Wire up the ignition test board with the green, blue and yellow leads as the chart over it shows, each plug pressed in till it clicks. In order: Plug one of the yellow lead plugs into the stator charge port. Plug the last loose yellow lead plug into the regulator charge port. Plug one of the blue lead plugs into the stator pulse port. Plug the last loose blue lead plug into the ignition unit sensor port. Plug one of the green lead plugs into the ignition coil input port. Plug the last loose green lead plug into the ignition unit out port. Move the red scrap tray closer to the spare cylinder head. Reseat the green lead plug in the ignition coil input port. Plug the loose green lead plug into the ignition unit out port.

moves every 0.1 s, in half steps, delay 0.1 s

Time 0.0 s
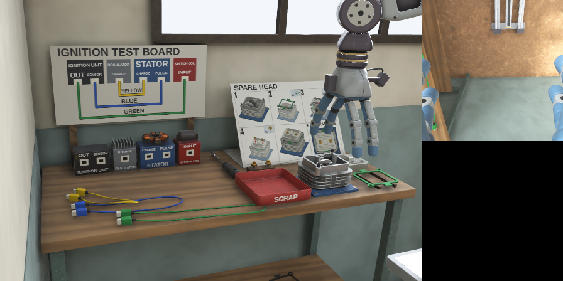C518 R570573465500600500533500406126t518426647i518574647m482574647r482426647e660491447

hold
B503500498
B510500492
B520500484
B531500475
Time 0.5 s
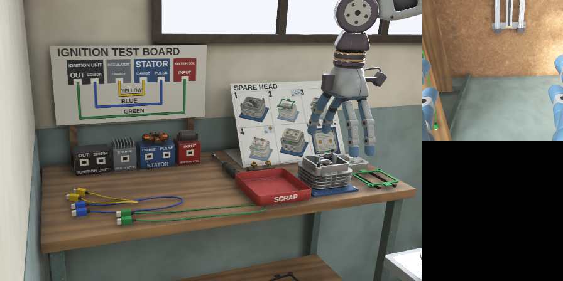C518 R568572466500600500532500405126t518426647i518574647m482574647r482426647e659491447

B542501468
B551502461
B558503455
B564505450
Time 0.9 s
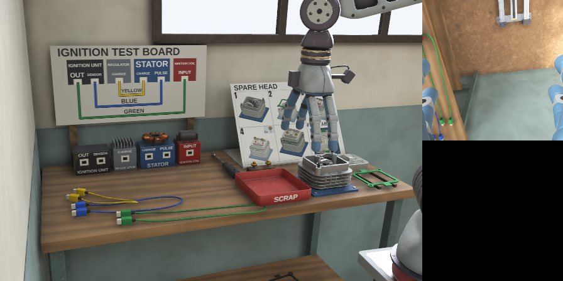C518 R551573474500600500523500403126t518426647i518574647m482574647r482426647e642491446

B569509446
B572512444
B572514443
B571517444
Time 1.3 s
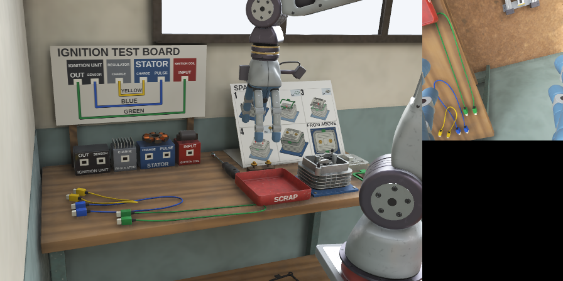C518 R527573486500600500508500400126t518426647i518574647m482574647r482426647e614491446

B567519446
B563520449
B556521453
B549520458
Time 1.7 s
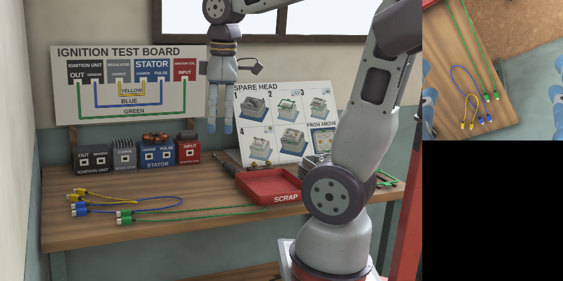C518 R506573497500600500493500400126t518426647i518574647m482574647r482426647e585491445

B541518465
B532515472
B522512480
B512506488
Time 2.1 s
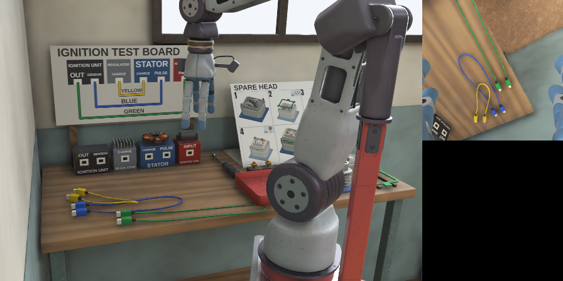C518 R495573504500600500484500401126t518426647i518574647m482574647r482426647e567491445

hold
hold
hold
hold
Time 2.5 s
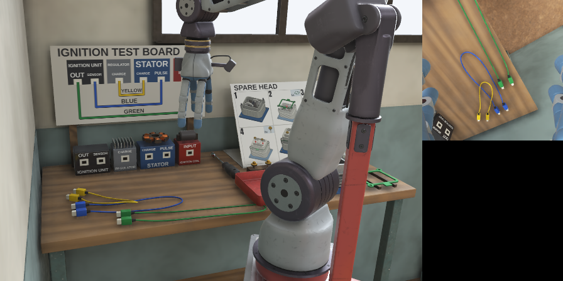C518 R494572505500600500482500402126t518426647i518574647m482574647r482426647e564491445

hold
R479512507t500503500i500497500m500497500r500503500
R457526517t500506500i500494500m500494500r500506500
R427544529t500509500i500491500m500491500r500509500
R413554535t500510500i500490500m500490500r500510500
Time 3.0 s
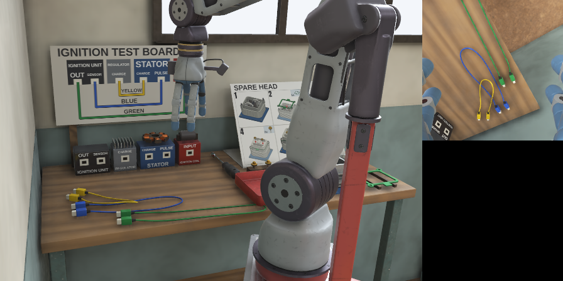C518 R488576508500600500482500402122t518431647i518569647m482569647r482431647e560490449

R399562539t500509500i500490500m500490500r500510500
R397562540t500507500i500490500m500490500r500510500
R394564542501502502500t500505500i500489500m500489500r500511500
R394564542t500505500i500489500m500489500r500511500
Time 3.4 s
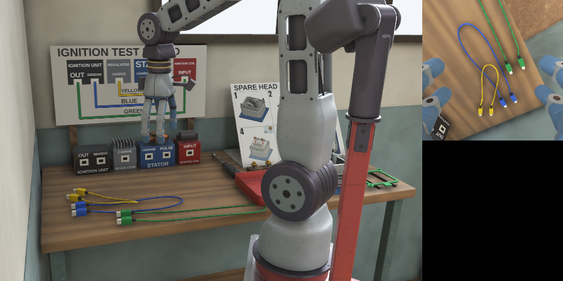C518 R468588516501600500482500402097t518442647i518556647m482556647r482444647e542489463

R395564541t500506500i500489500m500489500r500511500
R395564541t500507500i500489500m500489500r500511500
R395564541t500508500i500489500m500489500r500511500
R394562542t500509500i500489500m500489500r500511500
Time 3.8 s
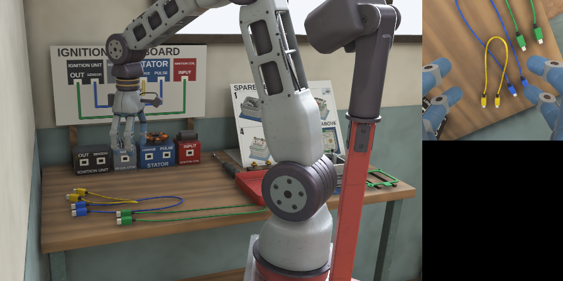C518 R447601524501600500481500402076t518450647i518542647m482542647r482458647e520495477

R396562543t500509500i500490500m500490500r500510500
R396564543t500509500i500495500m500495500r500505500
R395564541t500509500i500496500m500496500r500504500
R395560541501502502500t500505500
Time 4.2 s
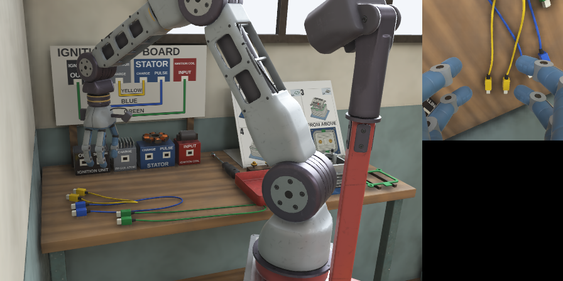C518 R427613533501600500481500402055t518462647i518532647m482532647r482468647e500506488

R405554537t500505500
R416546533t500504499i500495499m500495499r500505499
R435534527t500509498i500487497m500487497r500513497
R454522519t500502500i500501500m500501500r500499500
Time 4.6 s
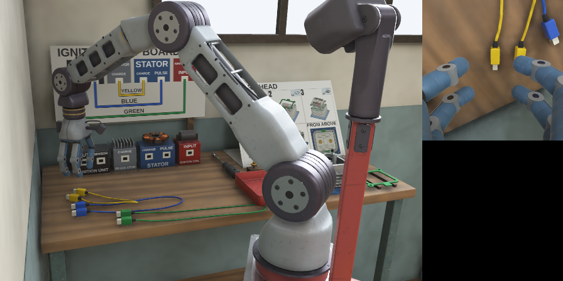C518 R408624540501600500481500402044t518469646i518528647m482528647r482472647e483520496

R475510509
hold
hold
hold
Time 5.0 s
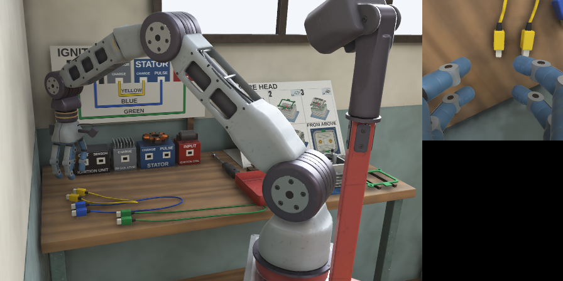C518 R404626542500600500481500402044t518470647i518530647m482530647r482470647e479526498

R515510495t500502500i500498500m500498500r500502500
R528520489t500506500i500494500m500494500r500506500
R535524486500502500500t500509500i500491500m500491500r500509500
R532522488t500510500i500489500m500489500r500511500
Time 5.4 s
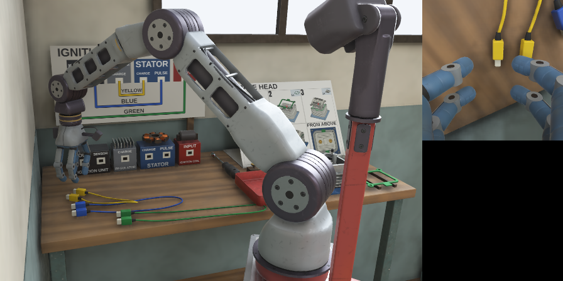C518 R407628540500600500480500402037t518474647i518527647m482527647r482473647e480524498

R528520489t500505498i500493498m500493498r500507498
R525520491t500515494i500478491m500478491r500522491
R521518493t500502500i500498500m500498500r500502500
R519518494500502500500t500503500i500494499m500494499r500506499
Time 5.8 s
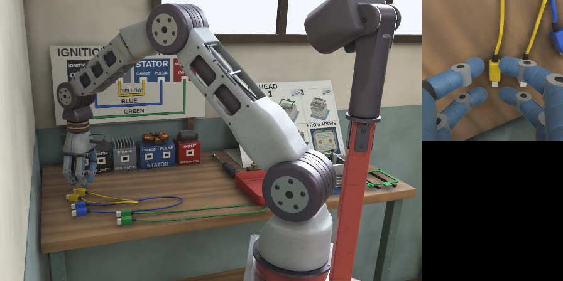C518 R413632538500600500480500402006t518488643i518510642m482510642r482490642e482522497

R515516493t500513495i500482492m500482492r500518492
R513516494t500499501i500500501m500500501r500500501
R511514495t500493503i500510504m500510504r500490504
R508512499500502500500i500512505
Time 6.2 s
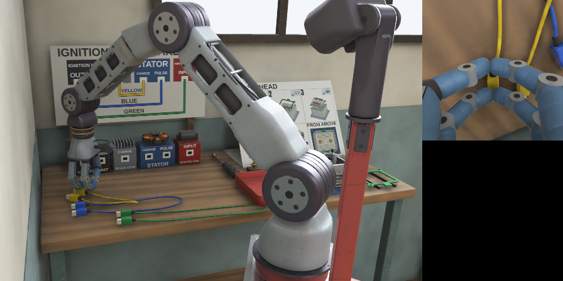C518 R416636537500600500479500402001t518489644i518506643m482507643r482493643e483521497

R505512498m500509503r500491503
R504512498m500506502
R502508499
R502510504500502500500m500501500
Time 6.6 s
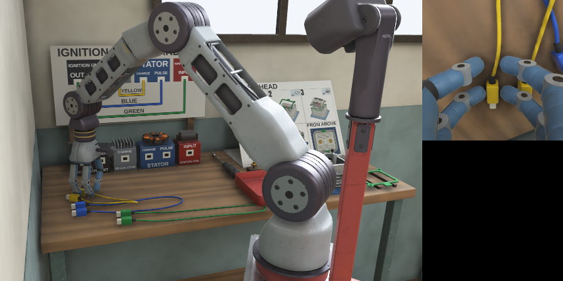C518 R417637537500600500478500402016t518484646i518516647m482517646r482484646e483521497

R505506515500514500500m500499500
R510502526497524499500
R510496526484520503500
R505490515471508509500
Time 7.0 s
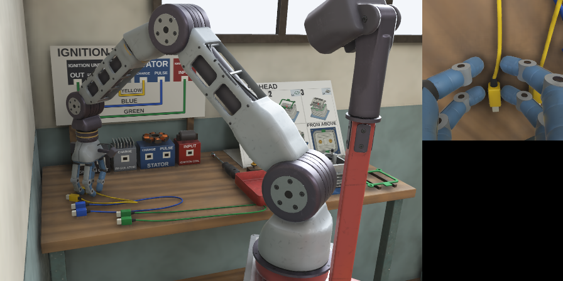C518 R418638540500600499468499405017t518484646i518516647m482516646r482483646e483522498

R502480510463500515500
R501480508460500514500
R506488519460500514500
R510500526462500513500
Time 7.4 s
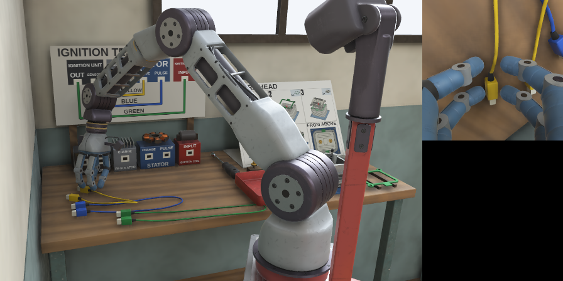C518 R418635541491596474467472410017t518483646i518516647m482516646r482483646e486524506

R508508523474500510500
R504514509485500505500
R500510496
R498506490
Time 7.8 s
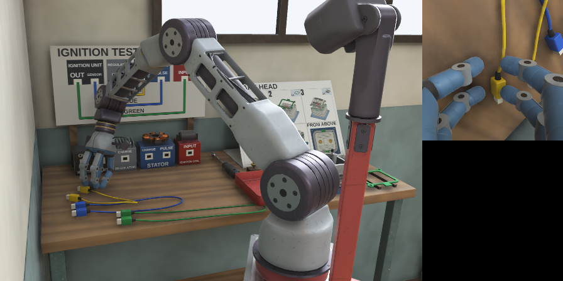C518 R420636544485590459470456415017t518483646i518516647m482516646r482483646e487530515

R493502485
R493504485502500499500
R494504483512500497500
R494504483524500494500
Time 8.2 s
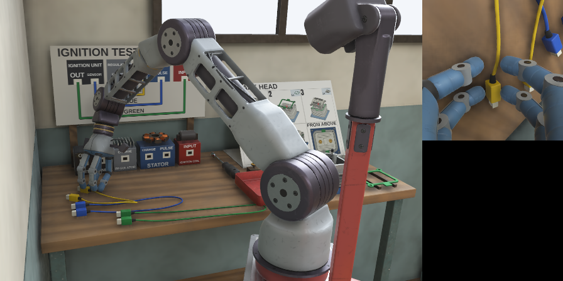C518 R419637542486590459469457415017t518483646i518516647m482516646r482483646e486530514

R494504483533500490500
R495504485534500487500
R496502486534500487500
R495504489533500490500
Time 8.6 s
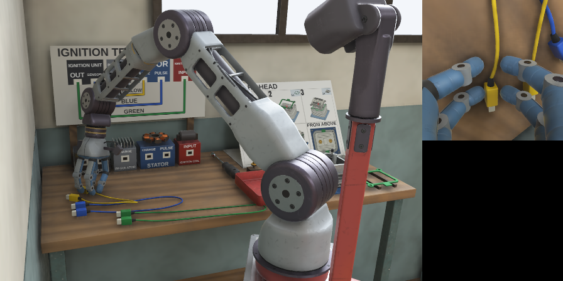C518 R418638539493598479467478408017t518484646i518516647m482516646r482483646e485525506

R496502491531500490500
R497502493525500491500
R496500495515500495500
hold
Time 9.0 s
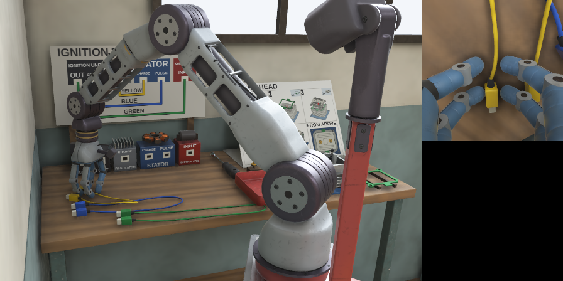C518 R417639538499600498466498406017t518484646i518516647m482516646r482483646e483522499

hold
Rt500501500i500498500m500499500r500501500
Rt500504500i500495500m500495500r500505500
R502502499i500495500
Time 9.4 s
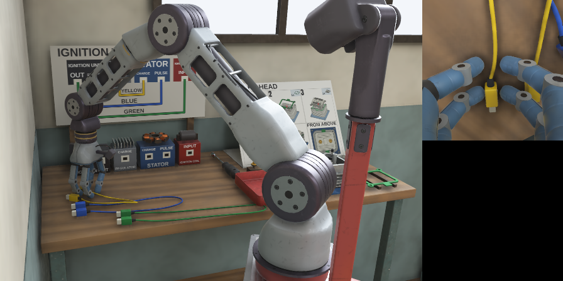C518 R417639538499600499466499406015t518484646i518515647m482516646r482483646e483522498

Rt500504500i500495500m500495500r500505500
Rt500504500i500495500m500500499r500499500
Rt500504501i500494500m500500499r500500499
Rt500504500i500494499
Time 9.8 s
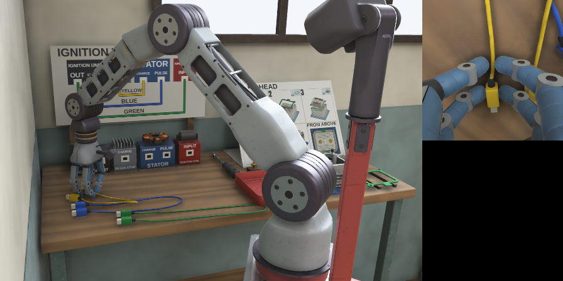C518 R417639538499600499466499406004t518490646i518510647m482513647r482485647e483522498

Rt500505500i500494499
Rt500506499i500493499m500501500
Rt500502499i500497499
Rt500515492i500478488m500481492r500519492
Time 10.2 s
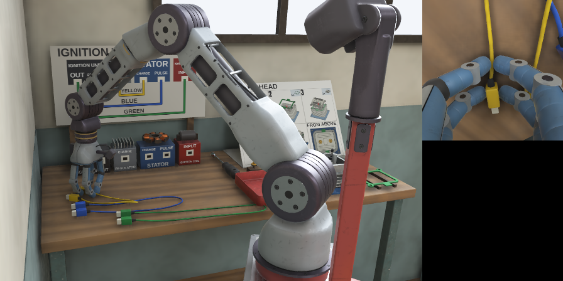C518 R417639538499600499466499406001t518491648i518509648m482514646r482485646e483522498

Rt500527484i500463475m500465480r500535481
Rt500535476i500453461m500456468r500543469
Ri500454462m500457469
hold
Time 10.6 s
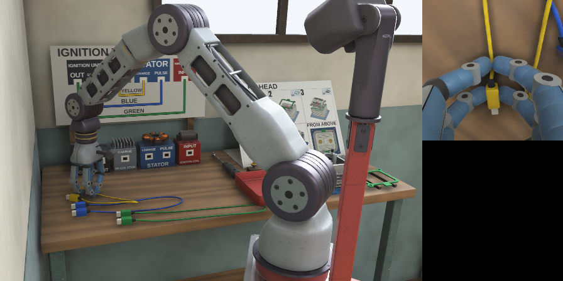C518 R417639538499600499466499406000t518492647i518507647m482511645r482488645e483522498

Rr500542470
Ri500454463
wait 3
R500498500t500533477
Rt500527482i500462472m500464477r500536477
Rt500510493i500483489m500483492r500518492
Rt500495499i500504498m500501500r500499500
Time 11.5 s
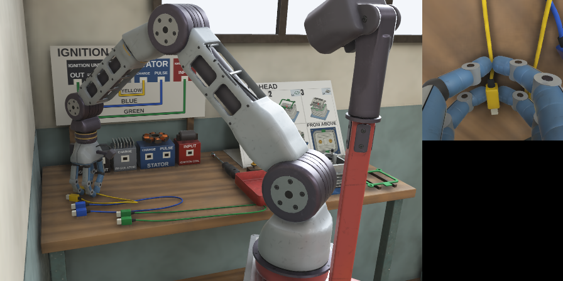C518 R417639538499600499466499406000t518492647i518507647m482511645r482488645e483522498

Rt500492500i500509500m500505501r500496501
R500496500t500491501i500510501m500506501r500496501
R500480500r500497501
R495464504496498500500t500498500i500503500m500502500r500499500
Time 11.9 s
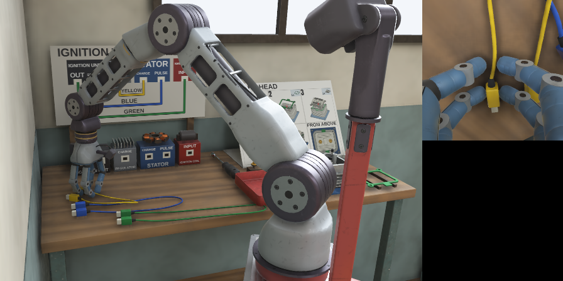C518 R417639538499600499466499406014t518485646i518514646m482515646r482484646e483522498

R474460520476490506500t500501500i500499500m500499500
R454466534459482512500i500499500m500499500
R462480528466486511500
R483490512
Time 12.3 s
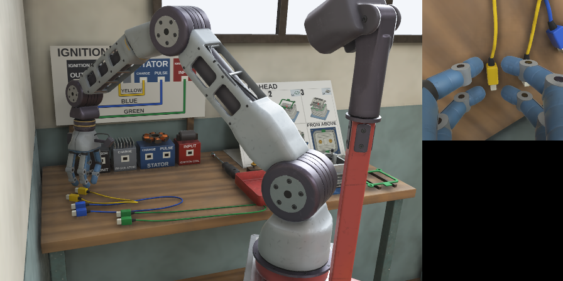C518 R413632541496599485472485405017t518483646i518517647m482517647r482483646e483524503

R498498501496498502500
R500500500
hold
R514506502495500502500
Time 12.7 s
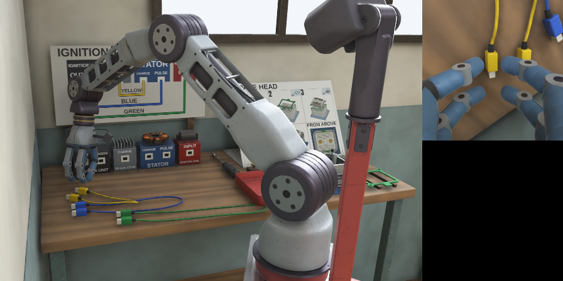C518 R411630542494597478476477406017t518484646i518517647m482517647r482483646e482527506

R538522507482502504500
R551528510472502506500
R538526507468500508500
R521518504475500507500
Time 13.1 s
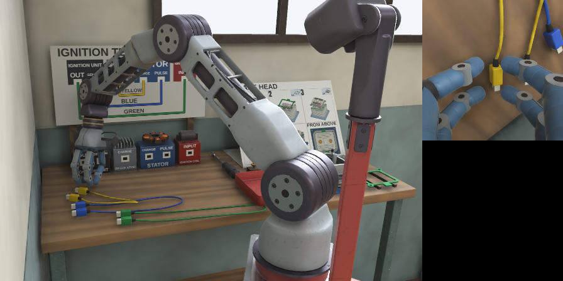C518 R416634543492595468476467409017t518484646i518517647m482517647r482483646e485528510

R508516503
R501510497
R497506493
R496504486
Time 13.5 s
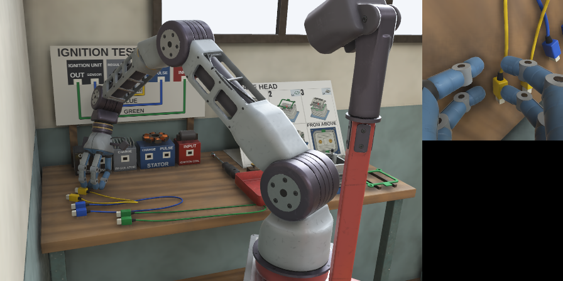C518 R419636543489590458477457413017t518484646i518517647m482517647r482483646e485531515

R497504484
R496504482505500498500
R494504483515500495500
R494504483527500492500
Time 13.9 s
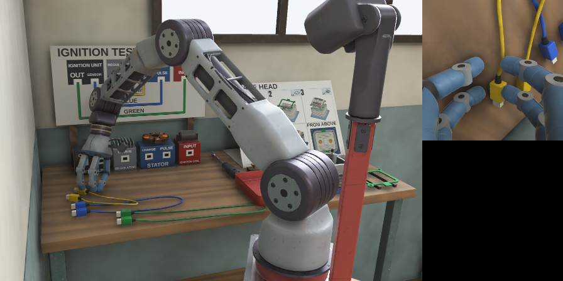C518 R418637540489591459477458412017t518484646i518517647m482518647r482483646e485530513

R497506484535500491500m500498500
R498506486537500490500
R496506486535500491500
R495502489532500492500
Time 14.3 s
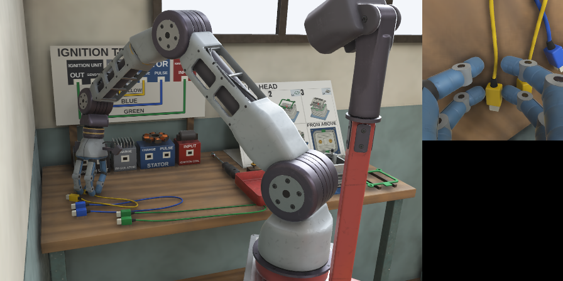C518 R418638537495598479475478406017t518484646i518517647m482517647r482483646e484525504

R496502491528500494500
R498500495520500495500m500500499
R498500496510500498500m500501500
hold
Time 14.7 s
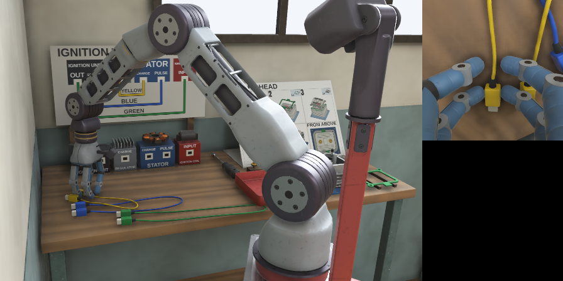C518 R417639536499600498474498403017t518484646i518517647m482516647r482483646e483521497

Rr500501500
Rt500503500i500497500m500497500r500503500
Rt500504500i500495500m500495500r500505500
R502502499t500504500i500495500m500498500r500501500
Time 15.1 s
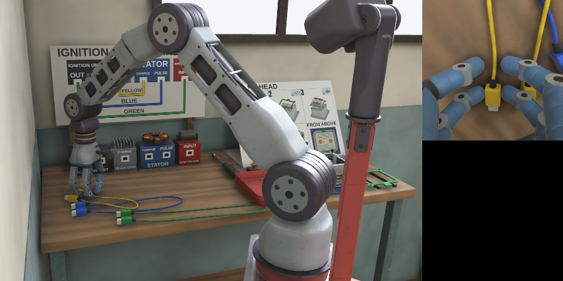C518 R417639536500600499474499403016t518485646i518516647m482516647r482483647e483521497

Rt500504500i500495500m500500499r500499500
Rt500504500i500495500m500501499
Rt500504500i500495500
Rt500504500i500495500
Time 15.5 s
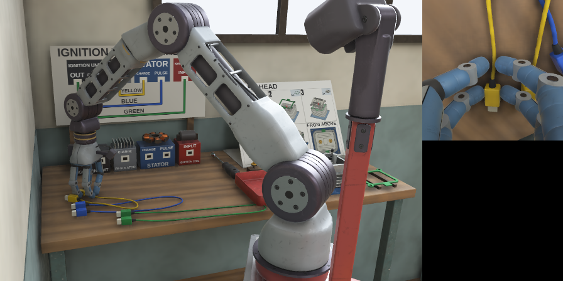C518 R417639536499600499474499403004t518490646i518510647m482516646r482483647e483521497

Rt500504501i500495500
Rt500504500i500494499
Rt500506499i500493499
Rt500507497i500490496m500493498r500510497
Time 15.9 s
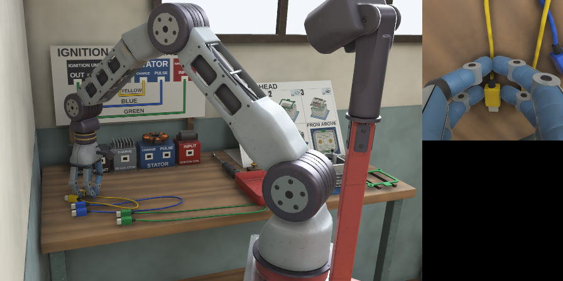C518 R417639536500600499474499403000t518494647i518506648m482516646r482482647e483521497

Rt500519489i500473483m500475488r500528487
Rt500530479i500459467m500460475r500542473
Rt500532476i500455461m500456469r500544468
Rt500531477m500457470
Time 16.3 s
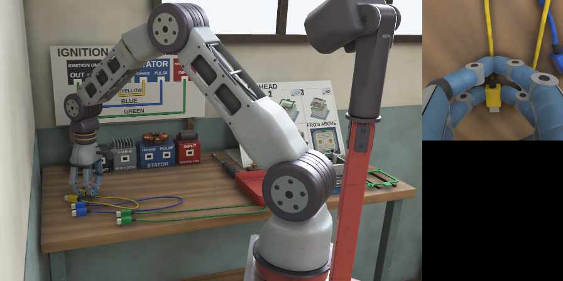C518 R417639536500600499474499403000t518497646i518505647m482514645r482486646e483521497

hold
Rt500531478r500543470
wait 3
R503476503500504500500
R513452509502512499500
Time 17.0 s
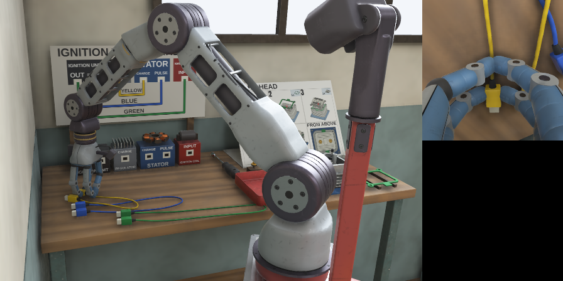C518 R417639536500600499474499403000t518497646i518506647m482514645r482487646e483521497

R538440527502528499500
R566450545502544499500
R587466557502554499500
R594482563502556499500
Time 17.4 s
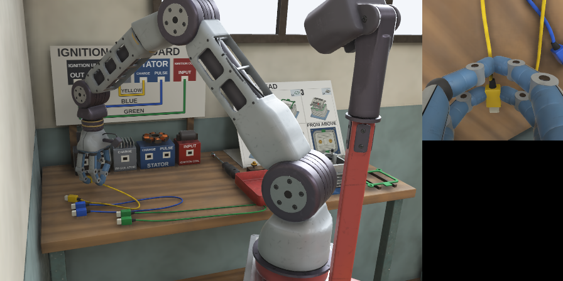C518 R424629541500600500458500409000t518497646i518506647m482514645r482487646e490515497

R596496566502558499500
R597498568501558497500
R596500571501558497500
R590502573501556497500
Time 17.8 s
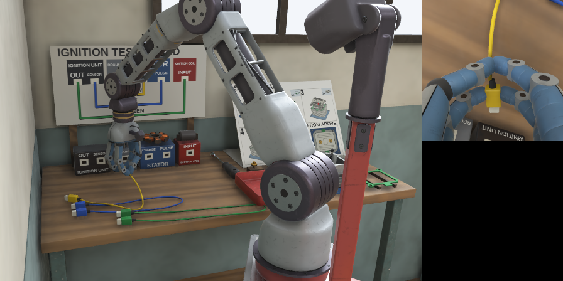C518 R444627553500600501426501433000t518497646i518506647m482514645r482487646e501511501

R571508575501550497500
R547512575501544497500
R521514565501530497500
R504512549502516499500
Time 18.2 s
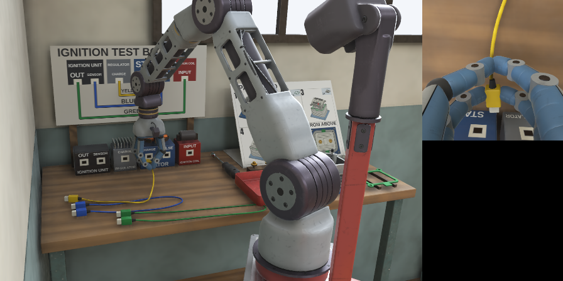C518 R458628568502600500407502463000t518497646i518506647m482514645r482487646e506512508

R496508526
R498502510
hold
hold
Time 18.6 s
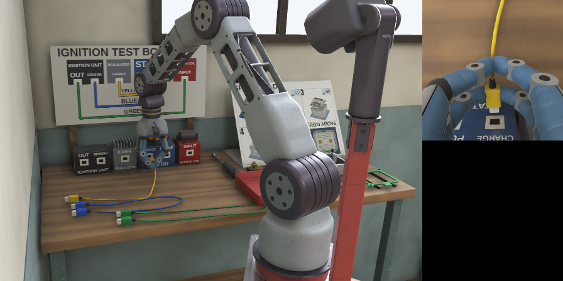C518 R459630574502600501405502470000t518497646i518506647m482514645r482487646e506515512

hold
R497500503
R497502508499500498500
R497502512498502496500
R497500512
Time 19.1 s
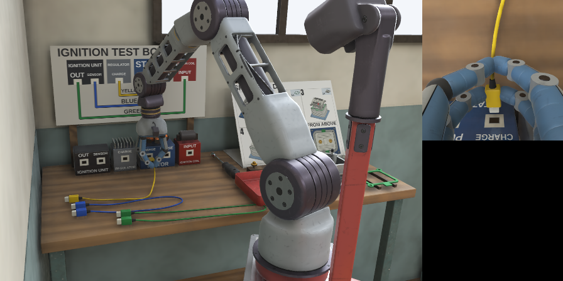C518 R459630575503600500405503470000t518497646i518506647m482514645r482487646e505515513

R494500511
R494500511499500498500
R495502513
R497500512
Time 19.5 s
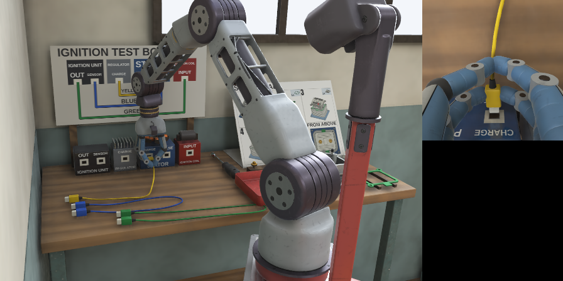C518 R458630578505600500404504471000t518497646i518506647m482514645r482487646e504517515

R496500511
R496498511
R497500512
R497500512
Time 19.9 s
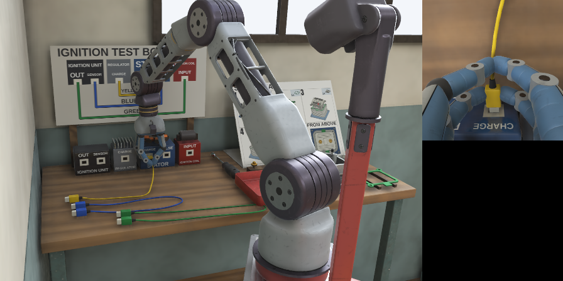C518 R457630580505600500404504471000t518497646i518506647m482514645r482487646e503519516

R495502513
R495500513
R494500516
R494498516
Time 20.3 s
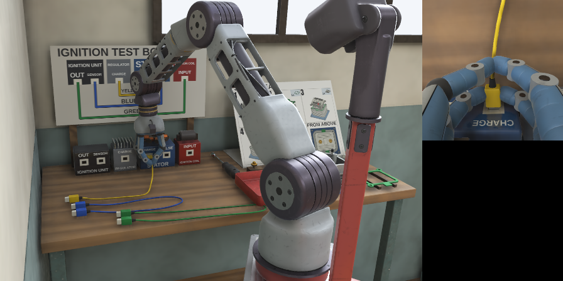C518 R456630582505600499404504471000t518497646i518506647m482513645r482486646e503520517

hold
R496500511
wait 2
R501500502
R502500495
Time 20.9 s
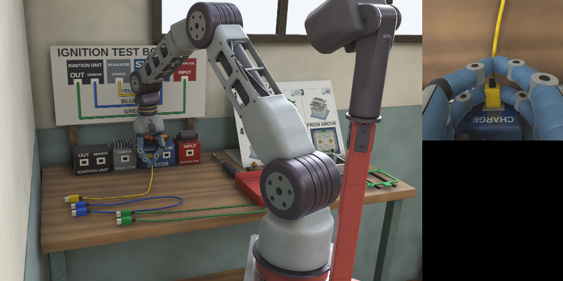C518 R456630582505600499404505471000t518497646i518506647m482513645r482486646e502520518

R502500495
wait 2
R502500499t500527481i500458467m500461475r500540474
R501500502t500510492i500478485m500477489r500523488
Rt500490500i500505497m500499499r500501499
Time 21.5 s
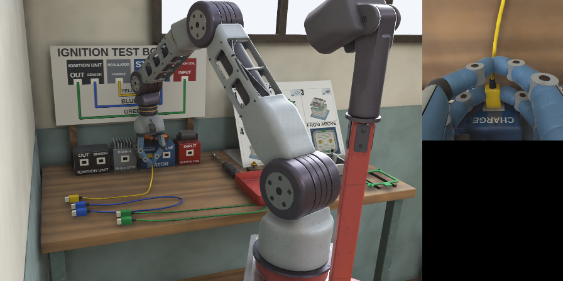C518 R456630582504600500404504471000t518497646i518506647m482514645r482487646e503520517

R500494500t500483501i500516499m500507501r500493501
R500474491500498500500m500508501r500492501
R498454477500490500500m500507501r500492501
R485444456501472502500m500503500r500497500
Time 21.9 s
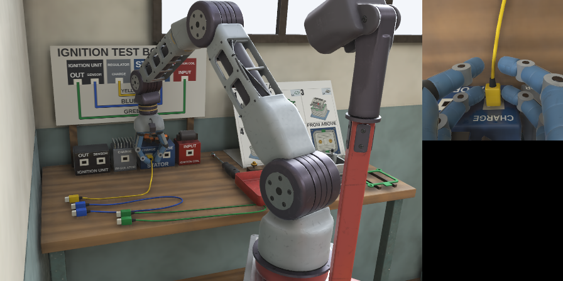C518 R456628582505600500405504470019t518482646i518517646m482519646r482481646e503519517

R468450440501452502500t500502500i500499500m500498500r500502500
R452468427498440501500t500504500i500496500m500495500r500505500
R440488422498436501500r500505500
R433502420498436501500t500504499i500495499m500494498r500506498
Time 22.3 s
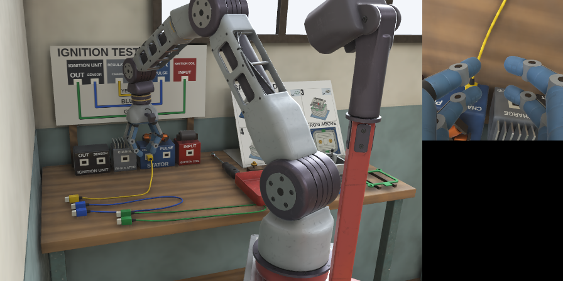C518 R451619571503600501417504445022t518482646i518519646m482520647r482480647e504512508

R433502420498436501500t500512495i500483493m500483493r500518493
R432504423498436501500t500501500i500499500m500499500r500502500
R431502421499436503500t500496501i500504502m500504502r500496502
R430504422499436503500t500493503
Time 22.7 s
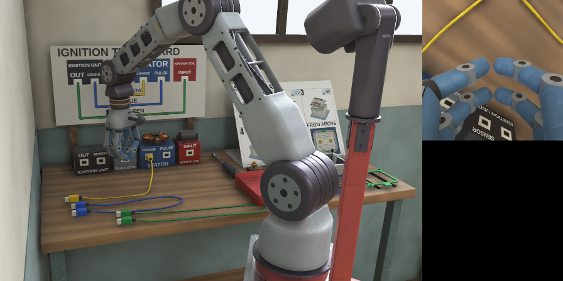C518 R437619555502600502449503414002t518490644i518508643m482508643r482492643e499511500

R430504422496436502500t500497501
R430508424496436502500m500502501
R431512426498436501500
R436520432498442501500
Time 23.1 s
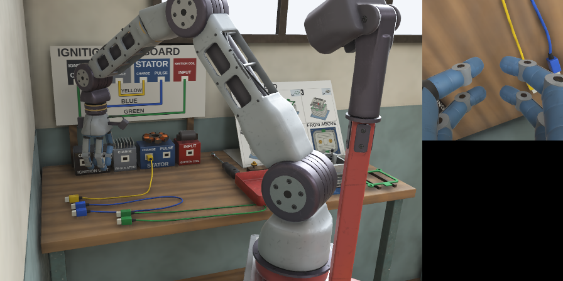C518 R423620540500600501491501400017t518483646i518516646m482516646r482484646e492513494

R445526441498450501500
R459524457498462501500
R471518469498472501500
R484510485498486501500
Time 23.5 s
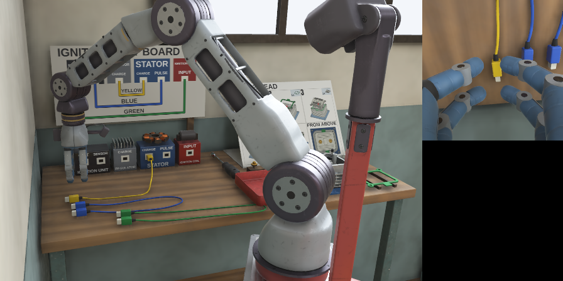C518 R412624528500600500527500404017t518483646i518516646m482517647r482484646e485516490

hold
R500500500500500500500
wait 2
R511522504
R519542509
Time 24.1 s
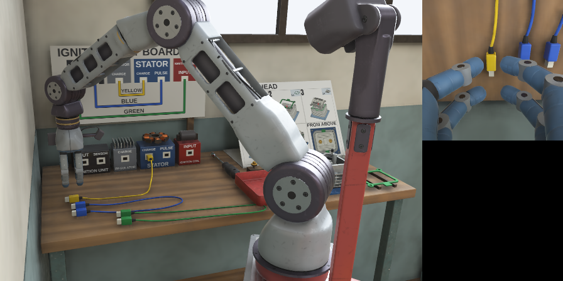C518 R410626526500600500533500406017t518483646i518516646m482517647r482484646e483517490

R520552511
R517544508
R511536504500502500500
R506528504
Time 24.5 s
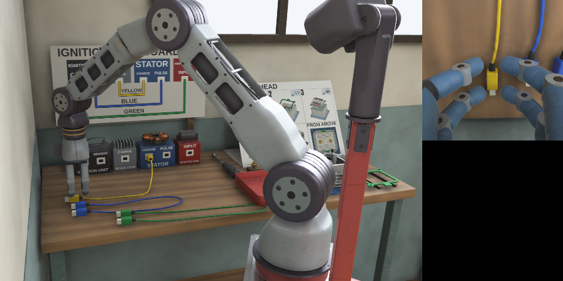C518 R413634528500600500533500406017t518483646i518516646m482517647r482484646e482519492

R501518502
R500514504500502500500
R498506516500512500500
R495502528498522501500
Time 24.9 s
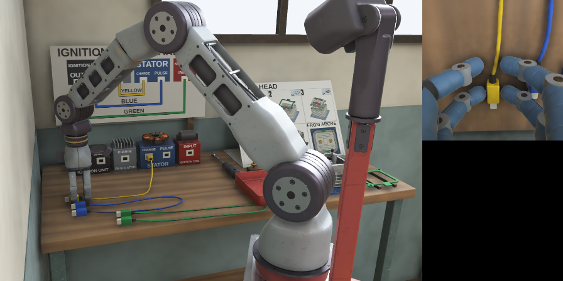C518 R414639528500600500532500405017t518483646i518516646m482517647r482484646e481521493

R494494527485520496500
R496490515470508492500
R498484510461502491500
R497482508459500492500
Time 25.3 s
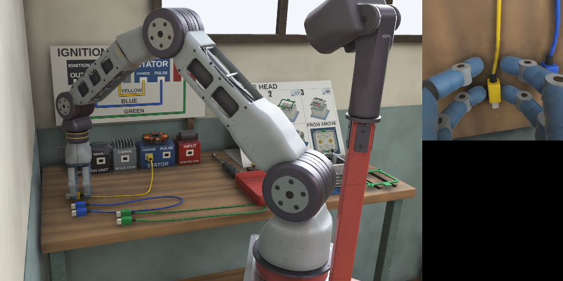C518 R413638533502599490521490403017t518483646i518516646m482517647r482484646e480525498

R496490520458500490500
R495500528461500491500
R495510524473500493500
R498512510486500498500
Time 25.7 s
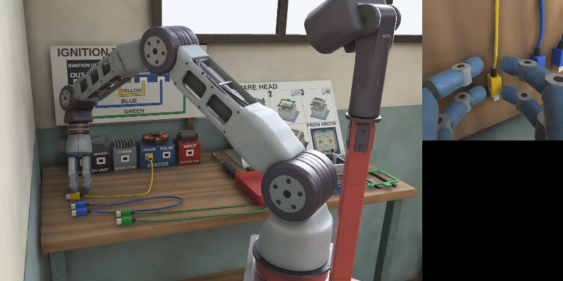C518 R412635535508593463519462409017t518483646i518516646m482517647r482484646e476536509

R500510496
R504506489
R504506485
R503508483502500499500m500499500
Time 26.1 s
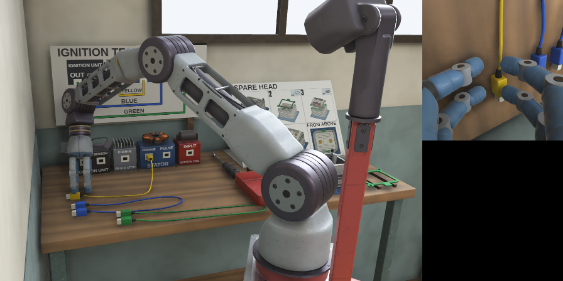C518 R412637535509590457519456412017t518483646i518516646m482517647r482484646e475540512

R503506483512500501500
R503506483524500505500
R503504483534500507500m500497499
R503506483536500508500
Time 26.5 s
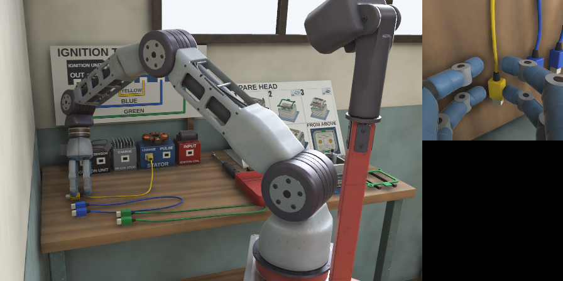C518 R413638532507593464520463409017t518483646i518516646m482519647r482484646e476535508

R502504486536500508500
R503504488534500507500m500498500
R501504488529500507500m500498500
R502504490525500506500
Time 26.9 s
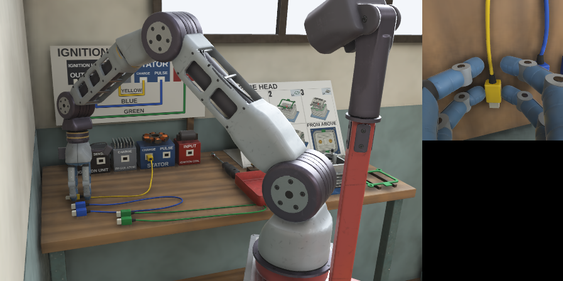C518 R414639530503599487521487403016t518484646i518516646m482517646r482484646e479525498

R499504494515500504500
R499502498
hold
Rt500501500i500499500r500499500
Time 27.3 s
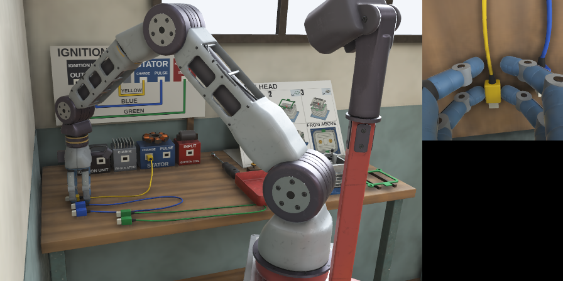C518 R414639529500600499521499402016t518484646i518516646m482516647r482484646e481522494

Rt500504500i500496500m500500501
Rm500501500
Rt500504500i500496500
Rt500504500i500496500m500501500
Rt500504500i500496500
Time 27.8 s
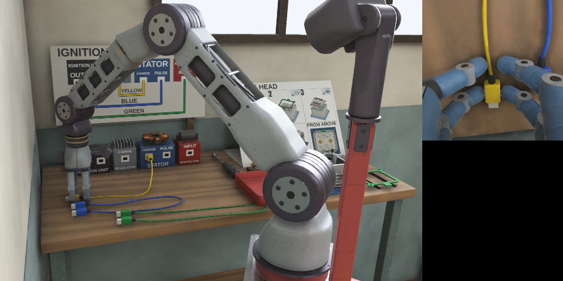C518 R414639529500600499521499402009t518488646i518512646m482516647r482483646e481522494

Rt500504500i500496500
Rt500504500i500496500
Rt500504500i500496500
Rt500505500i500495500
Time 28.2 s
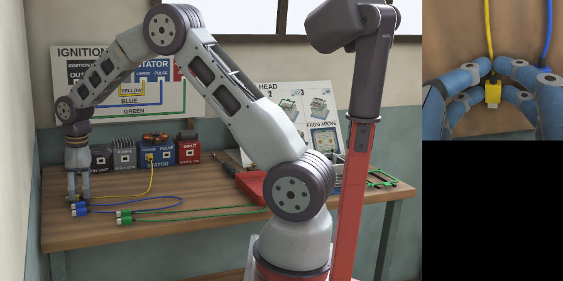C518 R414639529500600499521499402000t518492646i518508647m482517647r482483646e481522494

Rt500505500i500494500
Rt500506499i500493499
Rt500503498i500496498m500499499
Rt500516492i500478488m500480492r500519493
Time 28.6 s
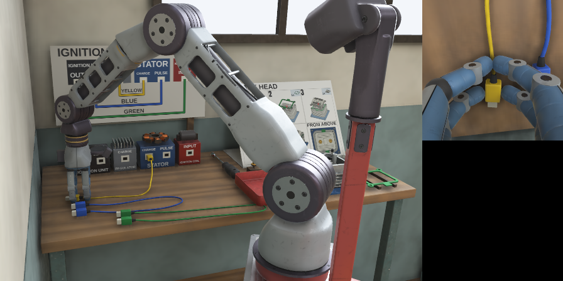C518 R414639529500600499521499402000t518493648i518507648m482517647r482483646e481522494

Rt500528483i500462474m500464480r500535481
Rt500535475i500454461m500456469r500544469
Ri500455462m500457470r500543470
Rt500531477i500456463
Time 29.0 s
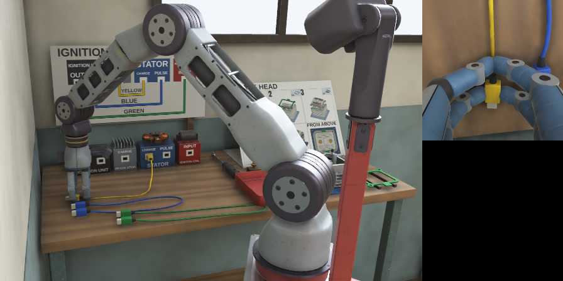C518 R414639529500600499521498402000t518497646i518505647m482513645r482486645e481522494

Rr500542471
R503500501
R503484501500502500500
R506462504502508499500
R512442512503524501500
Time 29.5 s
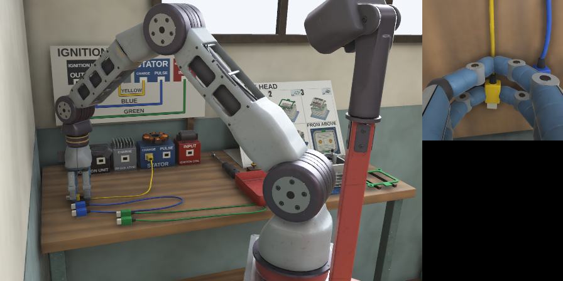C518 R414638529500600498520498402000t518497646i518506647m482513645r482486645e481521494

R522436521501542502500
R535442533501552502500
R542454545502556499500
R548470553502556499500
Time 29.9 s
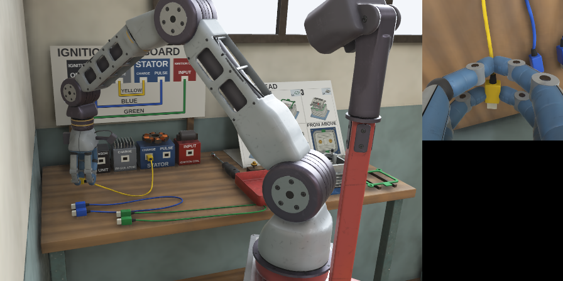C518 R418627533499600500496500400000t518497646i518506647m482513645r482486645e488515493

R550482557502556499500
R552490558502556499500
R551496558502556499500
R550500561502556499500
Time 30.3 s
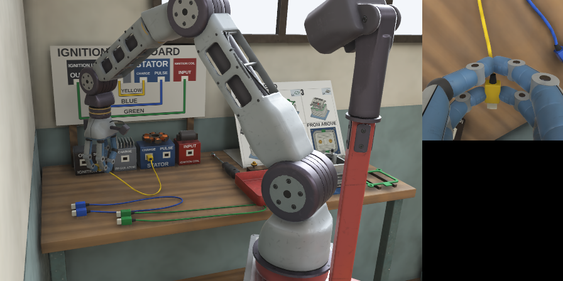C518 R428622544500600501458501409000t518497646i518506647m482513645r482486645e494512496

R548502562502556499500
R542508564502558499500
R534516566502556499500
R520524563501552497500
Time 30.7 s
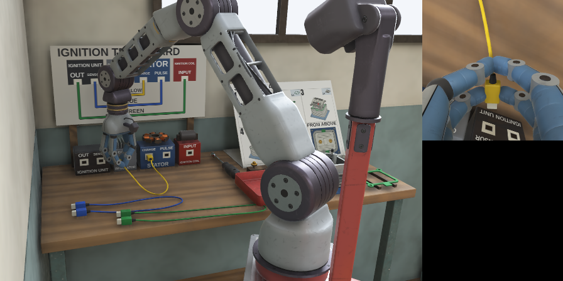C518 R438623556501600502426502432000t518497646i518506647m482513645r482486645e498512502

R509530558501546497500
R499532547502532499500
R496528535502518499500
R496518520
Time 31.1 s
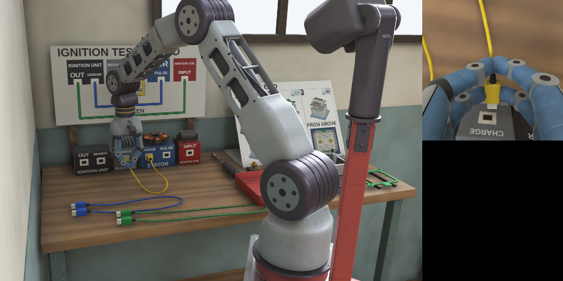C518 R441628568503600502409503459000t518497646i518506647m482513645r482486645e496518509

R498508510500502500500
R499500503501500502500
hold
hold
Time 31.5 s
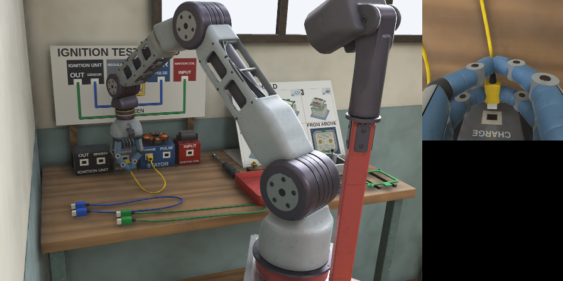C518 R440630571503600502408503462000t518497646i518506647m482513645r482486645e495520511

hold
hold
hold
hold
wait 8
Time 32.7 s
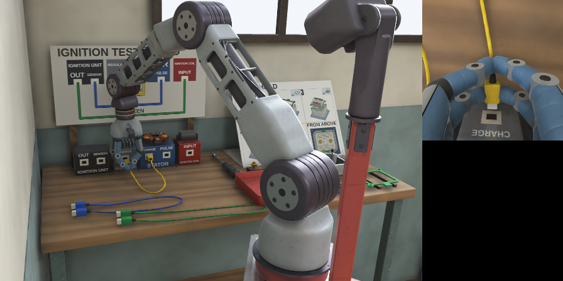C518 R440630571502600502408503462000t518497646i518506647m482513645r482486645e495520511

R499500503
R497500508499502498500
R496500511497504497500
R494500511
R496500511
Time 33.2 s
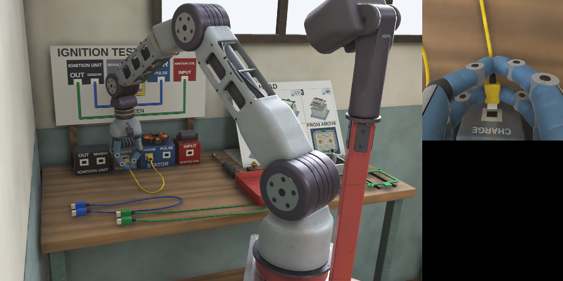C518 R439630572503600501407504463000t518497646i518506647m482513645r482486645e495521512

R495500513500502500500
R497500512
R496500511
R496500511
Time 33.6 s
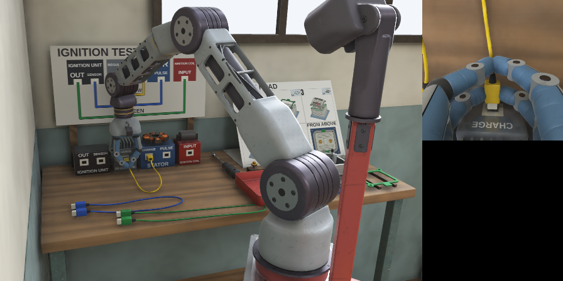C518 R439630574504600500407504464000t518497646i518506647m482513645r482486645e494523514

R494500511
R495500513
R495500513
R494500516
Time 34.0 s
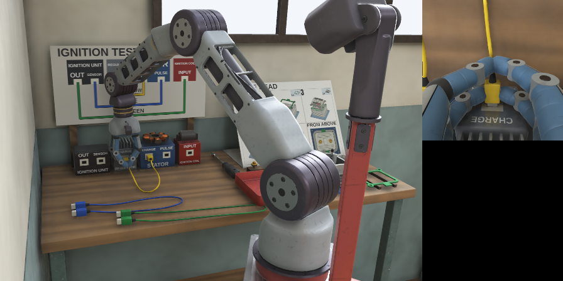C518 R438630576504600500407504464000t518497646i518506647m482513645r482486645e493525515

R494500516
R494500516
hold
hold
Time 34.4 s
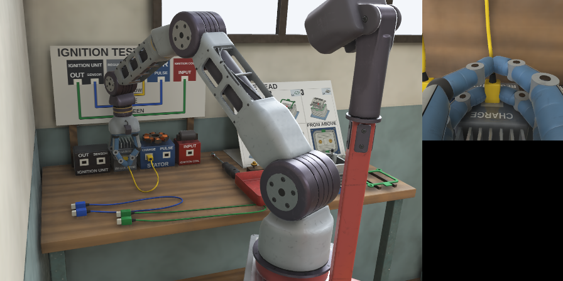C518 R437630577504600500407504464000t518497646i518506647m482513645r482486645e493526516

R500500500
R502502495
R502502495
hold
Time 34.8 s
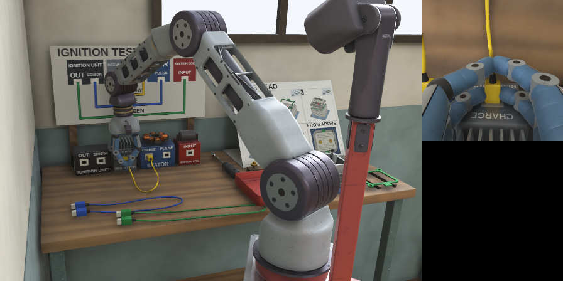C518 R437630577503600501407503464000t518497646i518506647m482513645r482486645e493525516

hold
R502500499t500528480i500459468m500461475r500539475
R501500502t500511491i500478485m500477488r500523488
Rt500490499i500505497m500499499r500501499
R500496500t500483501i500516500m500508501r500493501
R502476490500498500500m500508501r500492501
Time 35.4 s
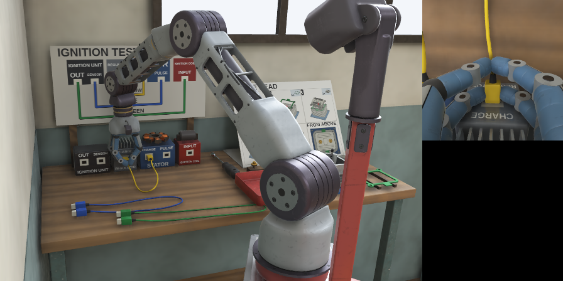C518 R437630577504600501407504464000t518491645i518507644m482515645r482485645e493525516

R501456478500492500500m500508501r500493501
R498444457501474502500m500503501r500497501
R490450439500456500500t500502500i500498500m500499500r500501500
R481466423500444500500t500504500i500496500m500495500r500505500
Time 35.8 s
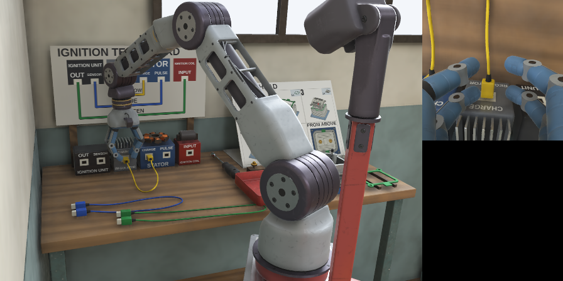C518 R437622571503600501412503453025t518479647i518521647m482522647r482478647e495520512

R472488414498440501500m500495500r500505500
R469500411498438501500t500503499i500496499m500495499r500505499
R469500411498440501500t500511496i500484494m500485494r500515494
R466502410498440501500t501500500i500500501m500499500r500501500
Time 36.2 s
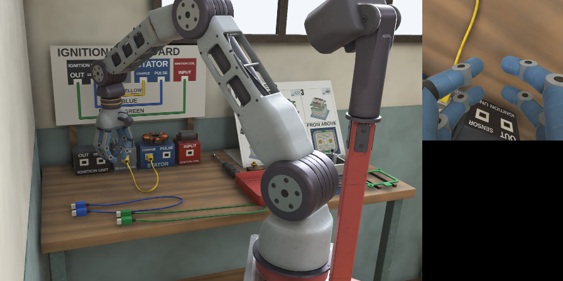C518 R432619555502600502438503421015t518484646i518515646m482516646r482484646e496514502

R467502412498440501500i500504502
R465504413498440501500
R465504413498440501500t500498501
R463508414498440501500
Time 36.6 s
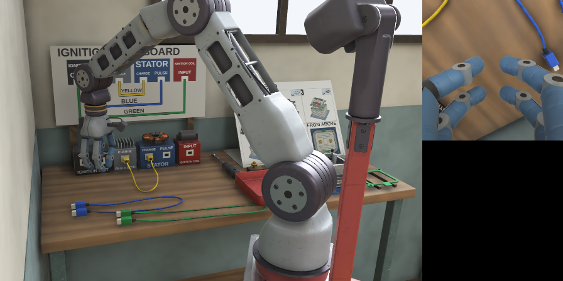C518 R425620537501600502475502403016t519484646i518516647m482516646r482484646e494511493

R464516415498440501500
R467522423498446501500
R470524434498452501500
R479524453497464499500
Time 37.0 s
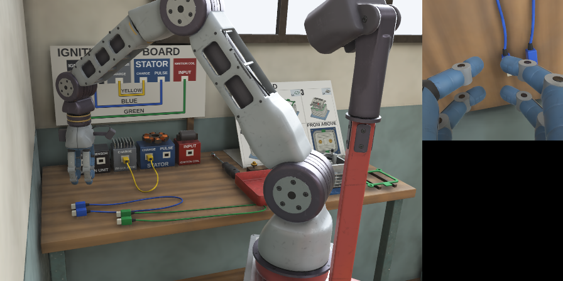C518 R417623521500600501515501401017t519483647i518516647m482516646r482484646e491511486

R485520467497474499500
R493510484
hold
R500500500500500500500
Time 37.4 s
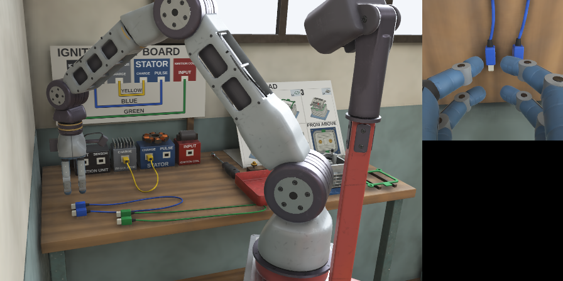C518 R415626515500600500530500405017t519483647i518516647m482516646r482484646e487512484

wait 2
R517522508
R533542514500498500500
R536550517
R527542512
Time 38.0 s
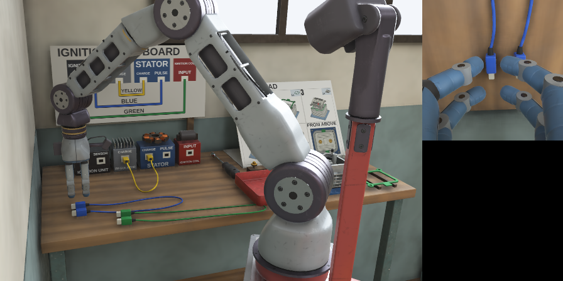C518 R418630516500600500531500405017t519483647i518516647m482516646r482484646e487512485

R517536508500498500500
R511526504
R505518502
R502512504501502502500
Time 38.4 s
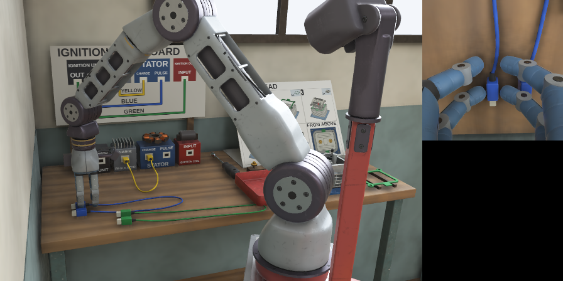C518 R422637518500600500532500405017t519483647i518516647m482516646r482484646e487514487

R497508517501512502500
R493502529497522499500
R494498527484520494500
R496490515470510492500
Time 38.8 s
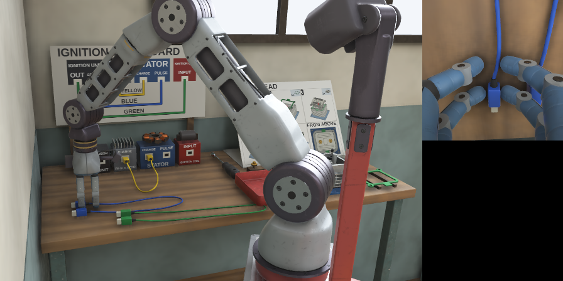C518 R421639521500600500525500403017t519483647i518516647m482516646r482484646e486515489

R497482508461502491500
R498480510459498492500
R497488519459498492500
R495500528461500491500
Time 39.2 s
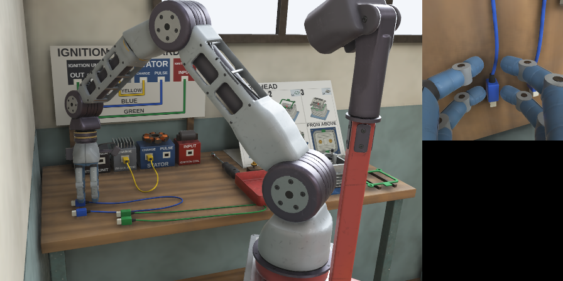C518 R421636523505597476520476405017t519483647i518516647m482516646r482484646e483521497

R495510524473500493500
R496514511485500496500
R500510496
R502506490
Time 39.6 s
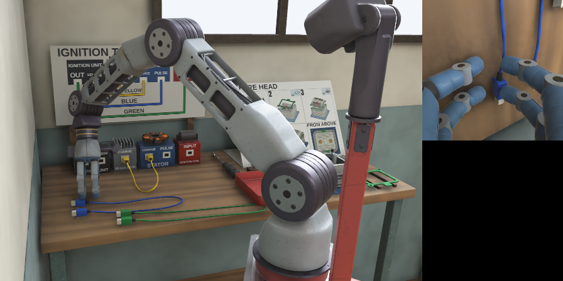C518 R420636526509590458519457412017t519483647i518516647m482516646r482484646e480530506

R504506485
R503508483503500501500
R504508480512500503500
R505506482524500505500
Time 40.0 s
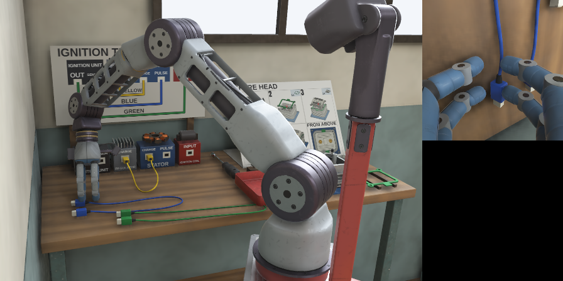C518 R421637524509590457519456412017t519483647i518516647m482518647r482484646e480529505

R505506482534500507500m500497500
R503506483536500508500
R502506486536500508500m500496500
R502506486534500507500
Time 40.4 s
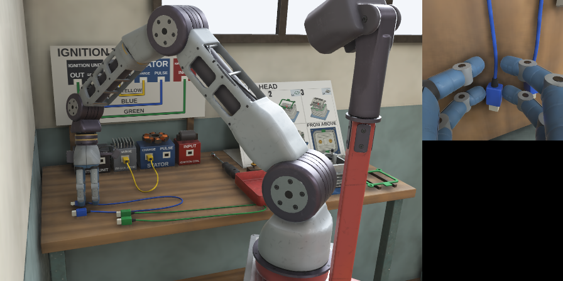C518 R421638521505597475521475405016t519484646i518516647m482517647r482484646e483521497

R501506488530500508500
R502504490525500506500t499499500
R499504494515500504500t499499500
Rm500500499
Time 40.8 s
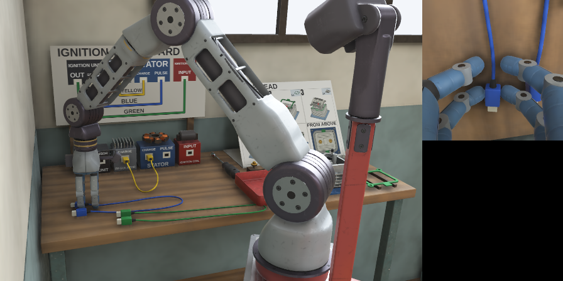C518 R422639520500600496521496402017t519484647i518516647m482516647r482483646e485516489

R500502500
Rt500501500i500498500m500499500
Rt501504500i500495500m500500501
hold
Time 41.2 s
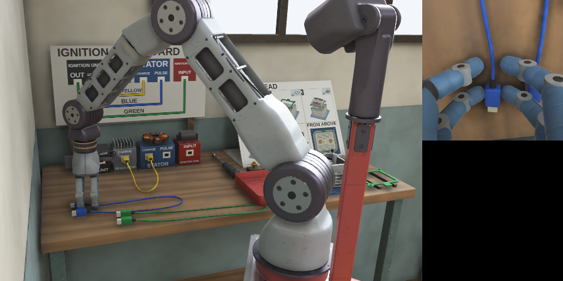C518 R422639519500600499521499402017t518483646i518516647m482516646r482483646e486515488

Rt500505500i500495500
Rt500505500i500495500m500501500
Rt500505500i500495500
Rt500505500i500495500
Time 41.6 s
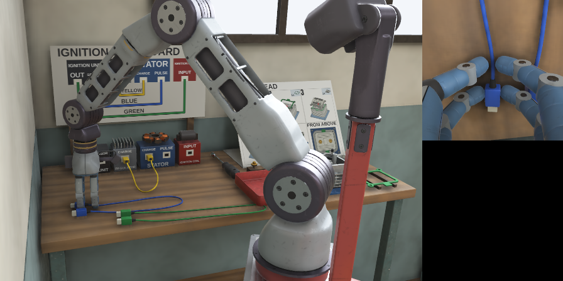C518 R422639519500600499521499402005t518489646i518511647m482516647r482483647e486515488

Rt500505500i500495500
Rt500506498i500490496m500489497r500510497
Rt500518490i500472484m500470486r500529487
Rt500529480i500459468m500457471r500542473
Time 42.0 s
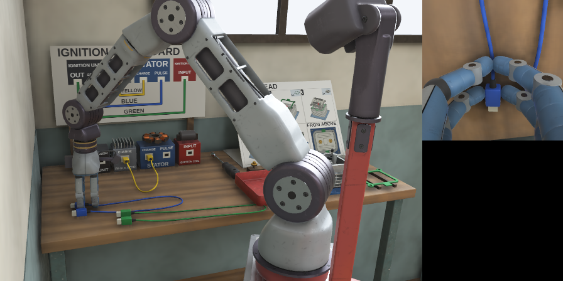C518 R422639519500600499521499402000t519494647i518507647m482516647r482484646e486515488

Rt500530478i500457464m500455467r500545468
Ri500458465r500544469
Rm500456468
R503488503500504500500
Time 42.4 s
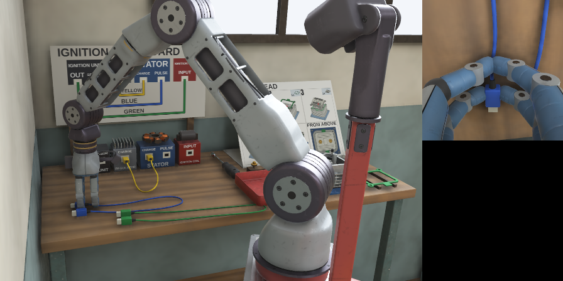C518 R422639519500600499521499402000t519496645i518505646m482513646r482486646e486515488

R508464507500508500500
R522442521501520502500
R545432541503538501500
R567436560503552501500
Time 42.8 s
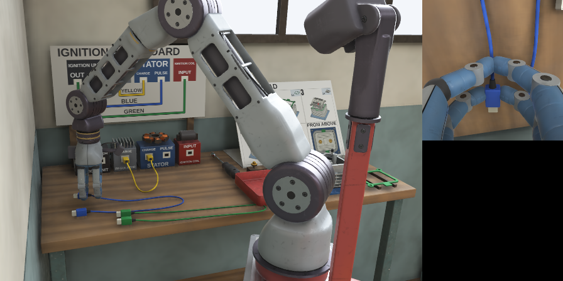C518 R425632522499600499512499401000t519497645i518505646m482513646r482486646e489512488

R578450575500556500500
R583470581500558500500
R584484585502558499500
R586492584504558498500
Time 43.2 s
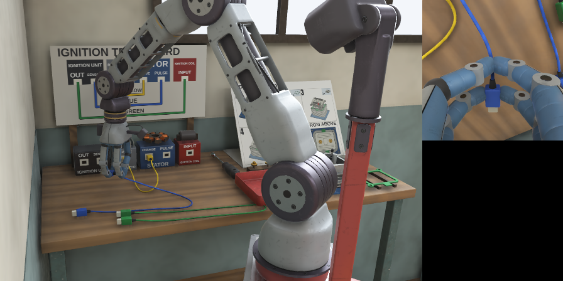C518 R440623537498600500473500404000t519497645i518505646m482513646r482486646e502505491

R584498585502558499500
R583500586503558501500
R583500587503558501500
R582502588504558498500
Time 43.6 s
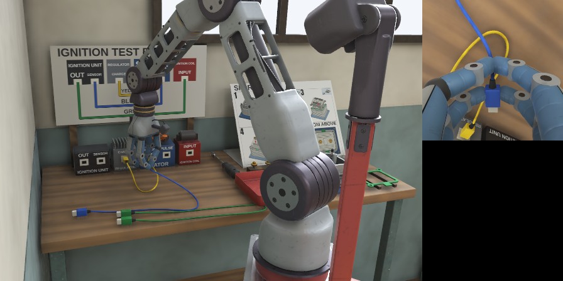C518 R458622553499600502437501422000t519497645i518505646m482513646r482486646e510504496

R576506591503558497500
R562518588503556497500
R541530585502550499500
R517538571502538499500
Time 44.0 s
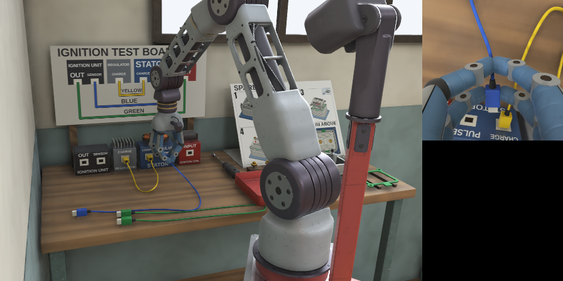C518 R472624571501600503412502453000t519497645i518505646m482513646r482486646e515506505

R502536554502522499500
R496526530502510499500
R496512515
hold
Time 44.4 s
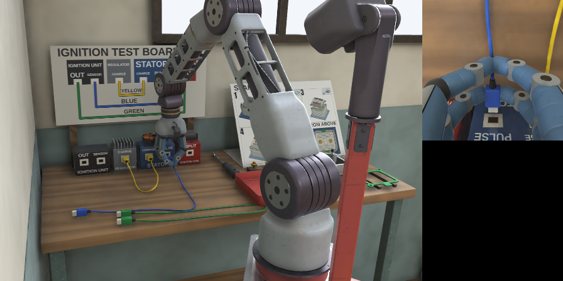C518 R473631581502600503406503466000t519497645i518505646m482513646r482486646e513512514

R500500500
hold
hold
hold
hold
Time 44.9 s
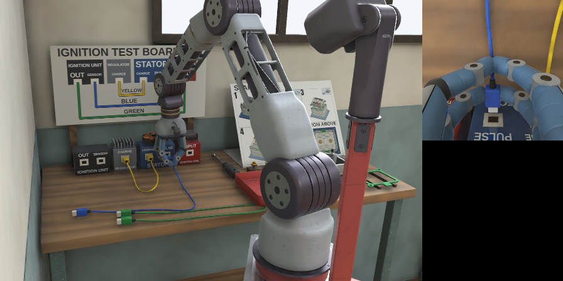C518 R473631581502600504406503466000t519497645i518505646m482513646r482486646e512512514

hold
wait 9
R499500503
R497498508498502501500
R496498511497502499500
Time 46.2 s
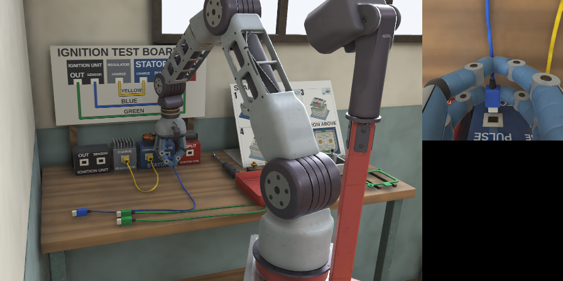C518 R473631581502600504406503466000t519497645i518505646m482513646r482486646e512512514

R495498513
R496500511
R497498512
R496500511
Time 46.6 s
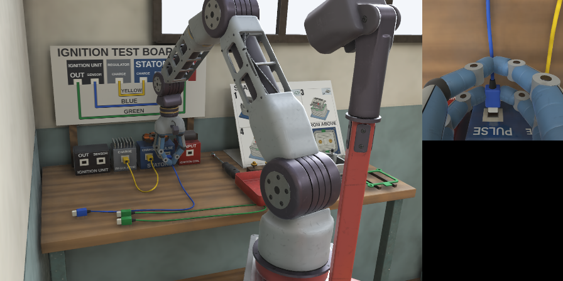C518 R472630583502600503406503467000t519497645i518505646m482513646r482486646e512514516

R495500513
R495500513
R497500512
R495500513
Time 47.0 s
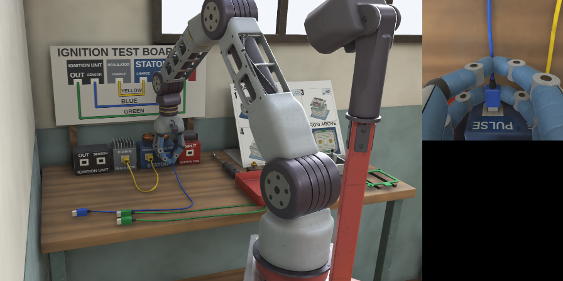C518 R471630585502600502406503467000t519497645i518505646m482513646r482486646e511515517

R495500513
R494498516
R494498516
hold
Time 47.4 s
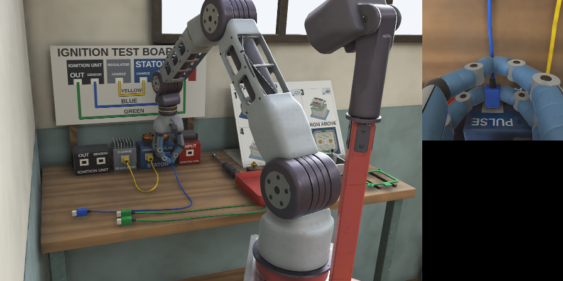C518 R471630587502600502406503467000t519497645i518505646m482513646r482486646e511516518

hold
R499500503
R502500495
R502500495
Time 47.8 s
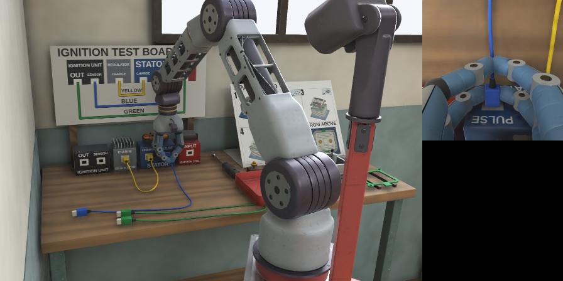C518 R470630587502600502406503467000t519497645i518505646m482513646r482486646e511516519

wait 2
R502500499t500525483i500461470m500459473r500540474
R501500502t500509493i500480486m500476487r500524488
Rt500490500i500506498m500499498r500501498
R500496500t500484502i500516501m500508501r500493501
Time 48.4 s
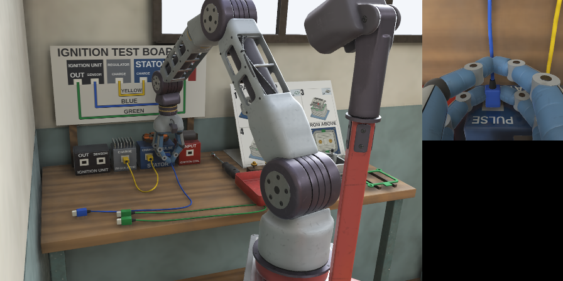C518 R471630587502600503406503467000t519495645i518505646m482513646r482486646e511516518

R500476491t500486502i500516502m500508501r500492501
R498454477502494499500m500508501r500493501
R487442447502476495500m500503500r500497500
R469446422504460489500t500502500i500498500m500497500r500502500
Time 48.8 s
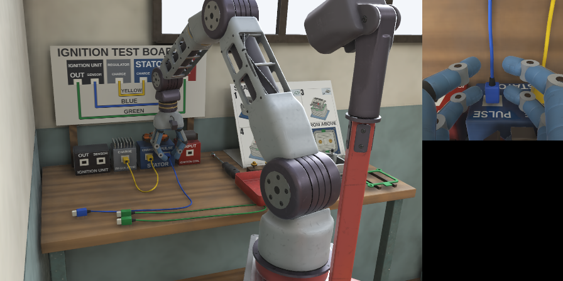C518 R471626585502600503406503466024t519480646i518519646m482521647r482479647e512514515

R452466399507448486500t500504500i500496500m500495500r500505500
R442488392508444488500m500495500
R437502386508444488500t500503499i500495498m500494498r500505498
R435504387510444489500t500511496i500483494m500483493r500517494
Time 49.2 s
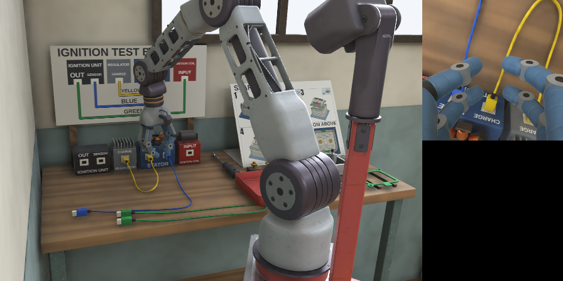C518 R462619567508599509423512438019t519483646i518517646m482518647r482482647e510506502

R435504387511444491500t500501500i500498500m500497500r500502500
R436504388511444491500t500506498i500492497m500491497r500509497
R436502388512444492500t500494502i500509503m500508503r500492503
R434502387513444494500t500495502
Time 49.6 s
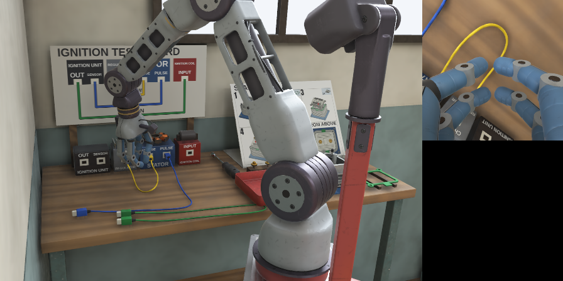C518 R449619545510597520453523415005t519488645i518509644m482509644r482490644e505503488

R435502387514444496500
R434504389514444498500
R434508389514444498500
R436516393513446501500
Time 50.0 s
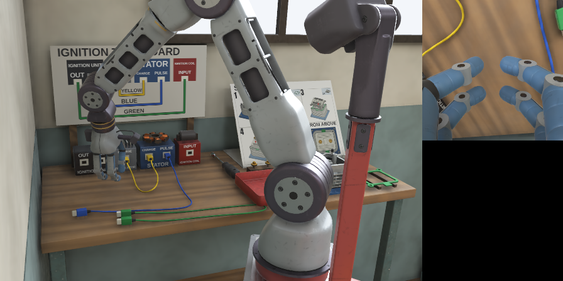C518 R436620523503594533490533406017t519483647i518516646m482515646r482484646e502501476

R441526404512450501500
R453534420510456502500
R465534441508466503500
R477528460505476502500
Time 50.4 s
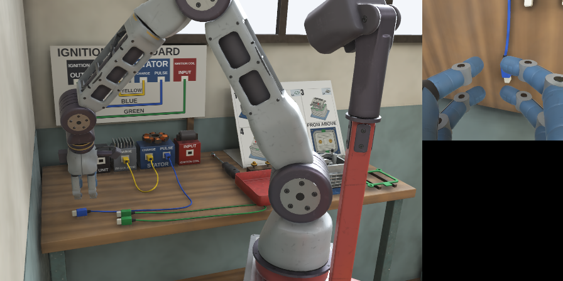C518 R423624504490591540522541412017t519483647i518516646m482516646r482484646e497503467

R489518481503488501500
hold
hold
hold
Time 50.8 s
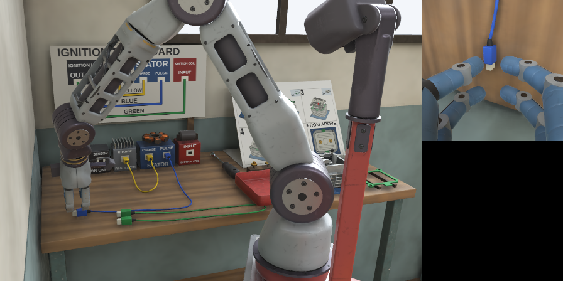C518 R420628499485590541532544416017t519483647i518516646m482516646r482484646e494504465

hold
hold
R501498502
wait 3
R518520516
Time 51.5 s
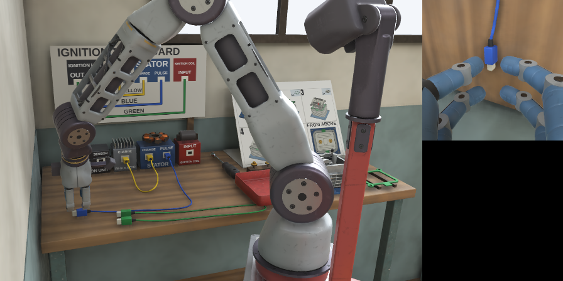C518 R420628499485590541531544416017t519483647i518516646m482516646r482484646e495504465

R535540528
R535546528
R521534517
R510522508
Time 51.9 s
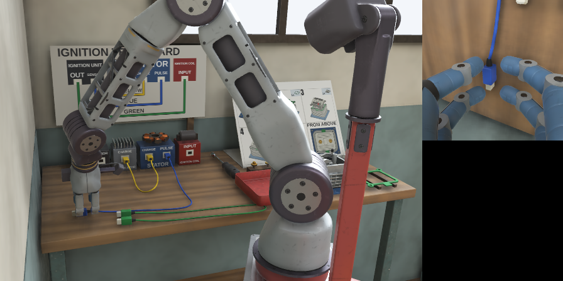C518 R425634503485590541531544416017t519483647i518516646m482516646r482484646e494505467

R503514503
R498508505
R496504511
R495504513
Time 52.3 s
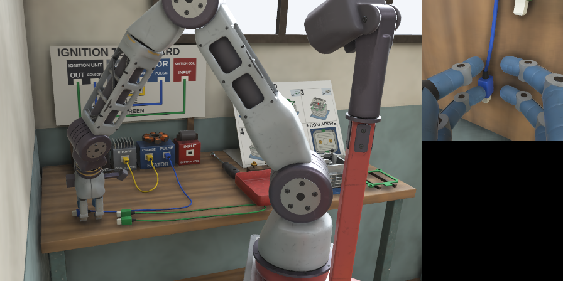C518 R426637505485590541531544416017t519483647i518516646m482516646r482484646e492506468

R494506516497498499500
R495506518489500496500
R495506518478500490500r500502500
R494506516470500487500
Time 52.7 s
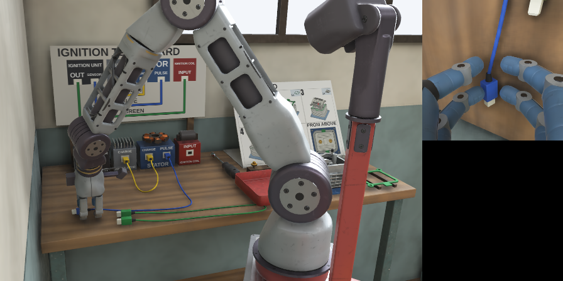C518 R425638508485591539532541415017t519483647i518516646m482516646r482482646e491506470

R494506516466500487500
R495506513466500487500
R494504511467500486500r500502500
R495504509471498489500
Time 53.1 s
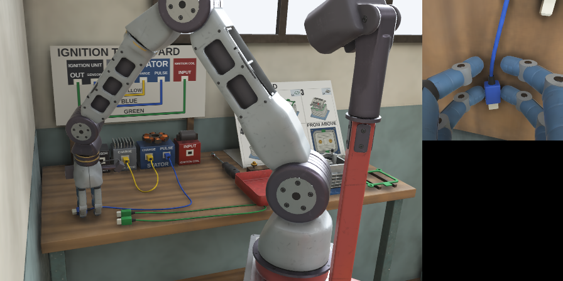C518 R425639510493598518534520408017t519483647i518516646m482516646r482483647e490509478

R497504508476498491500m500501501
R500504504485500496500
hold
hold
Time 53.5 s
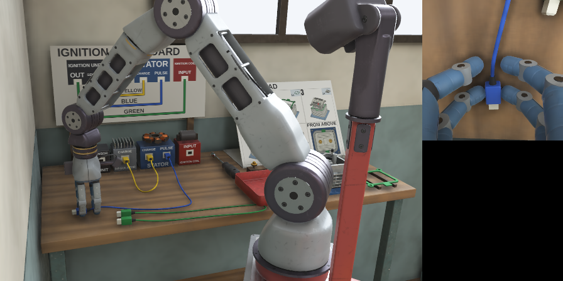C518 R424639511499600502535502407017t519483647i518516646m482517646r482484647e488512483

R500502500t500502500i500499501
Rt500505500i500496500
Rt500505500i500495500
Rt500505500i500495500
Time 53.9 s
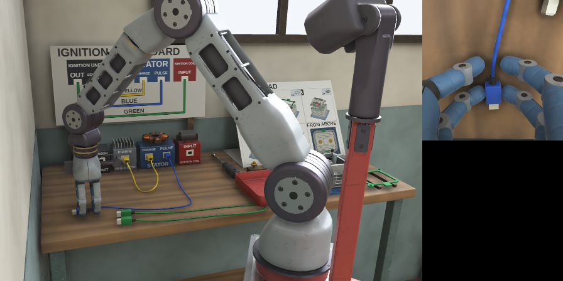C518 R424639511499600501535501406014t519485647i518516647m482517647r482484647e488512483

Rt500505500i500495500
Rt500505500i500495500
Rt500505500i500495500
Rt500505500i500495500
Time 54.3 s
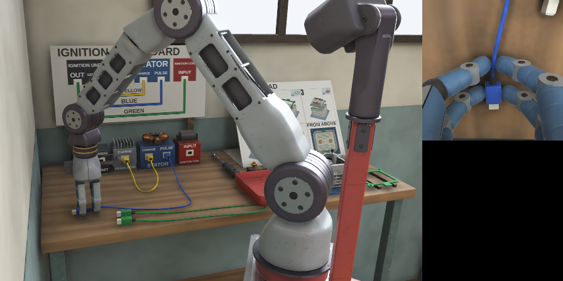C518 R424639511499600501535501406002t519492647i518510647m482517647r482484647e488512484

Rt500506500i500494500
Rt500507499i500493499
Rt500510495i500487494m500488496r500511496
Rt500523486i500469481m500469485r500530485
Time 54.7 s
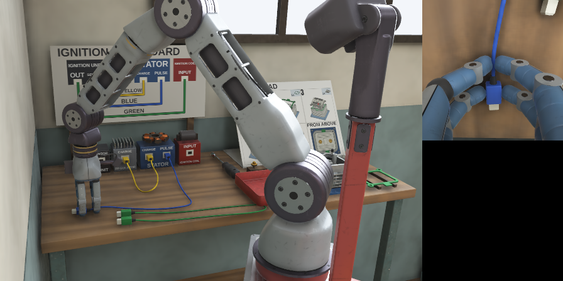C518 R424639511499600501535501406000t519494649i518510648m482517647r482484647e488512483

Rt500533477i500455466m500456471r500543472
Rt500533476i500454463m500454468r500545468
Rm500455468
Ri500456465
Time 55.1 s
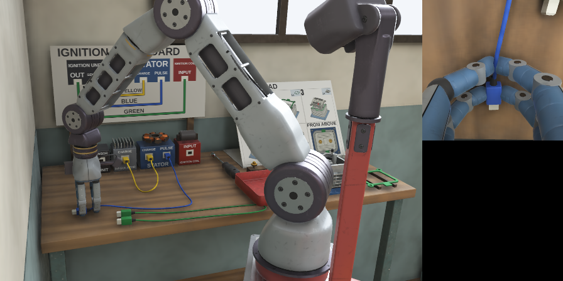C518 R424639511499600501535501406000t519498646i518506646m482514646r482487646e487512483

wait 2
R501480502499504498500
R501458506499512498500
R501440517500528500500
R503440527498542501500
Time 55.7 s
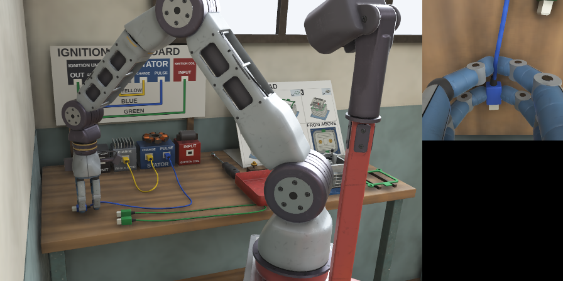C518 R424636512500600501532501405000t519498646i518507646m482514646r482487646e489511483

R506446541498552501500
R505456555498556501500
R505472564498558501500
R503482569498556501500
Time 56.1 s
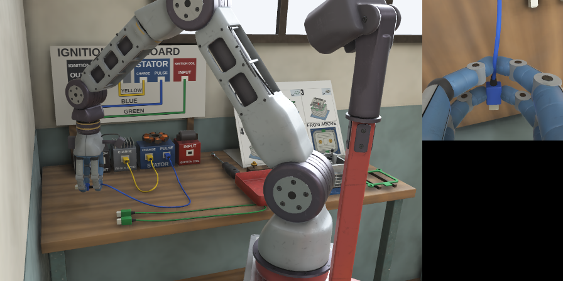C518 R425625519499600500499500400000t519498646i518507646m482514646r482487646e494508485

R503490569498556501500
R501494570498556501500
R501496570499556503500
R501500570501556502500
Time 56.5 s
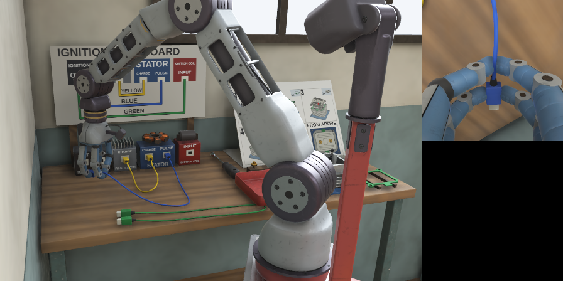C518 R426622533498600499461498408000t519498646i518507646m482514646r482487646e495510491

R499502571501556502500
R495506572499556503500
R494512573499556503500
R491520568501554502500
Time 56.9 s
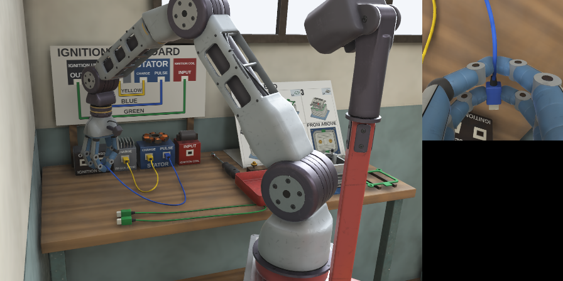C518 R426622547497600499429497430000t519498646i518507646m482514646r482487646e493514498

R487526559501550502500
R486528550501544502500
R486528542501530502500
R490524531501514502500
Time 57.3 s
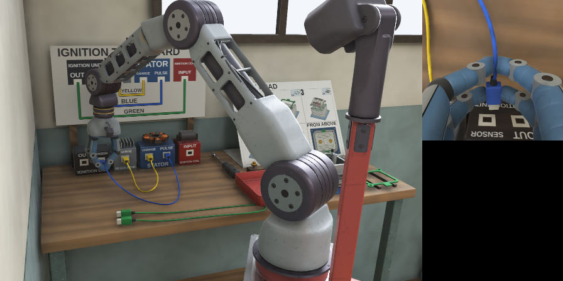C518 R423627560496600500409496459000t519498646i518507646m482514646r482487646e490520506

R495516518500504500500
R499506507500502500500
hold
R500498500
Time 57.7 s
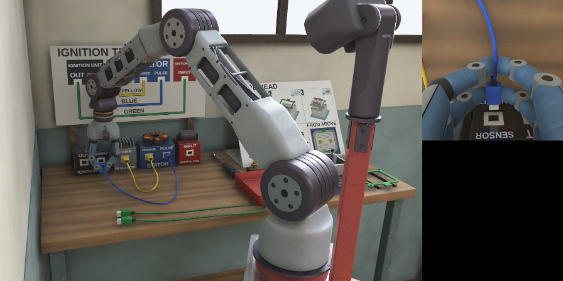C518 R422631564496600501406496466000t519498646i518507646m482514646r482487646e488524509

hold
hold
R499498503
R497498508499500503500
R497498512
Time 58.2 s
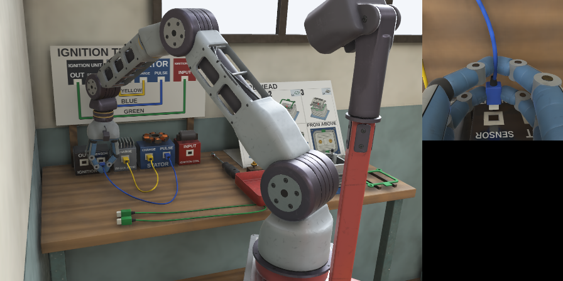C518 R422630564496600501406496466000t519498646i518507646m482514646r482487646e488524509

R497498512
R496498511
R496498511
R494500511
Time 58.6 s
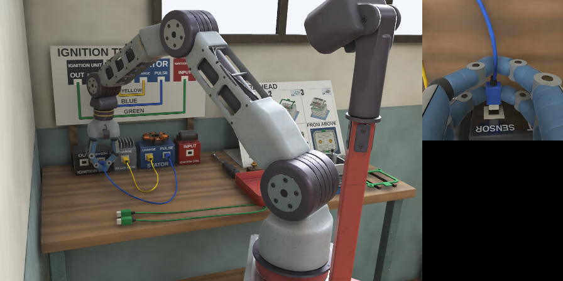C518 R421630566494600500406495466000t519498646i518507646m482514646r482487646e488525510

R495500513
R497502512
R497500512
R495498513
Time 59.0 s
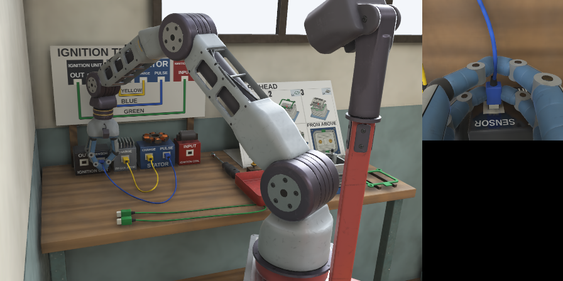C518 R420630568495600500406495466000t519498646i518507646m482514646r482487646e487527512

R495500513
R496500515
R494500516
R494500516
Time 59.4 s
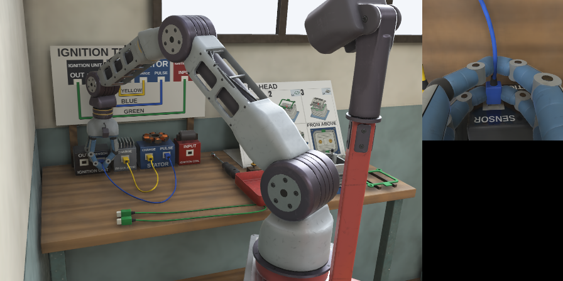C518 R420630570495600500406495466000t519498646i518507646m482514646r482487646e487528513

hold
hold
R498498501
R502498495
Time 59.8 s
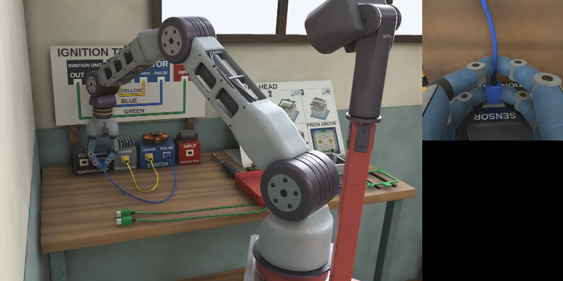C518 R420630571495600500406495466000t519498646i518507646m482514646r482487646e486529513

hold
hold
R501500497
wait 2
R500500500t499527480i500459469m500458472r500540473
R499500503t499510492i500478486m500475487r500523488
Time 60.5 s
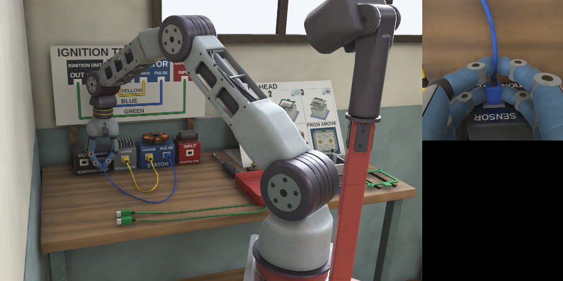C518 R420630570494600501406495466000t519498646i518507646m482514646r482488646e487528513

R499498503t500489499i500504498m500498498r500500498
R500494500t500482501i500515500m500507500r500492501
R505476491500498500500t500483502i500518502m500508501r500491501
R510456478500494500500t500491501i500516502m500507501r500492501
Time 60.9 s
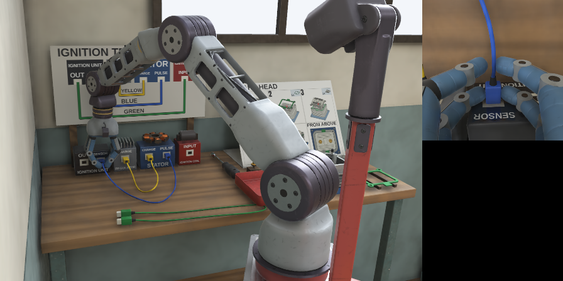C518 R420629570494600500406495466014t518484646i518514645m482518646r482483646e487528513

R519444459499476498500i500505500m500503500r500497500
R529448438499456498500t500502500i500497500m500498500r500502500
R536466420499444498500t500504500m500495500r500505500
R540486409501440497500t500504500i500495500
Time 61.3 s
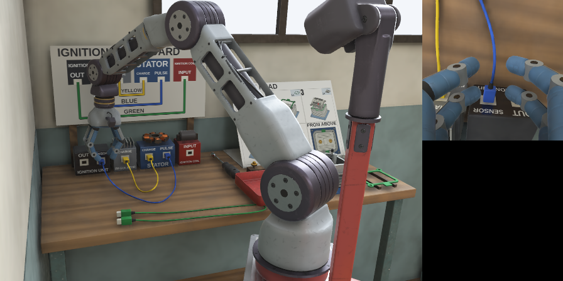C518 R424619561495600499415495447025t518480646i518521647m482521647r482479647e491520507

R542500409500440496500t500503499i500495499m500495499r500505499
R542500409501440497500t500513496i500481493m500482493r500518493
R540504409499442498500t500500501i500499500m500499500r500501500
R539504408501442497500t500506498i500490497m500490497r500510497
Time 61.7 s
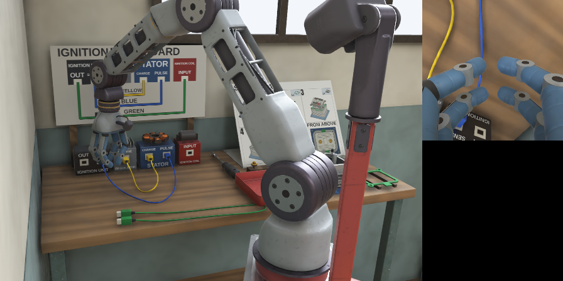C518 R432619542497600499444497417004t518489644i518509643m482509643r482491643e498510496

R538504408501440497500t500494502i500508503m500508503r500492503
R538504408501440497500
R536508409501440497500
R535514412501442497500
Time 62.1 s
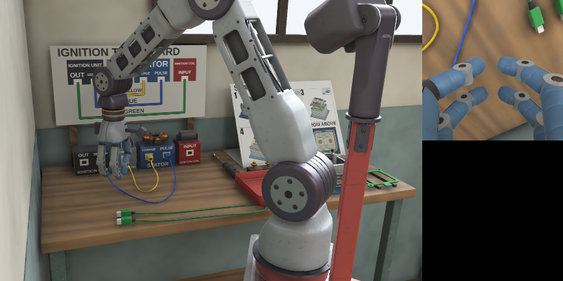C518 R440620524499600499482499402014t518484646i518514646m482515646r482485646e505502486

R530520421502448499500
R527524433500454500500
R519524450499464498500
R513518466499474498500
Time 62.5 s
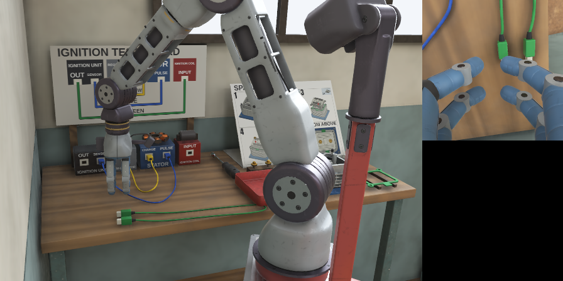C518 R446624509499600500517500402017t518484647i518516646m482516646r482484646e509499478

R505512482
R504504494500496500500
hold
hold
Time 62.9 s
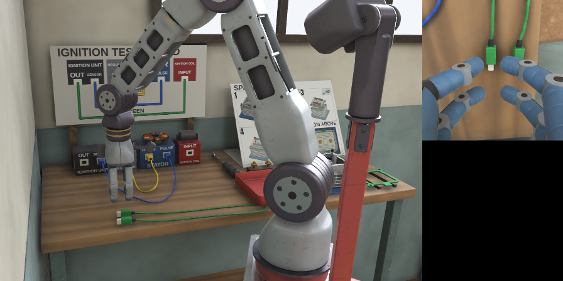C518 R447626505500600500526500403017t518484647i518516646m482516646r482484646e509498476

hold
R516520506
R531542510500502500500
R534550511
R526544508500502500500
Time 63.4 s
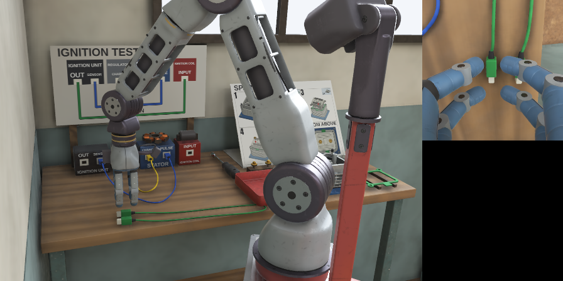C518 R451631507500600500525500403017t518484647i518516646m482516646r482484646e508499478

R516534506500502500500
R511528504500504500500
R505518502
R502514504501502502500
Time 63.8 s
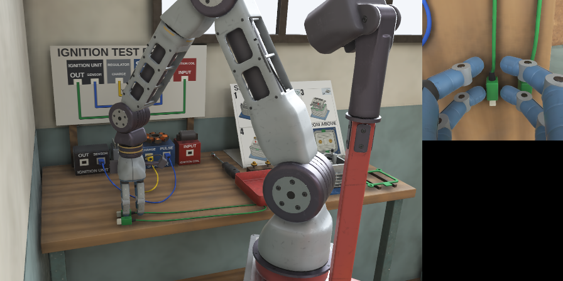C518 R454638508500600500523500403017t518484647i518516646m482516646r482484646e505501480

R498506516500512500500
R496502530497522499500
R495496528485520496500
R498490516470508496500
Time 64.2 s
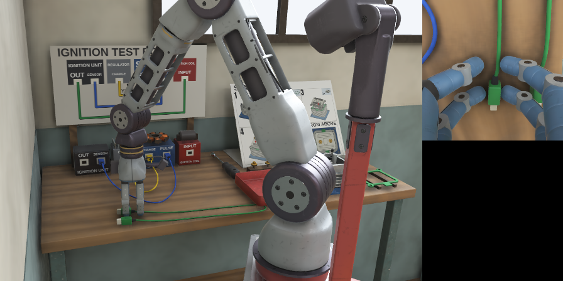C518 R453639511500600498514498401017t518484647i518516646m482516646r482484646e504502483

R499482507461502496500
R500480509458500495500
R496488520458500495500
R496502530461500496500
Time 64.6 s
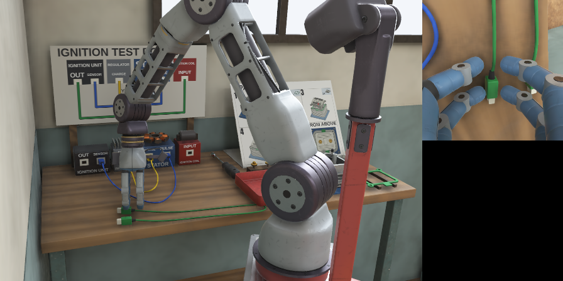C518 R453635513503596472511472405017t518483647i518516646m482516646r482484646e503505491

R497510523472500497500
R500512509484500498500
R500510496
R502506490
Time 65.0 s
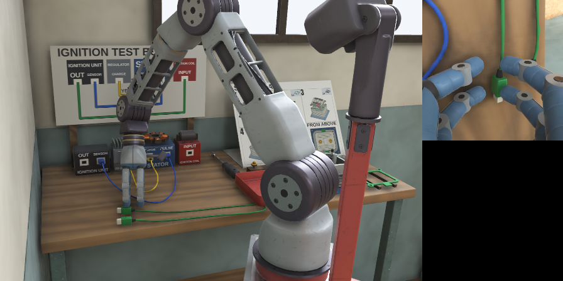C518 R453637516505590456511456411017t518483647i518516646m482516646r482484646e499511501

R502504484
R503506481502500499500
R503506481513500501500
R503504483525500502500
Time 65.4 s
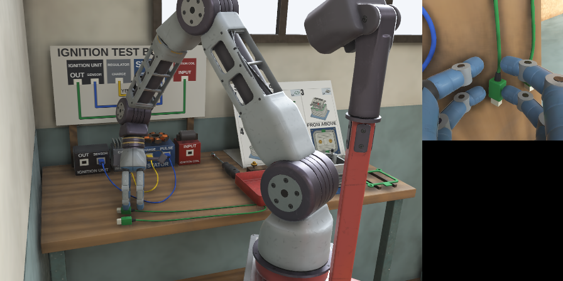C518 R453638513505590457510456411017t518483647i518516646m482518646r482484646e498511500

R503504483533500505500m500498500
R502506486536500506500
R502504486537500505500m500497500
R501504487535500504500m500499500
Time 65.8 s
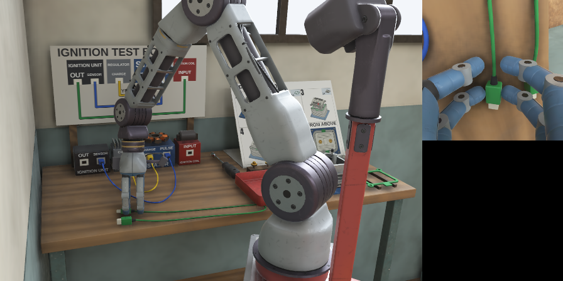C518 R454638511502598478511478403016t518484646i518516646m482517647r482483646e502506491

R499504487530500504500
R500504491525500502500
R500502496516500502500
hold
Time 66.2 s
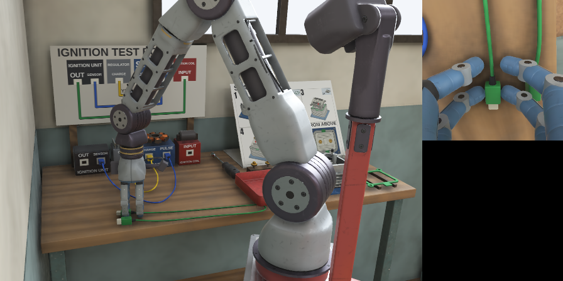C518 R454639509501600498512498401017t518484646i518516646m482517647r482483646e504502483

R500500500
Rt500501500i500499500m500498500r500501500
Rt500505500i500496500m500495500r500504500
hold
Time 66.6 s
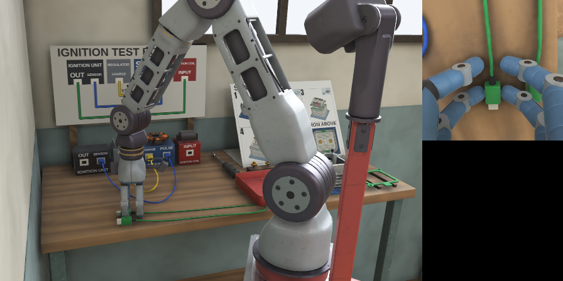C518 R454639509500600499512499401016t518484646i518516646m482516647r482483646e504502482

Rt500505500i500496500m500499499r500499500
Rt500505500i500496500m500500499r500499500
Rt500505500i500496500
Rt500505500i500496500
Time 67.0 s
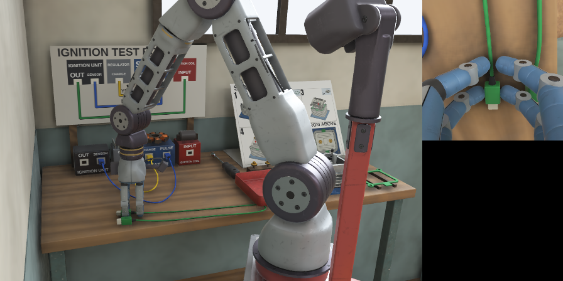C518 R454639509500600499512499401004t518491647i518511646m482516647r482483647e504502482

Rt500505500i500496500
Rt500505500i500495500
Rt500506500i500494500
Rt500506499i500493499
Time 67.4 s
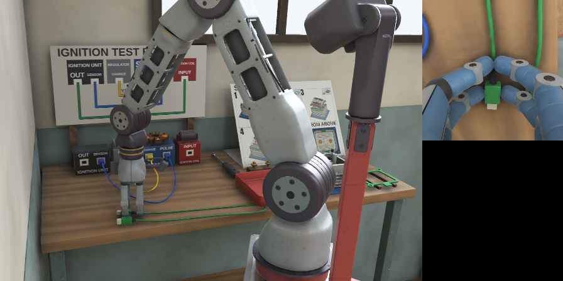C518 R454639509500600499512499401000t518494648i518509648m482516647r482483647e504502482

Ri500492499
Rt500510495i500487494m500491497r500510497
Rt500523487i500469482m500473487r500528487
Rt500533477i500456466m500459474r500542473
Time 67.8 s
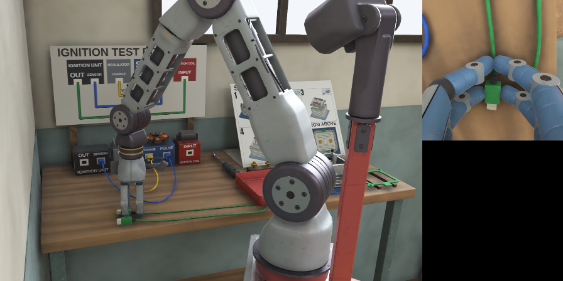C518 R454639509500600499512499401000t519495648i518508648m482515646r482485647e504502482

Rt500536473i500453460m500456468r500544468
Ri500454461m500457469r500543469
Rt500533476
hold
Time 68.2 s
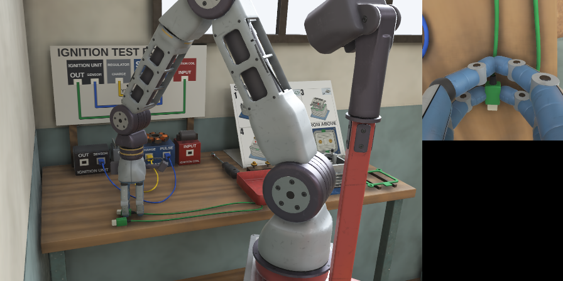C518 R454639509500600499512499401000t518498647i518506647m482513646r482486646e504502482

hold
Rt500533475
hold
hold
hold
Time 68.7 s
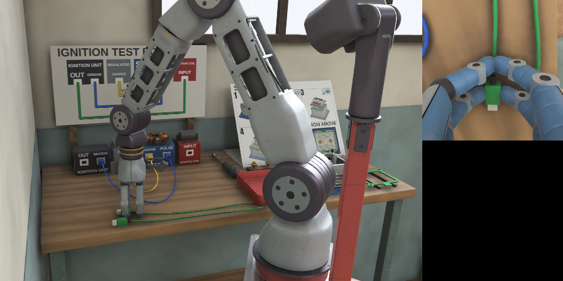C518 R454639509500600499512499401000t519498647i518506647m482513646r482486646e504502482

R500498500
R502478505500504500500
R509452516500510500500
R526434543500526500500
R545432570502540499500
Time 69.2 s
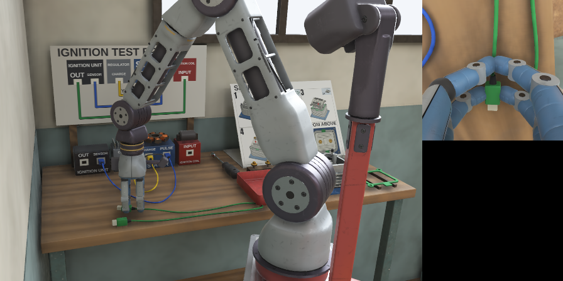C518 R454635510500600499509499400000t519498647i518507647m482513646r482486646e507500481

R557444593502550499500
R562458604503554497500
R566478611501554497500
R566488613503554497500
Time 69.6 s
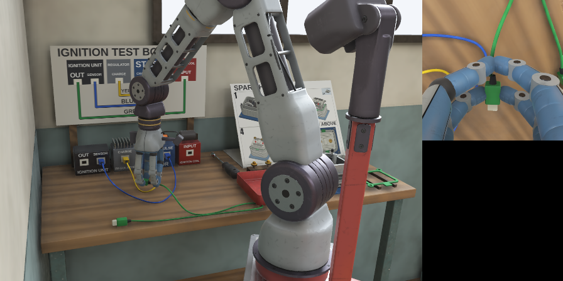C518 R465623527500600500477500403000t519497647i518506647m482513646r482486646e518497483

R565496615503554497500
R565500615503554497500
R566502617501554497500
R564502616500554496500
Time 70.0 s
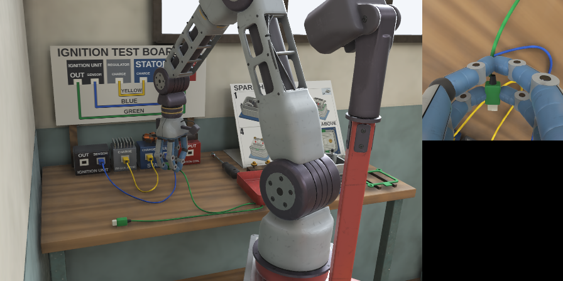C518 R478622549502600500443501418000t519497647i518506647m482513646r482486646e521498493

R560504618502554495500
R553512617503552497500
R535524607501548497500
R517536591501540497500
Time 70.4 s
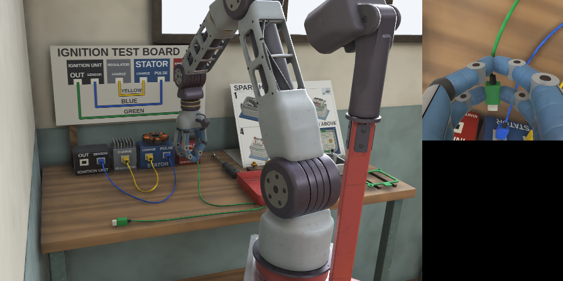C518 R491623573504600499417503444000t519497647i518506647m482513646r482486646e523504506

R502538567501526497500
R496532544502514499500
R495518522
R497506508
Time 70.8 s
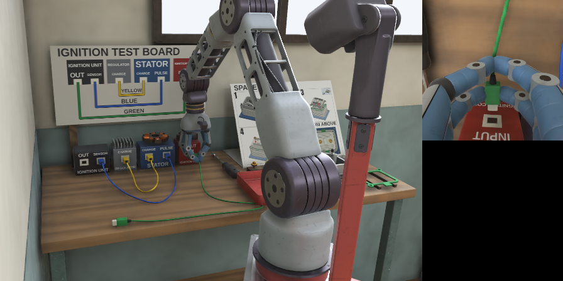C518 R493629587505600497407504463000t519497647i518506647m482513646r482486646e521512519

R498500501502500499500
hold
hold
hold
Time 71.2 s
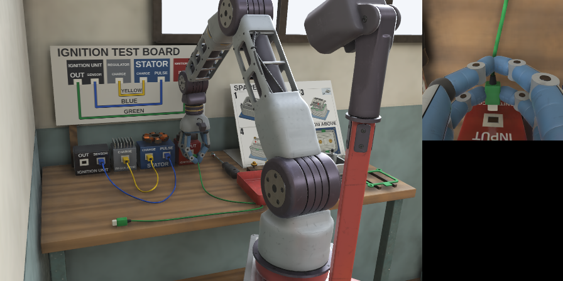C518 R492630588505600498407504463000t519497647i518506647m482513646r482486646e520513519

R499500503
R496498506498502501500
R495498509496502502500
R494498511496502502500
R494498511
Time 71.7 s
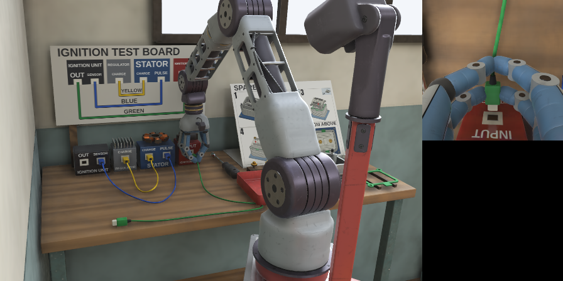C518 R492630589505600497407503464000t519497647i518506647m482513646r482486646e520514520

R494500511
R496500511
R496502511
R496500511
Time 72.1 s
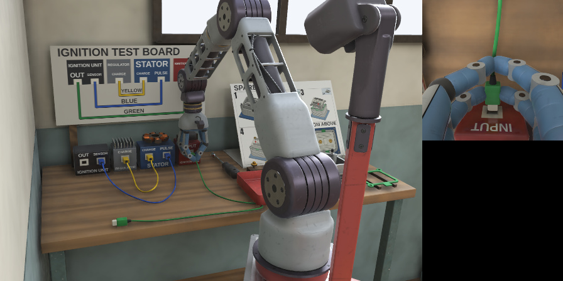C518 R491630592504600496407503464000t519497647i518506647m482513646r482486646e520515522

R495500513
R495498513
R495500513
R495500513
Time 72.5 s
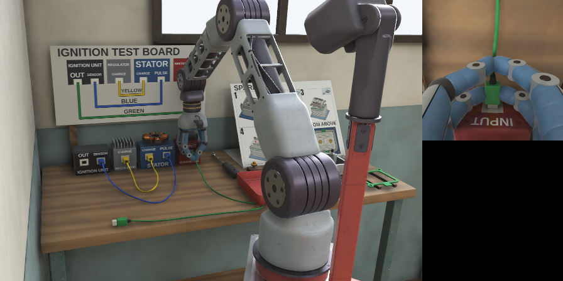C518 R490630594504600496407503464000t519497647i518506647m482513646r482486646e519517523

R494500516
R494498516
hold
hold
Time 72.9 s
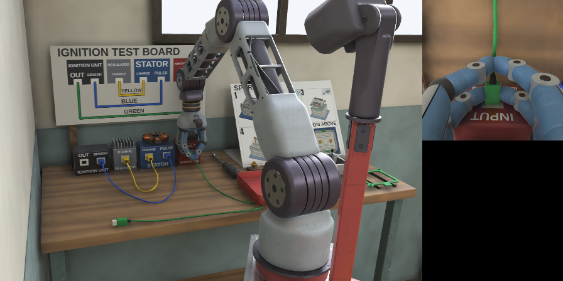C518 R489630595505600496407503464000t519497647i518506647m482513645r482486646e519518525

hold
R498500501
R500500496
R502500495
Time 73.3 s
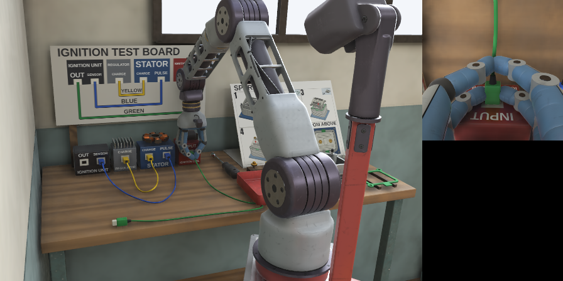C518 R490630595504600496407503464000t519497647i518506647m482513646r482486646e519518524

hold
hold
R500500500t500533475i500455462m500458470r500543470
R499500503t500523484i500466475m500467480r500533480
Rt500500495i500492492m500489494r500512494
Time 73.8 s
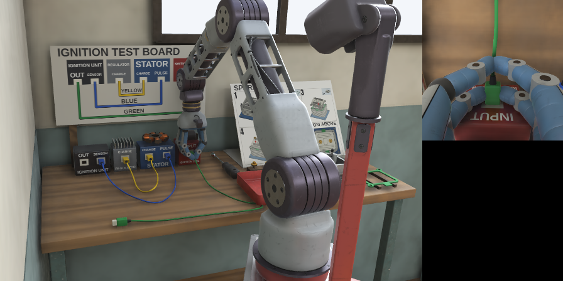C518 R490630595504600496407503464000t519497647i518506647m482513646r482486646e519517524

R498494501t500484499i500512499m500506500r500495500
R500472489502498499500t500482501i500516500m500508501r500493501
R500450471501494497500t500485502m500508501r500492501
R490442434504478494500t500494501i500508501m500505501r500495501
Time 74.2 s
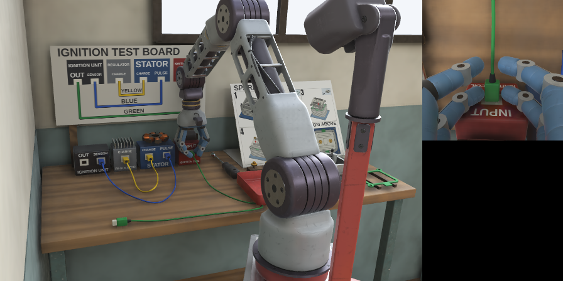C518 R489626594505600497407503464020t519481646i518517646m482519646r482481646e519516523

R474450404507460490500t500503500i500499500m500499500r500501500
R460468378508450490500t500505500i500496500m500496500r500505500
R454490369508448490500
R450502365510448489500t500504499i500496499m500496499r500505499
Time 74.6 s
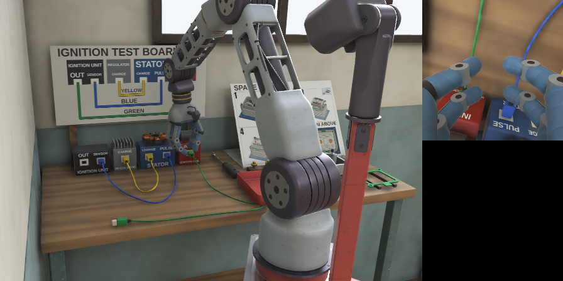C518 R484618574511599504420511441020t519482647i518518646m482519646r482481647e519506507

R449502363511446491500t500512495i500484494m500484494r500516493
R449502363512446492500t499500500i500500501m500499500r500501500
R450502365513446494500t500496502m500503502
R447504364513446494500i500507503
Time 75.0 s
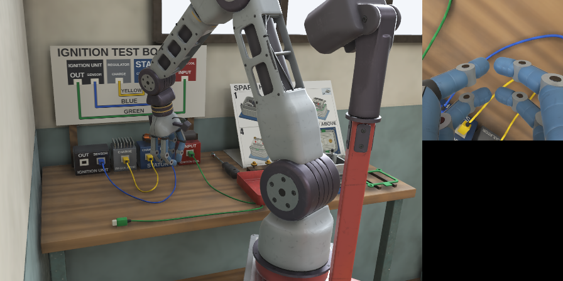C518 R474619547513598517449522417008t518487645i518512645m482512644r482489644e518498489

R447504364514446496500
R447504364513448499500
R448502366513448501500
R448506366513446501500
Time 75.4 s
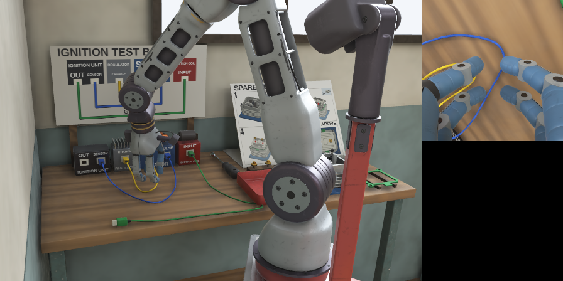C518 R463619521507595531483532407017t519483647i518516647m482516646r482484646e519494474

R450512369513446501500
R454524383512452501500
R460534402511458504500
R471538427506468504500
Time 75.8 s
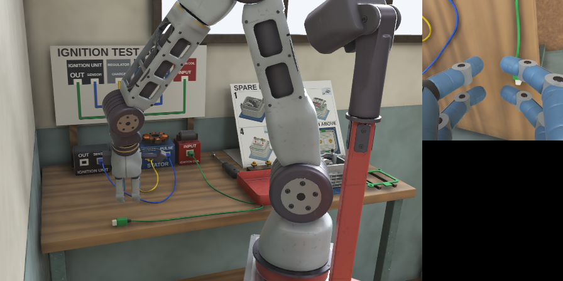C518 R452622496494591541515541410017t519483647i518516647m482516646r482484646e518494463

R482532451503478503500
R489518476501488502500
hold
R500500500
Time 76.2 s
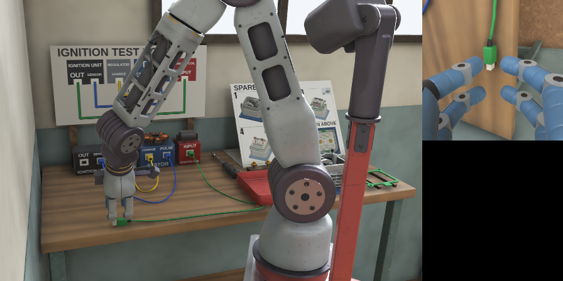C518 R448628488487590542527544414017t519483647i518516647m482516647r482484646e513495459

hold
hold
R518522516
R536540530
R536546530
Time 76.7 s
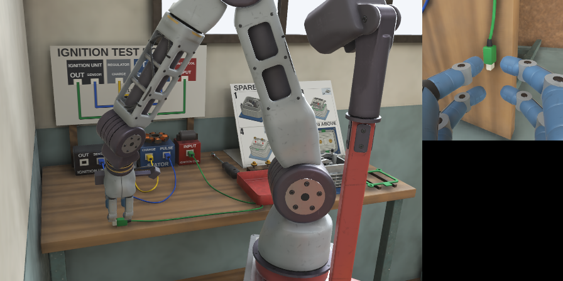C518 R449629488487590542527544414017t519483647i518516647m482516647r482484646e512495460

R523534516500502500500
R510524507
R503514503
R498508505
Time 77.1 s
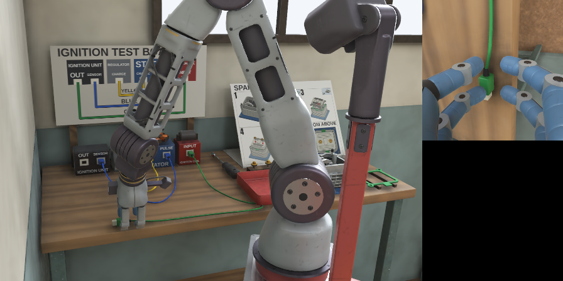C518 R455636492487590542526544414017t519483647i518516647m482516647r482484646e508497462

R496504511
R494504516
R495506518499500498500r500499501
R495508518489500494500
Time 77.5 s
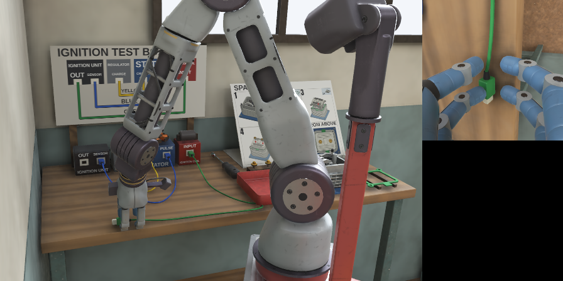C518 R454637494487590542526544414017t519483647i518516647m482516647r482483646e507498463

R497506517476500491500
R497506517469500490500
R496506515466500489500
R495504513466500489500
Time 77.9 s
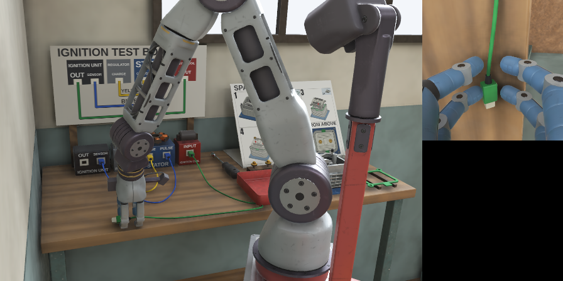C518 R454638497491595530528531409017t519483647i518516647m482516647r482481647e507498467

R495504513466500489500
R496504511470500492500
R497504508474498492500
R497504503485498496500
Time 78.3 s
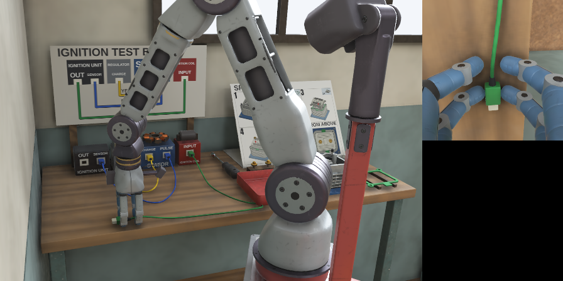C518 R453639499498600508529509405017t519483647i518516647m482517646r482483647e505500474

R498502501493500499500
hold
Rt500502499i500499500m500499500r500502499
Rt500506500i500496500m500495500r500505500
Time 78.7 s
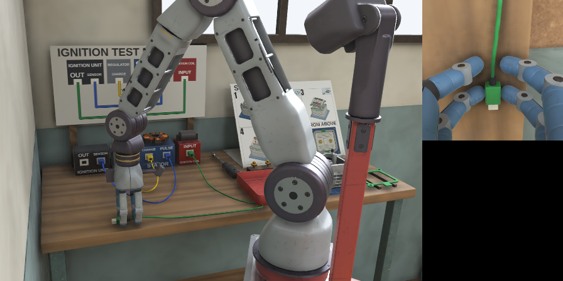C518 R453639499499600501529501404017t519483647i518516646m482517646r482483647e504500477

hold
Rt500505500i500495500m500501500r500499500
Rt500506499i500495500m500501499r500499499
Rt500505500i500495500
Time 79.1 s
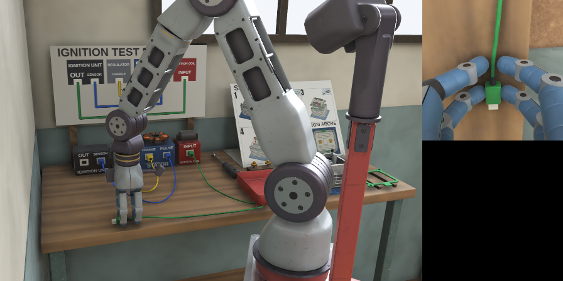C518 R453639499499600501529501404007t519489647i518512646m482516647r482484647e504500477

Rt500505500i500495500
Rt500505500i500495500
Rt500506499i500494499m500501500
Rt500507497i500491496m500493498r500508498
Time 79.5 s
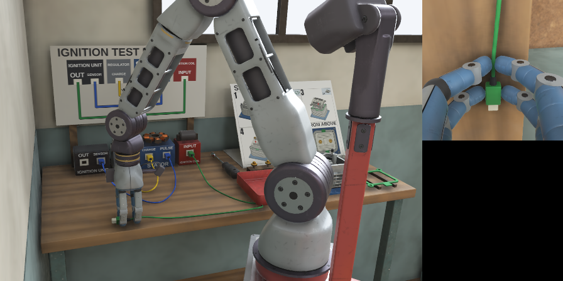C518 R453639499499600501529501404001t519493648i518510647m482517646r482483646e504500477

Rt500520488i500472484m500474488r500526487
Rt500531479i500458469m500460475r500540475
Rt500534476i500454464m500456470r500543470
Rt500530478
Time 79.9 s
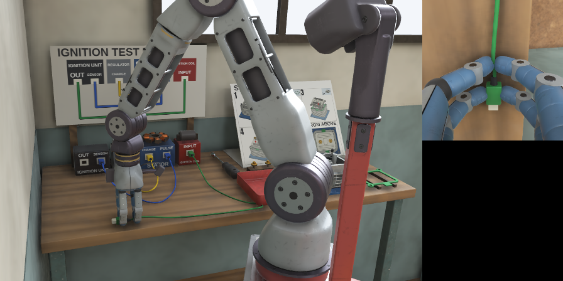C518 R453639499499600501529501404000t519497646i518507646m482514645r482487645e504500477

Ri500458467
hold
R496494500
R486478498i500457466
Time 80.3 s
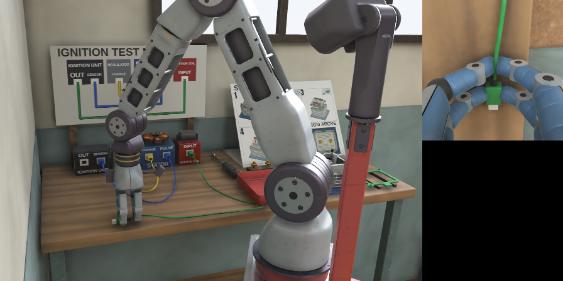C518 R453639499499600501529501404000t519498645i518507646m482514645r482487645e504501477

R468460497500502500500
R441450496500510500500
R419450501499524498500
R412460518499540498500
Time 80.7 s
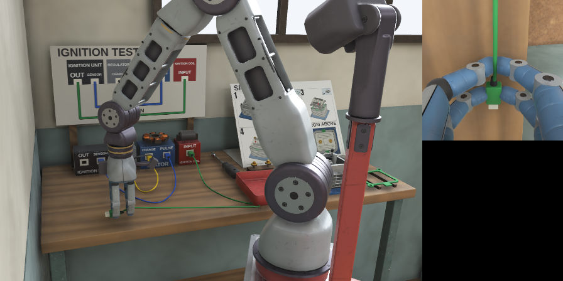C518 R447633499499600501527501404000t519498645i518507646m482514645r482487645e505500475

R420472541499552498500
R435484565500558500500
R450490580500560500500
R461494588498560501500
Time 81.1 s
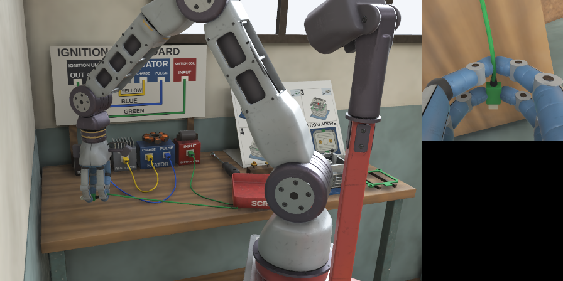C518 R431626506501600501494501400000t519498645i518507646m482514645r482487645e498504478

R464496591498560501500
R467498592500560500500
R465498593500560500500
R465498593500558500500
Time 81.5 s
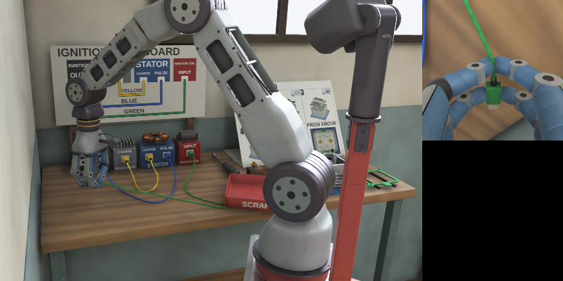C518 R424625524501600499454500411000t519498645i518507646m482514645r482487645e492510488

R463498593500558500500
R463502593500558500500
R464508591498558501500
R466516581498552501500
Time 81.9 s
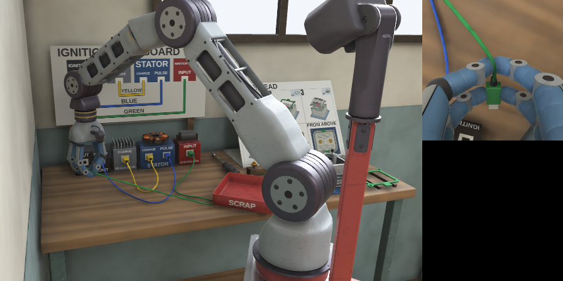C518 R417625543501600498422500437000t519498645i518507646m482514645r482487645e486519498

R471520568500544500500
R479522551500528500500
R485518535501512502500
R493510519
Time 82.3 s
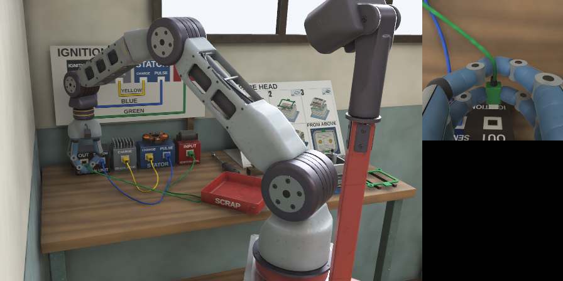C518 R411629557500600497407499463000t519498645i518507646m482514645r482487645e481530507

R498502505503500501500
hold
hold
hold
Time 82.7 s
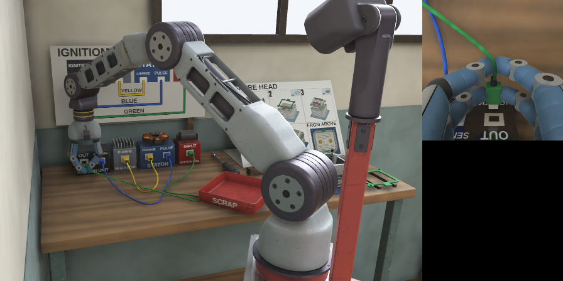C518 R410630559500600498407499464000t519498645i518507646m482514645r482487645e480532509

hold
hold
hold
hold
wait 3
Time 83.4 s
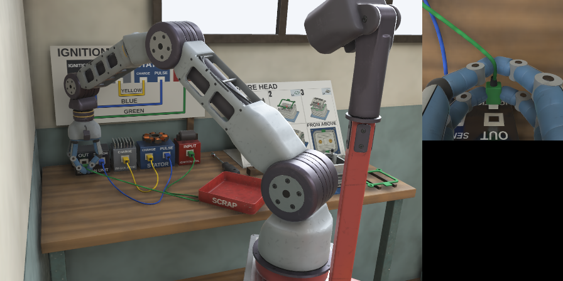C518 R410630559500600498407499464000t519498645i518507646m482514645r482487645e480532509

hold
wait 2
R498502501503500501500
R496502506508502503500
R495500509511502506500
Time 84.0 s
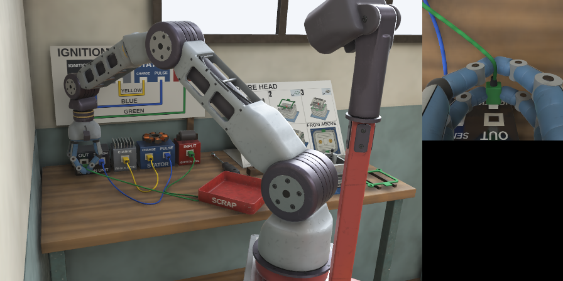C518 R410630560499600499407499464000t519498645i518507646m482514645r482487645e480531508

R494498511511500504500
R494498511505500502500
R494500511
R497500512
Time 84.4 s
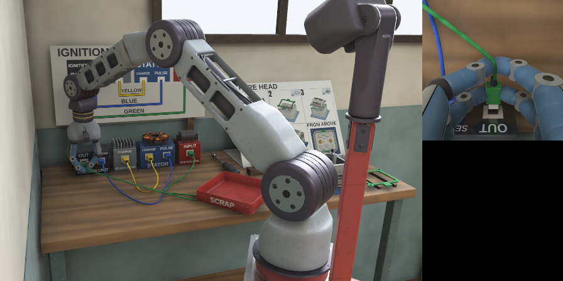C518 R409630562497600504406499465000t519498645i518507646m482514645r482487645e480530507

R494500511
R495500513
R496500511
R497500512
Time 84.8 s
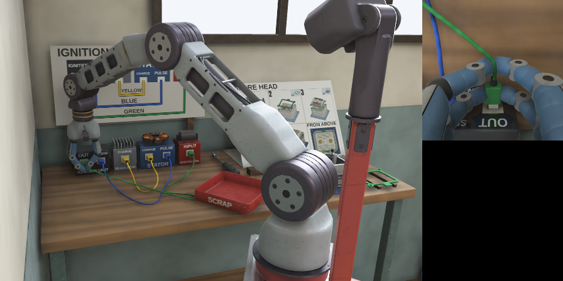C518 R408630564497600504406499465000t519498645i518507646m482514645r482487645e480532509

R495500513
R493502514
R494500516
hold
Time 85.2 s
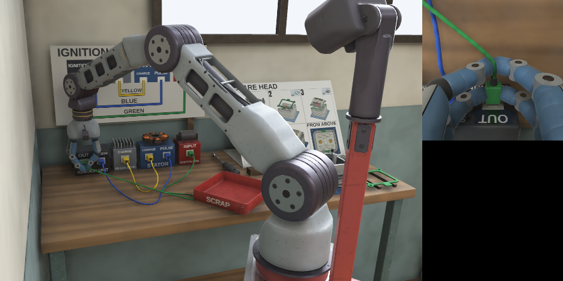C518 R407630566497600504406499465000t519498645i518507646m482514645r482487645e479534510

hold
hold
R500500500
R500500496
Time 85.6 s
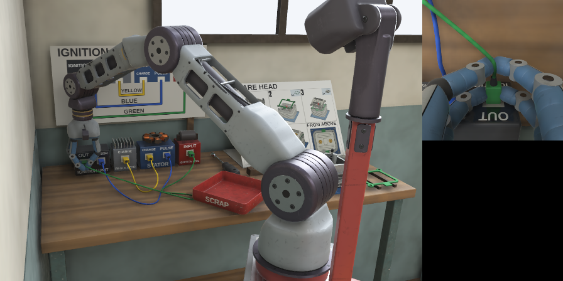C518 R407630566497600504406499465000t519498645i518507646m482514645r482487645e479534510

R502500495
hold
hold
R501502502t499529479i500458467m500458472r500541472
R499500503t500519486i500468478m500467481r500532481
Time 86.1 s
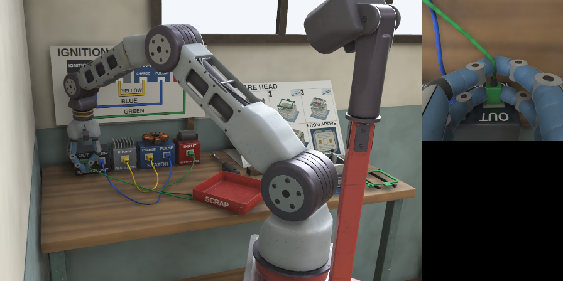C518 R407630566497600505406499465000t519498645i518507646m482514645r482487645e479533510

R499500503t500498497i500493494m500488495r500510495
R500496500t500483501i500512500m500505501r500494501
R504476494t500482502i500517502m500507502r500492502
R510452484t500492502i500512503m500501501r500498502
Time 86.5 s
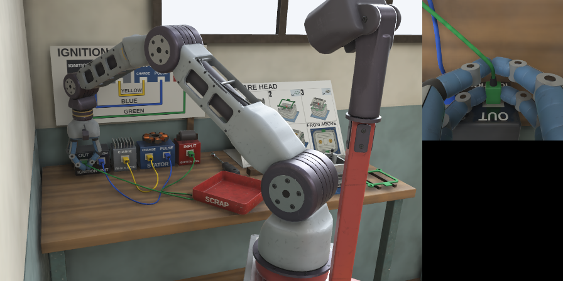C518 R407630566497600504406499465000t519491644i518507644m482516646r482485645e479534510

R531428471497500499500t500498501i500506502m500501501r500498501
R553420463t500497500i500504500m500503500r500497500
R579422456497500499500t500492500i500506500m500507500r500493500
R594434451497500497500t500490500i500509500m500510500r500490500
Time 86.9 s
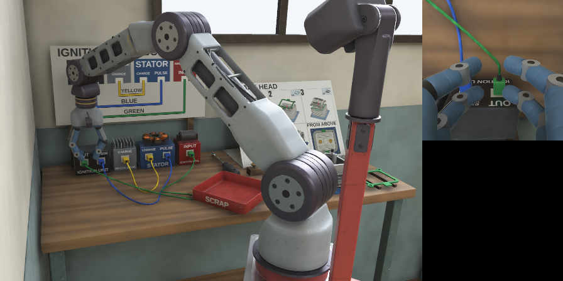C518 R413618561497600504406499465024t519481647i518520647m482519647r482481647e485524505

R601442448t500490500i500510500m500511500r500489500
R602444449497500497500t500490500i500511500m500512500r500488500
R604444449497500497500t500489500i500511500m500512500r500488500
R602448449t500489500i500512500m500512500r500488500
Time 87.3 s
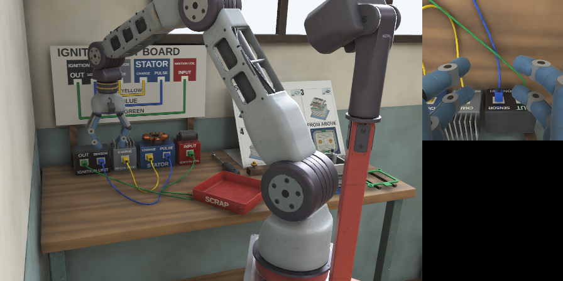C518 R432605551498600502406499465048t519468647i518531647m482532647r482468647e502507495

R592452452497500497500t500489500i500512500m500511500r500489500
R580458459t500489500i500512500m500511500r500489500
R561466470497500497500t500489500i500512500m500511500r500489500
R545476478t500489500i500511500m500512500r500488500
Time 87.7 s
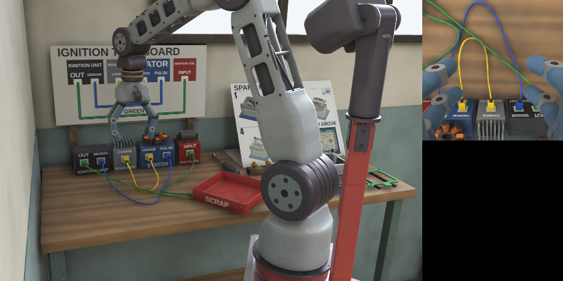C518 R451596541499600501406499465076t519454647i518546647m482546647r482455647e518497484

R524488489t500489500i500511499m500512499r500488499
Rt500489500i500511499m500511499r500488499
Rt500488500i500512500m500511500r500489500
Rt500490500i500512500m500511500r500489500
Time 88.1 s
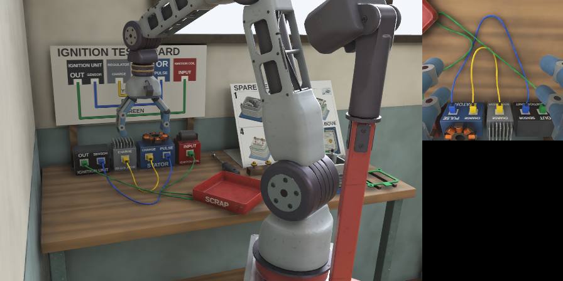C518 R457592538499600500406499465104t519439647i518560647m482560647r482440647e523494480

Rt500490500i500510500m500510500r500490500
Rt500495500
Rm500503500
R502502499500502500500t500505500i500498500m500498500r500502500
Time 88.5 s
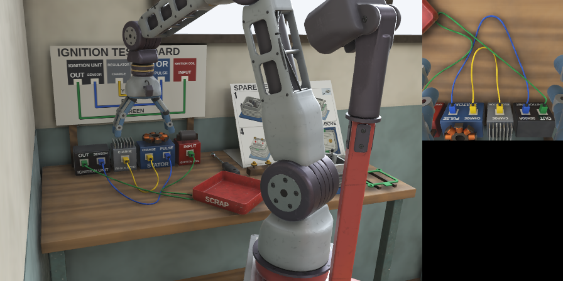C518 R457592538500600500406500465126t519426647i518574647m482573647r482426647e523495480

R516512502500510500500t500508500i500494500m500494500r500506500
R533526505500522500500t500510500i500492500m500491500r500509500
R557542509500538500500t500510500i500491500m500490500r500510500
R576556512499550498500t500508500i500490500m500490500r500510500
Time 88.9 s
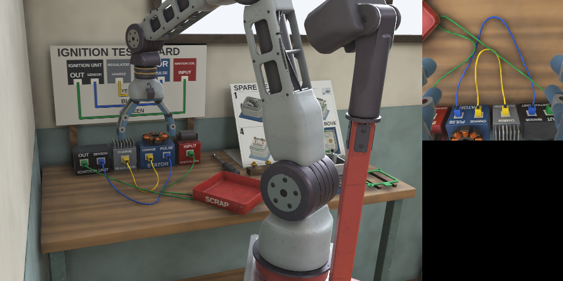C518 R460595538500600500404500471117t519434647i518568647m482567647r482432647e524494480

R587562513500556500500t500506500i500489500m500490500r500510500
R589566517500558500500t500504500i500489500m500490500r500510500
R591566516502558499500t500505500i500489500m500489500r500511500
R590566519501558497500t500506500i500489500m500489500r500511500
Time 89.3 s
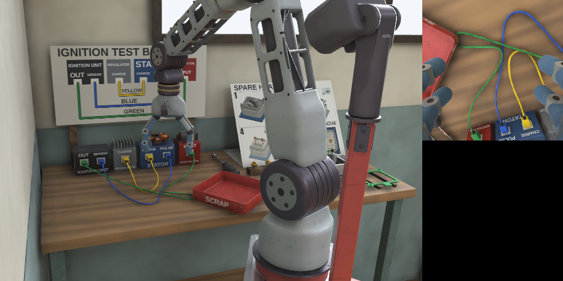C518 R476606541499600499400499508095t519444647i518555647m482555647r482445647e529493481

R584560515501552497500t500507500i500489500m500489500r500511500
R573554515500546500500t500507500i500489500m500489500r500511500
R556542512500536500500t500508500i500489500m500489500r500511500
R542530510500526500500t500508500i500488500m500488500r500511500
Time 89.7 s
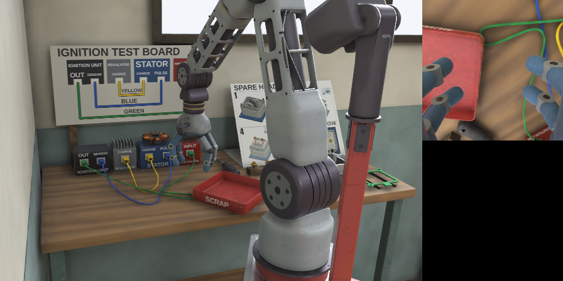C518 R493619544500600499410500543073t519452647i518541647m482541647r482459647e531494485

R522516505501514497500t500508500i500488500m500488500r500512500
Rt500509500i500495500m500495500r500505500
Rt500510500i500495500m500495500r500505500
R500498500500500500500t500510500r500504500
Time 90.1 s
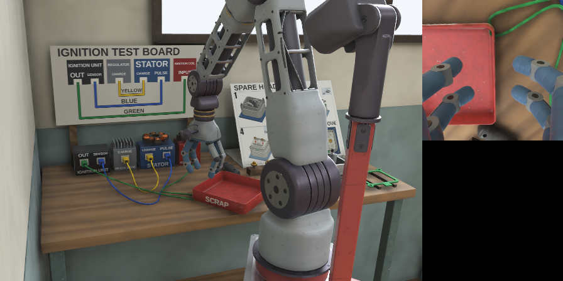C518 R498623545500600499416501554050t519462647i518529647m482529647r482471647e532494487

Ri500497500m500497500
Rt500506500
R500508500t500509498i500487497m500488497r500512497
R500524500501500502500t500503500i500497500m500497500r500503500
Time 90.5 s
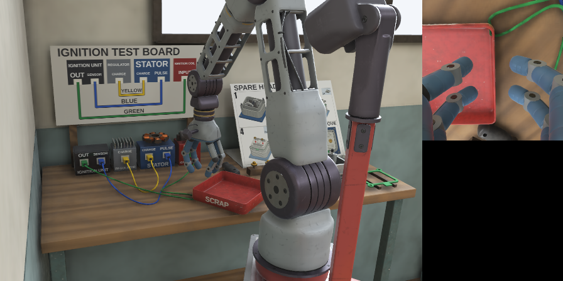C518 R499623545500600499416501555037t519473647i518526647m482526647r482474647e532494487

R501542502t500502500i500499500m500499500r500502500
R501550502t500513496i500485495m500485495r500515495
R500548500t500502500i500501500m500500501r500499500
R499538498m500503501r500496501
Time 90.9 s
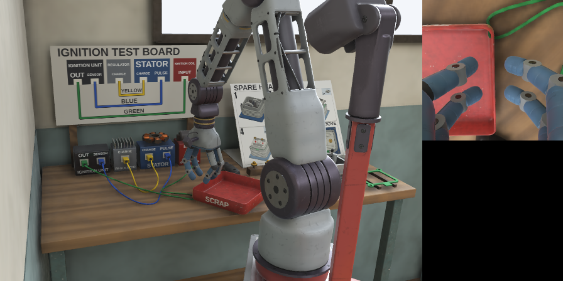C518 R499630545500600500416500555021t519481646i518518645m482518645r482483645e529496491

R500526500t500498502i500503503m500504503r500497503
R500516500t500504500i500497501m500496500r500503501
R500510500t500505500m500495500
Rt500505500i500495500m500495500r500505500
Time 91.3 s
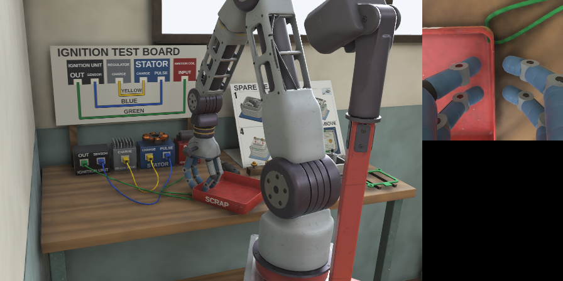C518 R499636545500600500416500555019t519482647i518518647m482518647r482483647e527498496

Rt500505500i500495500m500495500r500505500
Rt500505500i500495500m500495500r500505500
Rt500505500i500495500m500495500r500505500
Rt500505500i500495500m500495500r500505500
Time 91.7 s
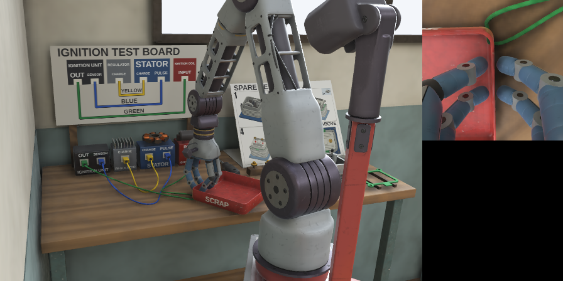C518 R498636545500600500416500555007t519489646i518512647m482511647r482488647e527498496

Rt500505500i500495500m500495500r500505500
Rt500503499i500495498m500495498r500505498
R500498500t500515491i500477487m500477487r500522487
R500496500t500526483i500462473m500462473r500536474
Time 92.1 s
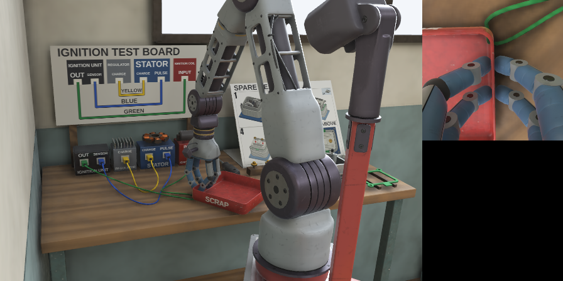C518 R498636545500600500416500554000t519493647i518508647m482508647r482493647e527498496

R500490500t500530478i500457465m500457465r500542466
R500484500i500458466m500458466r500541467
R500480500i500459467m500459467
R500478500t500529480r500540468
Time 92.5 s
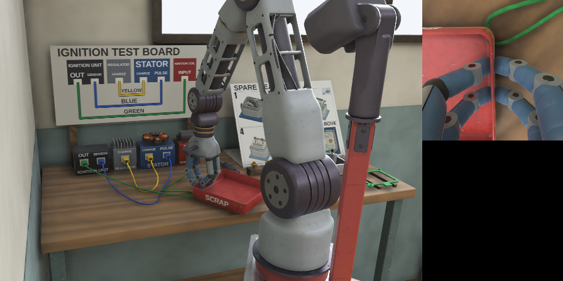C518 R498634545499600500416500554000t519495645i518507646m482506646r482494645e527498495

R500478500
R500482500
R500488500
hold
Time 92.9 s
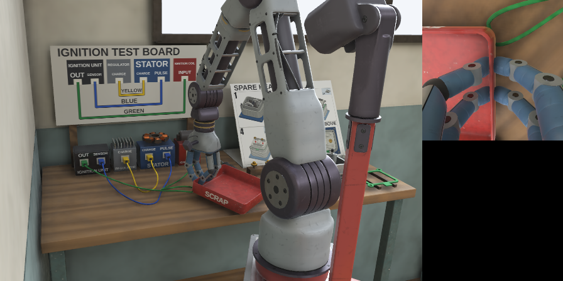C518 R498631545499600500416499555000t519495645i518506645m482506645r482494646e529496492

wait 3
R503498501
R504496500
hold
R504496498
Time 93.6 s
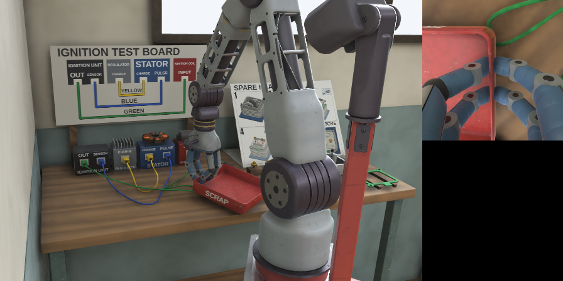C518 R499630545499600500416499555000t519494645i518506645m482506645r482494646e530496491

R505496498
R506494499
R504496500
R504496500
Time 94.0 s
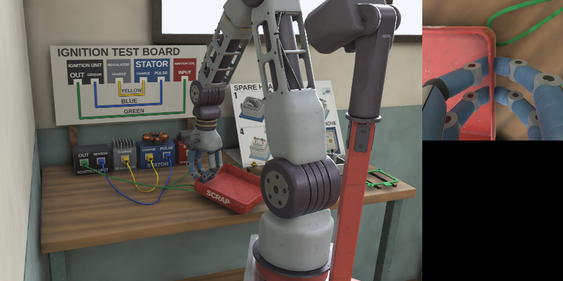C518 R500629545499600500416499555000t519494645i518506645m482506645r482494646e530496491

R505496498
R505496498
R505496498
R506496499
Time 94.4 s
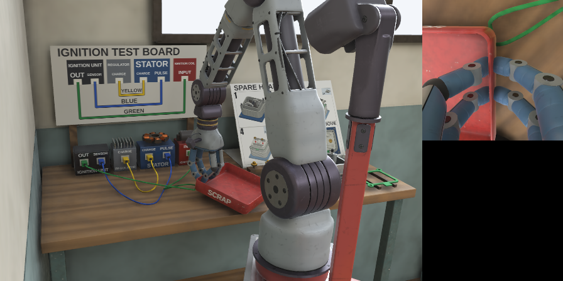C518 R501629545499600500416499555000t519494645i518506645m482506645r482494646e531495490

R506496499t500529479i500459468m500460469r500541467
R504496500
R504496498
R504496498
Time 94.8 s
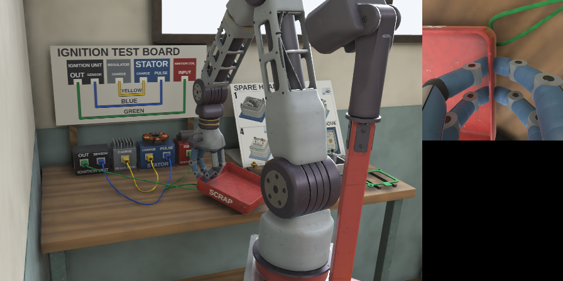C518 R502628545499600500416499555000t519494645i518506645m482506645r482494646e532495490

R506496499
R506496499
R506496499
R504496498
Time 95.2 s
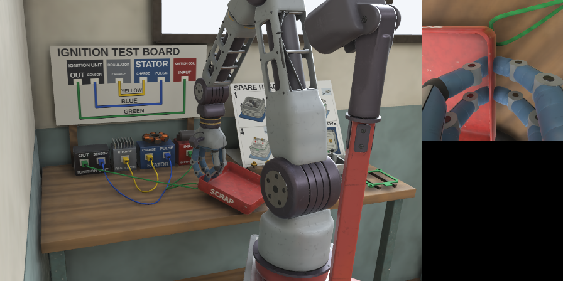C518 R503628544499600500416499555000t519494645i518506645m482506645r482494646e532495489

R505496498
R505496498
R506494499
hold
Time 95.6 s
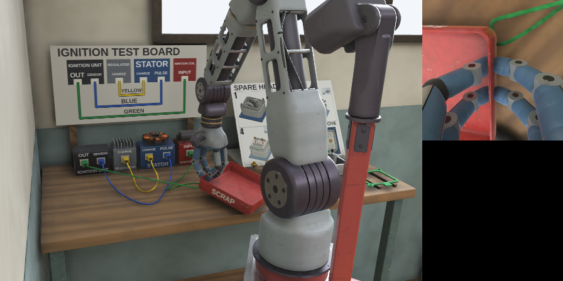C518 R503627544499600500416499555000t519494645i518506645m482506645r482494646e533494488

R506496499
R506496499
R506496499
R505496498
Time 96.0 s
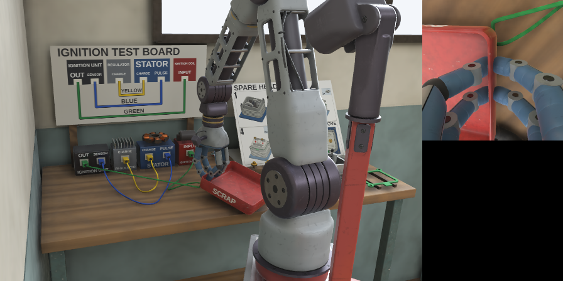C518 R504627544499600500416499555000t519494645i518507645m482506645r482494646e533494488

R505496498
R506494499501498497500
R506496499
R508496499i500459469m500461470r500542466
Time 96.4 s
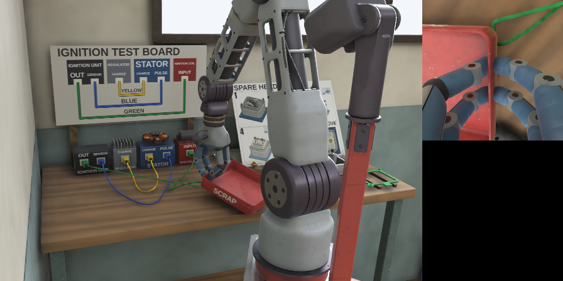C518 R505626544499600500416499555000t519494645i518507645m482506645r482493646e534494487

R500498500
R498500501
hold
hold
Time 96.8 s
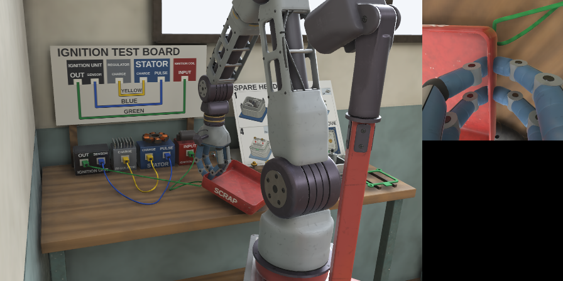C518 R505626544500600501416499555000t519494645i518506645m482506645r482494646e534494487

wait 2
R498500501495500494500
R495500502490500487500
R489500505486498480500
R485500507486498473500
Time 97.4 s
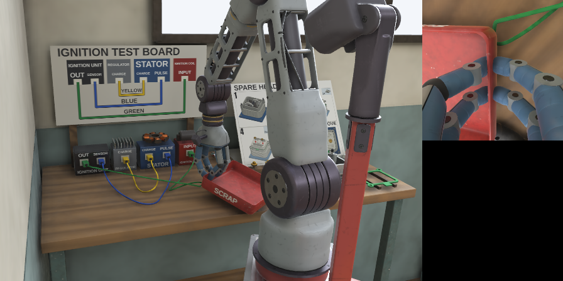C518 R505626544503600497416504555000t519494645i518506645m482506645r482494646e533495489

R484502507482498469500
R484502507480500465500t499531478i500460470m500461471r500542465
R486502508479500463500
R488504508479500463500
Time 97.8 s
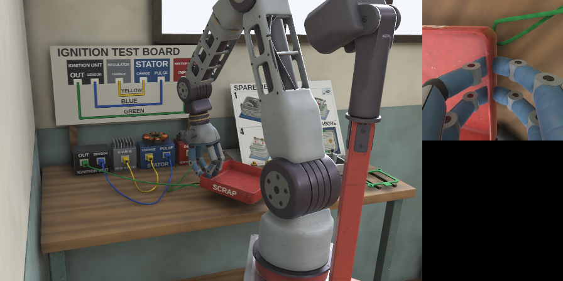C518 R503627545522597485419526552000t519494646i518506645m482506645r482494646e524500497

R492506506477500464500
R493506503477500464500
R493506503479500463500
R493506503479500463500
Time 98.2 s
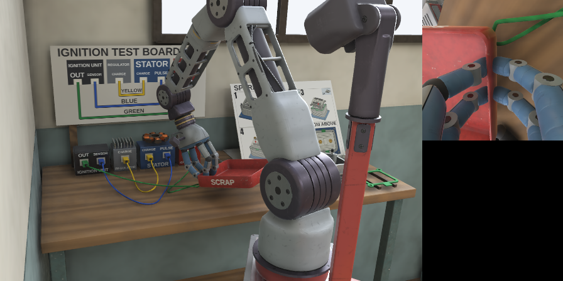C518 R501627546543585471428552546000t518494646i518506645m482506645r482494646e513508508

R493508503479500463500
R493508503480500465500
R495508502482500469500
R497506503483500472500
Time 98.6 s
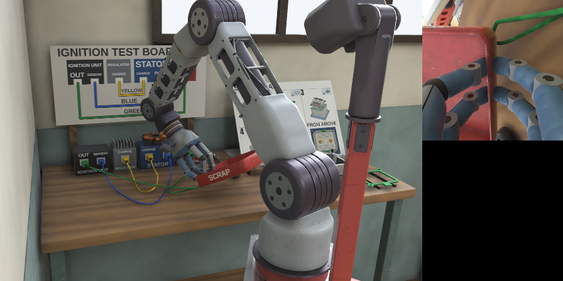C518 R500628546562568460443573537000t518494646i518506645m482506645r482494646e503520517

R498504501486500478500
R498504501490500483500
hold
hold
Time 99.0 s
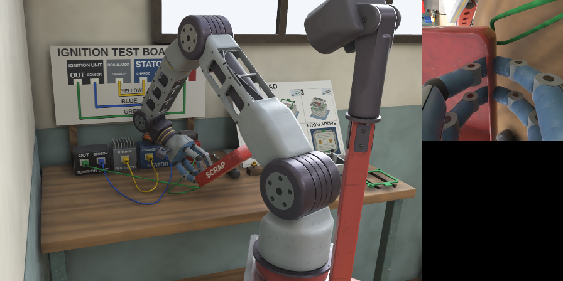C518 R500629547571554454454584529000t518494645i518506645m482506645r482494646e497529523

hold
hold
hold
R504498498
R505498498
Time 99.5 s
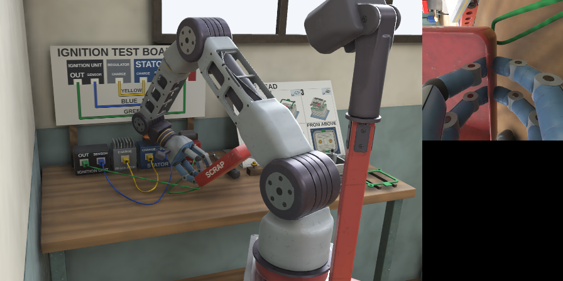C518 R500629547571553454455585529000t518494645i518506645m482506645r482494646e496529523

R506498499
R506500499t500531478i500461471m500461472r500542464
R507500497
R507500497
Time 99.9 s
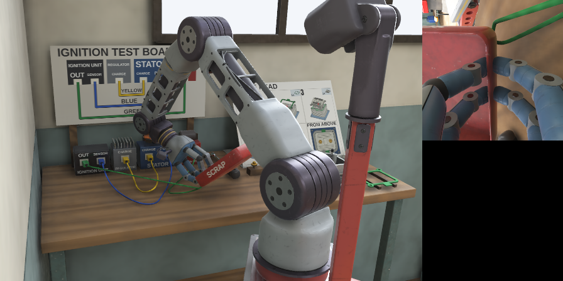C518 R501629546571553454455585529000t518494645i518506645m482506645r482494646e497529523

R509500496
R498498501
hold
hold
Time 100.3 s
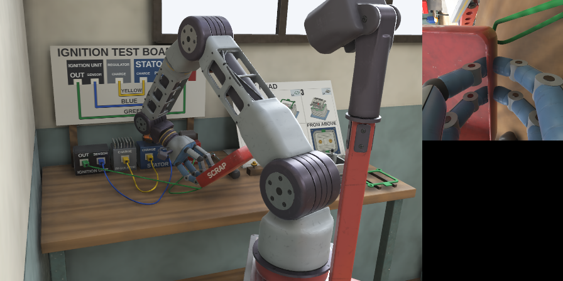C518 R501629546571553454455585529000t518494645i518507645m482506645r482494646e497529523

hold
hold
hold
hold
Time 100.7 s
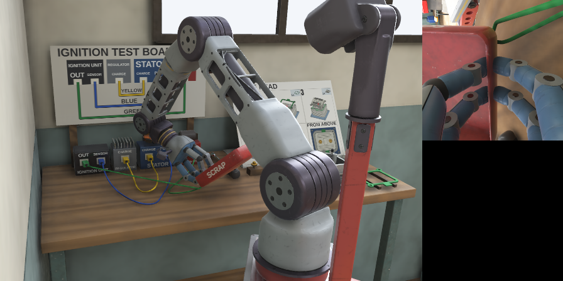C518 R501629546571553454455585529000t518494645i518507645m482506645r482494646e497529523

hold
R502498499
hold
hold
hold
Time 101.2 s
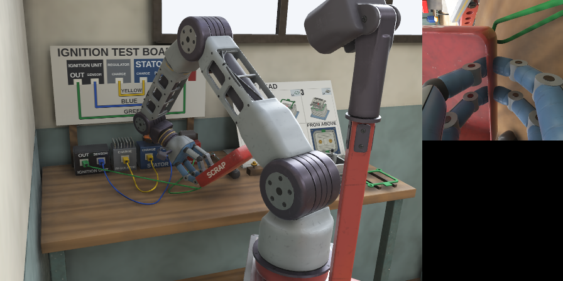C518 R501629546571553454455585529000t518494645i518507645m482506645r482494646e497529523

hold
hold
Rr500543463
hold
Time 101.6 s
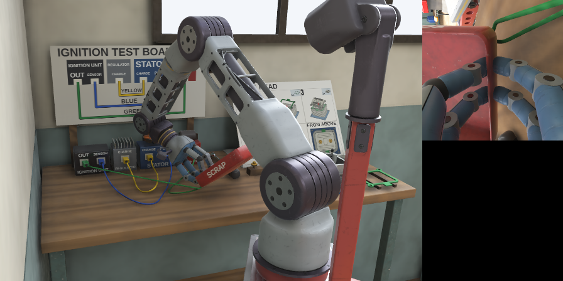C518 R501629546571553454455585529000t518494645i518507645m482506645r482494646e497529523

hold
hold
hold
hold
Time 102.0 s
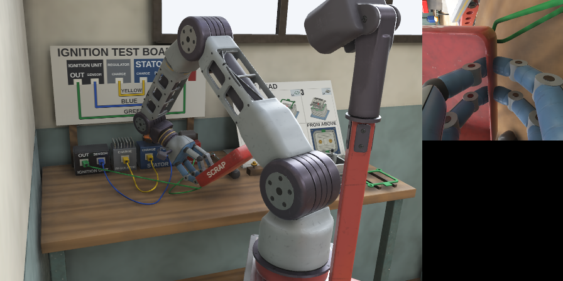C518 R501629546571553454455585529000t518494645i518507645m482506645r482494646e497529523

hold
hold
hold
hold
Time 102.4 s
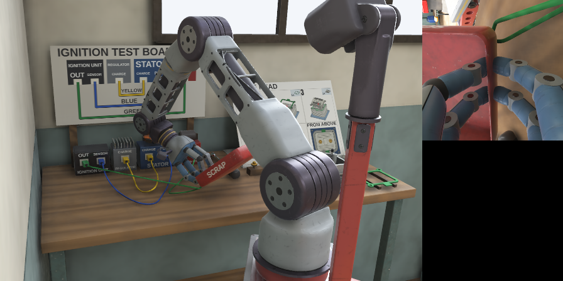C518 R501629546571553454455585529000t518494645i518507645m482506645r482494646e497529523

hold
hold
hold
hold
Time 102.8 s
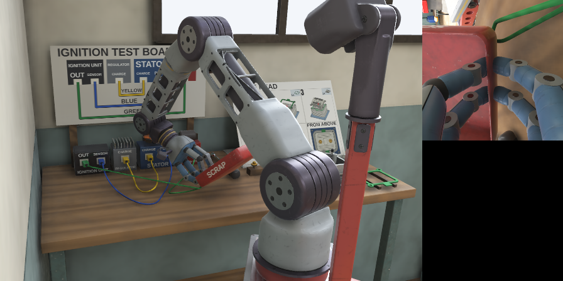C518 R501629546571553454455585529000t518494645i518506645m482506645r482494646e497529523

hold
hold
Rt501531477i500461472r500543462
hold
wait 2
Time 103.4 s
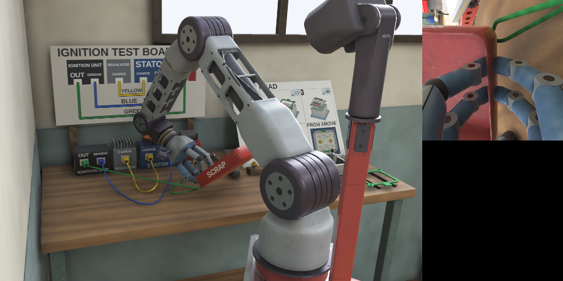C518 R501629546571553454455585529000t519494645i518507645m482506645r482494646e497529523

hold
R500498500502498504500
R499496498506498508500
R502492499512498517500t499527481i500457467m500457467r500540468
R500490500515500524500
R502488499518500531500
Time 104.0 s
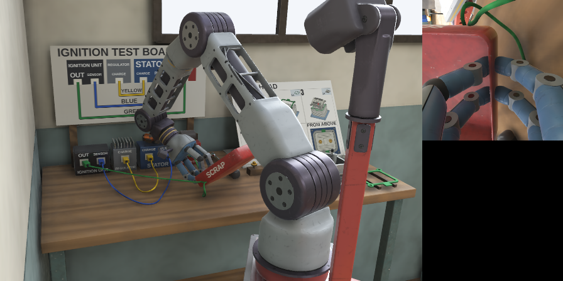C518 R501629546568559457450580532000t519495645i518508646m482507646r482495645e499525521

R501490497523500536500
R505488496524500538500
R507488497524500538500
R509490496523500536500
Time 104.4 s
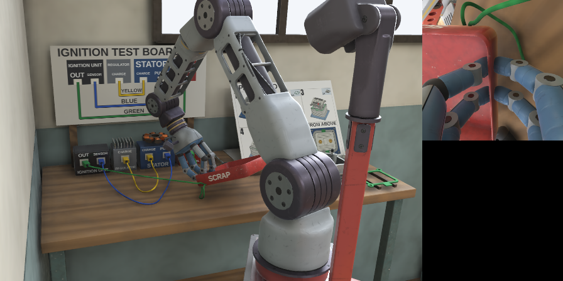C518 R501628546551580467433561543000t519495645i518507645m482507646r482494646e509513512

R511492495522500534500
R510492493521500532500
R510492493519500529500
R509494496515498524500
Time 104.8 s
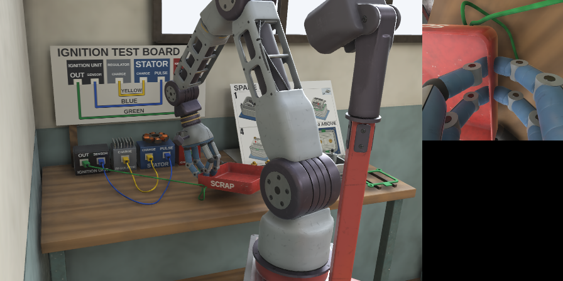C518 R502627545529594481421535551000t519495645i518507645m482506646r482494646e520502501

R507496497513498518500m500459467r500541466
R505496498508498514500
R503496497506500508500
R502498499502500504500
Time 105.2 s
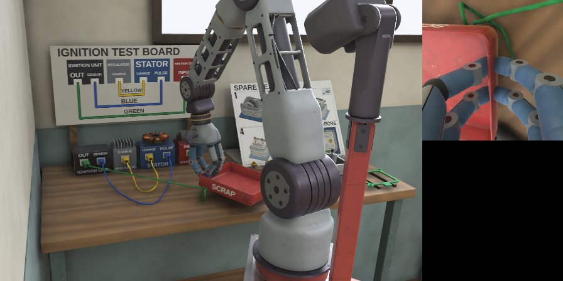C518 R503626545514599491417517553000t519495645i518507645m482506646r482494646e527497494

hold
hold
hold
hold
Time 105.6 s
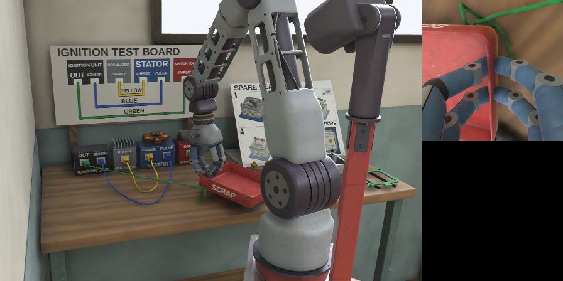C518 R503626545512599492417514553000t519495645i518507645m482506646r482494646e528497493

R502498499
R504498498
R505498498
hold
R504498500
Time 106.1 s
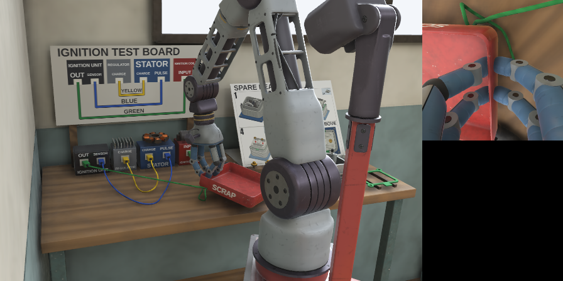C518 R504626545512599492417515554000t519495645i518507645m482506646r482494646e529497493

R506498499
hold
R505498498
R505498498
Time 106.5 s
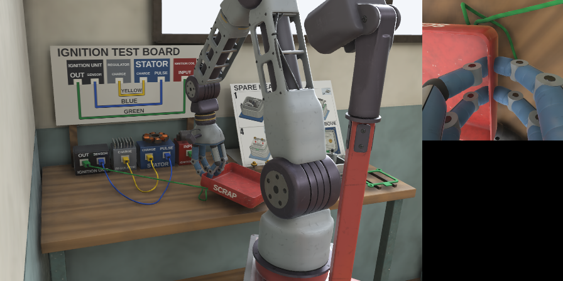C518 R504626544512599492417514554000t519495645i518507645m482506646r482494646e529497492

R505498498
R505498498
R505498498
R505498498
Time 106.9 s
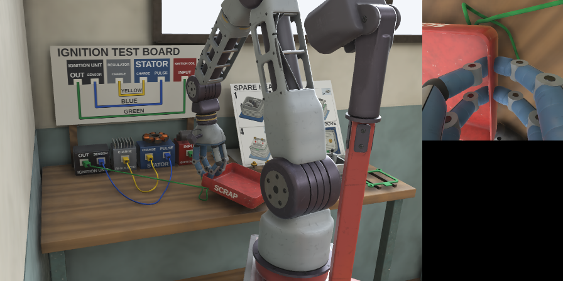C518 R505626544512599492417514554000t519495645i518508645m482506646r482494646e529496492

R504498498
R504498498
R505498498
hold
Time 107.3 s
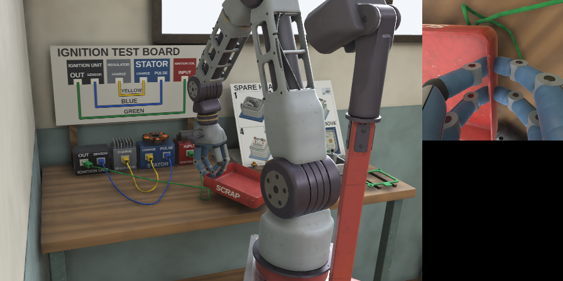C518 R506626544512599492417515554000t519495645i518507645m482506646r482494646e530496492

R504498500
R504500500
hold
R504498498t500529479i500459468m500459468r500542465
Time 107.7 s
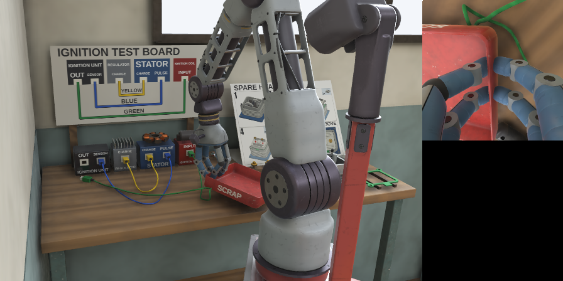C518 R507626544512599492417515553000t519495645i518507645m482506646r482494646e530496492

R504498498
R505498498
R504498498
R504498498
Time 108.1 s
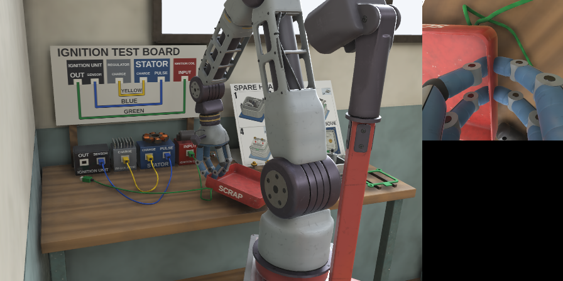C518 R508626543512599492417515553000t519495645i518507645m482506646r482494646e531496491

R504498500
R506498499
hold
R504498498
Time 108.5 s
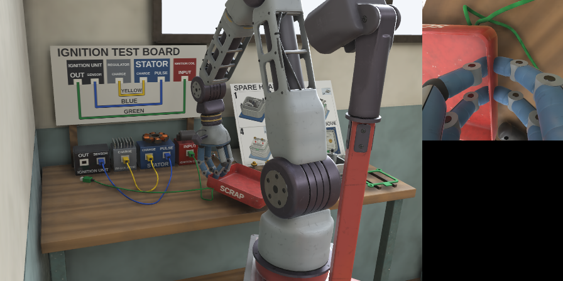C518 R509626543512599492417515553000t519495645i518507645m482506646r482494646e531496491

R504498498
R505498498
hold
R504498498
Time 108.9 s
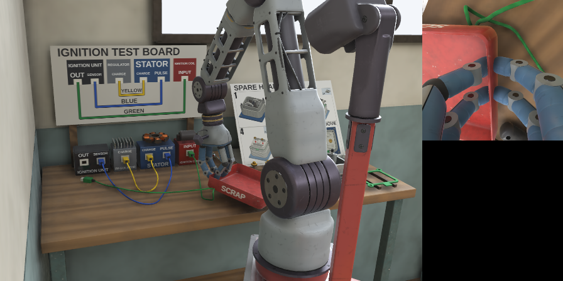C518 R509626543512599492417515553000t519495645i518507645m482506646r482494646e531495491

R504498498
R505498498
hold
R504498498
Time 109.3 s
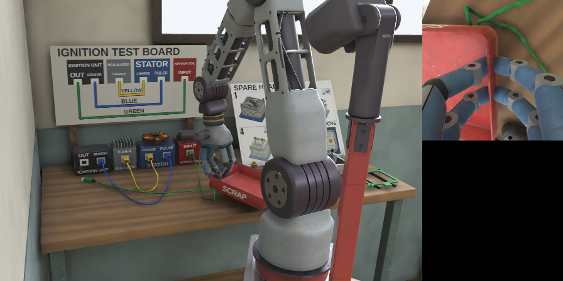C518 R510626542512599492417515553000t519495645i518507645m482506646r482494646e532495490

R504498498
R505498498
R506498499
hold
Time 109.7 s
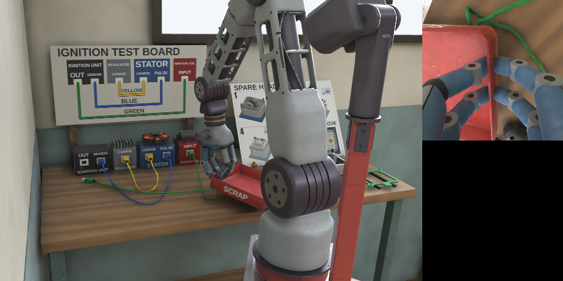C518 R511626542512599492417515553000t519495645i518507645m482506646r482494646e532495490

R504498500
R504498498
R504498498
R504498498
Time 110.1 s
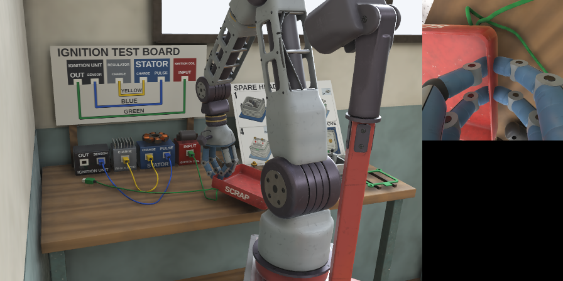C518 R512626542512599492417515553000t519495645i518507645m482506646r482494646e533495490

R504498498i500459469m500460469r500542464
R505498498
hold
R504498500
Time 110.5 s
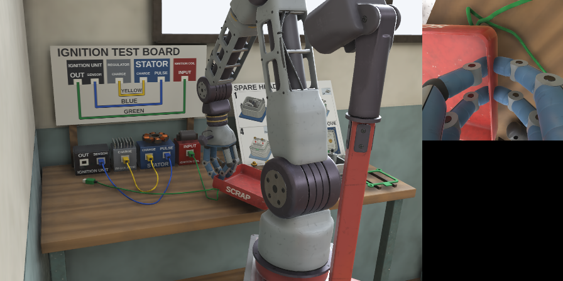C518 R513626541512599492417515553000t519495645i518507645m482506646r482494646e533495489

R504498498
R505498498
hold
hold
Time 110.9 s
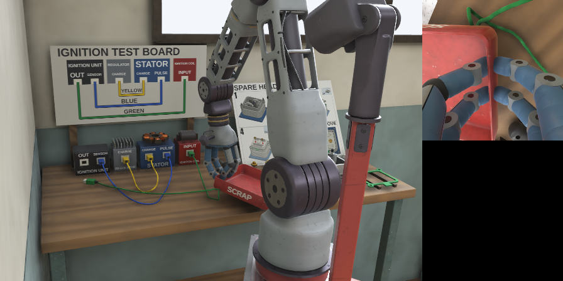C518 R514626541512599492417515553000t519495645i518507645m482506646r482494646e534495489

R502498499
hold
hold
hold
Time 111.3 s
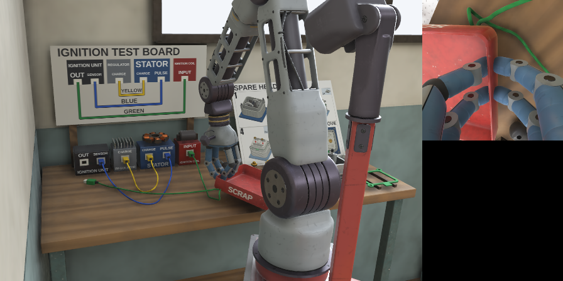C518 R514626541512599492417515553000t519495645i518507645m482506646r482494646e534494489

hold
R491498500498508495500
R483498497495516489500
R471498493491524484500
R465496491488530483500
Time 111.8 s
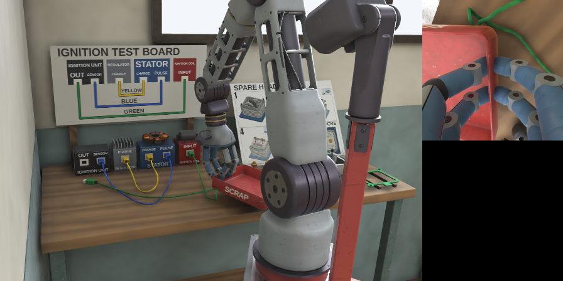C518 R512626540515598489421519559000t519495645i518507645m482506646r482494646e532495490

R460498490483536481500
R463498491481538482500
R461498491481538482500
R465498490480536485500
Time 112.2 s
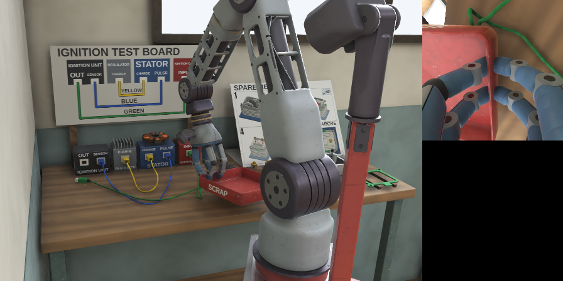C518 R504626538522594473441534573000t519495645i518507645m482506646r482494646e525499497

R466500487478536486500
R467502486478538486500
R469502485477538488500
R471504485475536489500
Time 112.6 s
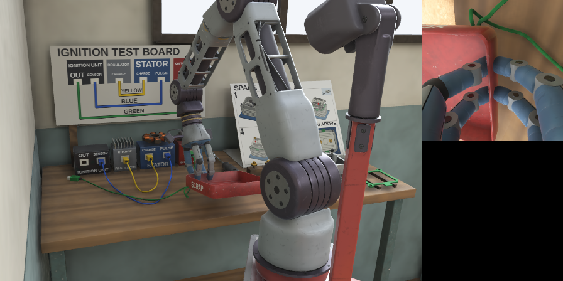C518 R497626535521587455464549579000t519495645i518507645m482506646r482494646e520504505

R475504483474536492500
R474506481474536492500
R478506479475538494500
R479508479474538496500
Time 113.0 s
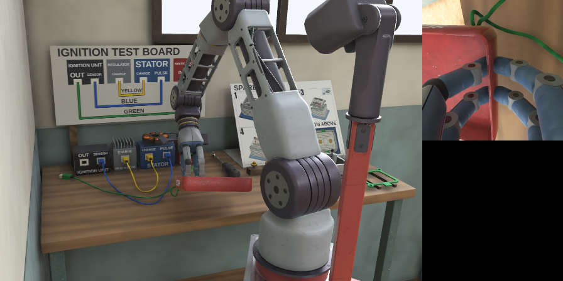C518 R492626531511577437487564576000t519495645i518507645m482506646r482494646e517510513

R484508479473538499500
R486508478474538501500
R487508477474536501500
R488508474475536503500
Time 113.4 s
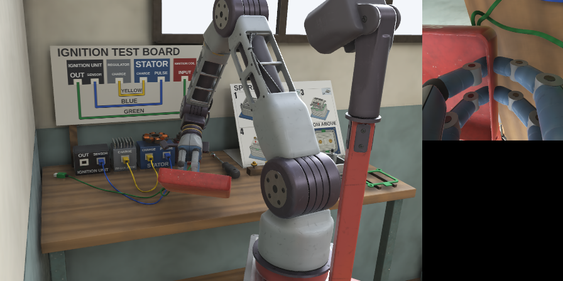C518 R488628526493566425506576565000t519495645i518507645m482506646r482494646e518514519

R488512474474536505500
R490510474475538507500
R491510475476534506500
R493508479481530506500
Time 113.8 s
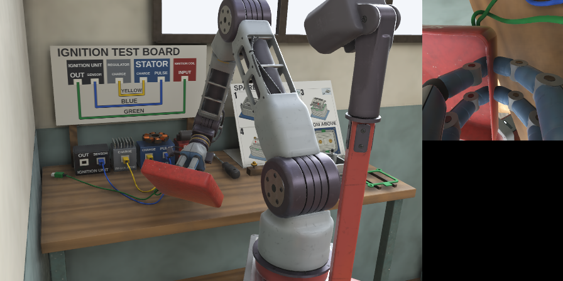C518 R484630521471552419518586549000t519495645i518507645m482506646r482494646e521517524

R494506483485522507500
R499502487489516505500t499530479i500460471m500460470r500542463
R499502494493508503500
R499500498
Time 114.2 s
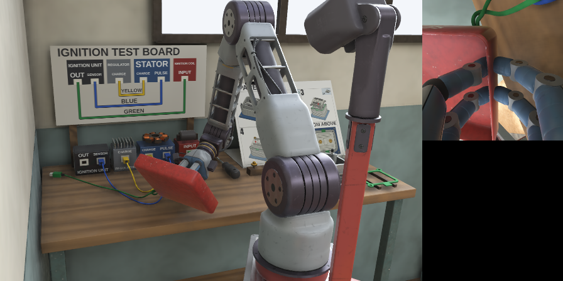C518 R483631518458544421521590538000t519495645i518507645m482507646r482494646e523519528

hold
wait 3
R499500498
R499500494
R499500492
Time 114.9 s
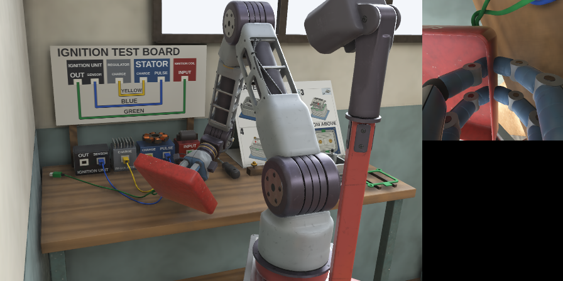C518 R483631518457543421520590538000t519495645i518507645m482507646r482494646e523519528

R499498492
R499498494
R499498494
R499500494
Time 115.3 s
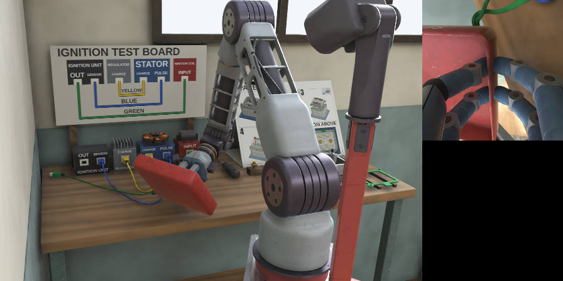C518 R483631516457543421520590538000t519495645i518507645m482507646r482494646e523519528

R499500492
R499500492
R499498494
R499498494
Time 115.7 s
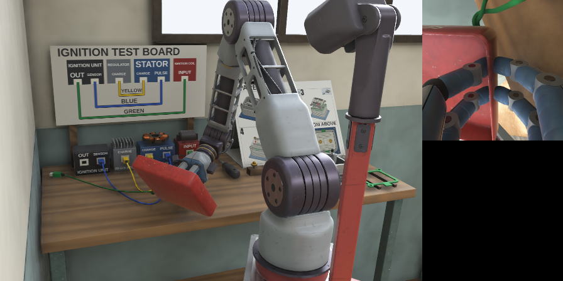C518 R482631515457543421520590538000t519495645i518507645m482507646r482494646e523518527

R499498492
R499500492
R499500492
R499500492
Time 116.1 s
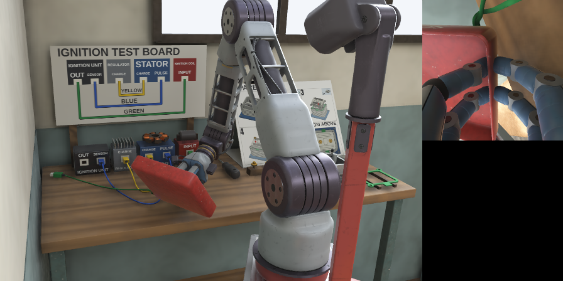C518 R482631514457543421521590538000t519495645i518507645m482507646r482494646e523518526

R499498492
R499498494
R499498492
R499500492496498502500
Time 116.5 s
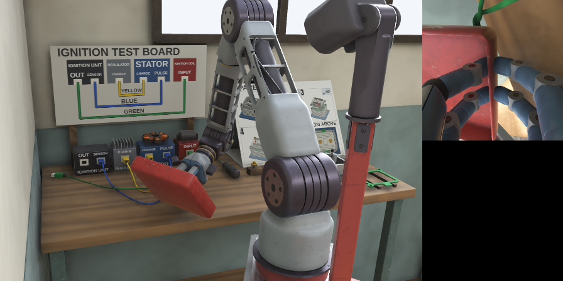C518 R482631512457543421521590538000t519495645i518507645m482507646r482494646e522518526

R499498492
R499500492
R500498491
R500500491
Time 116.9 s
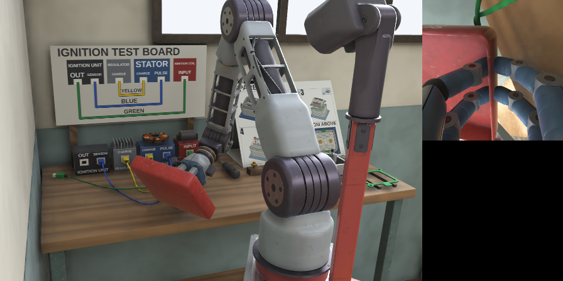C518 R482631511457542420520591537000t519495645i518507645m482506646r482494646e522518526

R500498489
R498498490
R501498502
R501500506r500543462
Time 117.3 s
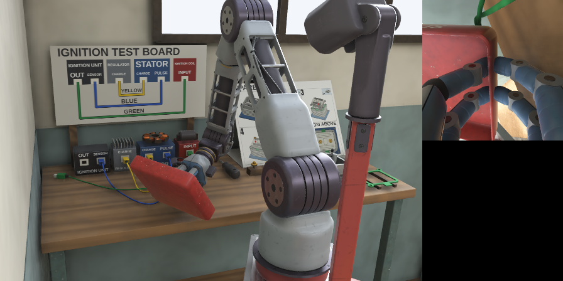C518 R482631510456542420520591537000t519495645i518507645m482506646r482494646e522517525

hold
hold
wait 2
R499498498
R498498496
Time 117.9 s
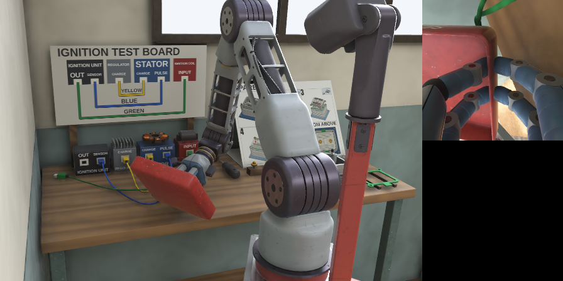C518 R482631511457542420520591537000t519495645i518507645m482507646r482494646e522518526

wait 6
Rt500530478m500460471
hold
hold
R501500497
R500500496
hold
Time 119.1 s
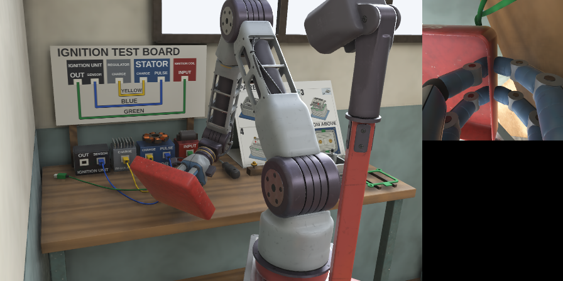C518 R482631510457542420520591537000t519495645i518507645m482507646r482494646e522518526

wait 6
R499498498
R498498496
hold
hold
hold
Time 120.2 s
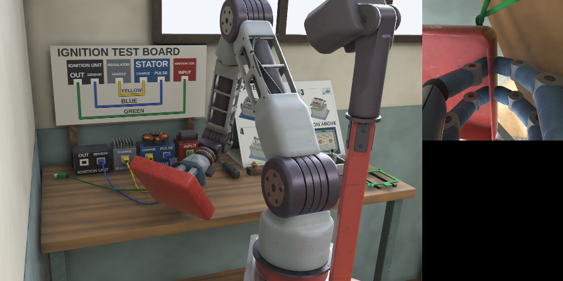C518 R481631510457542420520591537000t519495645i518507645m482507646r482494646e522517525

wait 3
Ri499460472r499543461
hold
hold
R498500496
hold
R500500496
hold
hold
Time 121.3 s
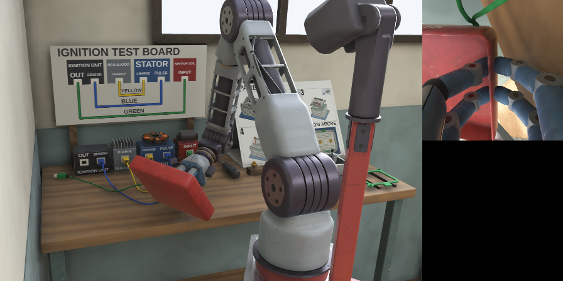C518 R481631509456542420520591537000t519495645i518507645m482507646r482494646e522517525

R499500498500498500500
hold
hold
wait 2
R498500496
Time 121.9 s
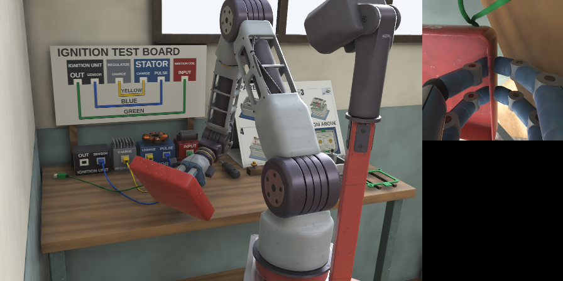C518 R481631509457542421520591537000t519495645i518507645m482507646r482494646e522517525

hold
hold
R501498497
hold
hold
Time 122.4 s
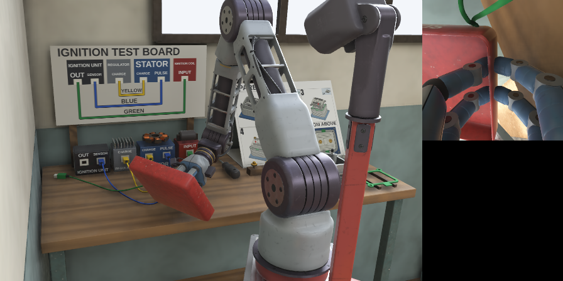C518 R481631509457542421520591537000t519495645i518507645m482507646r482494646e522517525

hold
hold
R498500496
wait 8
R500500496
R499500494i499460473m499460471r499543460
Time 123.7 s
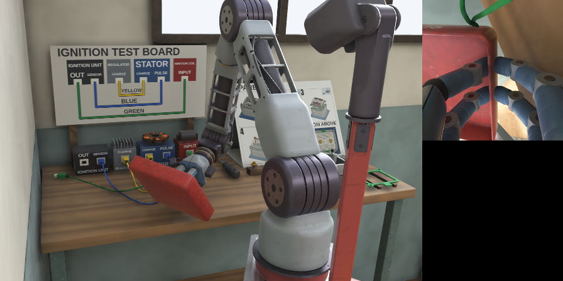C518 R481631509457542421520591537000t519495645i518507645m482507646r482494646e521517525

hold
hold
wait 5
R500500496
R499500494
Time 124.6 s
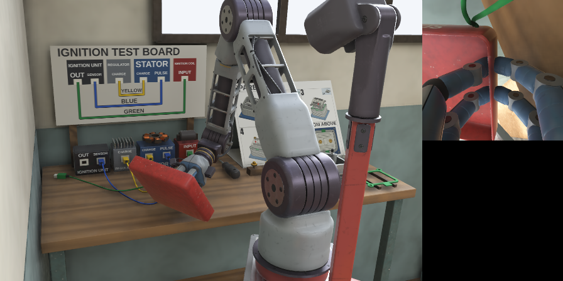C518 R481631508456542421520591537000t519495645i518507645m482507646r482494646e521517525

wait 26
Ri499460473m499460471r499543459
hold
hold
R499500494
hold
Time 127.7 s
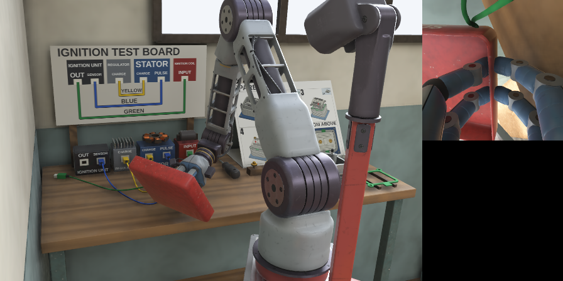C518 R481631508456542421520591537000t519495645i518507645m482507646r482495646e521517525

hold
R498498495
hold
R499500494
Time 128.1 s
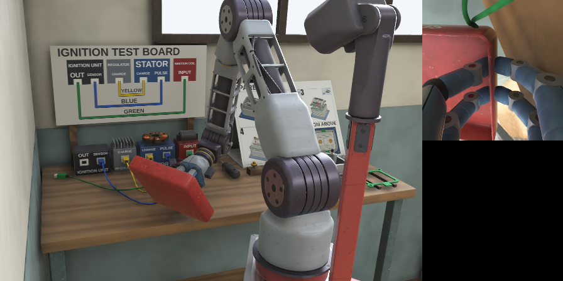C518 R481631507456542421520591537000t519495645i518507645m482507646r482495646e521517524

R499500494
hold
R498498495
R499500494
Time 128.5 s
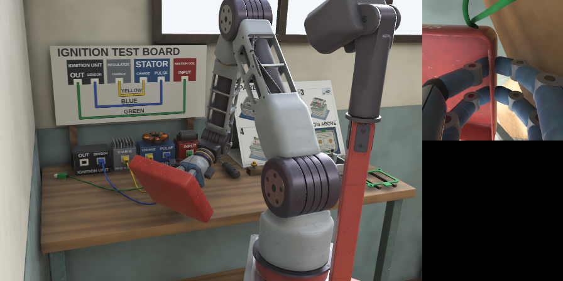C518 R481631507456542421520591537000t519495644i518508645m482507646r482495646e521517524

R499500494
hold
hold
hold
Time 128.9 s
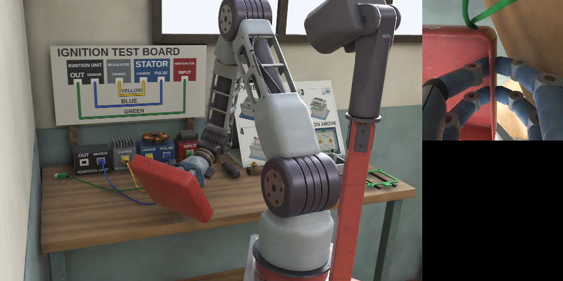C518 R481631506457542421520591537000t519495644i518508645m482507646r482495645e521516524

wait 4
R498500496
hold
R499500494
R499498494
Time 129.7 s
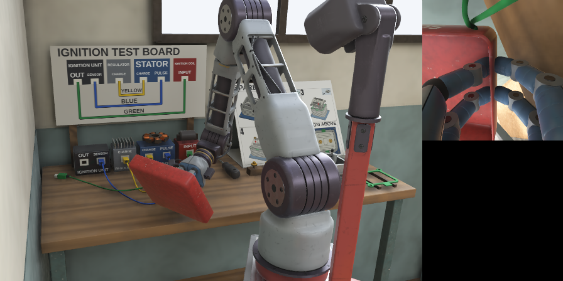C518 R480631506457542421520591537000t519495644i518508645m482507646r482495645e521517524

hold
R498500495t500529479i499460473m499460470r499543459
R499500494
R499500494
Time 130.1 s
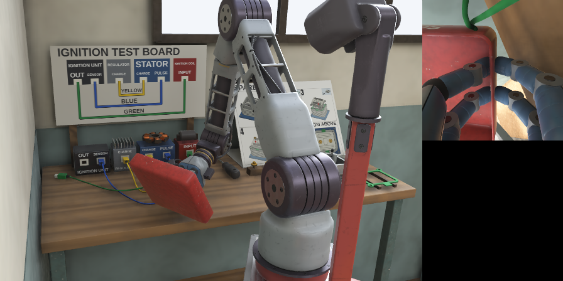C518 R480631505457542421520591537000t519496644i518508645m482507646r482495645e521516524

hold
R499500494
R499500494
R499500494
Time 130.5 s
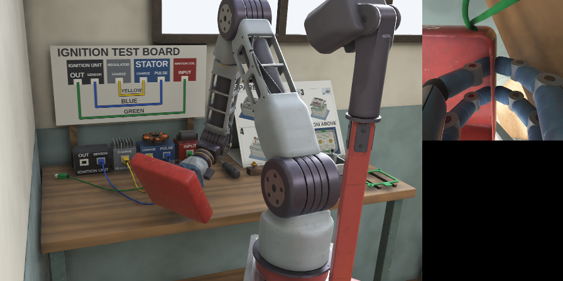C518 R480631505456542421520591537000t519496644i518508645m482507646r482495645e520516523

R499500494
R499500494
R499498494
R499498494
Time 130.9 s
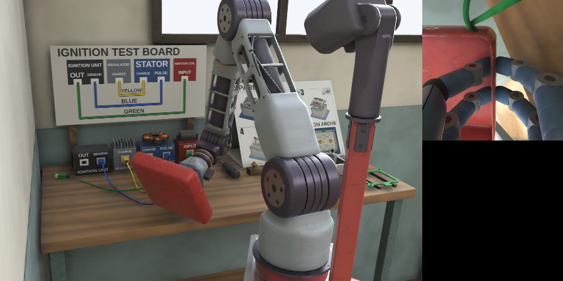C518 R480631504456542421520591537000t519496644i518508645m482507646r482495645e520516523

R499500494
R498500495
R498500495t500528480i499460472m499459469r499542460
R499500494
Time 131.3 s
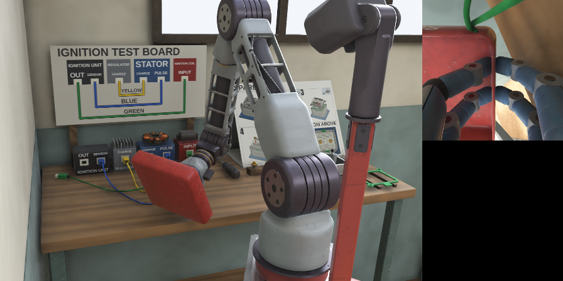C518 R480631504456542421520591537000t519496644i518508646m482507646r482495645e520516523

R499500494
R499500494
hold
R499500494
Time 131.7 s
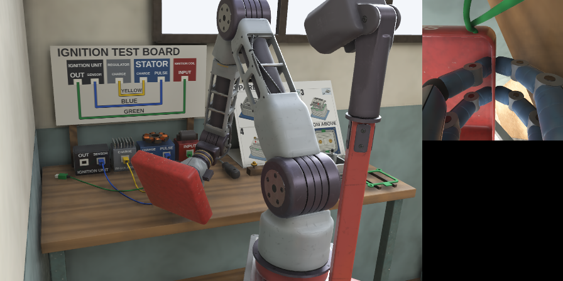C518 R480631503456542420520591537000t519496644i518508646m482507646r482495645e520516523

hold
R498500495
R498500495
R499498494
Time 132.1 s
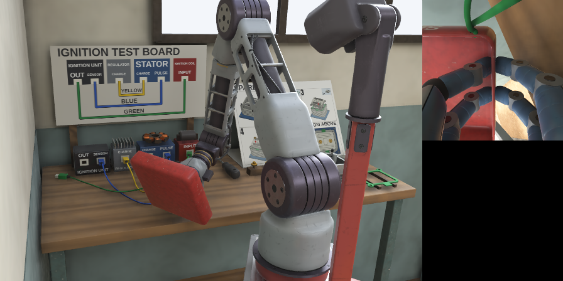C518 R479631502457542420520591537000t519496644i518508646m482507646r482495645e520516523

R499498494
hold
R498500495
R498500496i499459471m499459469r499542461
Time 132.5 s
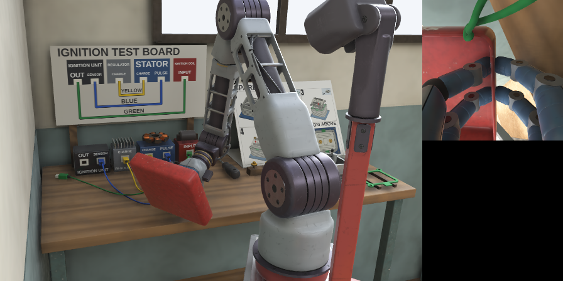C518 R479631501457542420520591537000t519496644i518508646m482507646r482495645e519516522

R499500498
R501500497
hold
hold
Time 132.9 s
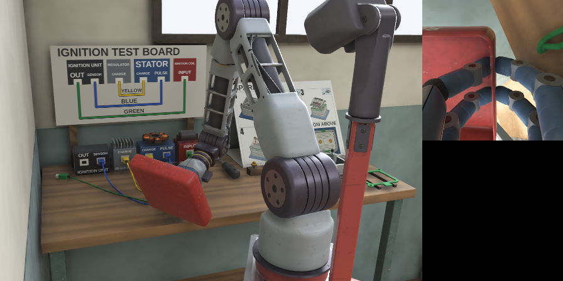C518 R479631501457542420520591538000t519496644i518508646m482507646r482495645e519516522

hold
R500498500
hold
Rt500528481i499459471m499459469r499542462
hold
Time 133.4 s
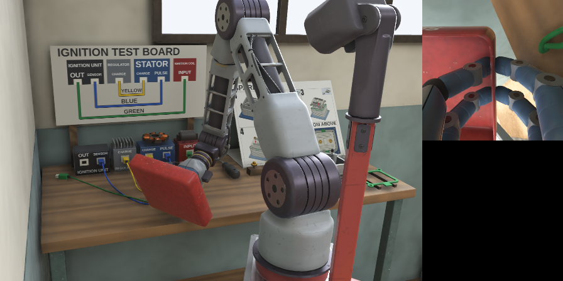C518 R479631501457543420520591538000t519495644i518508646m482507646r482495645e519515522

hold
R500494520
R500490539
R500486557501492497500
R499484560506480495500
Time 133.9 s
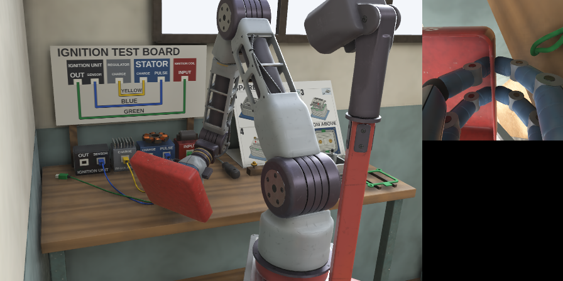C518 R479630506457543420520590538000t519495645i518507646m482507646r482495645e520516523

R495486553513466494500
R492486541517456494500
R491488535518450496500
R493486534520448495500
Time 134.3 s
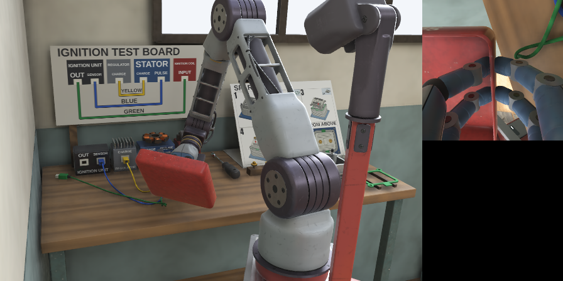C518 R479627516479552417512585551000t519495645i518507646m482507646r482495645e517516522

R497488532519448498500
R498486529520448500500
R502488530521448502500
R506488528521450502500
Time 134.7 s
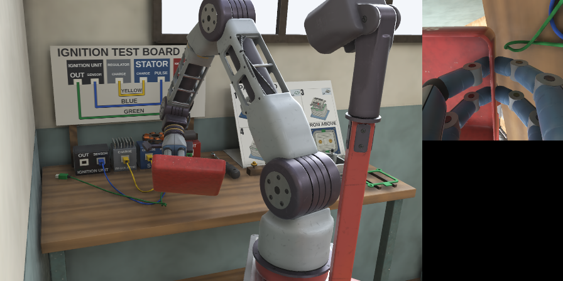C518 R480625522509564424492577563000t519495645i518507646m482507646r482495645e510516517

R512488527520450504500i499459471m499459469r499541463
R516488526519448507500
R523488522518448510500
R527490521518448510500
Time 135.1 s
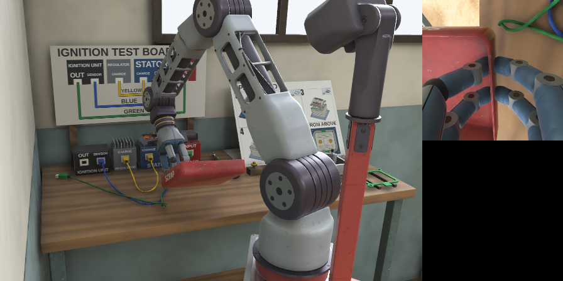C518 R483623528530575441465566566000t519495645i518507645m482507646r482495645e507513511

R533490516518450510500
R535492515517450512500
R542492510515448513500
R544494509513448514500
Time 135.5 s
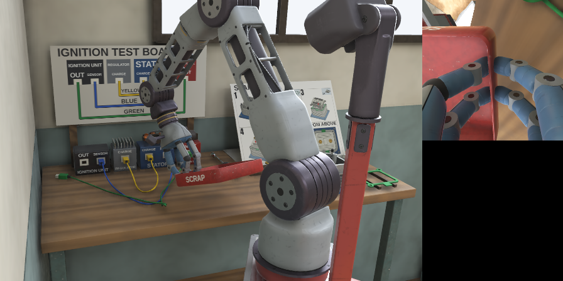C518 R490622532540584464438554557000t519495645i518507645m482507646r482495645e510507503

R546494505512450517500
R548494505510450517500
R550496504510448517500
R550498504508448518500
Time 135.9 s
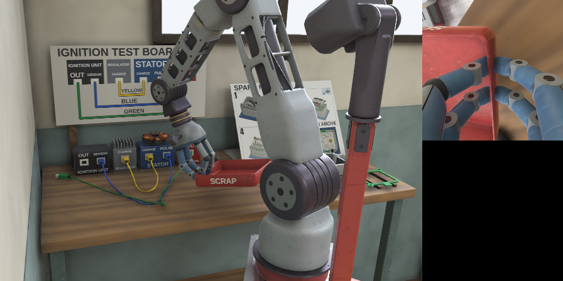C518 R500622534538591485415541534000t519495645i518507645m482507646r482495645e518500493

R552500503506450519500
R554500504505450520500t500530479i499460471m499459469r499542463
R554502504502450519500
R554504504500450520500
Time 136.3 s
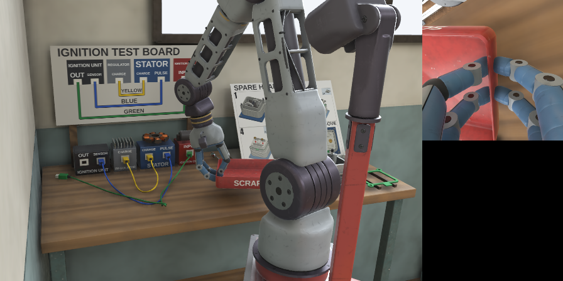C518 R510623535526597501403526503000t519495645i518507645m482507646r482495645e530494483

R553506505497450519500
R554506504497452519500
R561510503499468512500
R566514501
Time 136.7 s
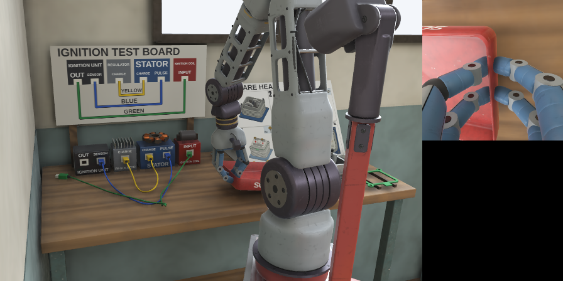C518 R520624536510599506405512471000t519495645i518507645m482507646r482495645e539491477

R557514500
R541510499
R522504499
hold
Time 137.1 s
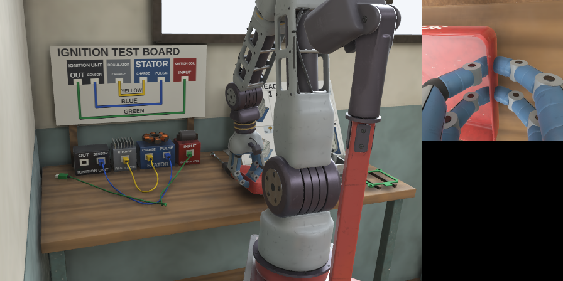C518 R530627535509599506406511468000t519495645i518507645m482507646r482495645e542491476

hold
R500498500
R500498500503500497500
hold
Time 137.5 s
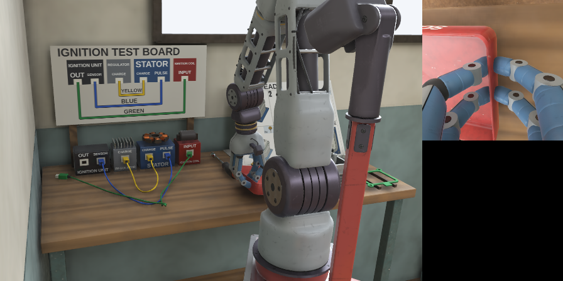C518 R531627535510599506406511468000t519495645i518507645m482507646r482495645e543491476

hold
hold
R501512502502498499500
R502526504
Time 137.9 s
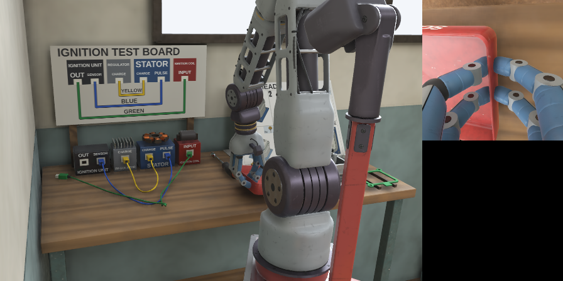C518 R531627535510599507406512468000t519495645i518507645m482507646r482495645e543491476

R501532502
R500528500
R500524500
R500520500
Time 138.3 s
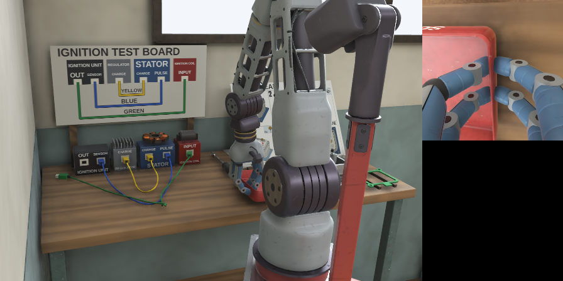C518 R531633536510599507406512468000t519495645i518507645m482507646r482495645e541492482

R500512500
R500510500500500500500t500523485i500468480m500467479r500534475
Rt500508496i500488495m500488495r500513494
Rt500499500i500499500m500500501r500500501
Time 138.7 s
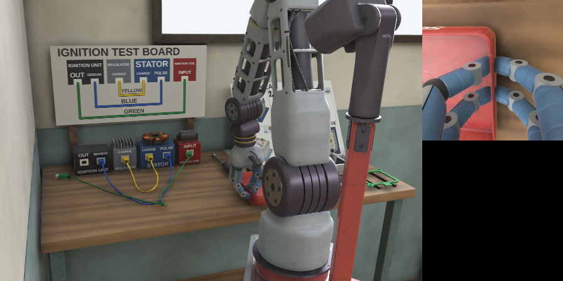C518 R531636536510599508406512468000t519495645i518507646m482507646r482495645e540493485

Ri500500499r500499500
Rt500500499i500500499m500500499
Rt500500499i500500499m500500499
Rt500498499i500502499m500502499r500499499
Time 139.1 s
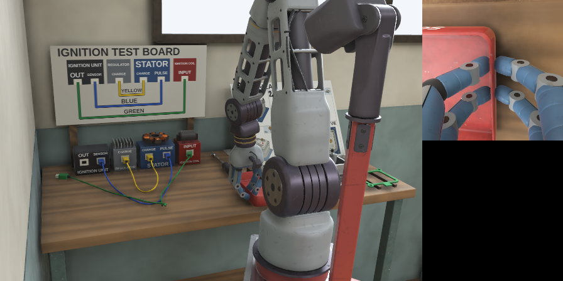C518 R531636536510599508406512468001t519492645i518509646m482509646r482492646e539493485

Rt500493501i500507500m500507500r500492500
Rt499488501i500511500m500512500r500487500
Rt499488501i500511501m500512500r500487501
Rr500492501
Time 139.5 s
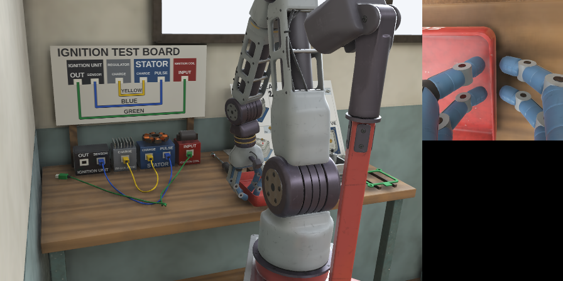C518 R531636536511599508406512468019t519483646i518517646m482517646r482483646e539493486

Rm500503501
hold
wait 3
R500498500
R500490500
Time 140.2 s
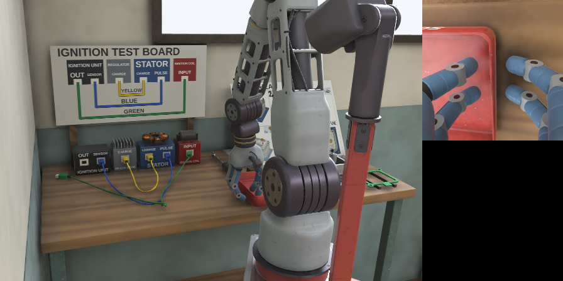C518 R531636536511599508406512468029t518478646i518522646m482522647r482478647e539493486

R500478500
R497460503
R492444510
R476428530499506503500
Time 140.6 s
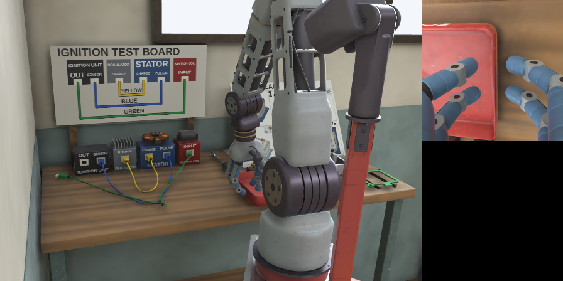C518 R531631536511599508406512468029t518478646i518522646m482522647r482478647e541492481

R459424554497512503500
R440446580495516504500
R429474596495516504500
R423494605496516506500
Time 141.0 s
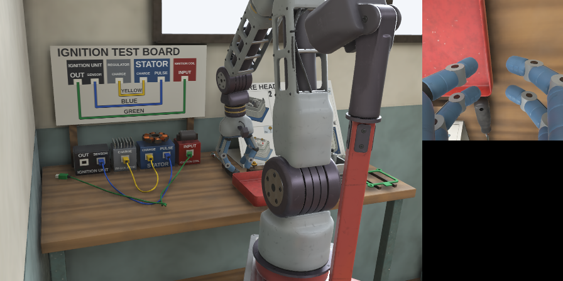C518 R522618548509599505404510475029t518478646i518522646m482522647r482478647e541491478

R423498605498516505500
R423500607498516505500
R423498605499516507500
R423498605499518507500
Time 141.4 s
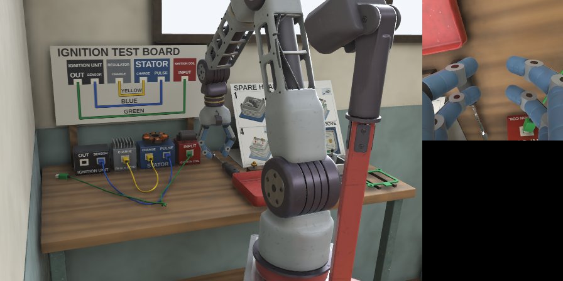C518 R506617570506600502401506486029t518478646i518522646m482522647r482478647e533497497

R424498604499516507500
R431500595499516507500
R440498582501512506500
R454498563502510504500
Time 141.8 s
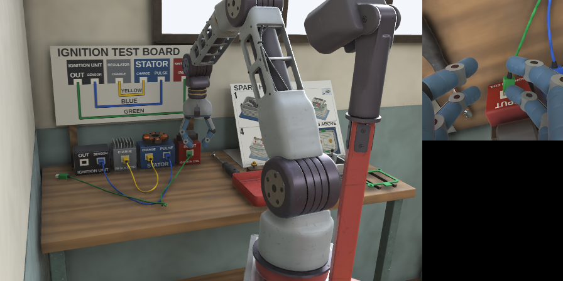C518 R492617590502600500400502498029t518478646i518522646m482522647r482478647e524507513

R468500545501506502500
R484500523501504502500
hold
R500498500
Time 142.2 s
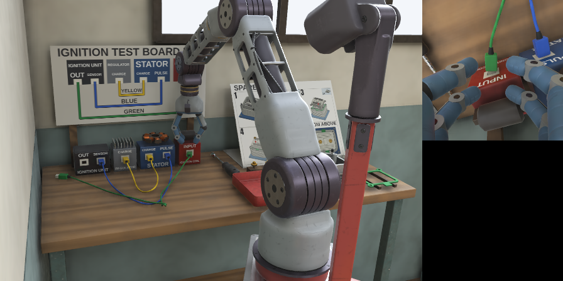C518 R486617598500600500400500502029t518478646i518522646m482522647r482478647e520514520

hold
hold
R508508479500486500500m500498499
R513518461498472501500t500505499i500491498m500490497r500509498
R511530466498466501500t500500501i500499500m500498499r500501500
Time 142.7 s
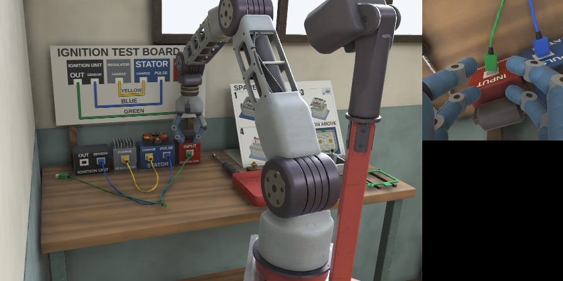C518 R487617597500600500400500499029t518478646i518522646m482522647r482478647e521513519

R503542488500472500500t500503500i500495499m500495499r500505499
R500546500500484500500t500500501i500503501m500504501r500497501
R499540503i500502501
R501530502t500499500
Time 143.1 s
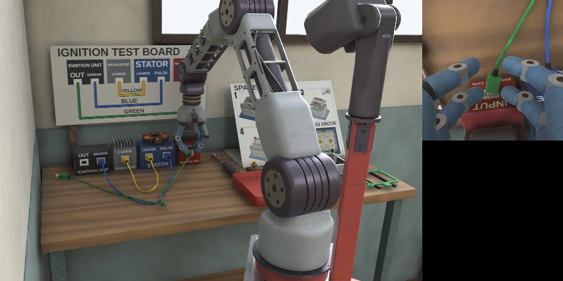C518 R488624592500600500402500480022t518480646i518518646m482517645r482482646e521513519

R500520500
R500514500
hold
R500504500
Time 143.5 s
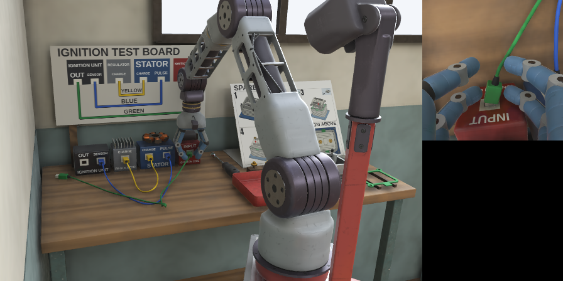C518 R488629593500600500402500480025t518479647i518520647m482520646r482480647e520515521

Rt500501500i500498500m500499500r500502500
Rt500505500i500495500m500496500r500505500
Ri500495500r500505500
Rt500505500i500495500m500496500r500505500
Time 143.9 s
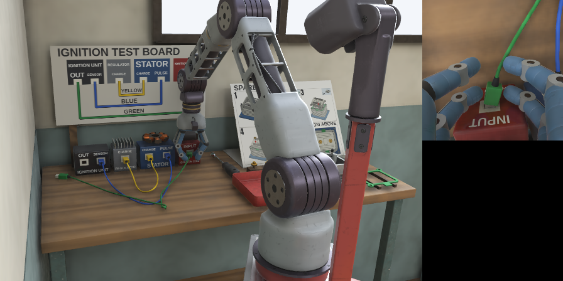C518 R488630593500600500402500480021t518481646i518518647m482519646r482481647e520515521

Rt500505500i500495500m500496500r500502500
Rt500505500i500494499m500496500r500500499
Rt500505500i500494499m500501500r500500499
Rt500505500i500494500m500501500
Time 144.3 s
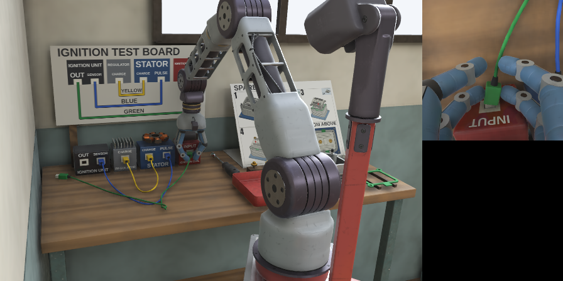C518 R488630593500600500402500480010t518488646i518513647m482516647r482483647e520515521

Rt500505500i500495500r500501500
Rt500505500i500494500r500501500
Rt500505500i500494499
Rt500505500i500493499
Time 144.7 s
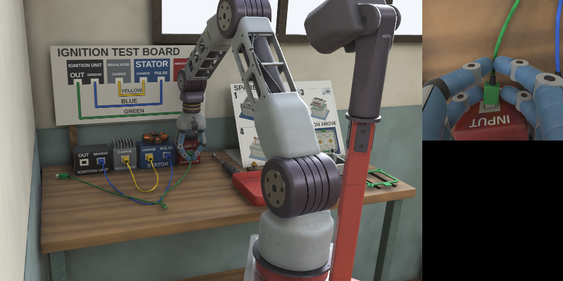C518 R488630593500600500402500480000t518494647i518509647m482516647r482482647e520515521

Rt500505500i500493499
Rt500507497i500489495m500492497r500510497
Rt500520488i500471482m500473487r500529487
Rt500530478i500457466m500460474r500543473
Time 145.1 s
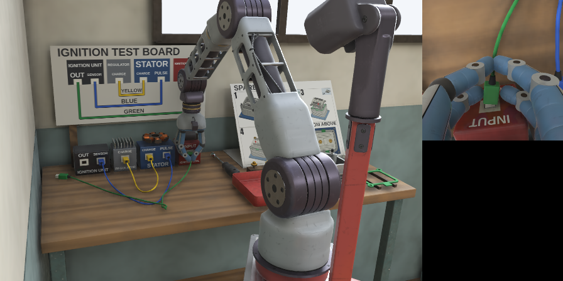C518 R488630593500600500402500480000t518496648i518507648m482515646r482483647e520515521

Rt500533476i500453461m500457470r500546468
hold
Rt500531477
Ri500453460m500459471
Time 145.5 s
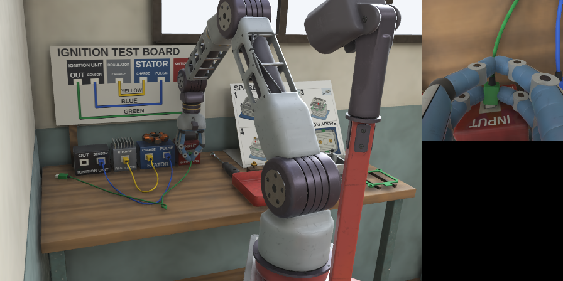C518 R488630593500600500402500480000t518499646i518507648m482511645r482484646e520515521

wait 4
R498498501
hold
hold
R502498499502490499500
R504498500504480498500
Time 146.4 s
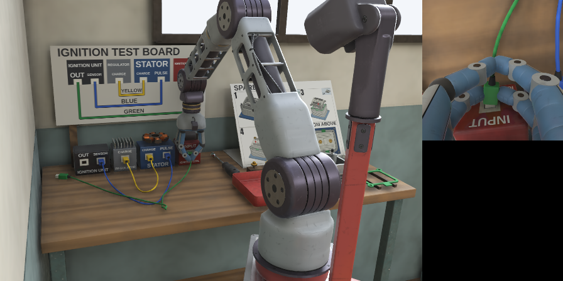C518 R488630593500600500402500480000t518499646i518507648m482511645r482484646e520515521

R506498499505476498500
R506500499505476498500
R505498498504482498500
R504498498502488499500
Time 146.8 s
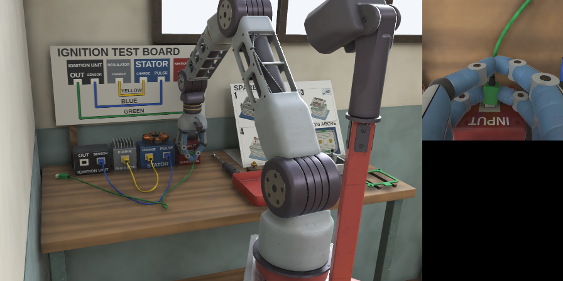C518 R489630593501600503406502465000t518499646i518507648m482511645r482484646e520514520

hold
R499500498500496500500
hold
R499498498
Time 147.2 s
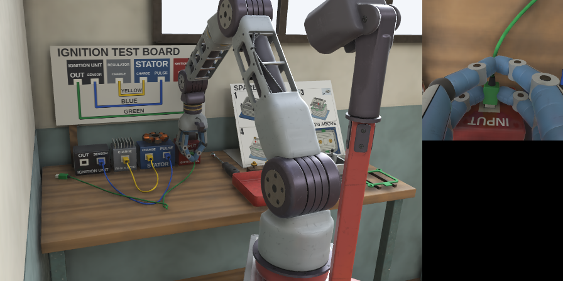C518 R490630593501600503408502462000t518499646i518507648m482511645r482484646e520514520

hold
R500496500492498497500
R499492503476496491500
R499490507462494489500
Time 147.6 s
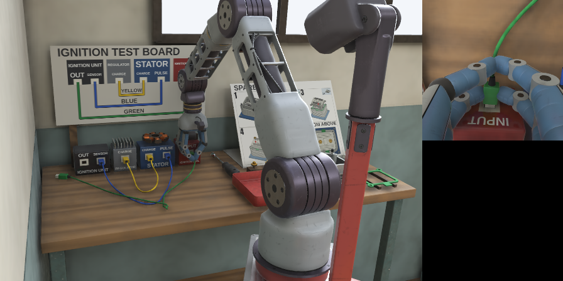C518 R490630593503600499408502461000t518499646i518507648m482511645r482484646e520514521

R497488508457494487500
R497492508465496490500
R495496509
R495500509495498498500
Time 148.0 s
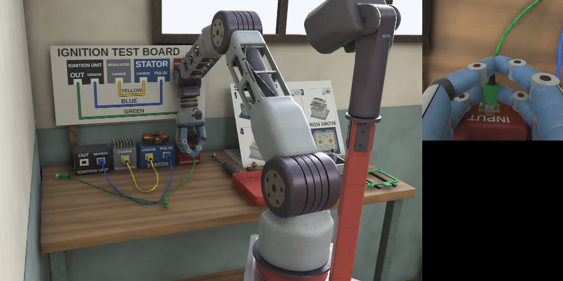C518 R490627593511596474409499459000t518499646i518507648m482511645r482484646e516525531

R494500511
R491502515
R497504503500500500500
hold
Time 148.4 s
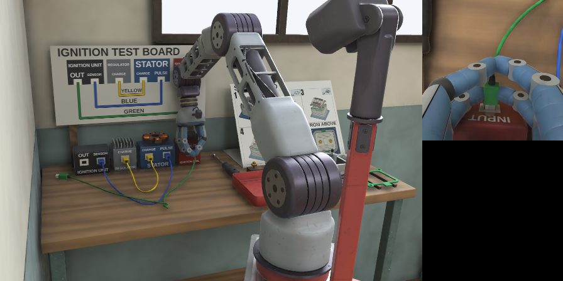C518 R490627593511596473409499458000t518499646i518507648m482511645r482484646e516527533

hold
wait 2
R501504497505502502500
R503506492513502505500
R508506483521504508500
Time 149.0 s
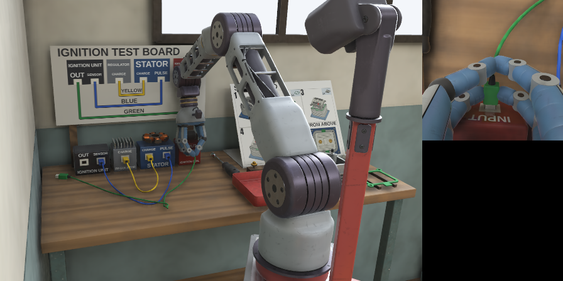C518 R490628594511596474409499459000t518499646i518507648m482511645r482484646e516526532

R511508480525504511500
R510506478525504511500
R507506481525504511500
R504506485519504507500
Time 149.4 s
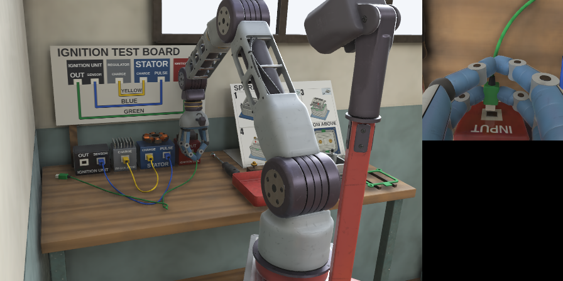C518 R492629590504599489408500461000t518499646i518507648m482511645r482484646e520517524

R504502489513502505500
R502502495
R501500497503500501500
hold
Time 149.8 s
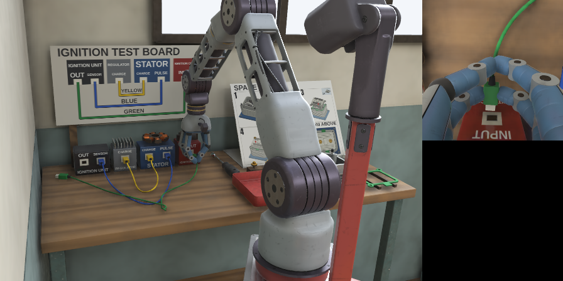C518 R492630588500600500407500463000t518499646i518507648m482511645r482484646e522512519

hold
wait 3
R498498505499498498500
R495498509498496495500
R494498511497496493500
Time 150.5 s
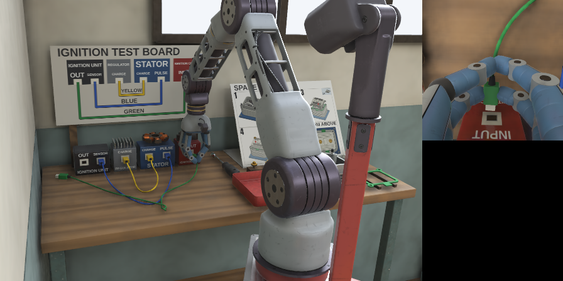C518 R492630588501600500407500462000t518499646i518507648m482511645r482484646e522512519

R494500511
R495500513
R496500511
R496500511
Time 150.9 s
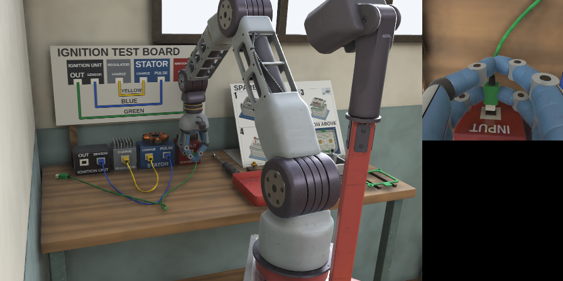C518 R491630591504600498408503461000t518499646i518507648m482511645r482484646e520514521

R496500511
R495500513
R495500513
R496500515
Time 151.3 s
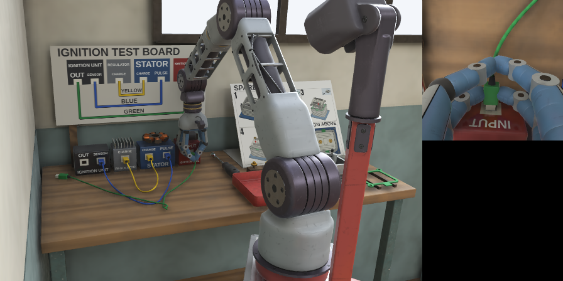C518 R490630593504600498408503461000t518499646i518507648m482511645r482485646e520516522

R496500515
R494498516
R494498516
hold
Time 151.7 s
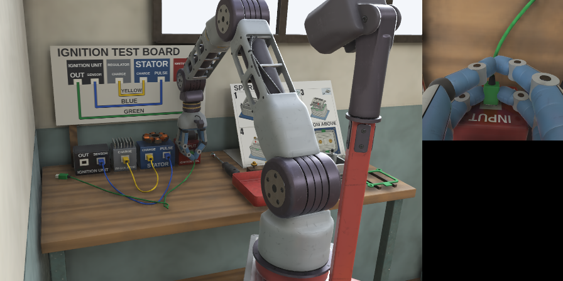C518 R490630595504600498408503461000t518499646i518507648m482511645r482485646e519517523

hold
R501500502
R503500497
R503500497
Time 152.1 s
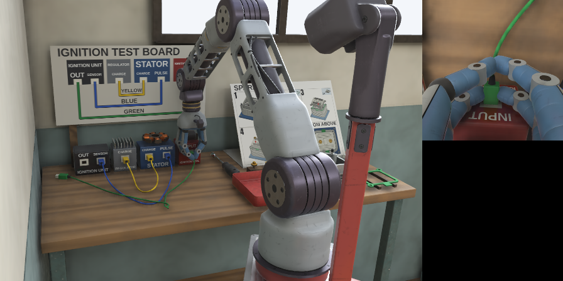C518 R489630595504600497408503461000t518499646i518507648m482512645r482485646e519517524

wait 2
R500500500t500527480i500456465m500462475r500542472
R501500502t500510492i500476484m500479489r500525487
R499498503t500488499i500503496m500501499r500503498
R500494500t501481501i500514499m500509502r500494500
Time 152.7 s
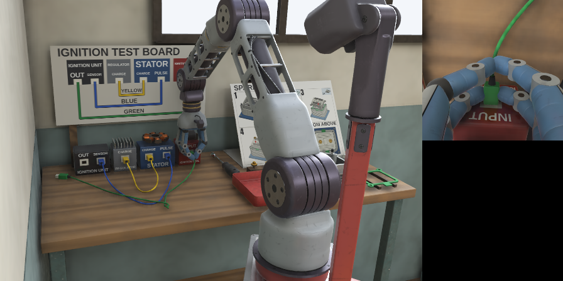C518 R490630595504600498408503461000t518496645i518507647m482513645r482484646e519517523

R498474490i500515501m500510502r500494500
R495452474m500509502r500494501
R472440449501502502500t500497500m500503500r500498500
R447444425499504503500
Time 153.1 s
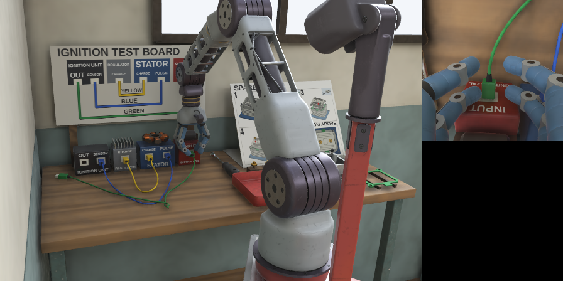C518 R489623592504600498408503461025t519479647i518520647m482522647r482478647e520514520

R418462412499510503500m500499500r500501500
R403482412498514505500
R388496421498516505500
R380498434499516507500
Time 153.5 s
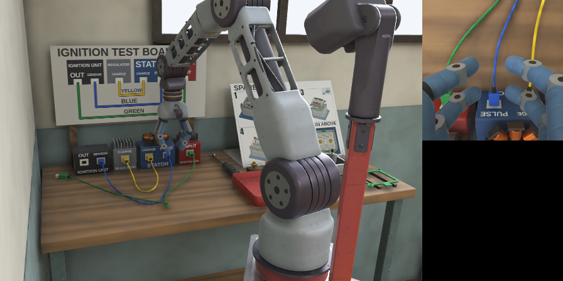C518 R472617575501600498405500468027t519479646i518521647m482522647r482479647e517507509

R372502446499516507500
R369500454499516507500
R368502456499516507500
R368500456499516507500
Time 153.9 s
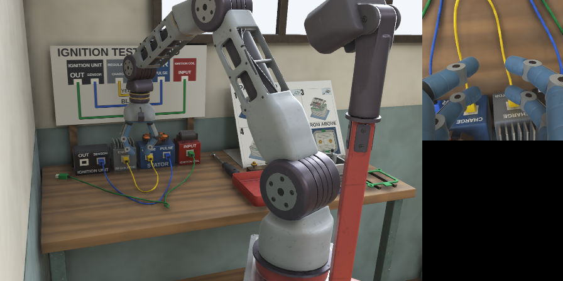C518 R446617565497600498402496478027t519479646i518521647m482522647r482479647e506510505

R369500458501516506500
R368502461501518506500
R366508471501518508500
R369516487500516509500
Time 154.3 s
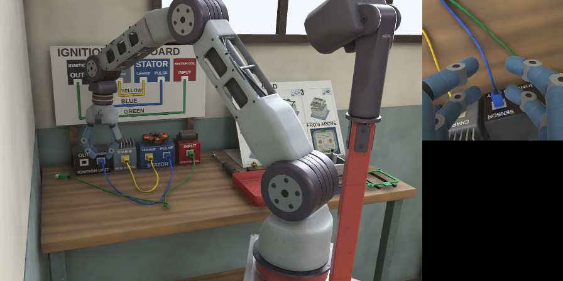C518 R419617557493600499401493490027t519479646i518521647m482522647r482479647e493517503

R382524507501514506500
R401526523501512506500
R426526525501510506500
R448518521500508504500
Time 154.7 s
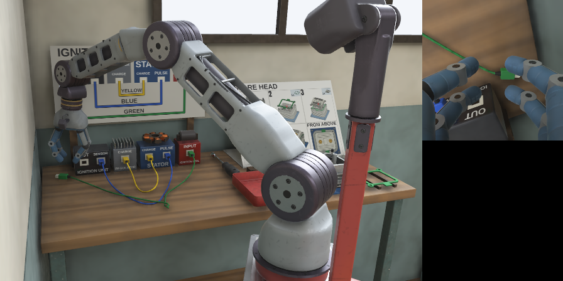C518 R396621559489599500401489500027t519479646i518521647m482522647r482479647e479531506

R473510514
hold
hold
hold
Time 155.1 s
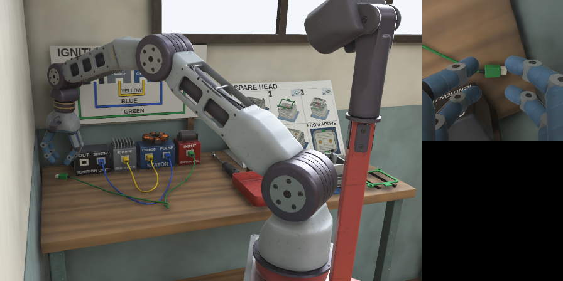C518 R392623561488599500401488502027t519479646i518521647m482522647r482479647e474539509

hold
R496514502t500503500i500496500m500496500r500504500
R494528505t500504500i500494500m500494500r500505500
R492538506t500504501r500505500
R494534507t500504501i500494500m500494500r500506500
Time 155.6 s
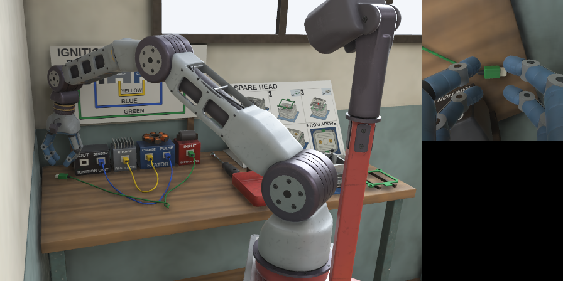C518 R391626562488599500401488502021t519481646i518518647m482519647r482482647e473540509

R494530507t500505500i500494500m500494500r500505500
R495528504t500506500i500494500m500494500r500506500
R496526502t500506500i500494500m500494500r500506500
R498522501503498501500t500506500i500494500m500494500r500506500
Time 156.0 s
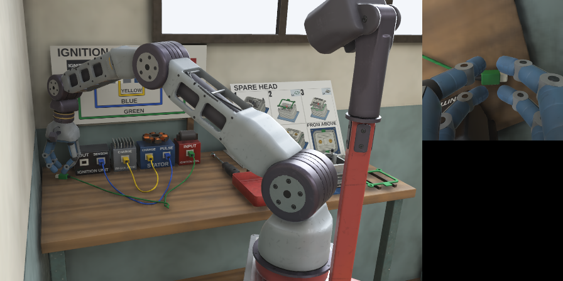C518 R390632563488599500401488502008t519487647i518511647m482512647r482488647e472544511

R499518503t500506500i500494500m500494500r500506500
R498512501t500504499i500494498m500494498r500505498
R498508501t500515493i500479489m500479489r500521489
Rt500526484i500464475m500464475r500535476
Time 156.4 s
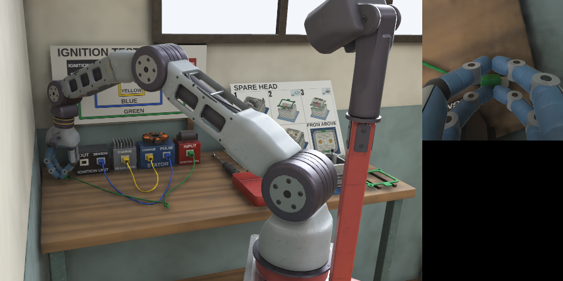C518 R390636563487599501401487501000t519493647i518506647m482507647r482494647e471545511

R500504500t500533477i500456463m500456463r500543465
Rm500456464
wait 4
R500504500
R501504497497502499500
R506504493497504499500
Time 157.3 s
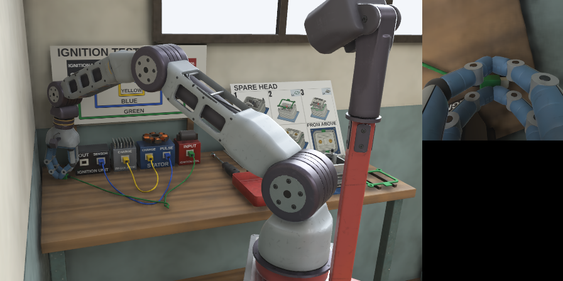C518 R389636563487599501401487501000t519496646i518505646m482505646r482496645e471545511

R510504489500508500500
R514506483500510500500
R516506477499514498500
R520506471499516498500
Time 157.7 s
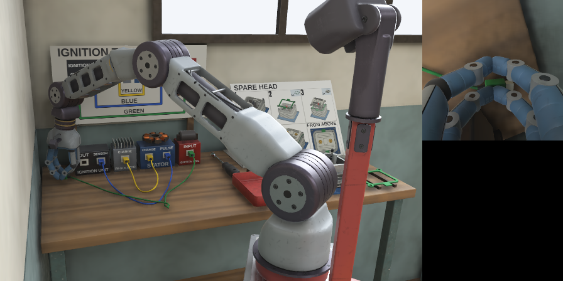C518 R391636561487599502401487507000t519496646i518505646m482505646r482496645e472543510

R523506468499518498500
R525506467498518501500
R523506468498520501500
R525500467500520500500
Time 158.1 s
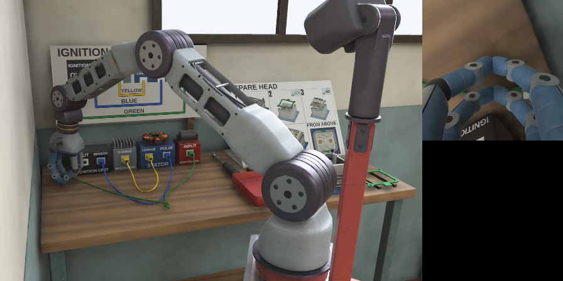C518 R396637555488599503403487519000t519496646i518505646m482505646r482496645e474536506

R523502468499520498500
R523502472500518500500
R519504474500516500500
R516504477500514500500
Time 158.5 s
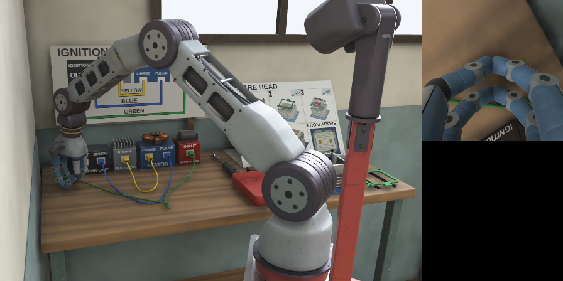C518 R400638549488599505406487532000t519496646i518505646m482505646r482496645e477530502

R512504483500510500500
R508504490500508500500
R504502494
hold
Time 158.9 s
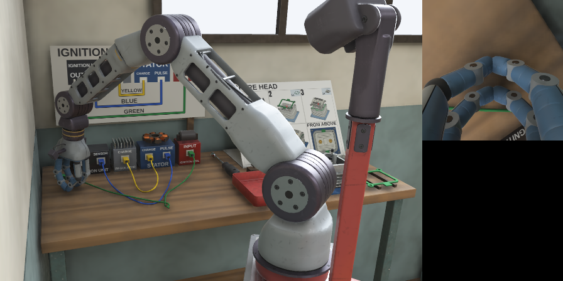C518 R402638546488599506409487538000t519496646i518505646m482505646r482496645e478527500

hold
R500484500499494498500t499530478i500457464m500457465r500541466
R503470501499486498500t499521486i500467476m500467477r500531478
R503464503498470496500t500503496i500491493m500491493r500508494
R505470506498456495500t500489501i500510500m500510500r500489501
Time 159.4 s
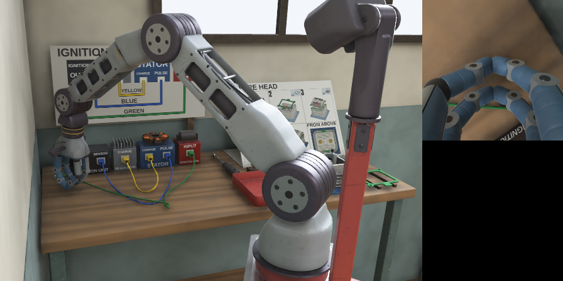C518 R402635545489599505407488535000t518496646i518505646m482505646r482496645e479526500

R504474514497446493500t500489501i500513501m500512500r500487501
R504476523498444495500r500489502
R502486528499442494500m500506501
R500492533501444493500
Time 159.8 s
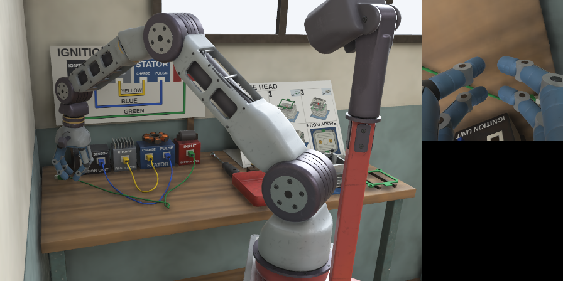C518 R403630548492600500400492501015t518484646i518515646m482515646r482485646e480527502

R499498536501444493500
R500500535501444493500
R499502531502448495500
R499502527502454495500
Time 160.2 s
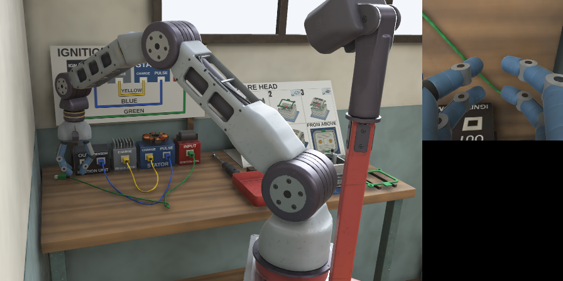C518 R404629555497600498407496463018t518483647i518517647m482517646r482483646e478532506

R499502522503466497500
R499502518503476497500
R500500509502488499500
hold
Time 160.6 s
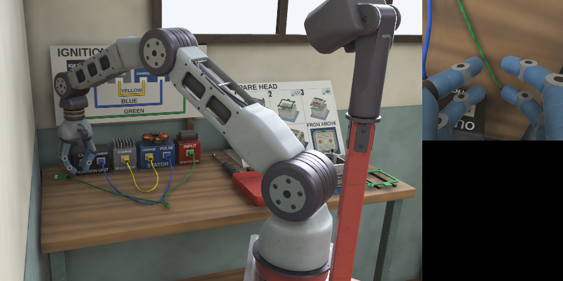C518 R404629559500600499420500440018t518483647i518517647m482517646r482483647e476536508

R500498500500500500500
hold
hold
R494518501m500499500
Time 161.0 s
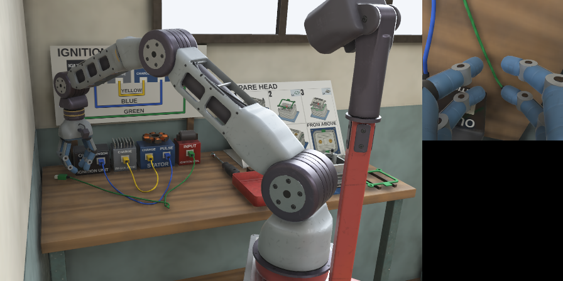C518 R404629560500600499421500439018t518483647i518517647m482517646r482483647e476536509

R490536502503500501500
R488544503
R493536503
R494530505
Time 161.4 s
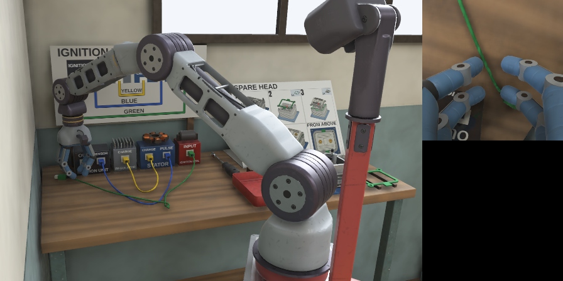C518 R402634560500600500421500439018t518483647i518517647m482516646r482483647e474539509

R496524502t500502500i500498500m500499500r500501500
R500514500t500505500i500495500m500496500r500505500
R500508500i500495500
Rt500505500i500495500m500496500r500505500
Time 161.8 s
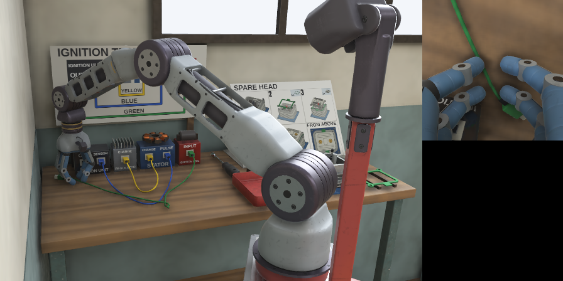C518 R401639561500600501421500439015t518484647i518515647m482515646r482484647e473542510

Rt500501500i500495500m500496500r500505500
Ri500495500m500496500r500505500
R499506498i500495500m500495500r500505500
Ri500494500m500495500r500505500
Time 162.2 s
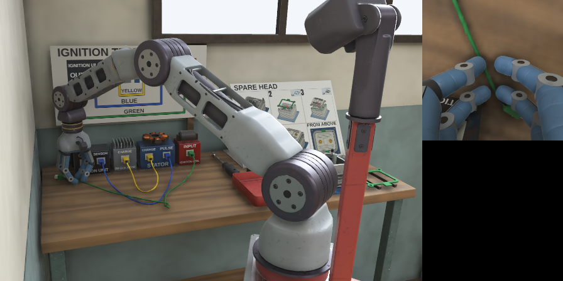C518 R401639561500600501421501439008t519486647i518509647m482510646r482491647e473542510

Ri500494500m500495500r500505500
R502504495i500494500m500495500r500506500
R505502491m500494500r500506500
R508500483i500498499m500495499r500504499
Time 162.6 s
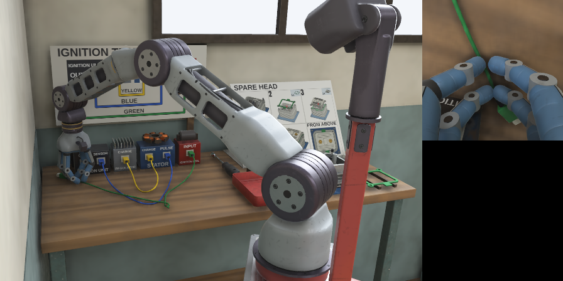C518 R401639561500600501421501439001t518486647i518503647m482507648r482494648e473541510

R513500476t500514494i500481489m500479488r500521488
R520500467t500526486i500466475m500463474r500537473
R527498462t500533479i500458463m500455461r500546460
R529498456
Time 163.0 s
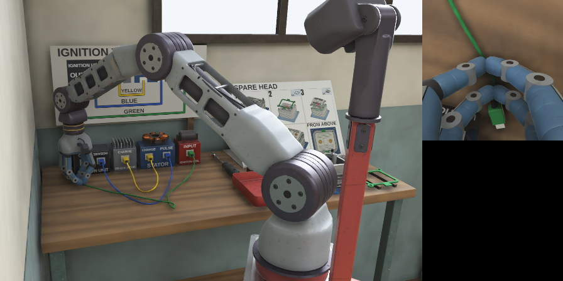C518 R404639556500600501421500439000t518489646i518499646m482505647r482496648e475537508

R530500454r500545461
R528500455t500531480i500460464
R528500459
R522500466
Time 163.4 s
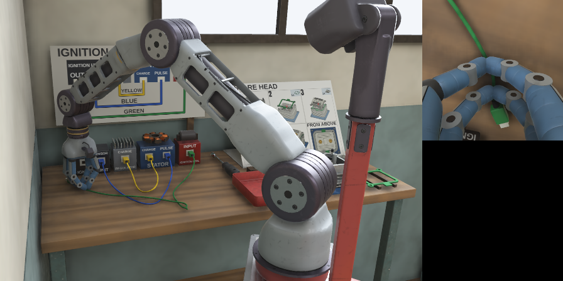C518 R410639547500600501421500439000t518490645i518499645m482505647r482496647e478529503

R518502472
R512504479
R508504488
hold
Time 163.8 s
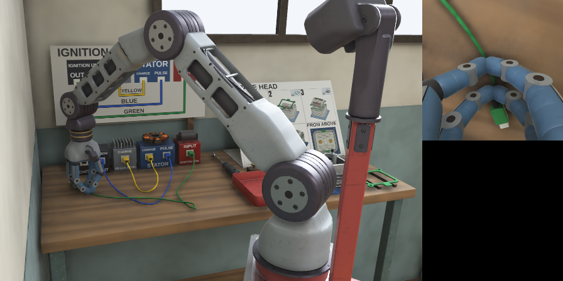C518 R413639542500600501421500439000t518490645i518499645m482505647r482496647e480525499

hold
hold
Rt500528483i500464469m500459467r500541466
Rt500514492i500483487m500478484r500522484
Rt500498499i500510499m500504497r500495497
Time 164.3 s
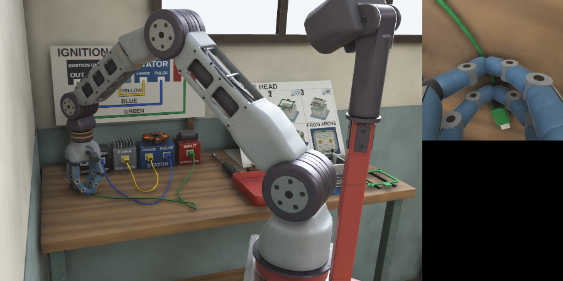C518 R414639541500600501421500439000t518489646i518499645m482505647r482496647e481525499

Rt500491501i500520501m500514499r500485499
Rt500490502i500518502m500516501r500483501
R500500500t500491502m500511502r500488502
Rt500497501m500504501r500496501
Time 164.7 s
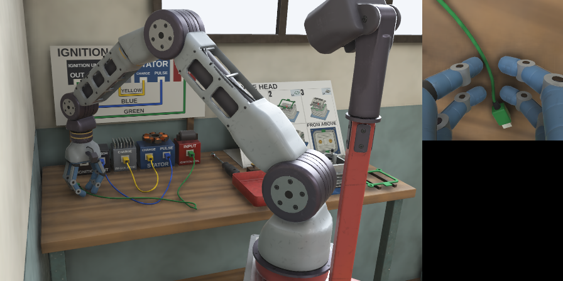C518 R414639541500600501421500439018t518482646i518516646m482518646r482482646e481525499

Ri500503501
hold
Ri500502501
Ri500503501
hold
R500494500t500501500
R498482501
R490468507500494500500i500501500
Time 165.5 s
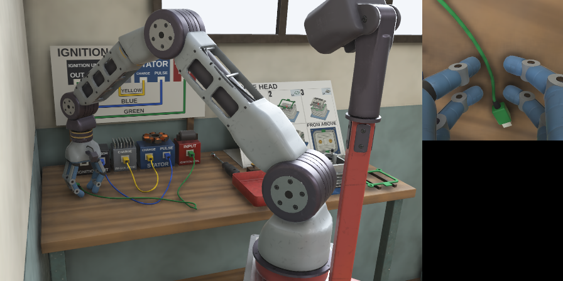C518 R414639541500600500421500439024t518480647i518520647m482520647r482481647e481524499

R481460515500484500500i500499500
R471462524500474500500
R464468532500472500500
R458474534500474500500
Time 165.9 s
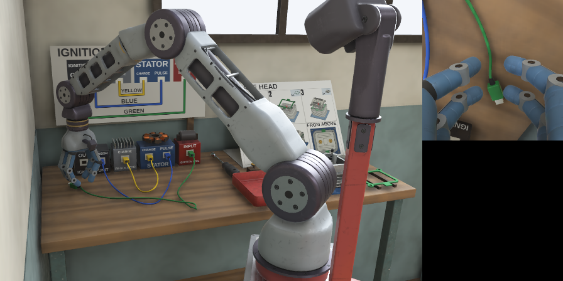C518 R410631544500600500429500430023t518481647i518520647m482520647r482481647e481524499

R459478532500476500500
R467484524500480500500
R478490519500484500500
R485492511500490500500
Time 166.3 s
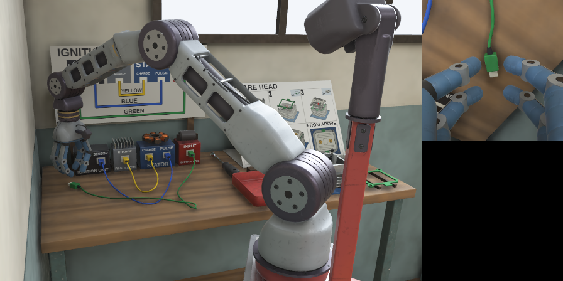C518 R402627550500600500441500419023t518481647i518520647m482520647r482481647e477530503

hold
R498500501
hold
hold
R514520492500498500500
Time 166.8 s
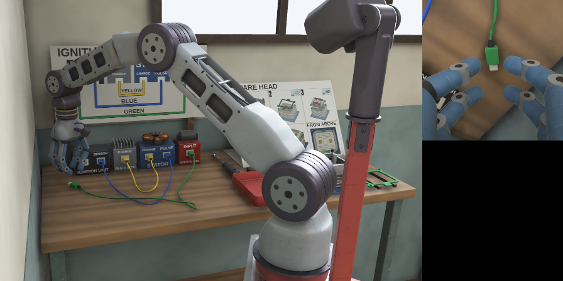C518 R401627551500600500443500418023t518481647i518520647m482520647r482481647e476532503

R528540485500494500500
R532548483500492500500
R525542487500492500500
R514534492500492500500
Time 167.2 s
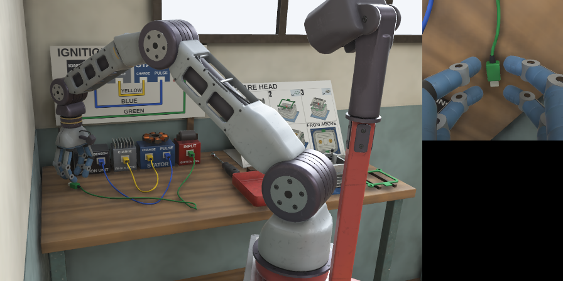C518 R405633549500600500446500416023t518481647i518520647m482520647r482481647e477530503

R507526497500492500500
R504518498
R502512499
R500508500
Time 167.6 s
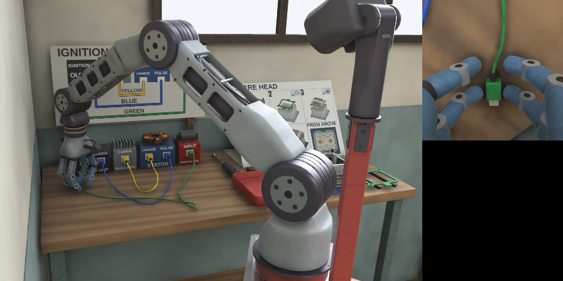C518 R407638548500600500450500413023t518481647i518520647m482520647r482481647e477531503

R500504500
hold
Rt500502500i500497500m500498500r500502500
Rt500505500i500494500m500495500r500505500
Rt500505500r500505500
Rt500505500i500494500m500495500r500505500
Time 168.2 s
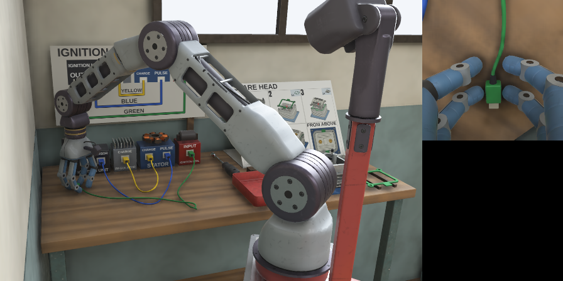C518 R407639548500600500450500413019t518483647i518518647m482518647r482482647e477531503

Rt500505500i500494500m500499500r500501500
Rt500505500i500494500
Rt500505500i500494500
Rt500505500i500493500
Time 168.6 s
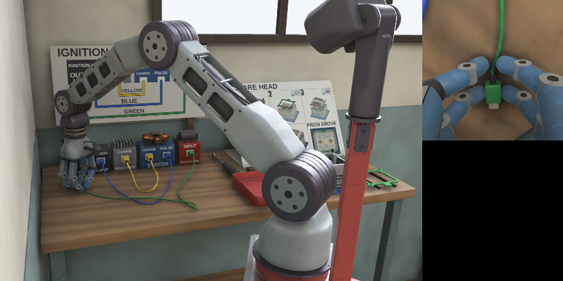C518 R407639548500600500450500413005t518490647i518511647m482516647r482484647e477531503

Rt500505500i500493500
Rt500505499i500493499
Rt500506499i500492498
Rt500508496i500486494m500489496r500512496
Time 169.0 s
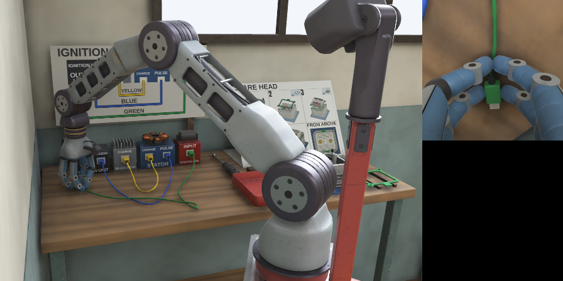C518 R407639548500600500450500413000t518494647i518507648m482516647r482484647e477531503

Rt500520488i500469481m500470485r500530485
Rt500531479i500456465m500457472r500543471
Rt500532477i500454461m500455468r500546467
Ri500454461r500545467
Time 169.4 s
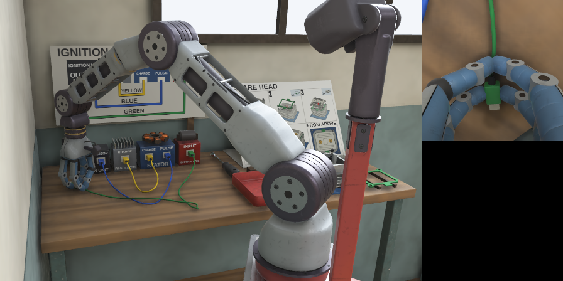C518 R407639548500600500450500413000t518497646i518505648m482514646r482486646e477531503

hold
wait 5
R502486504500504500500
R501470508500510500500
R501464513500526500500
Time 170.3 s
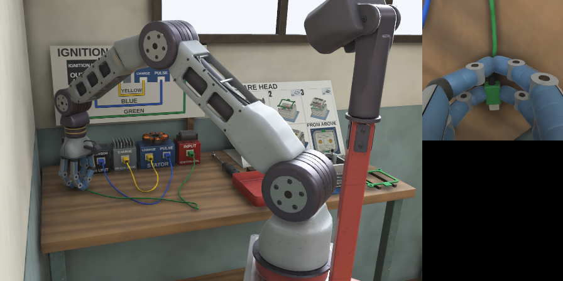C518 R408638548500600500449500414000t518497646i518506648m482513646r482486646e477531503

R499472513500542500500
R502480514499552498500
R501484517499556498500
R501488522499556498500
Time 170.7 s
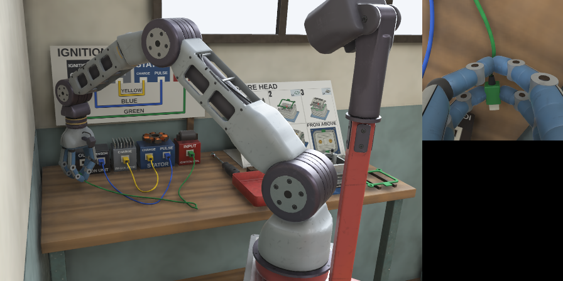C518 R408632551501600500426500432000t518497646i518506648m482513646r482486646e478530504

R501490522497554499500
R501494522497548499500
R503496521499542498500
R504496524499528498500
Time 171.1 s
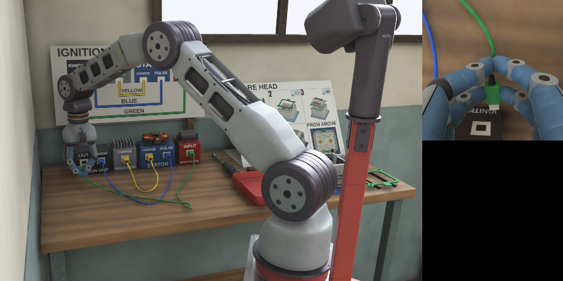C518 R408630555501600498407500463000t518497646i518506648m482513646r482486646e479531506

R507496525500516500500
R505498520
hold
hold
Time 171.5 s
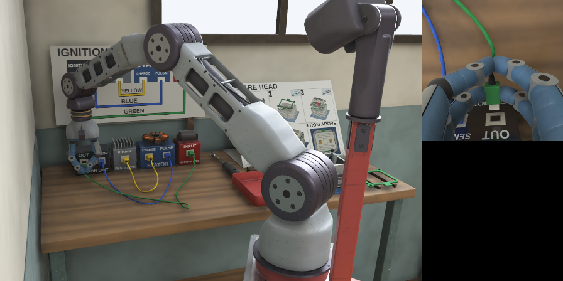C518 R409630559501600498404501473000t518497646i518506648m482513646r482486646e479533509

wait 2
R498500505499500498500
R497500508
R497502512497500499500
R497500512
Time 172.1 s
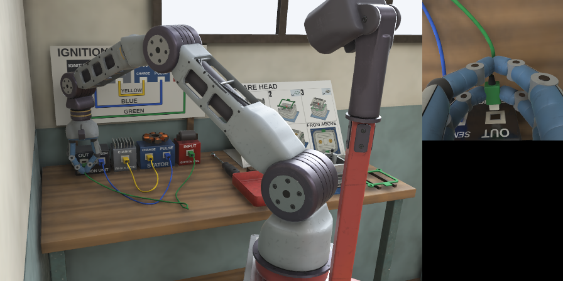C518 R409630560502600497404501473000t518497646i518506648m482513646r482486646e478534509

R495502513
R494498511
R494500511
R496500511
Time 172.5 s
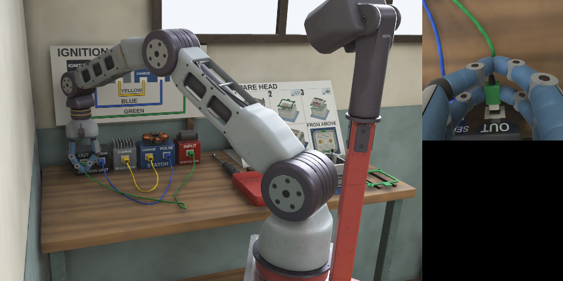C518 R408630562502600496404501473000t518497646i518506648m482513646r482486646e478536511

R496502511
R497500512
R495500513
R495500513
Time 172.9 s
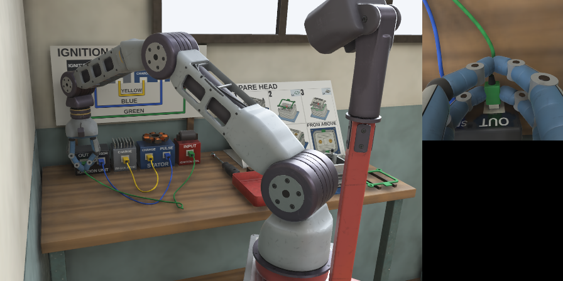C518 R407630565502600496404501473000t518497646i518506648m482513646r482486646e477538512

R496500515
R494500516
hold
R497500508
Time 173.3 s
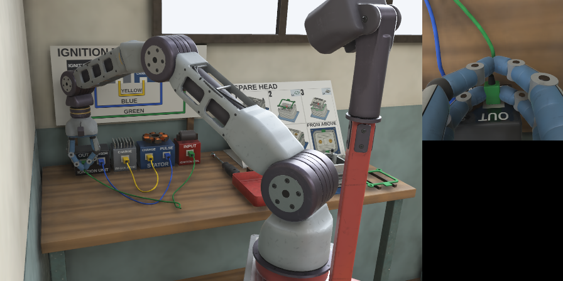C518 R407630566502600496404501473000t518497646i518506648m482513646r482486646e476540513

hold
hold
R501500502
R503500497
R502500495
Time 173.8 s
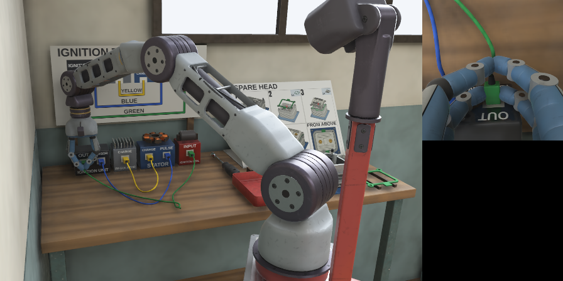C518 R407630566502600496404501473000t518497646i518506648m482513646r482486646e476540513

hold
Rr500545468
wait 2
R501500502t500527481i500457466m500460473r500541472
R499500503t500511492i500477484m500476488r500525487
R499498503t500490499i500504496m500499498r500502498
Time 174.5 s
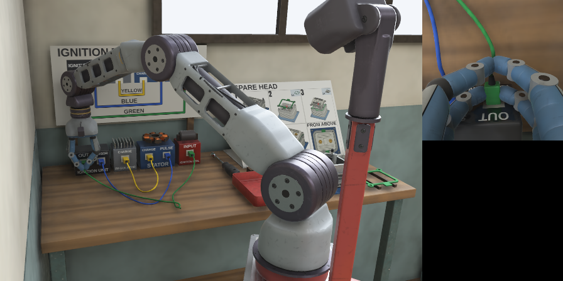C518 R407630566502600496404501473000t518497646i518506648m482513646r482486646e477539513

R501494502t500483501i500515499m500508501r500493500
R504476494t500481502i500518501m500509501r500493500
R512452483t500496501i500508502m500502501r500499500
R532430470t500499500i500503500m500501500r500499500
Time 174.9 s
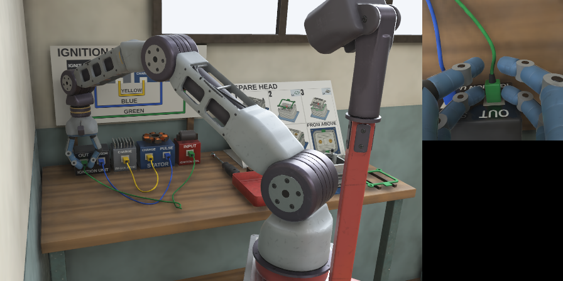C518 R407628566502600496404501473020t518481646i518517646m482519646r482481646e477539513

R553418463503500501500t500498500i500503500m500502500r500497500
R578422454t500493500i500507500m500506500r500493500
R593436449t500491500i500510500m500509500r500490500
R601444448500500500500t500490500i500511500m500511500r500489500
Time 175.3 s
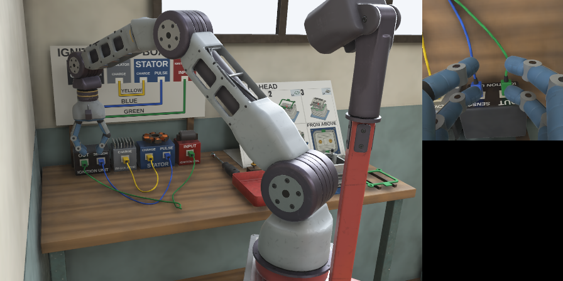C518 R417613559501600498404501473029t518477647i518522646m482522647r482478646e487523505

R604446449t500489500i500511500m500512500r500489500
R604444449503502501500t500489500i500511500m500512500r500489500
R602446449t500489500i500512500m500512500r500489500
R592450452t500489500i500512500m500511500r500488500
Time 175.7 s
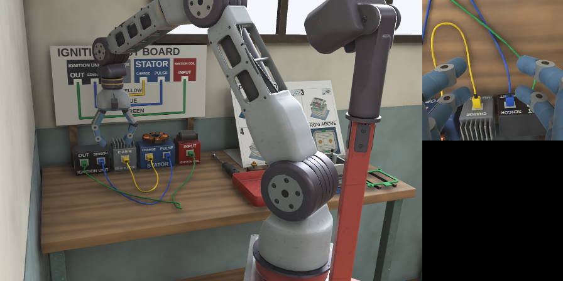C518 R437602548500600499404500473055t518464647i518535646m482536647r482465646e505505493

R580460459t500489500i500512500m500511500r500488500
R563468469t500489500i500512500m500511500r500488500
R544476480500500500500t500489500i500511500m500512500r500489500
R521488488t500489500i500511500m500512500r500489500
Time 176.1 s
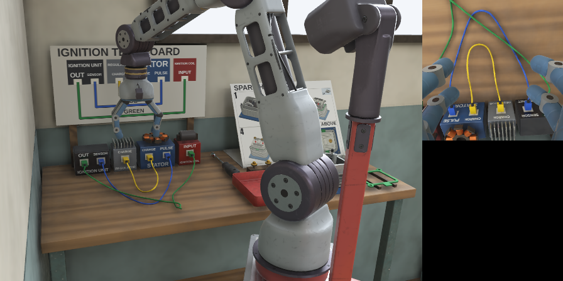C518 R454594539500600500404500473084t518450647i518550647m482549647r482450647e520496483

R508496494t500489500i500511500m500512500r500489500
Rt500489500i500511500m500511500r500489500
Rt500490500i500511500m500511499r500489500
Rt500493500i500510499m500509499r500490499
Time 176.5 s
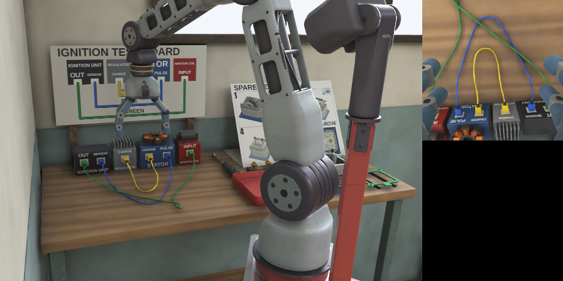C518 R457592538500600500404500473113t518435647i518564647m482565647r482436647e523495480

Rt500495500i500506500r500494500
Rt500497500m500503500
hold
hold
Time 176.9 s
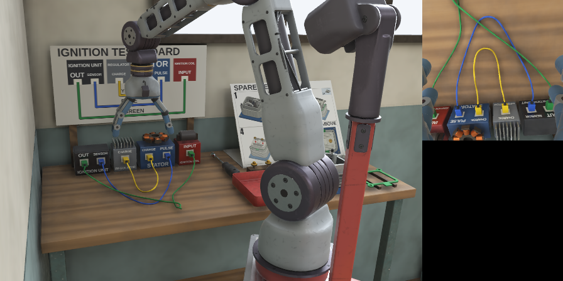C518 R457592538500600500404500473126t518426647i518574646m482574646r482426646e523495481

hold
hold
hold
hold
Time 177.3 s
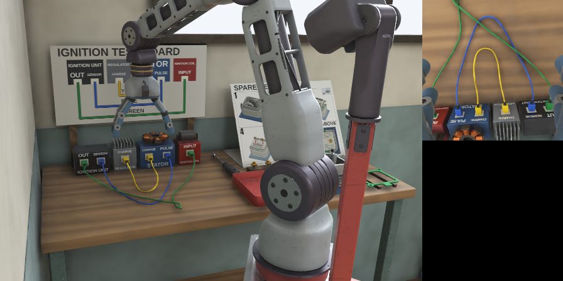C518 R457592538500600500404500473126t518426647i518574647m482574646r482426647e523495481

hold
hold
hold
hold
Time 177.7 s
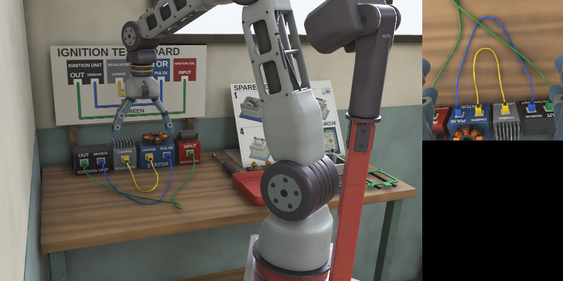C518 R457592538500600500404500473126t518426647i518574647m482574646r482426647e523495481

done
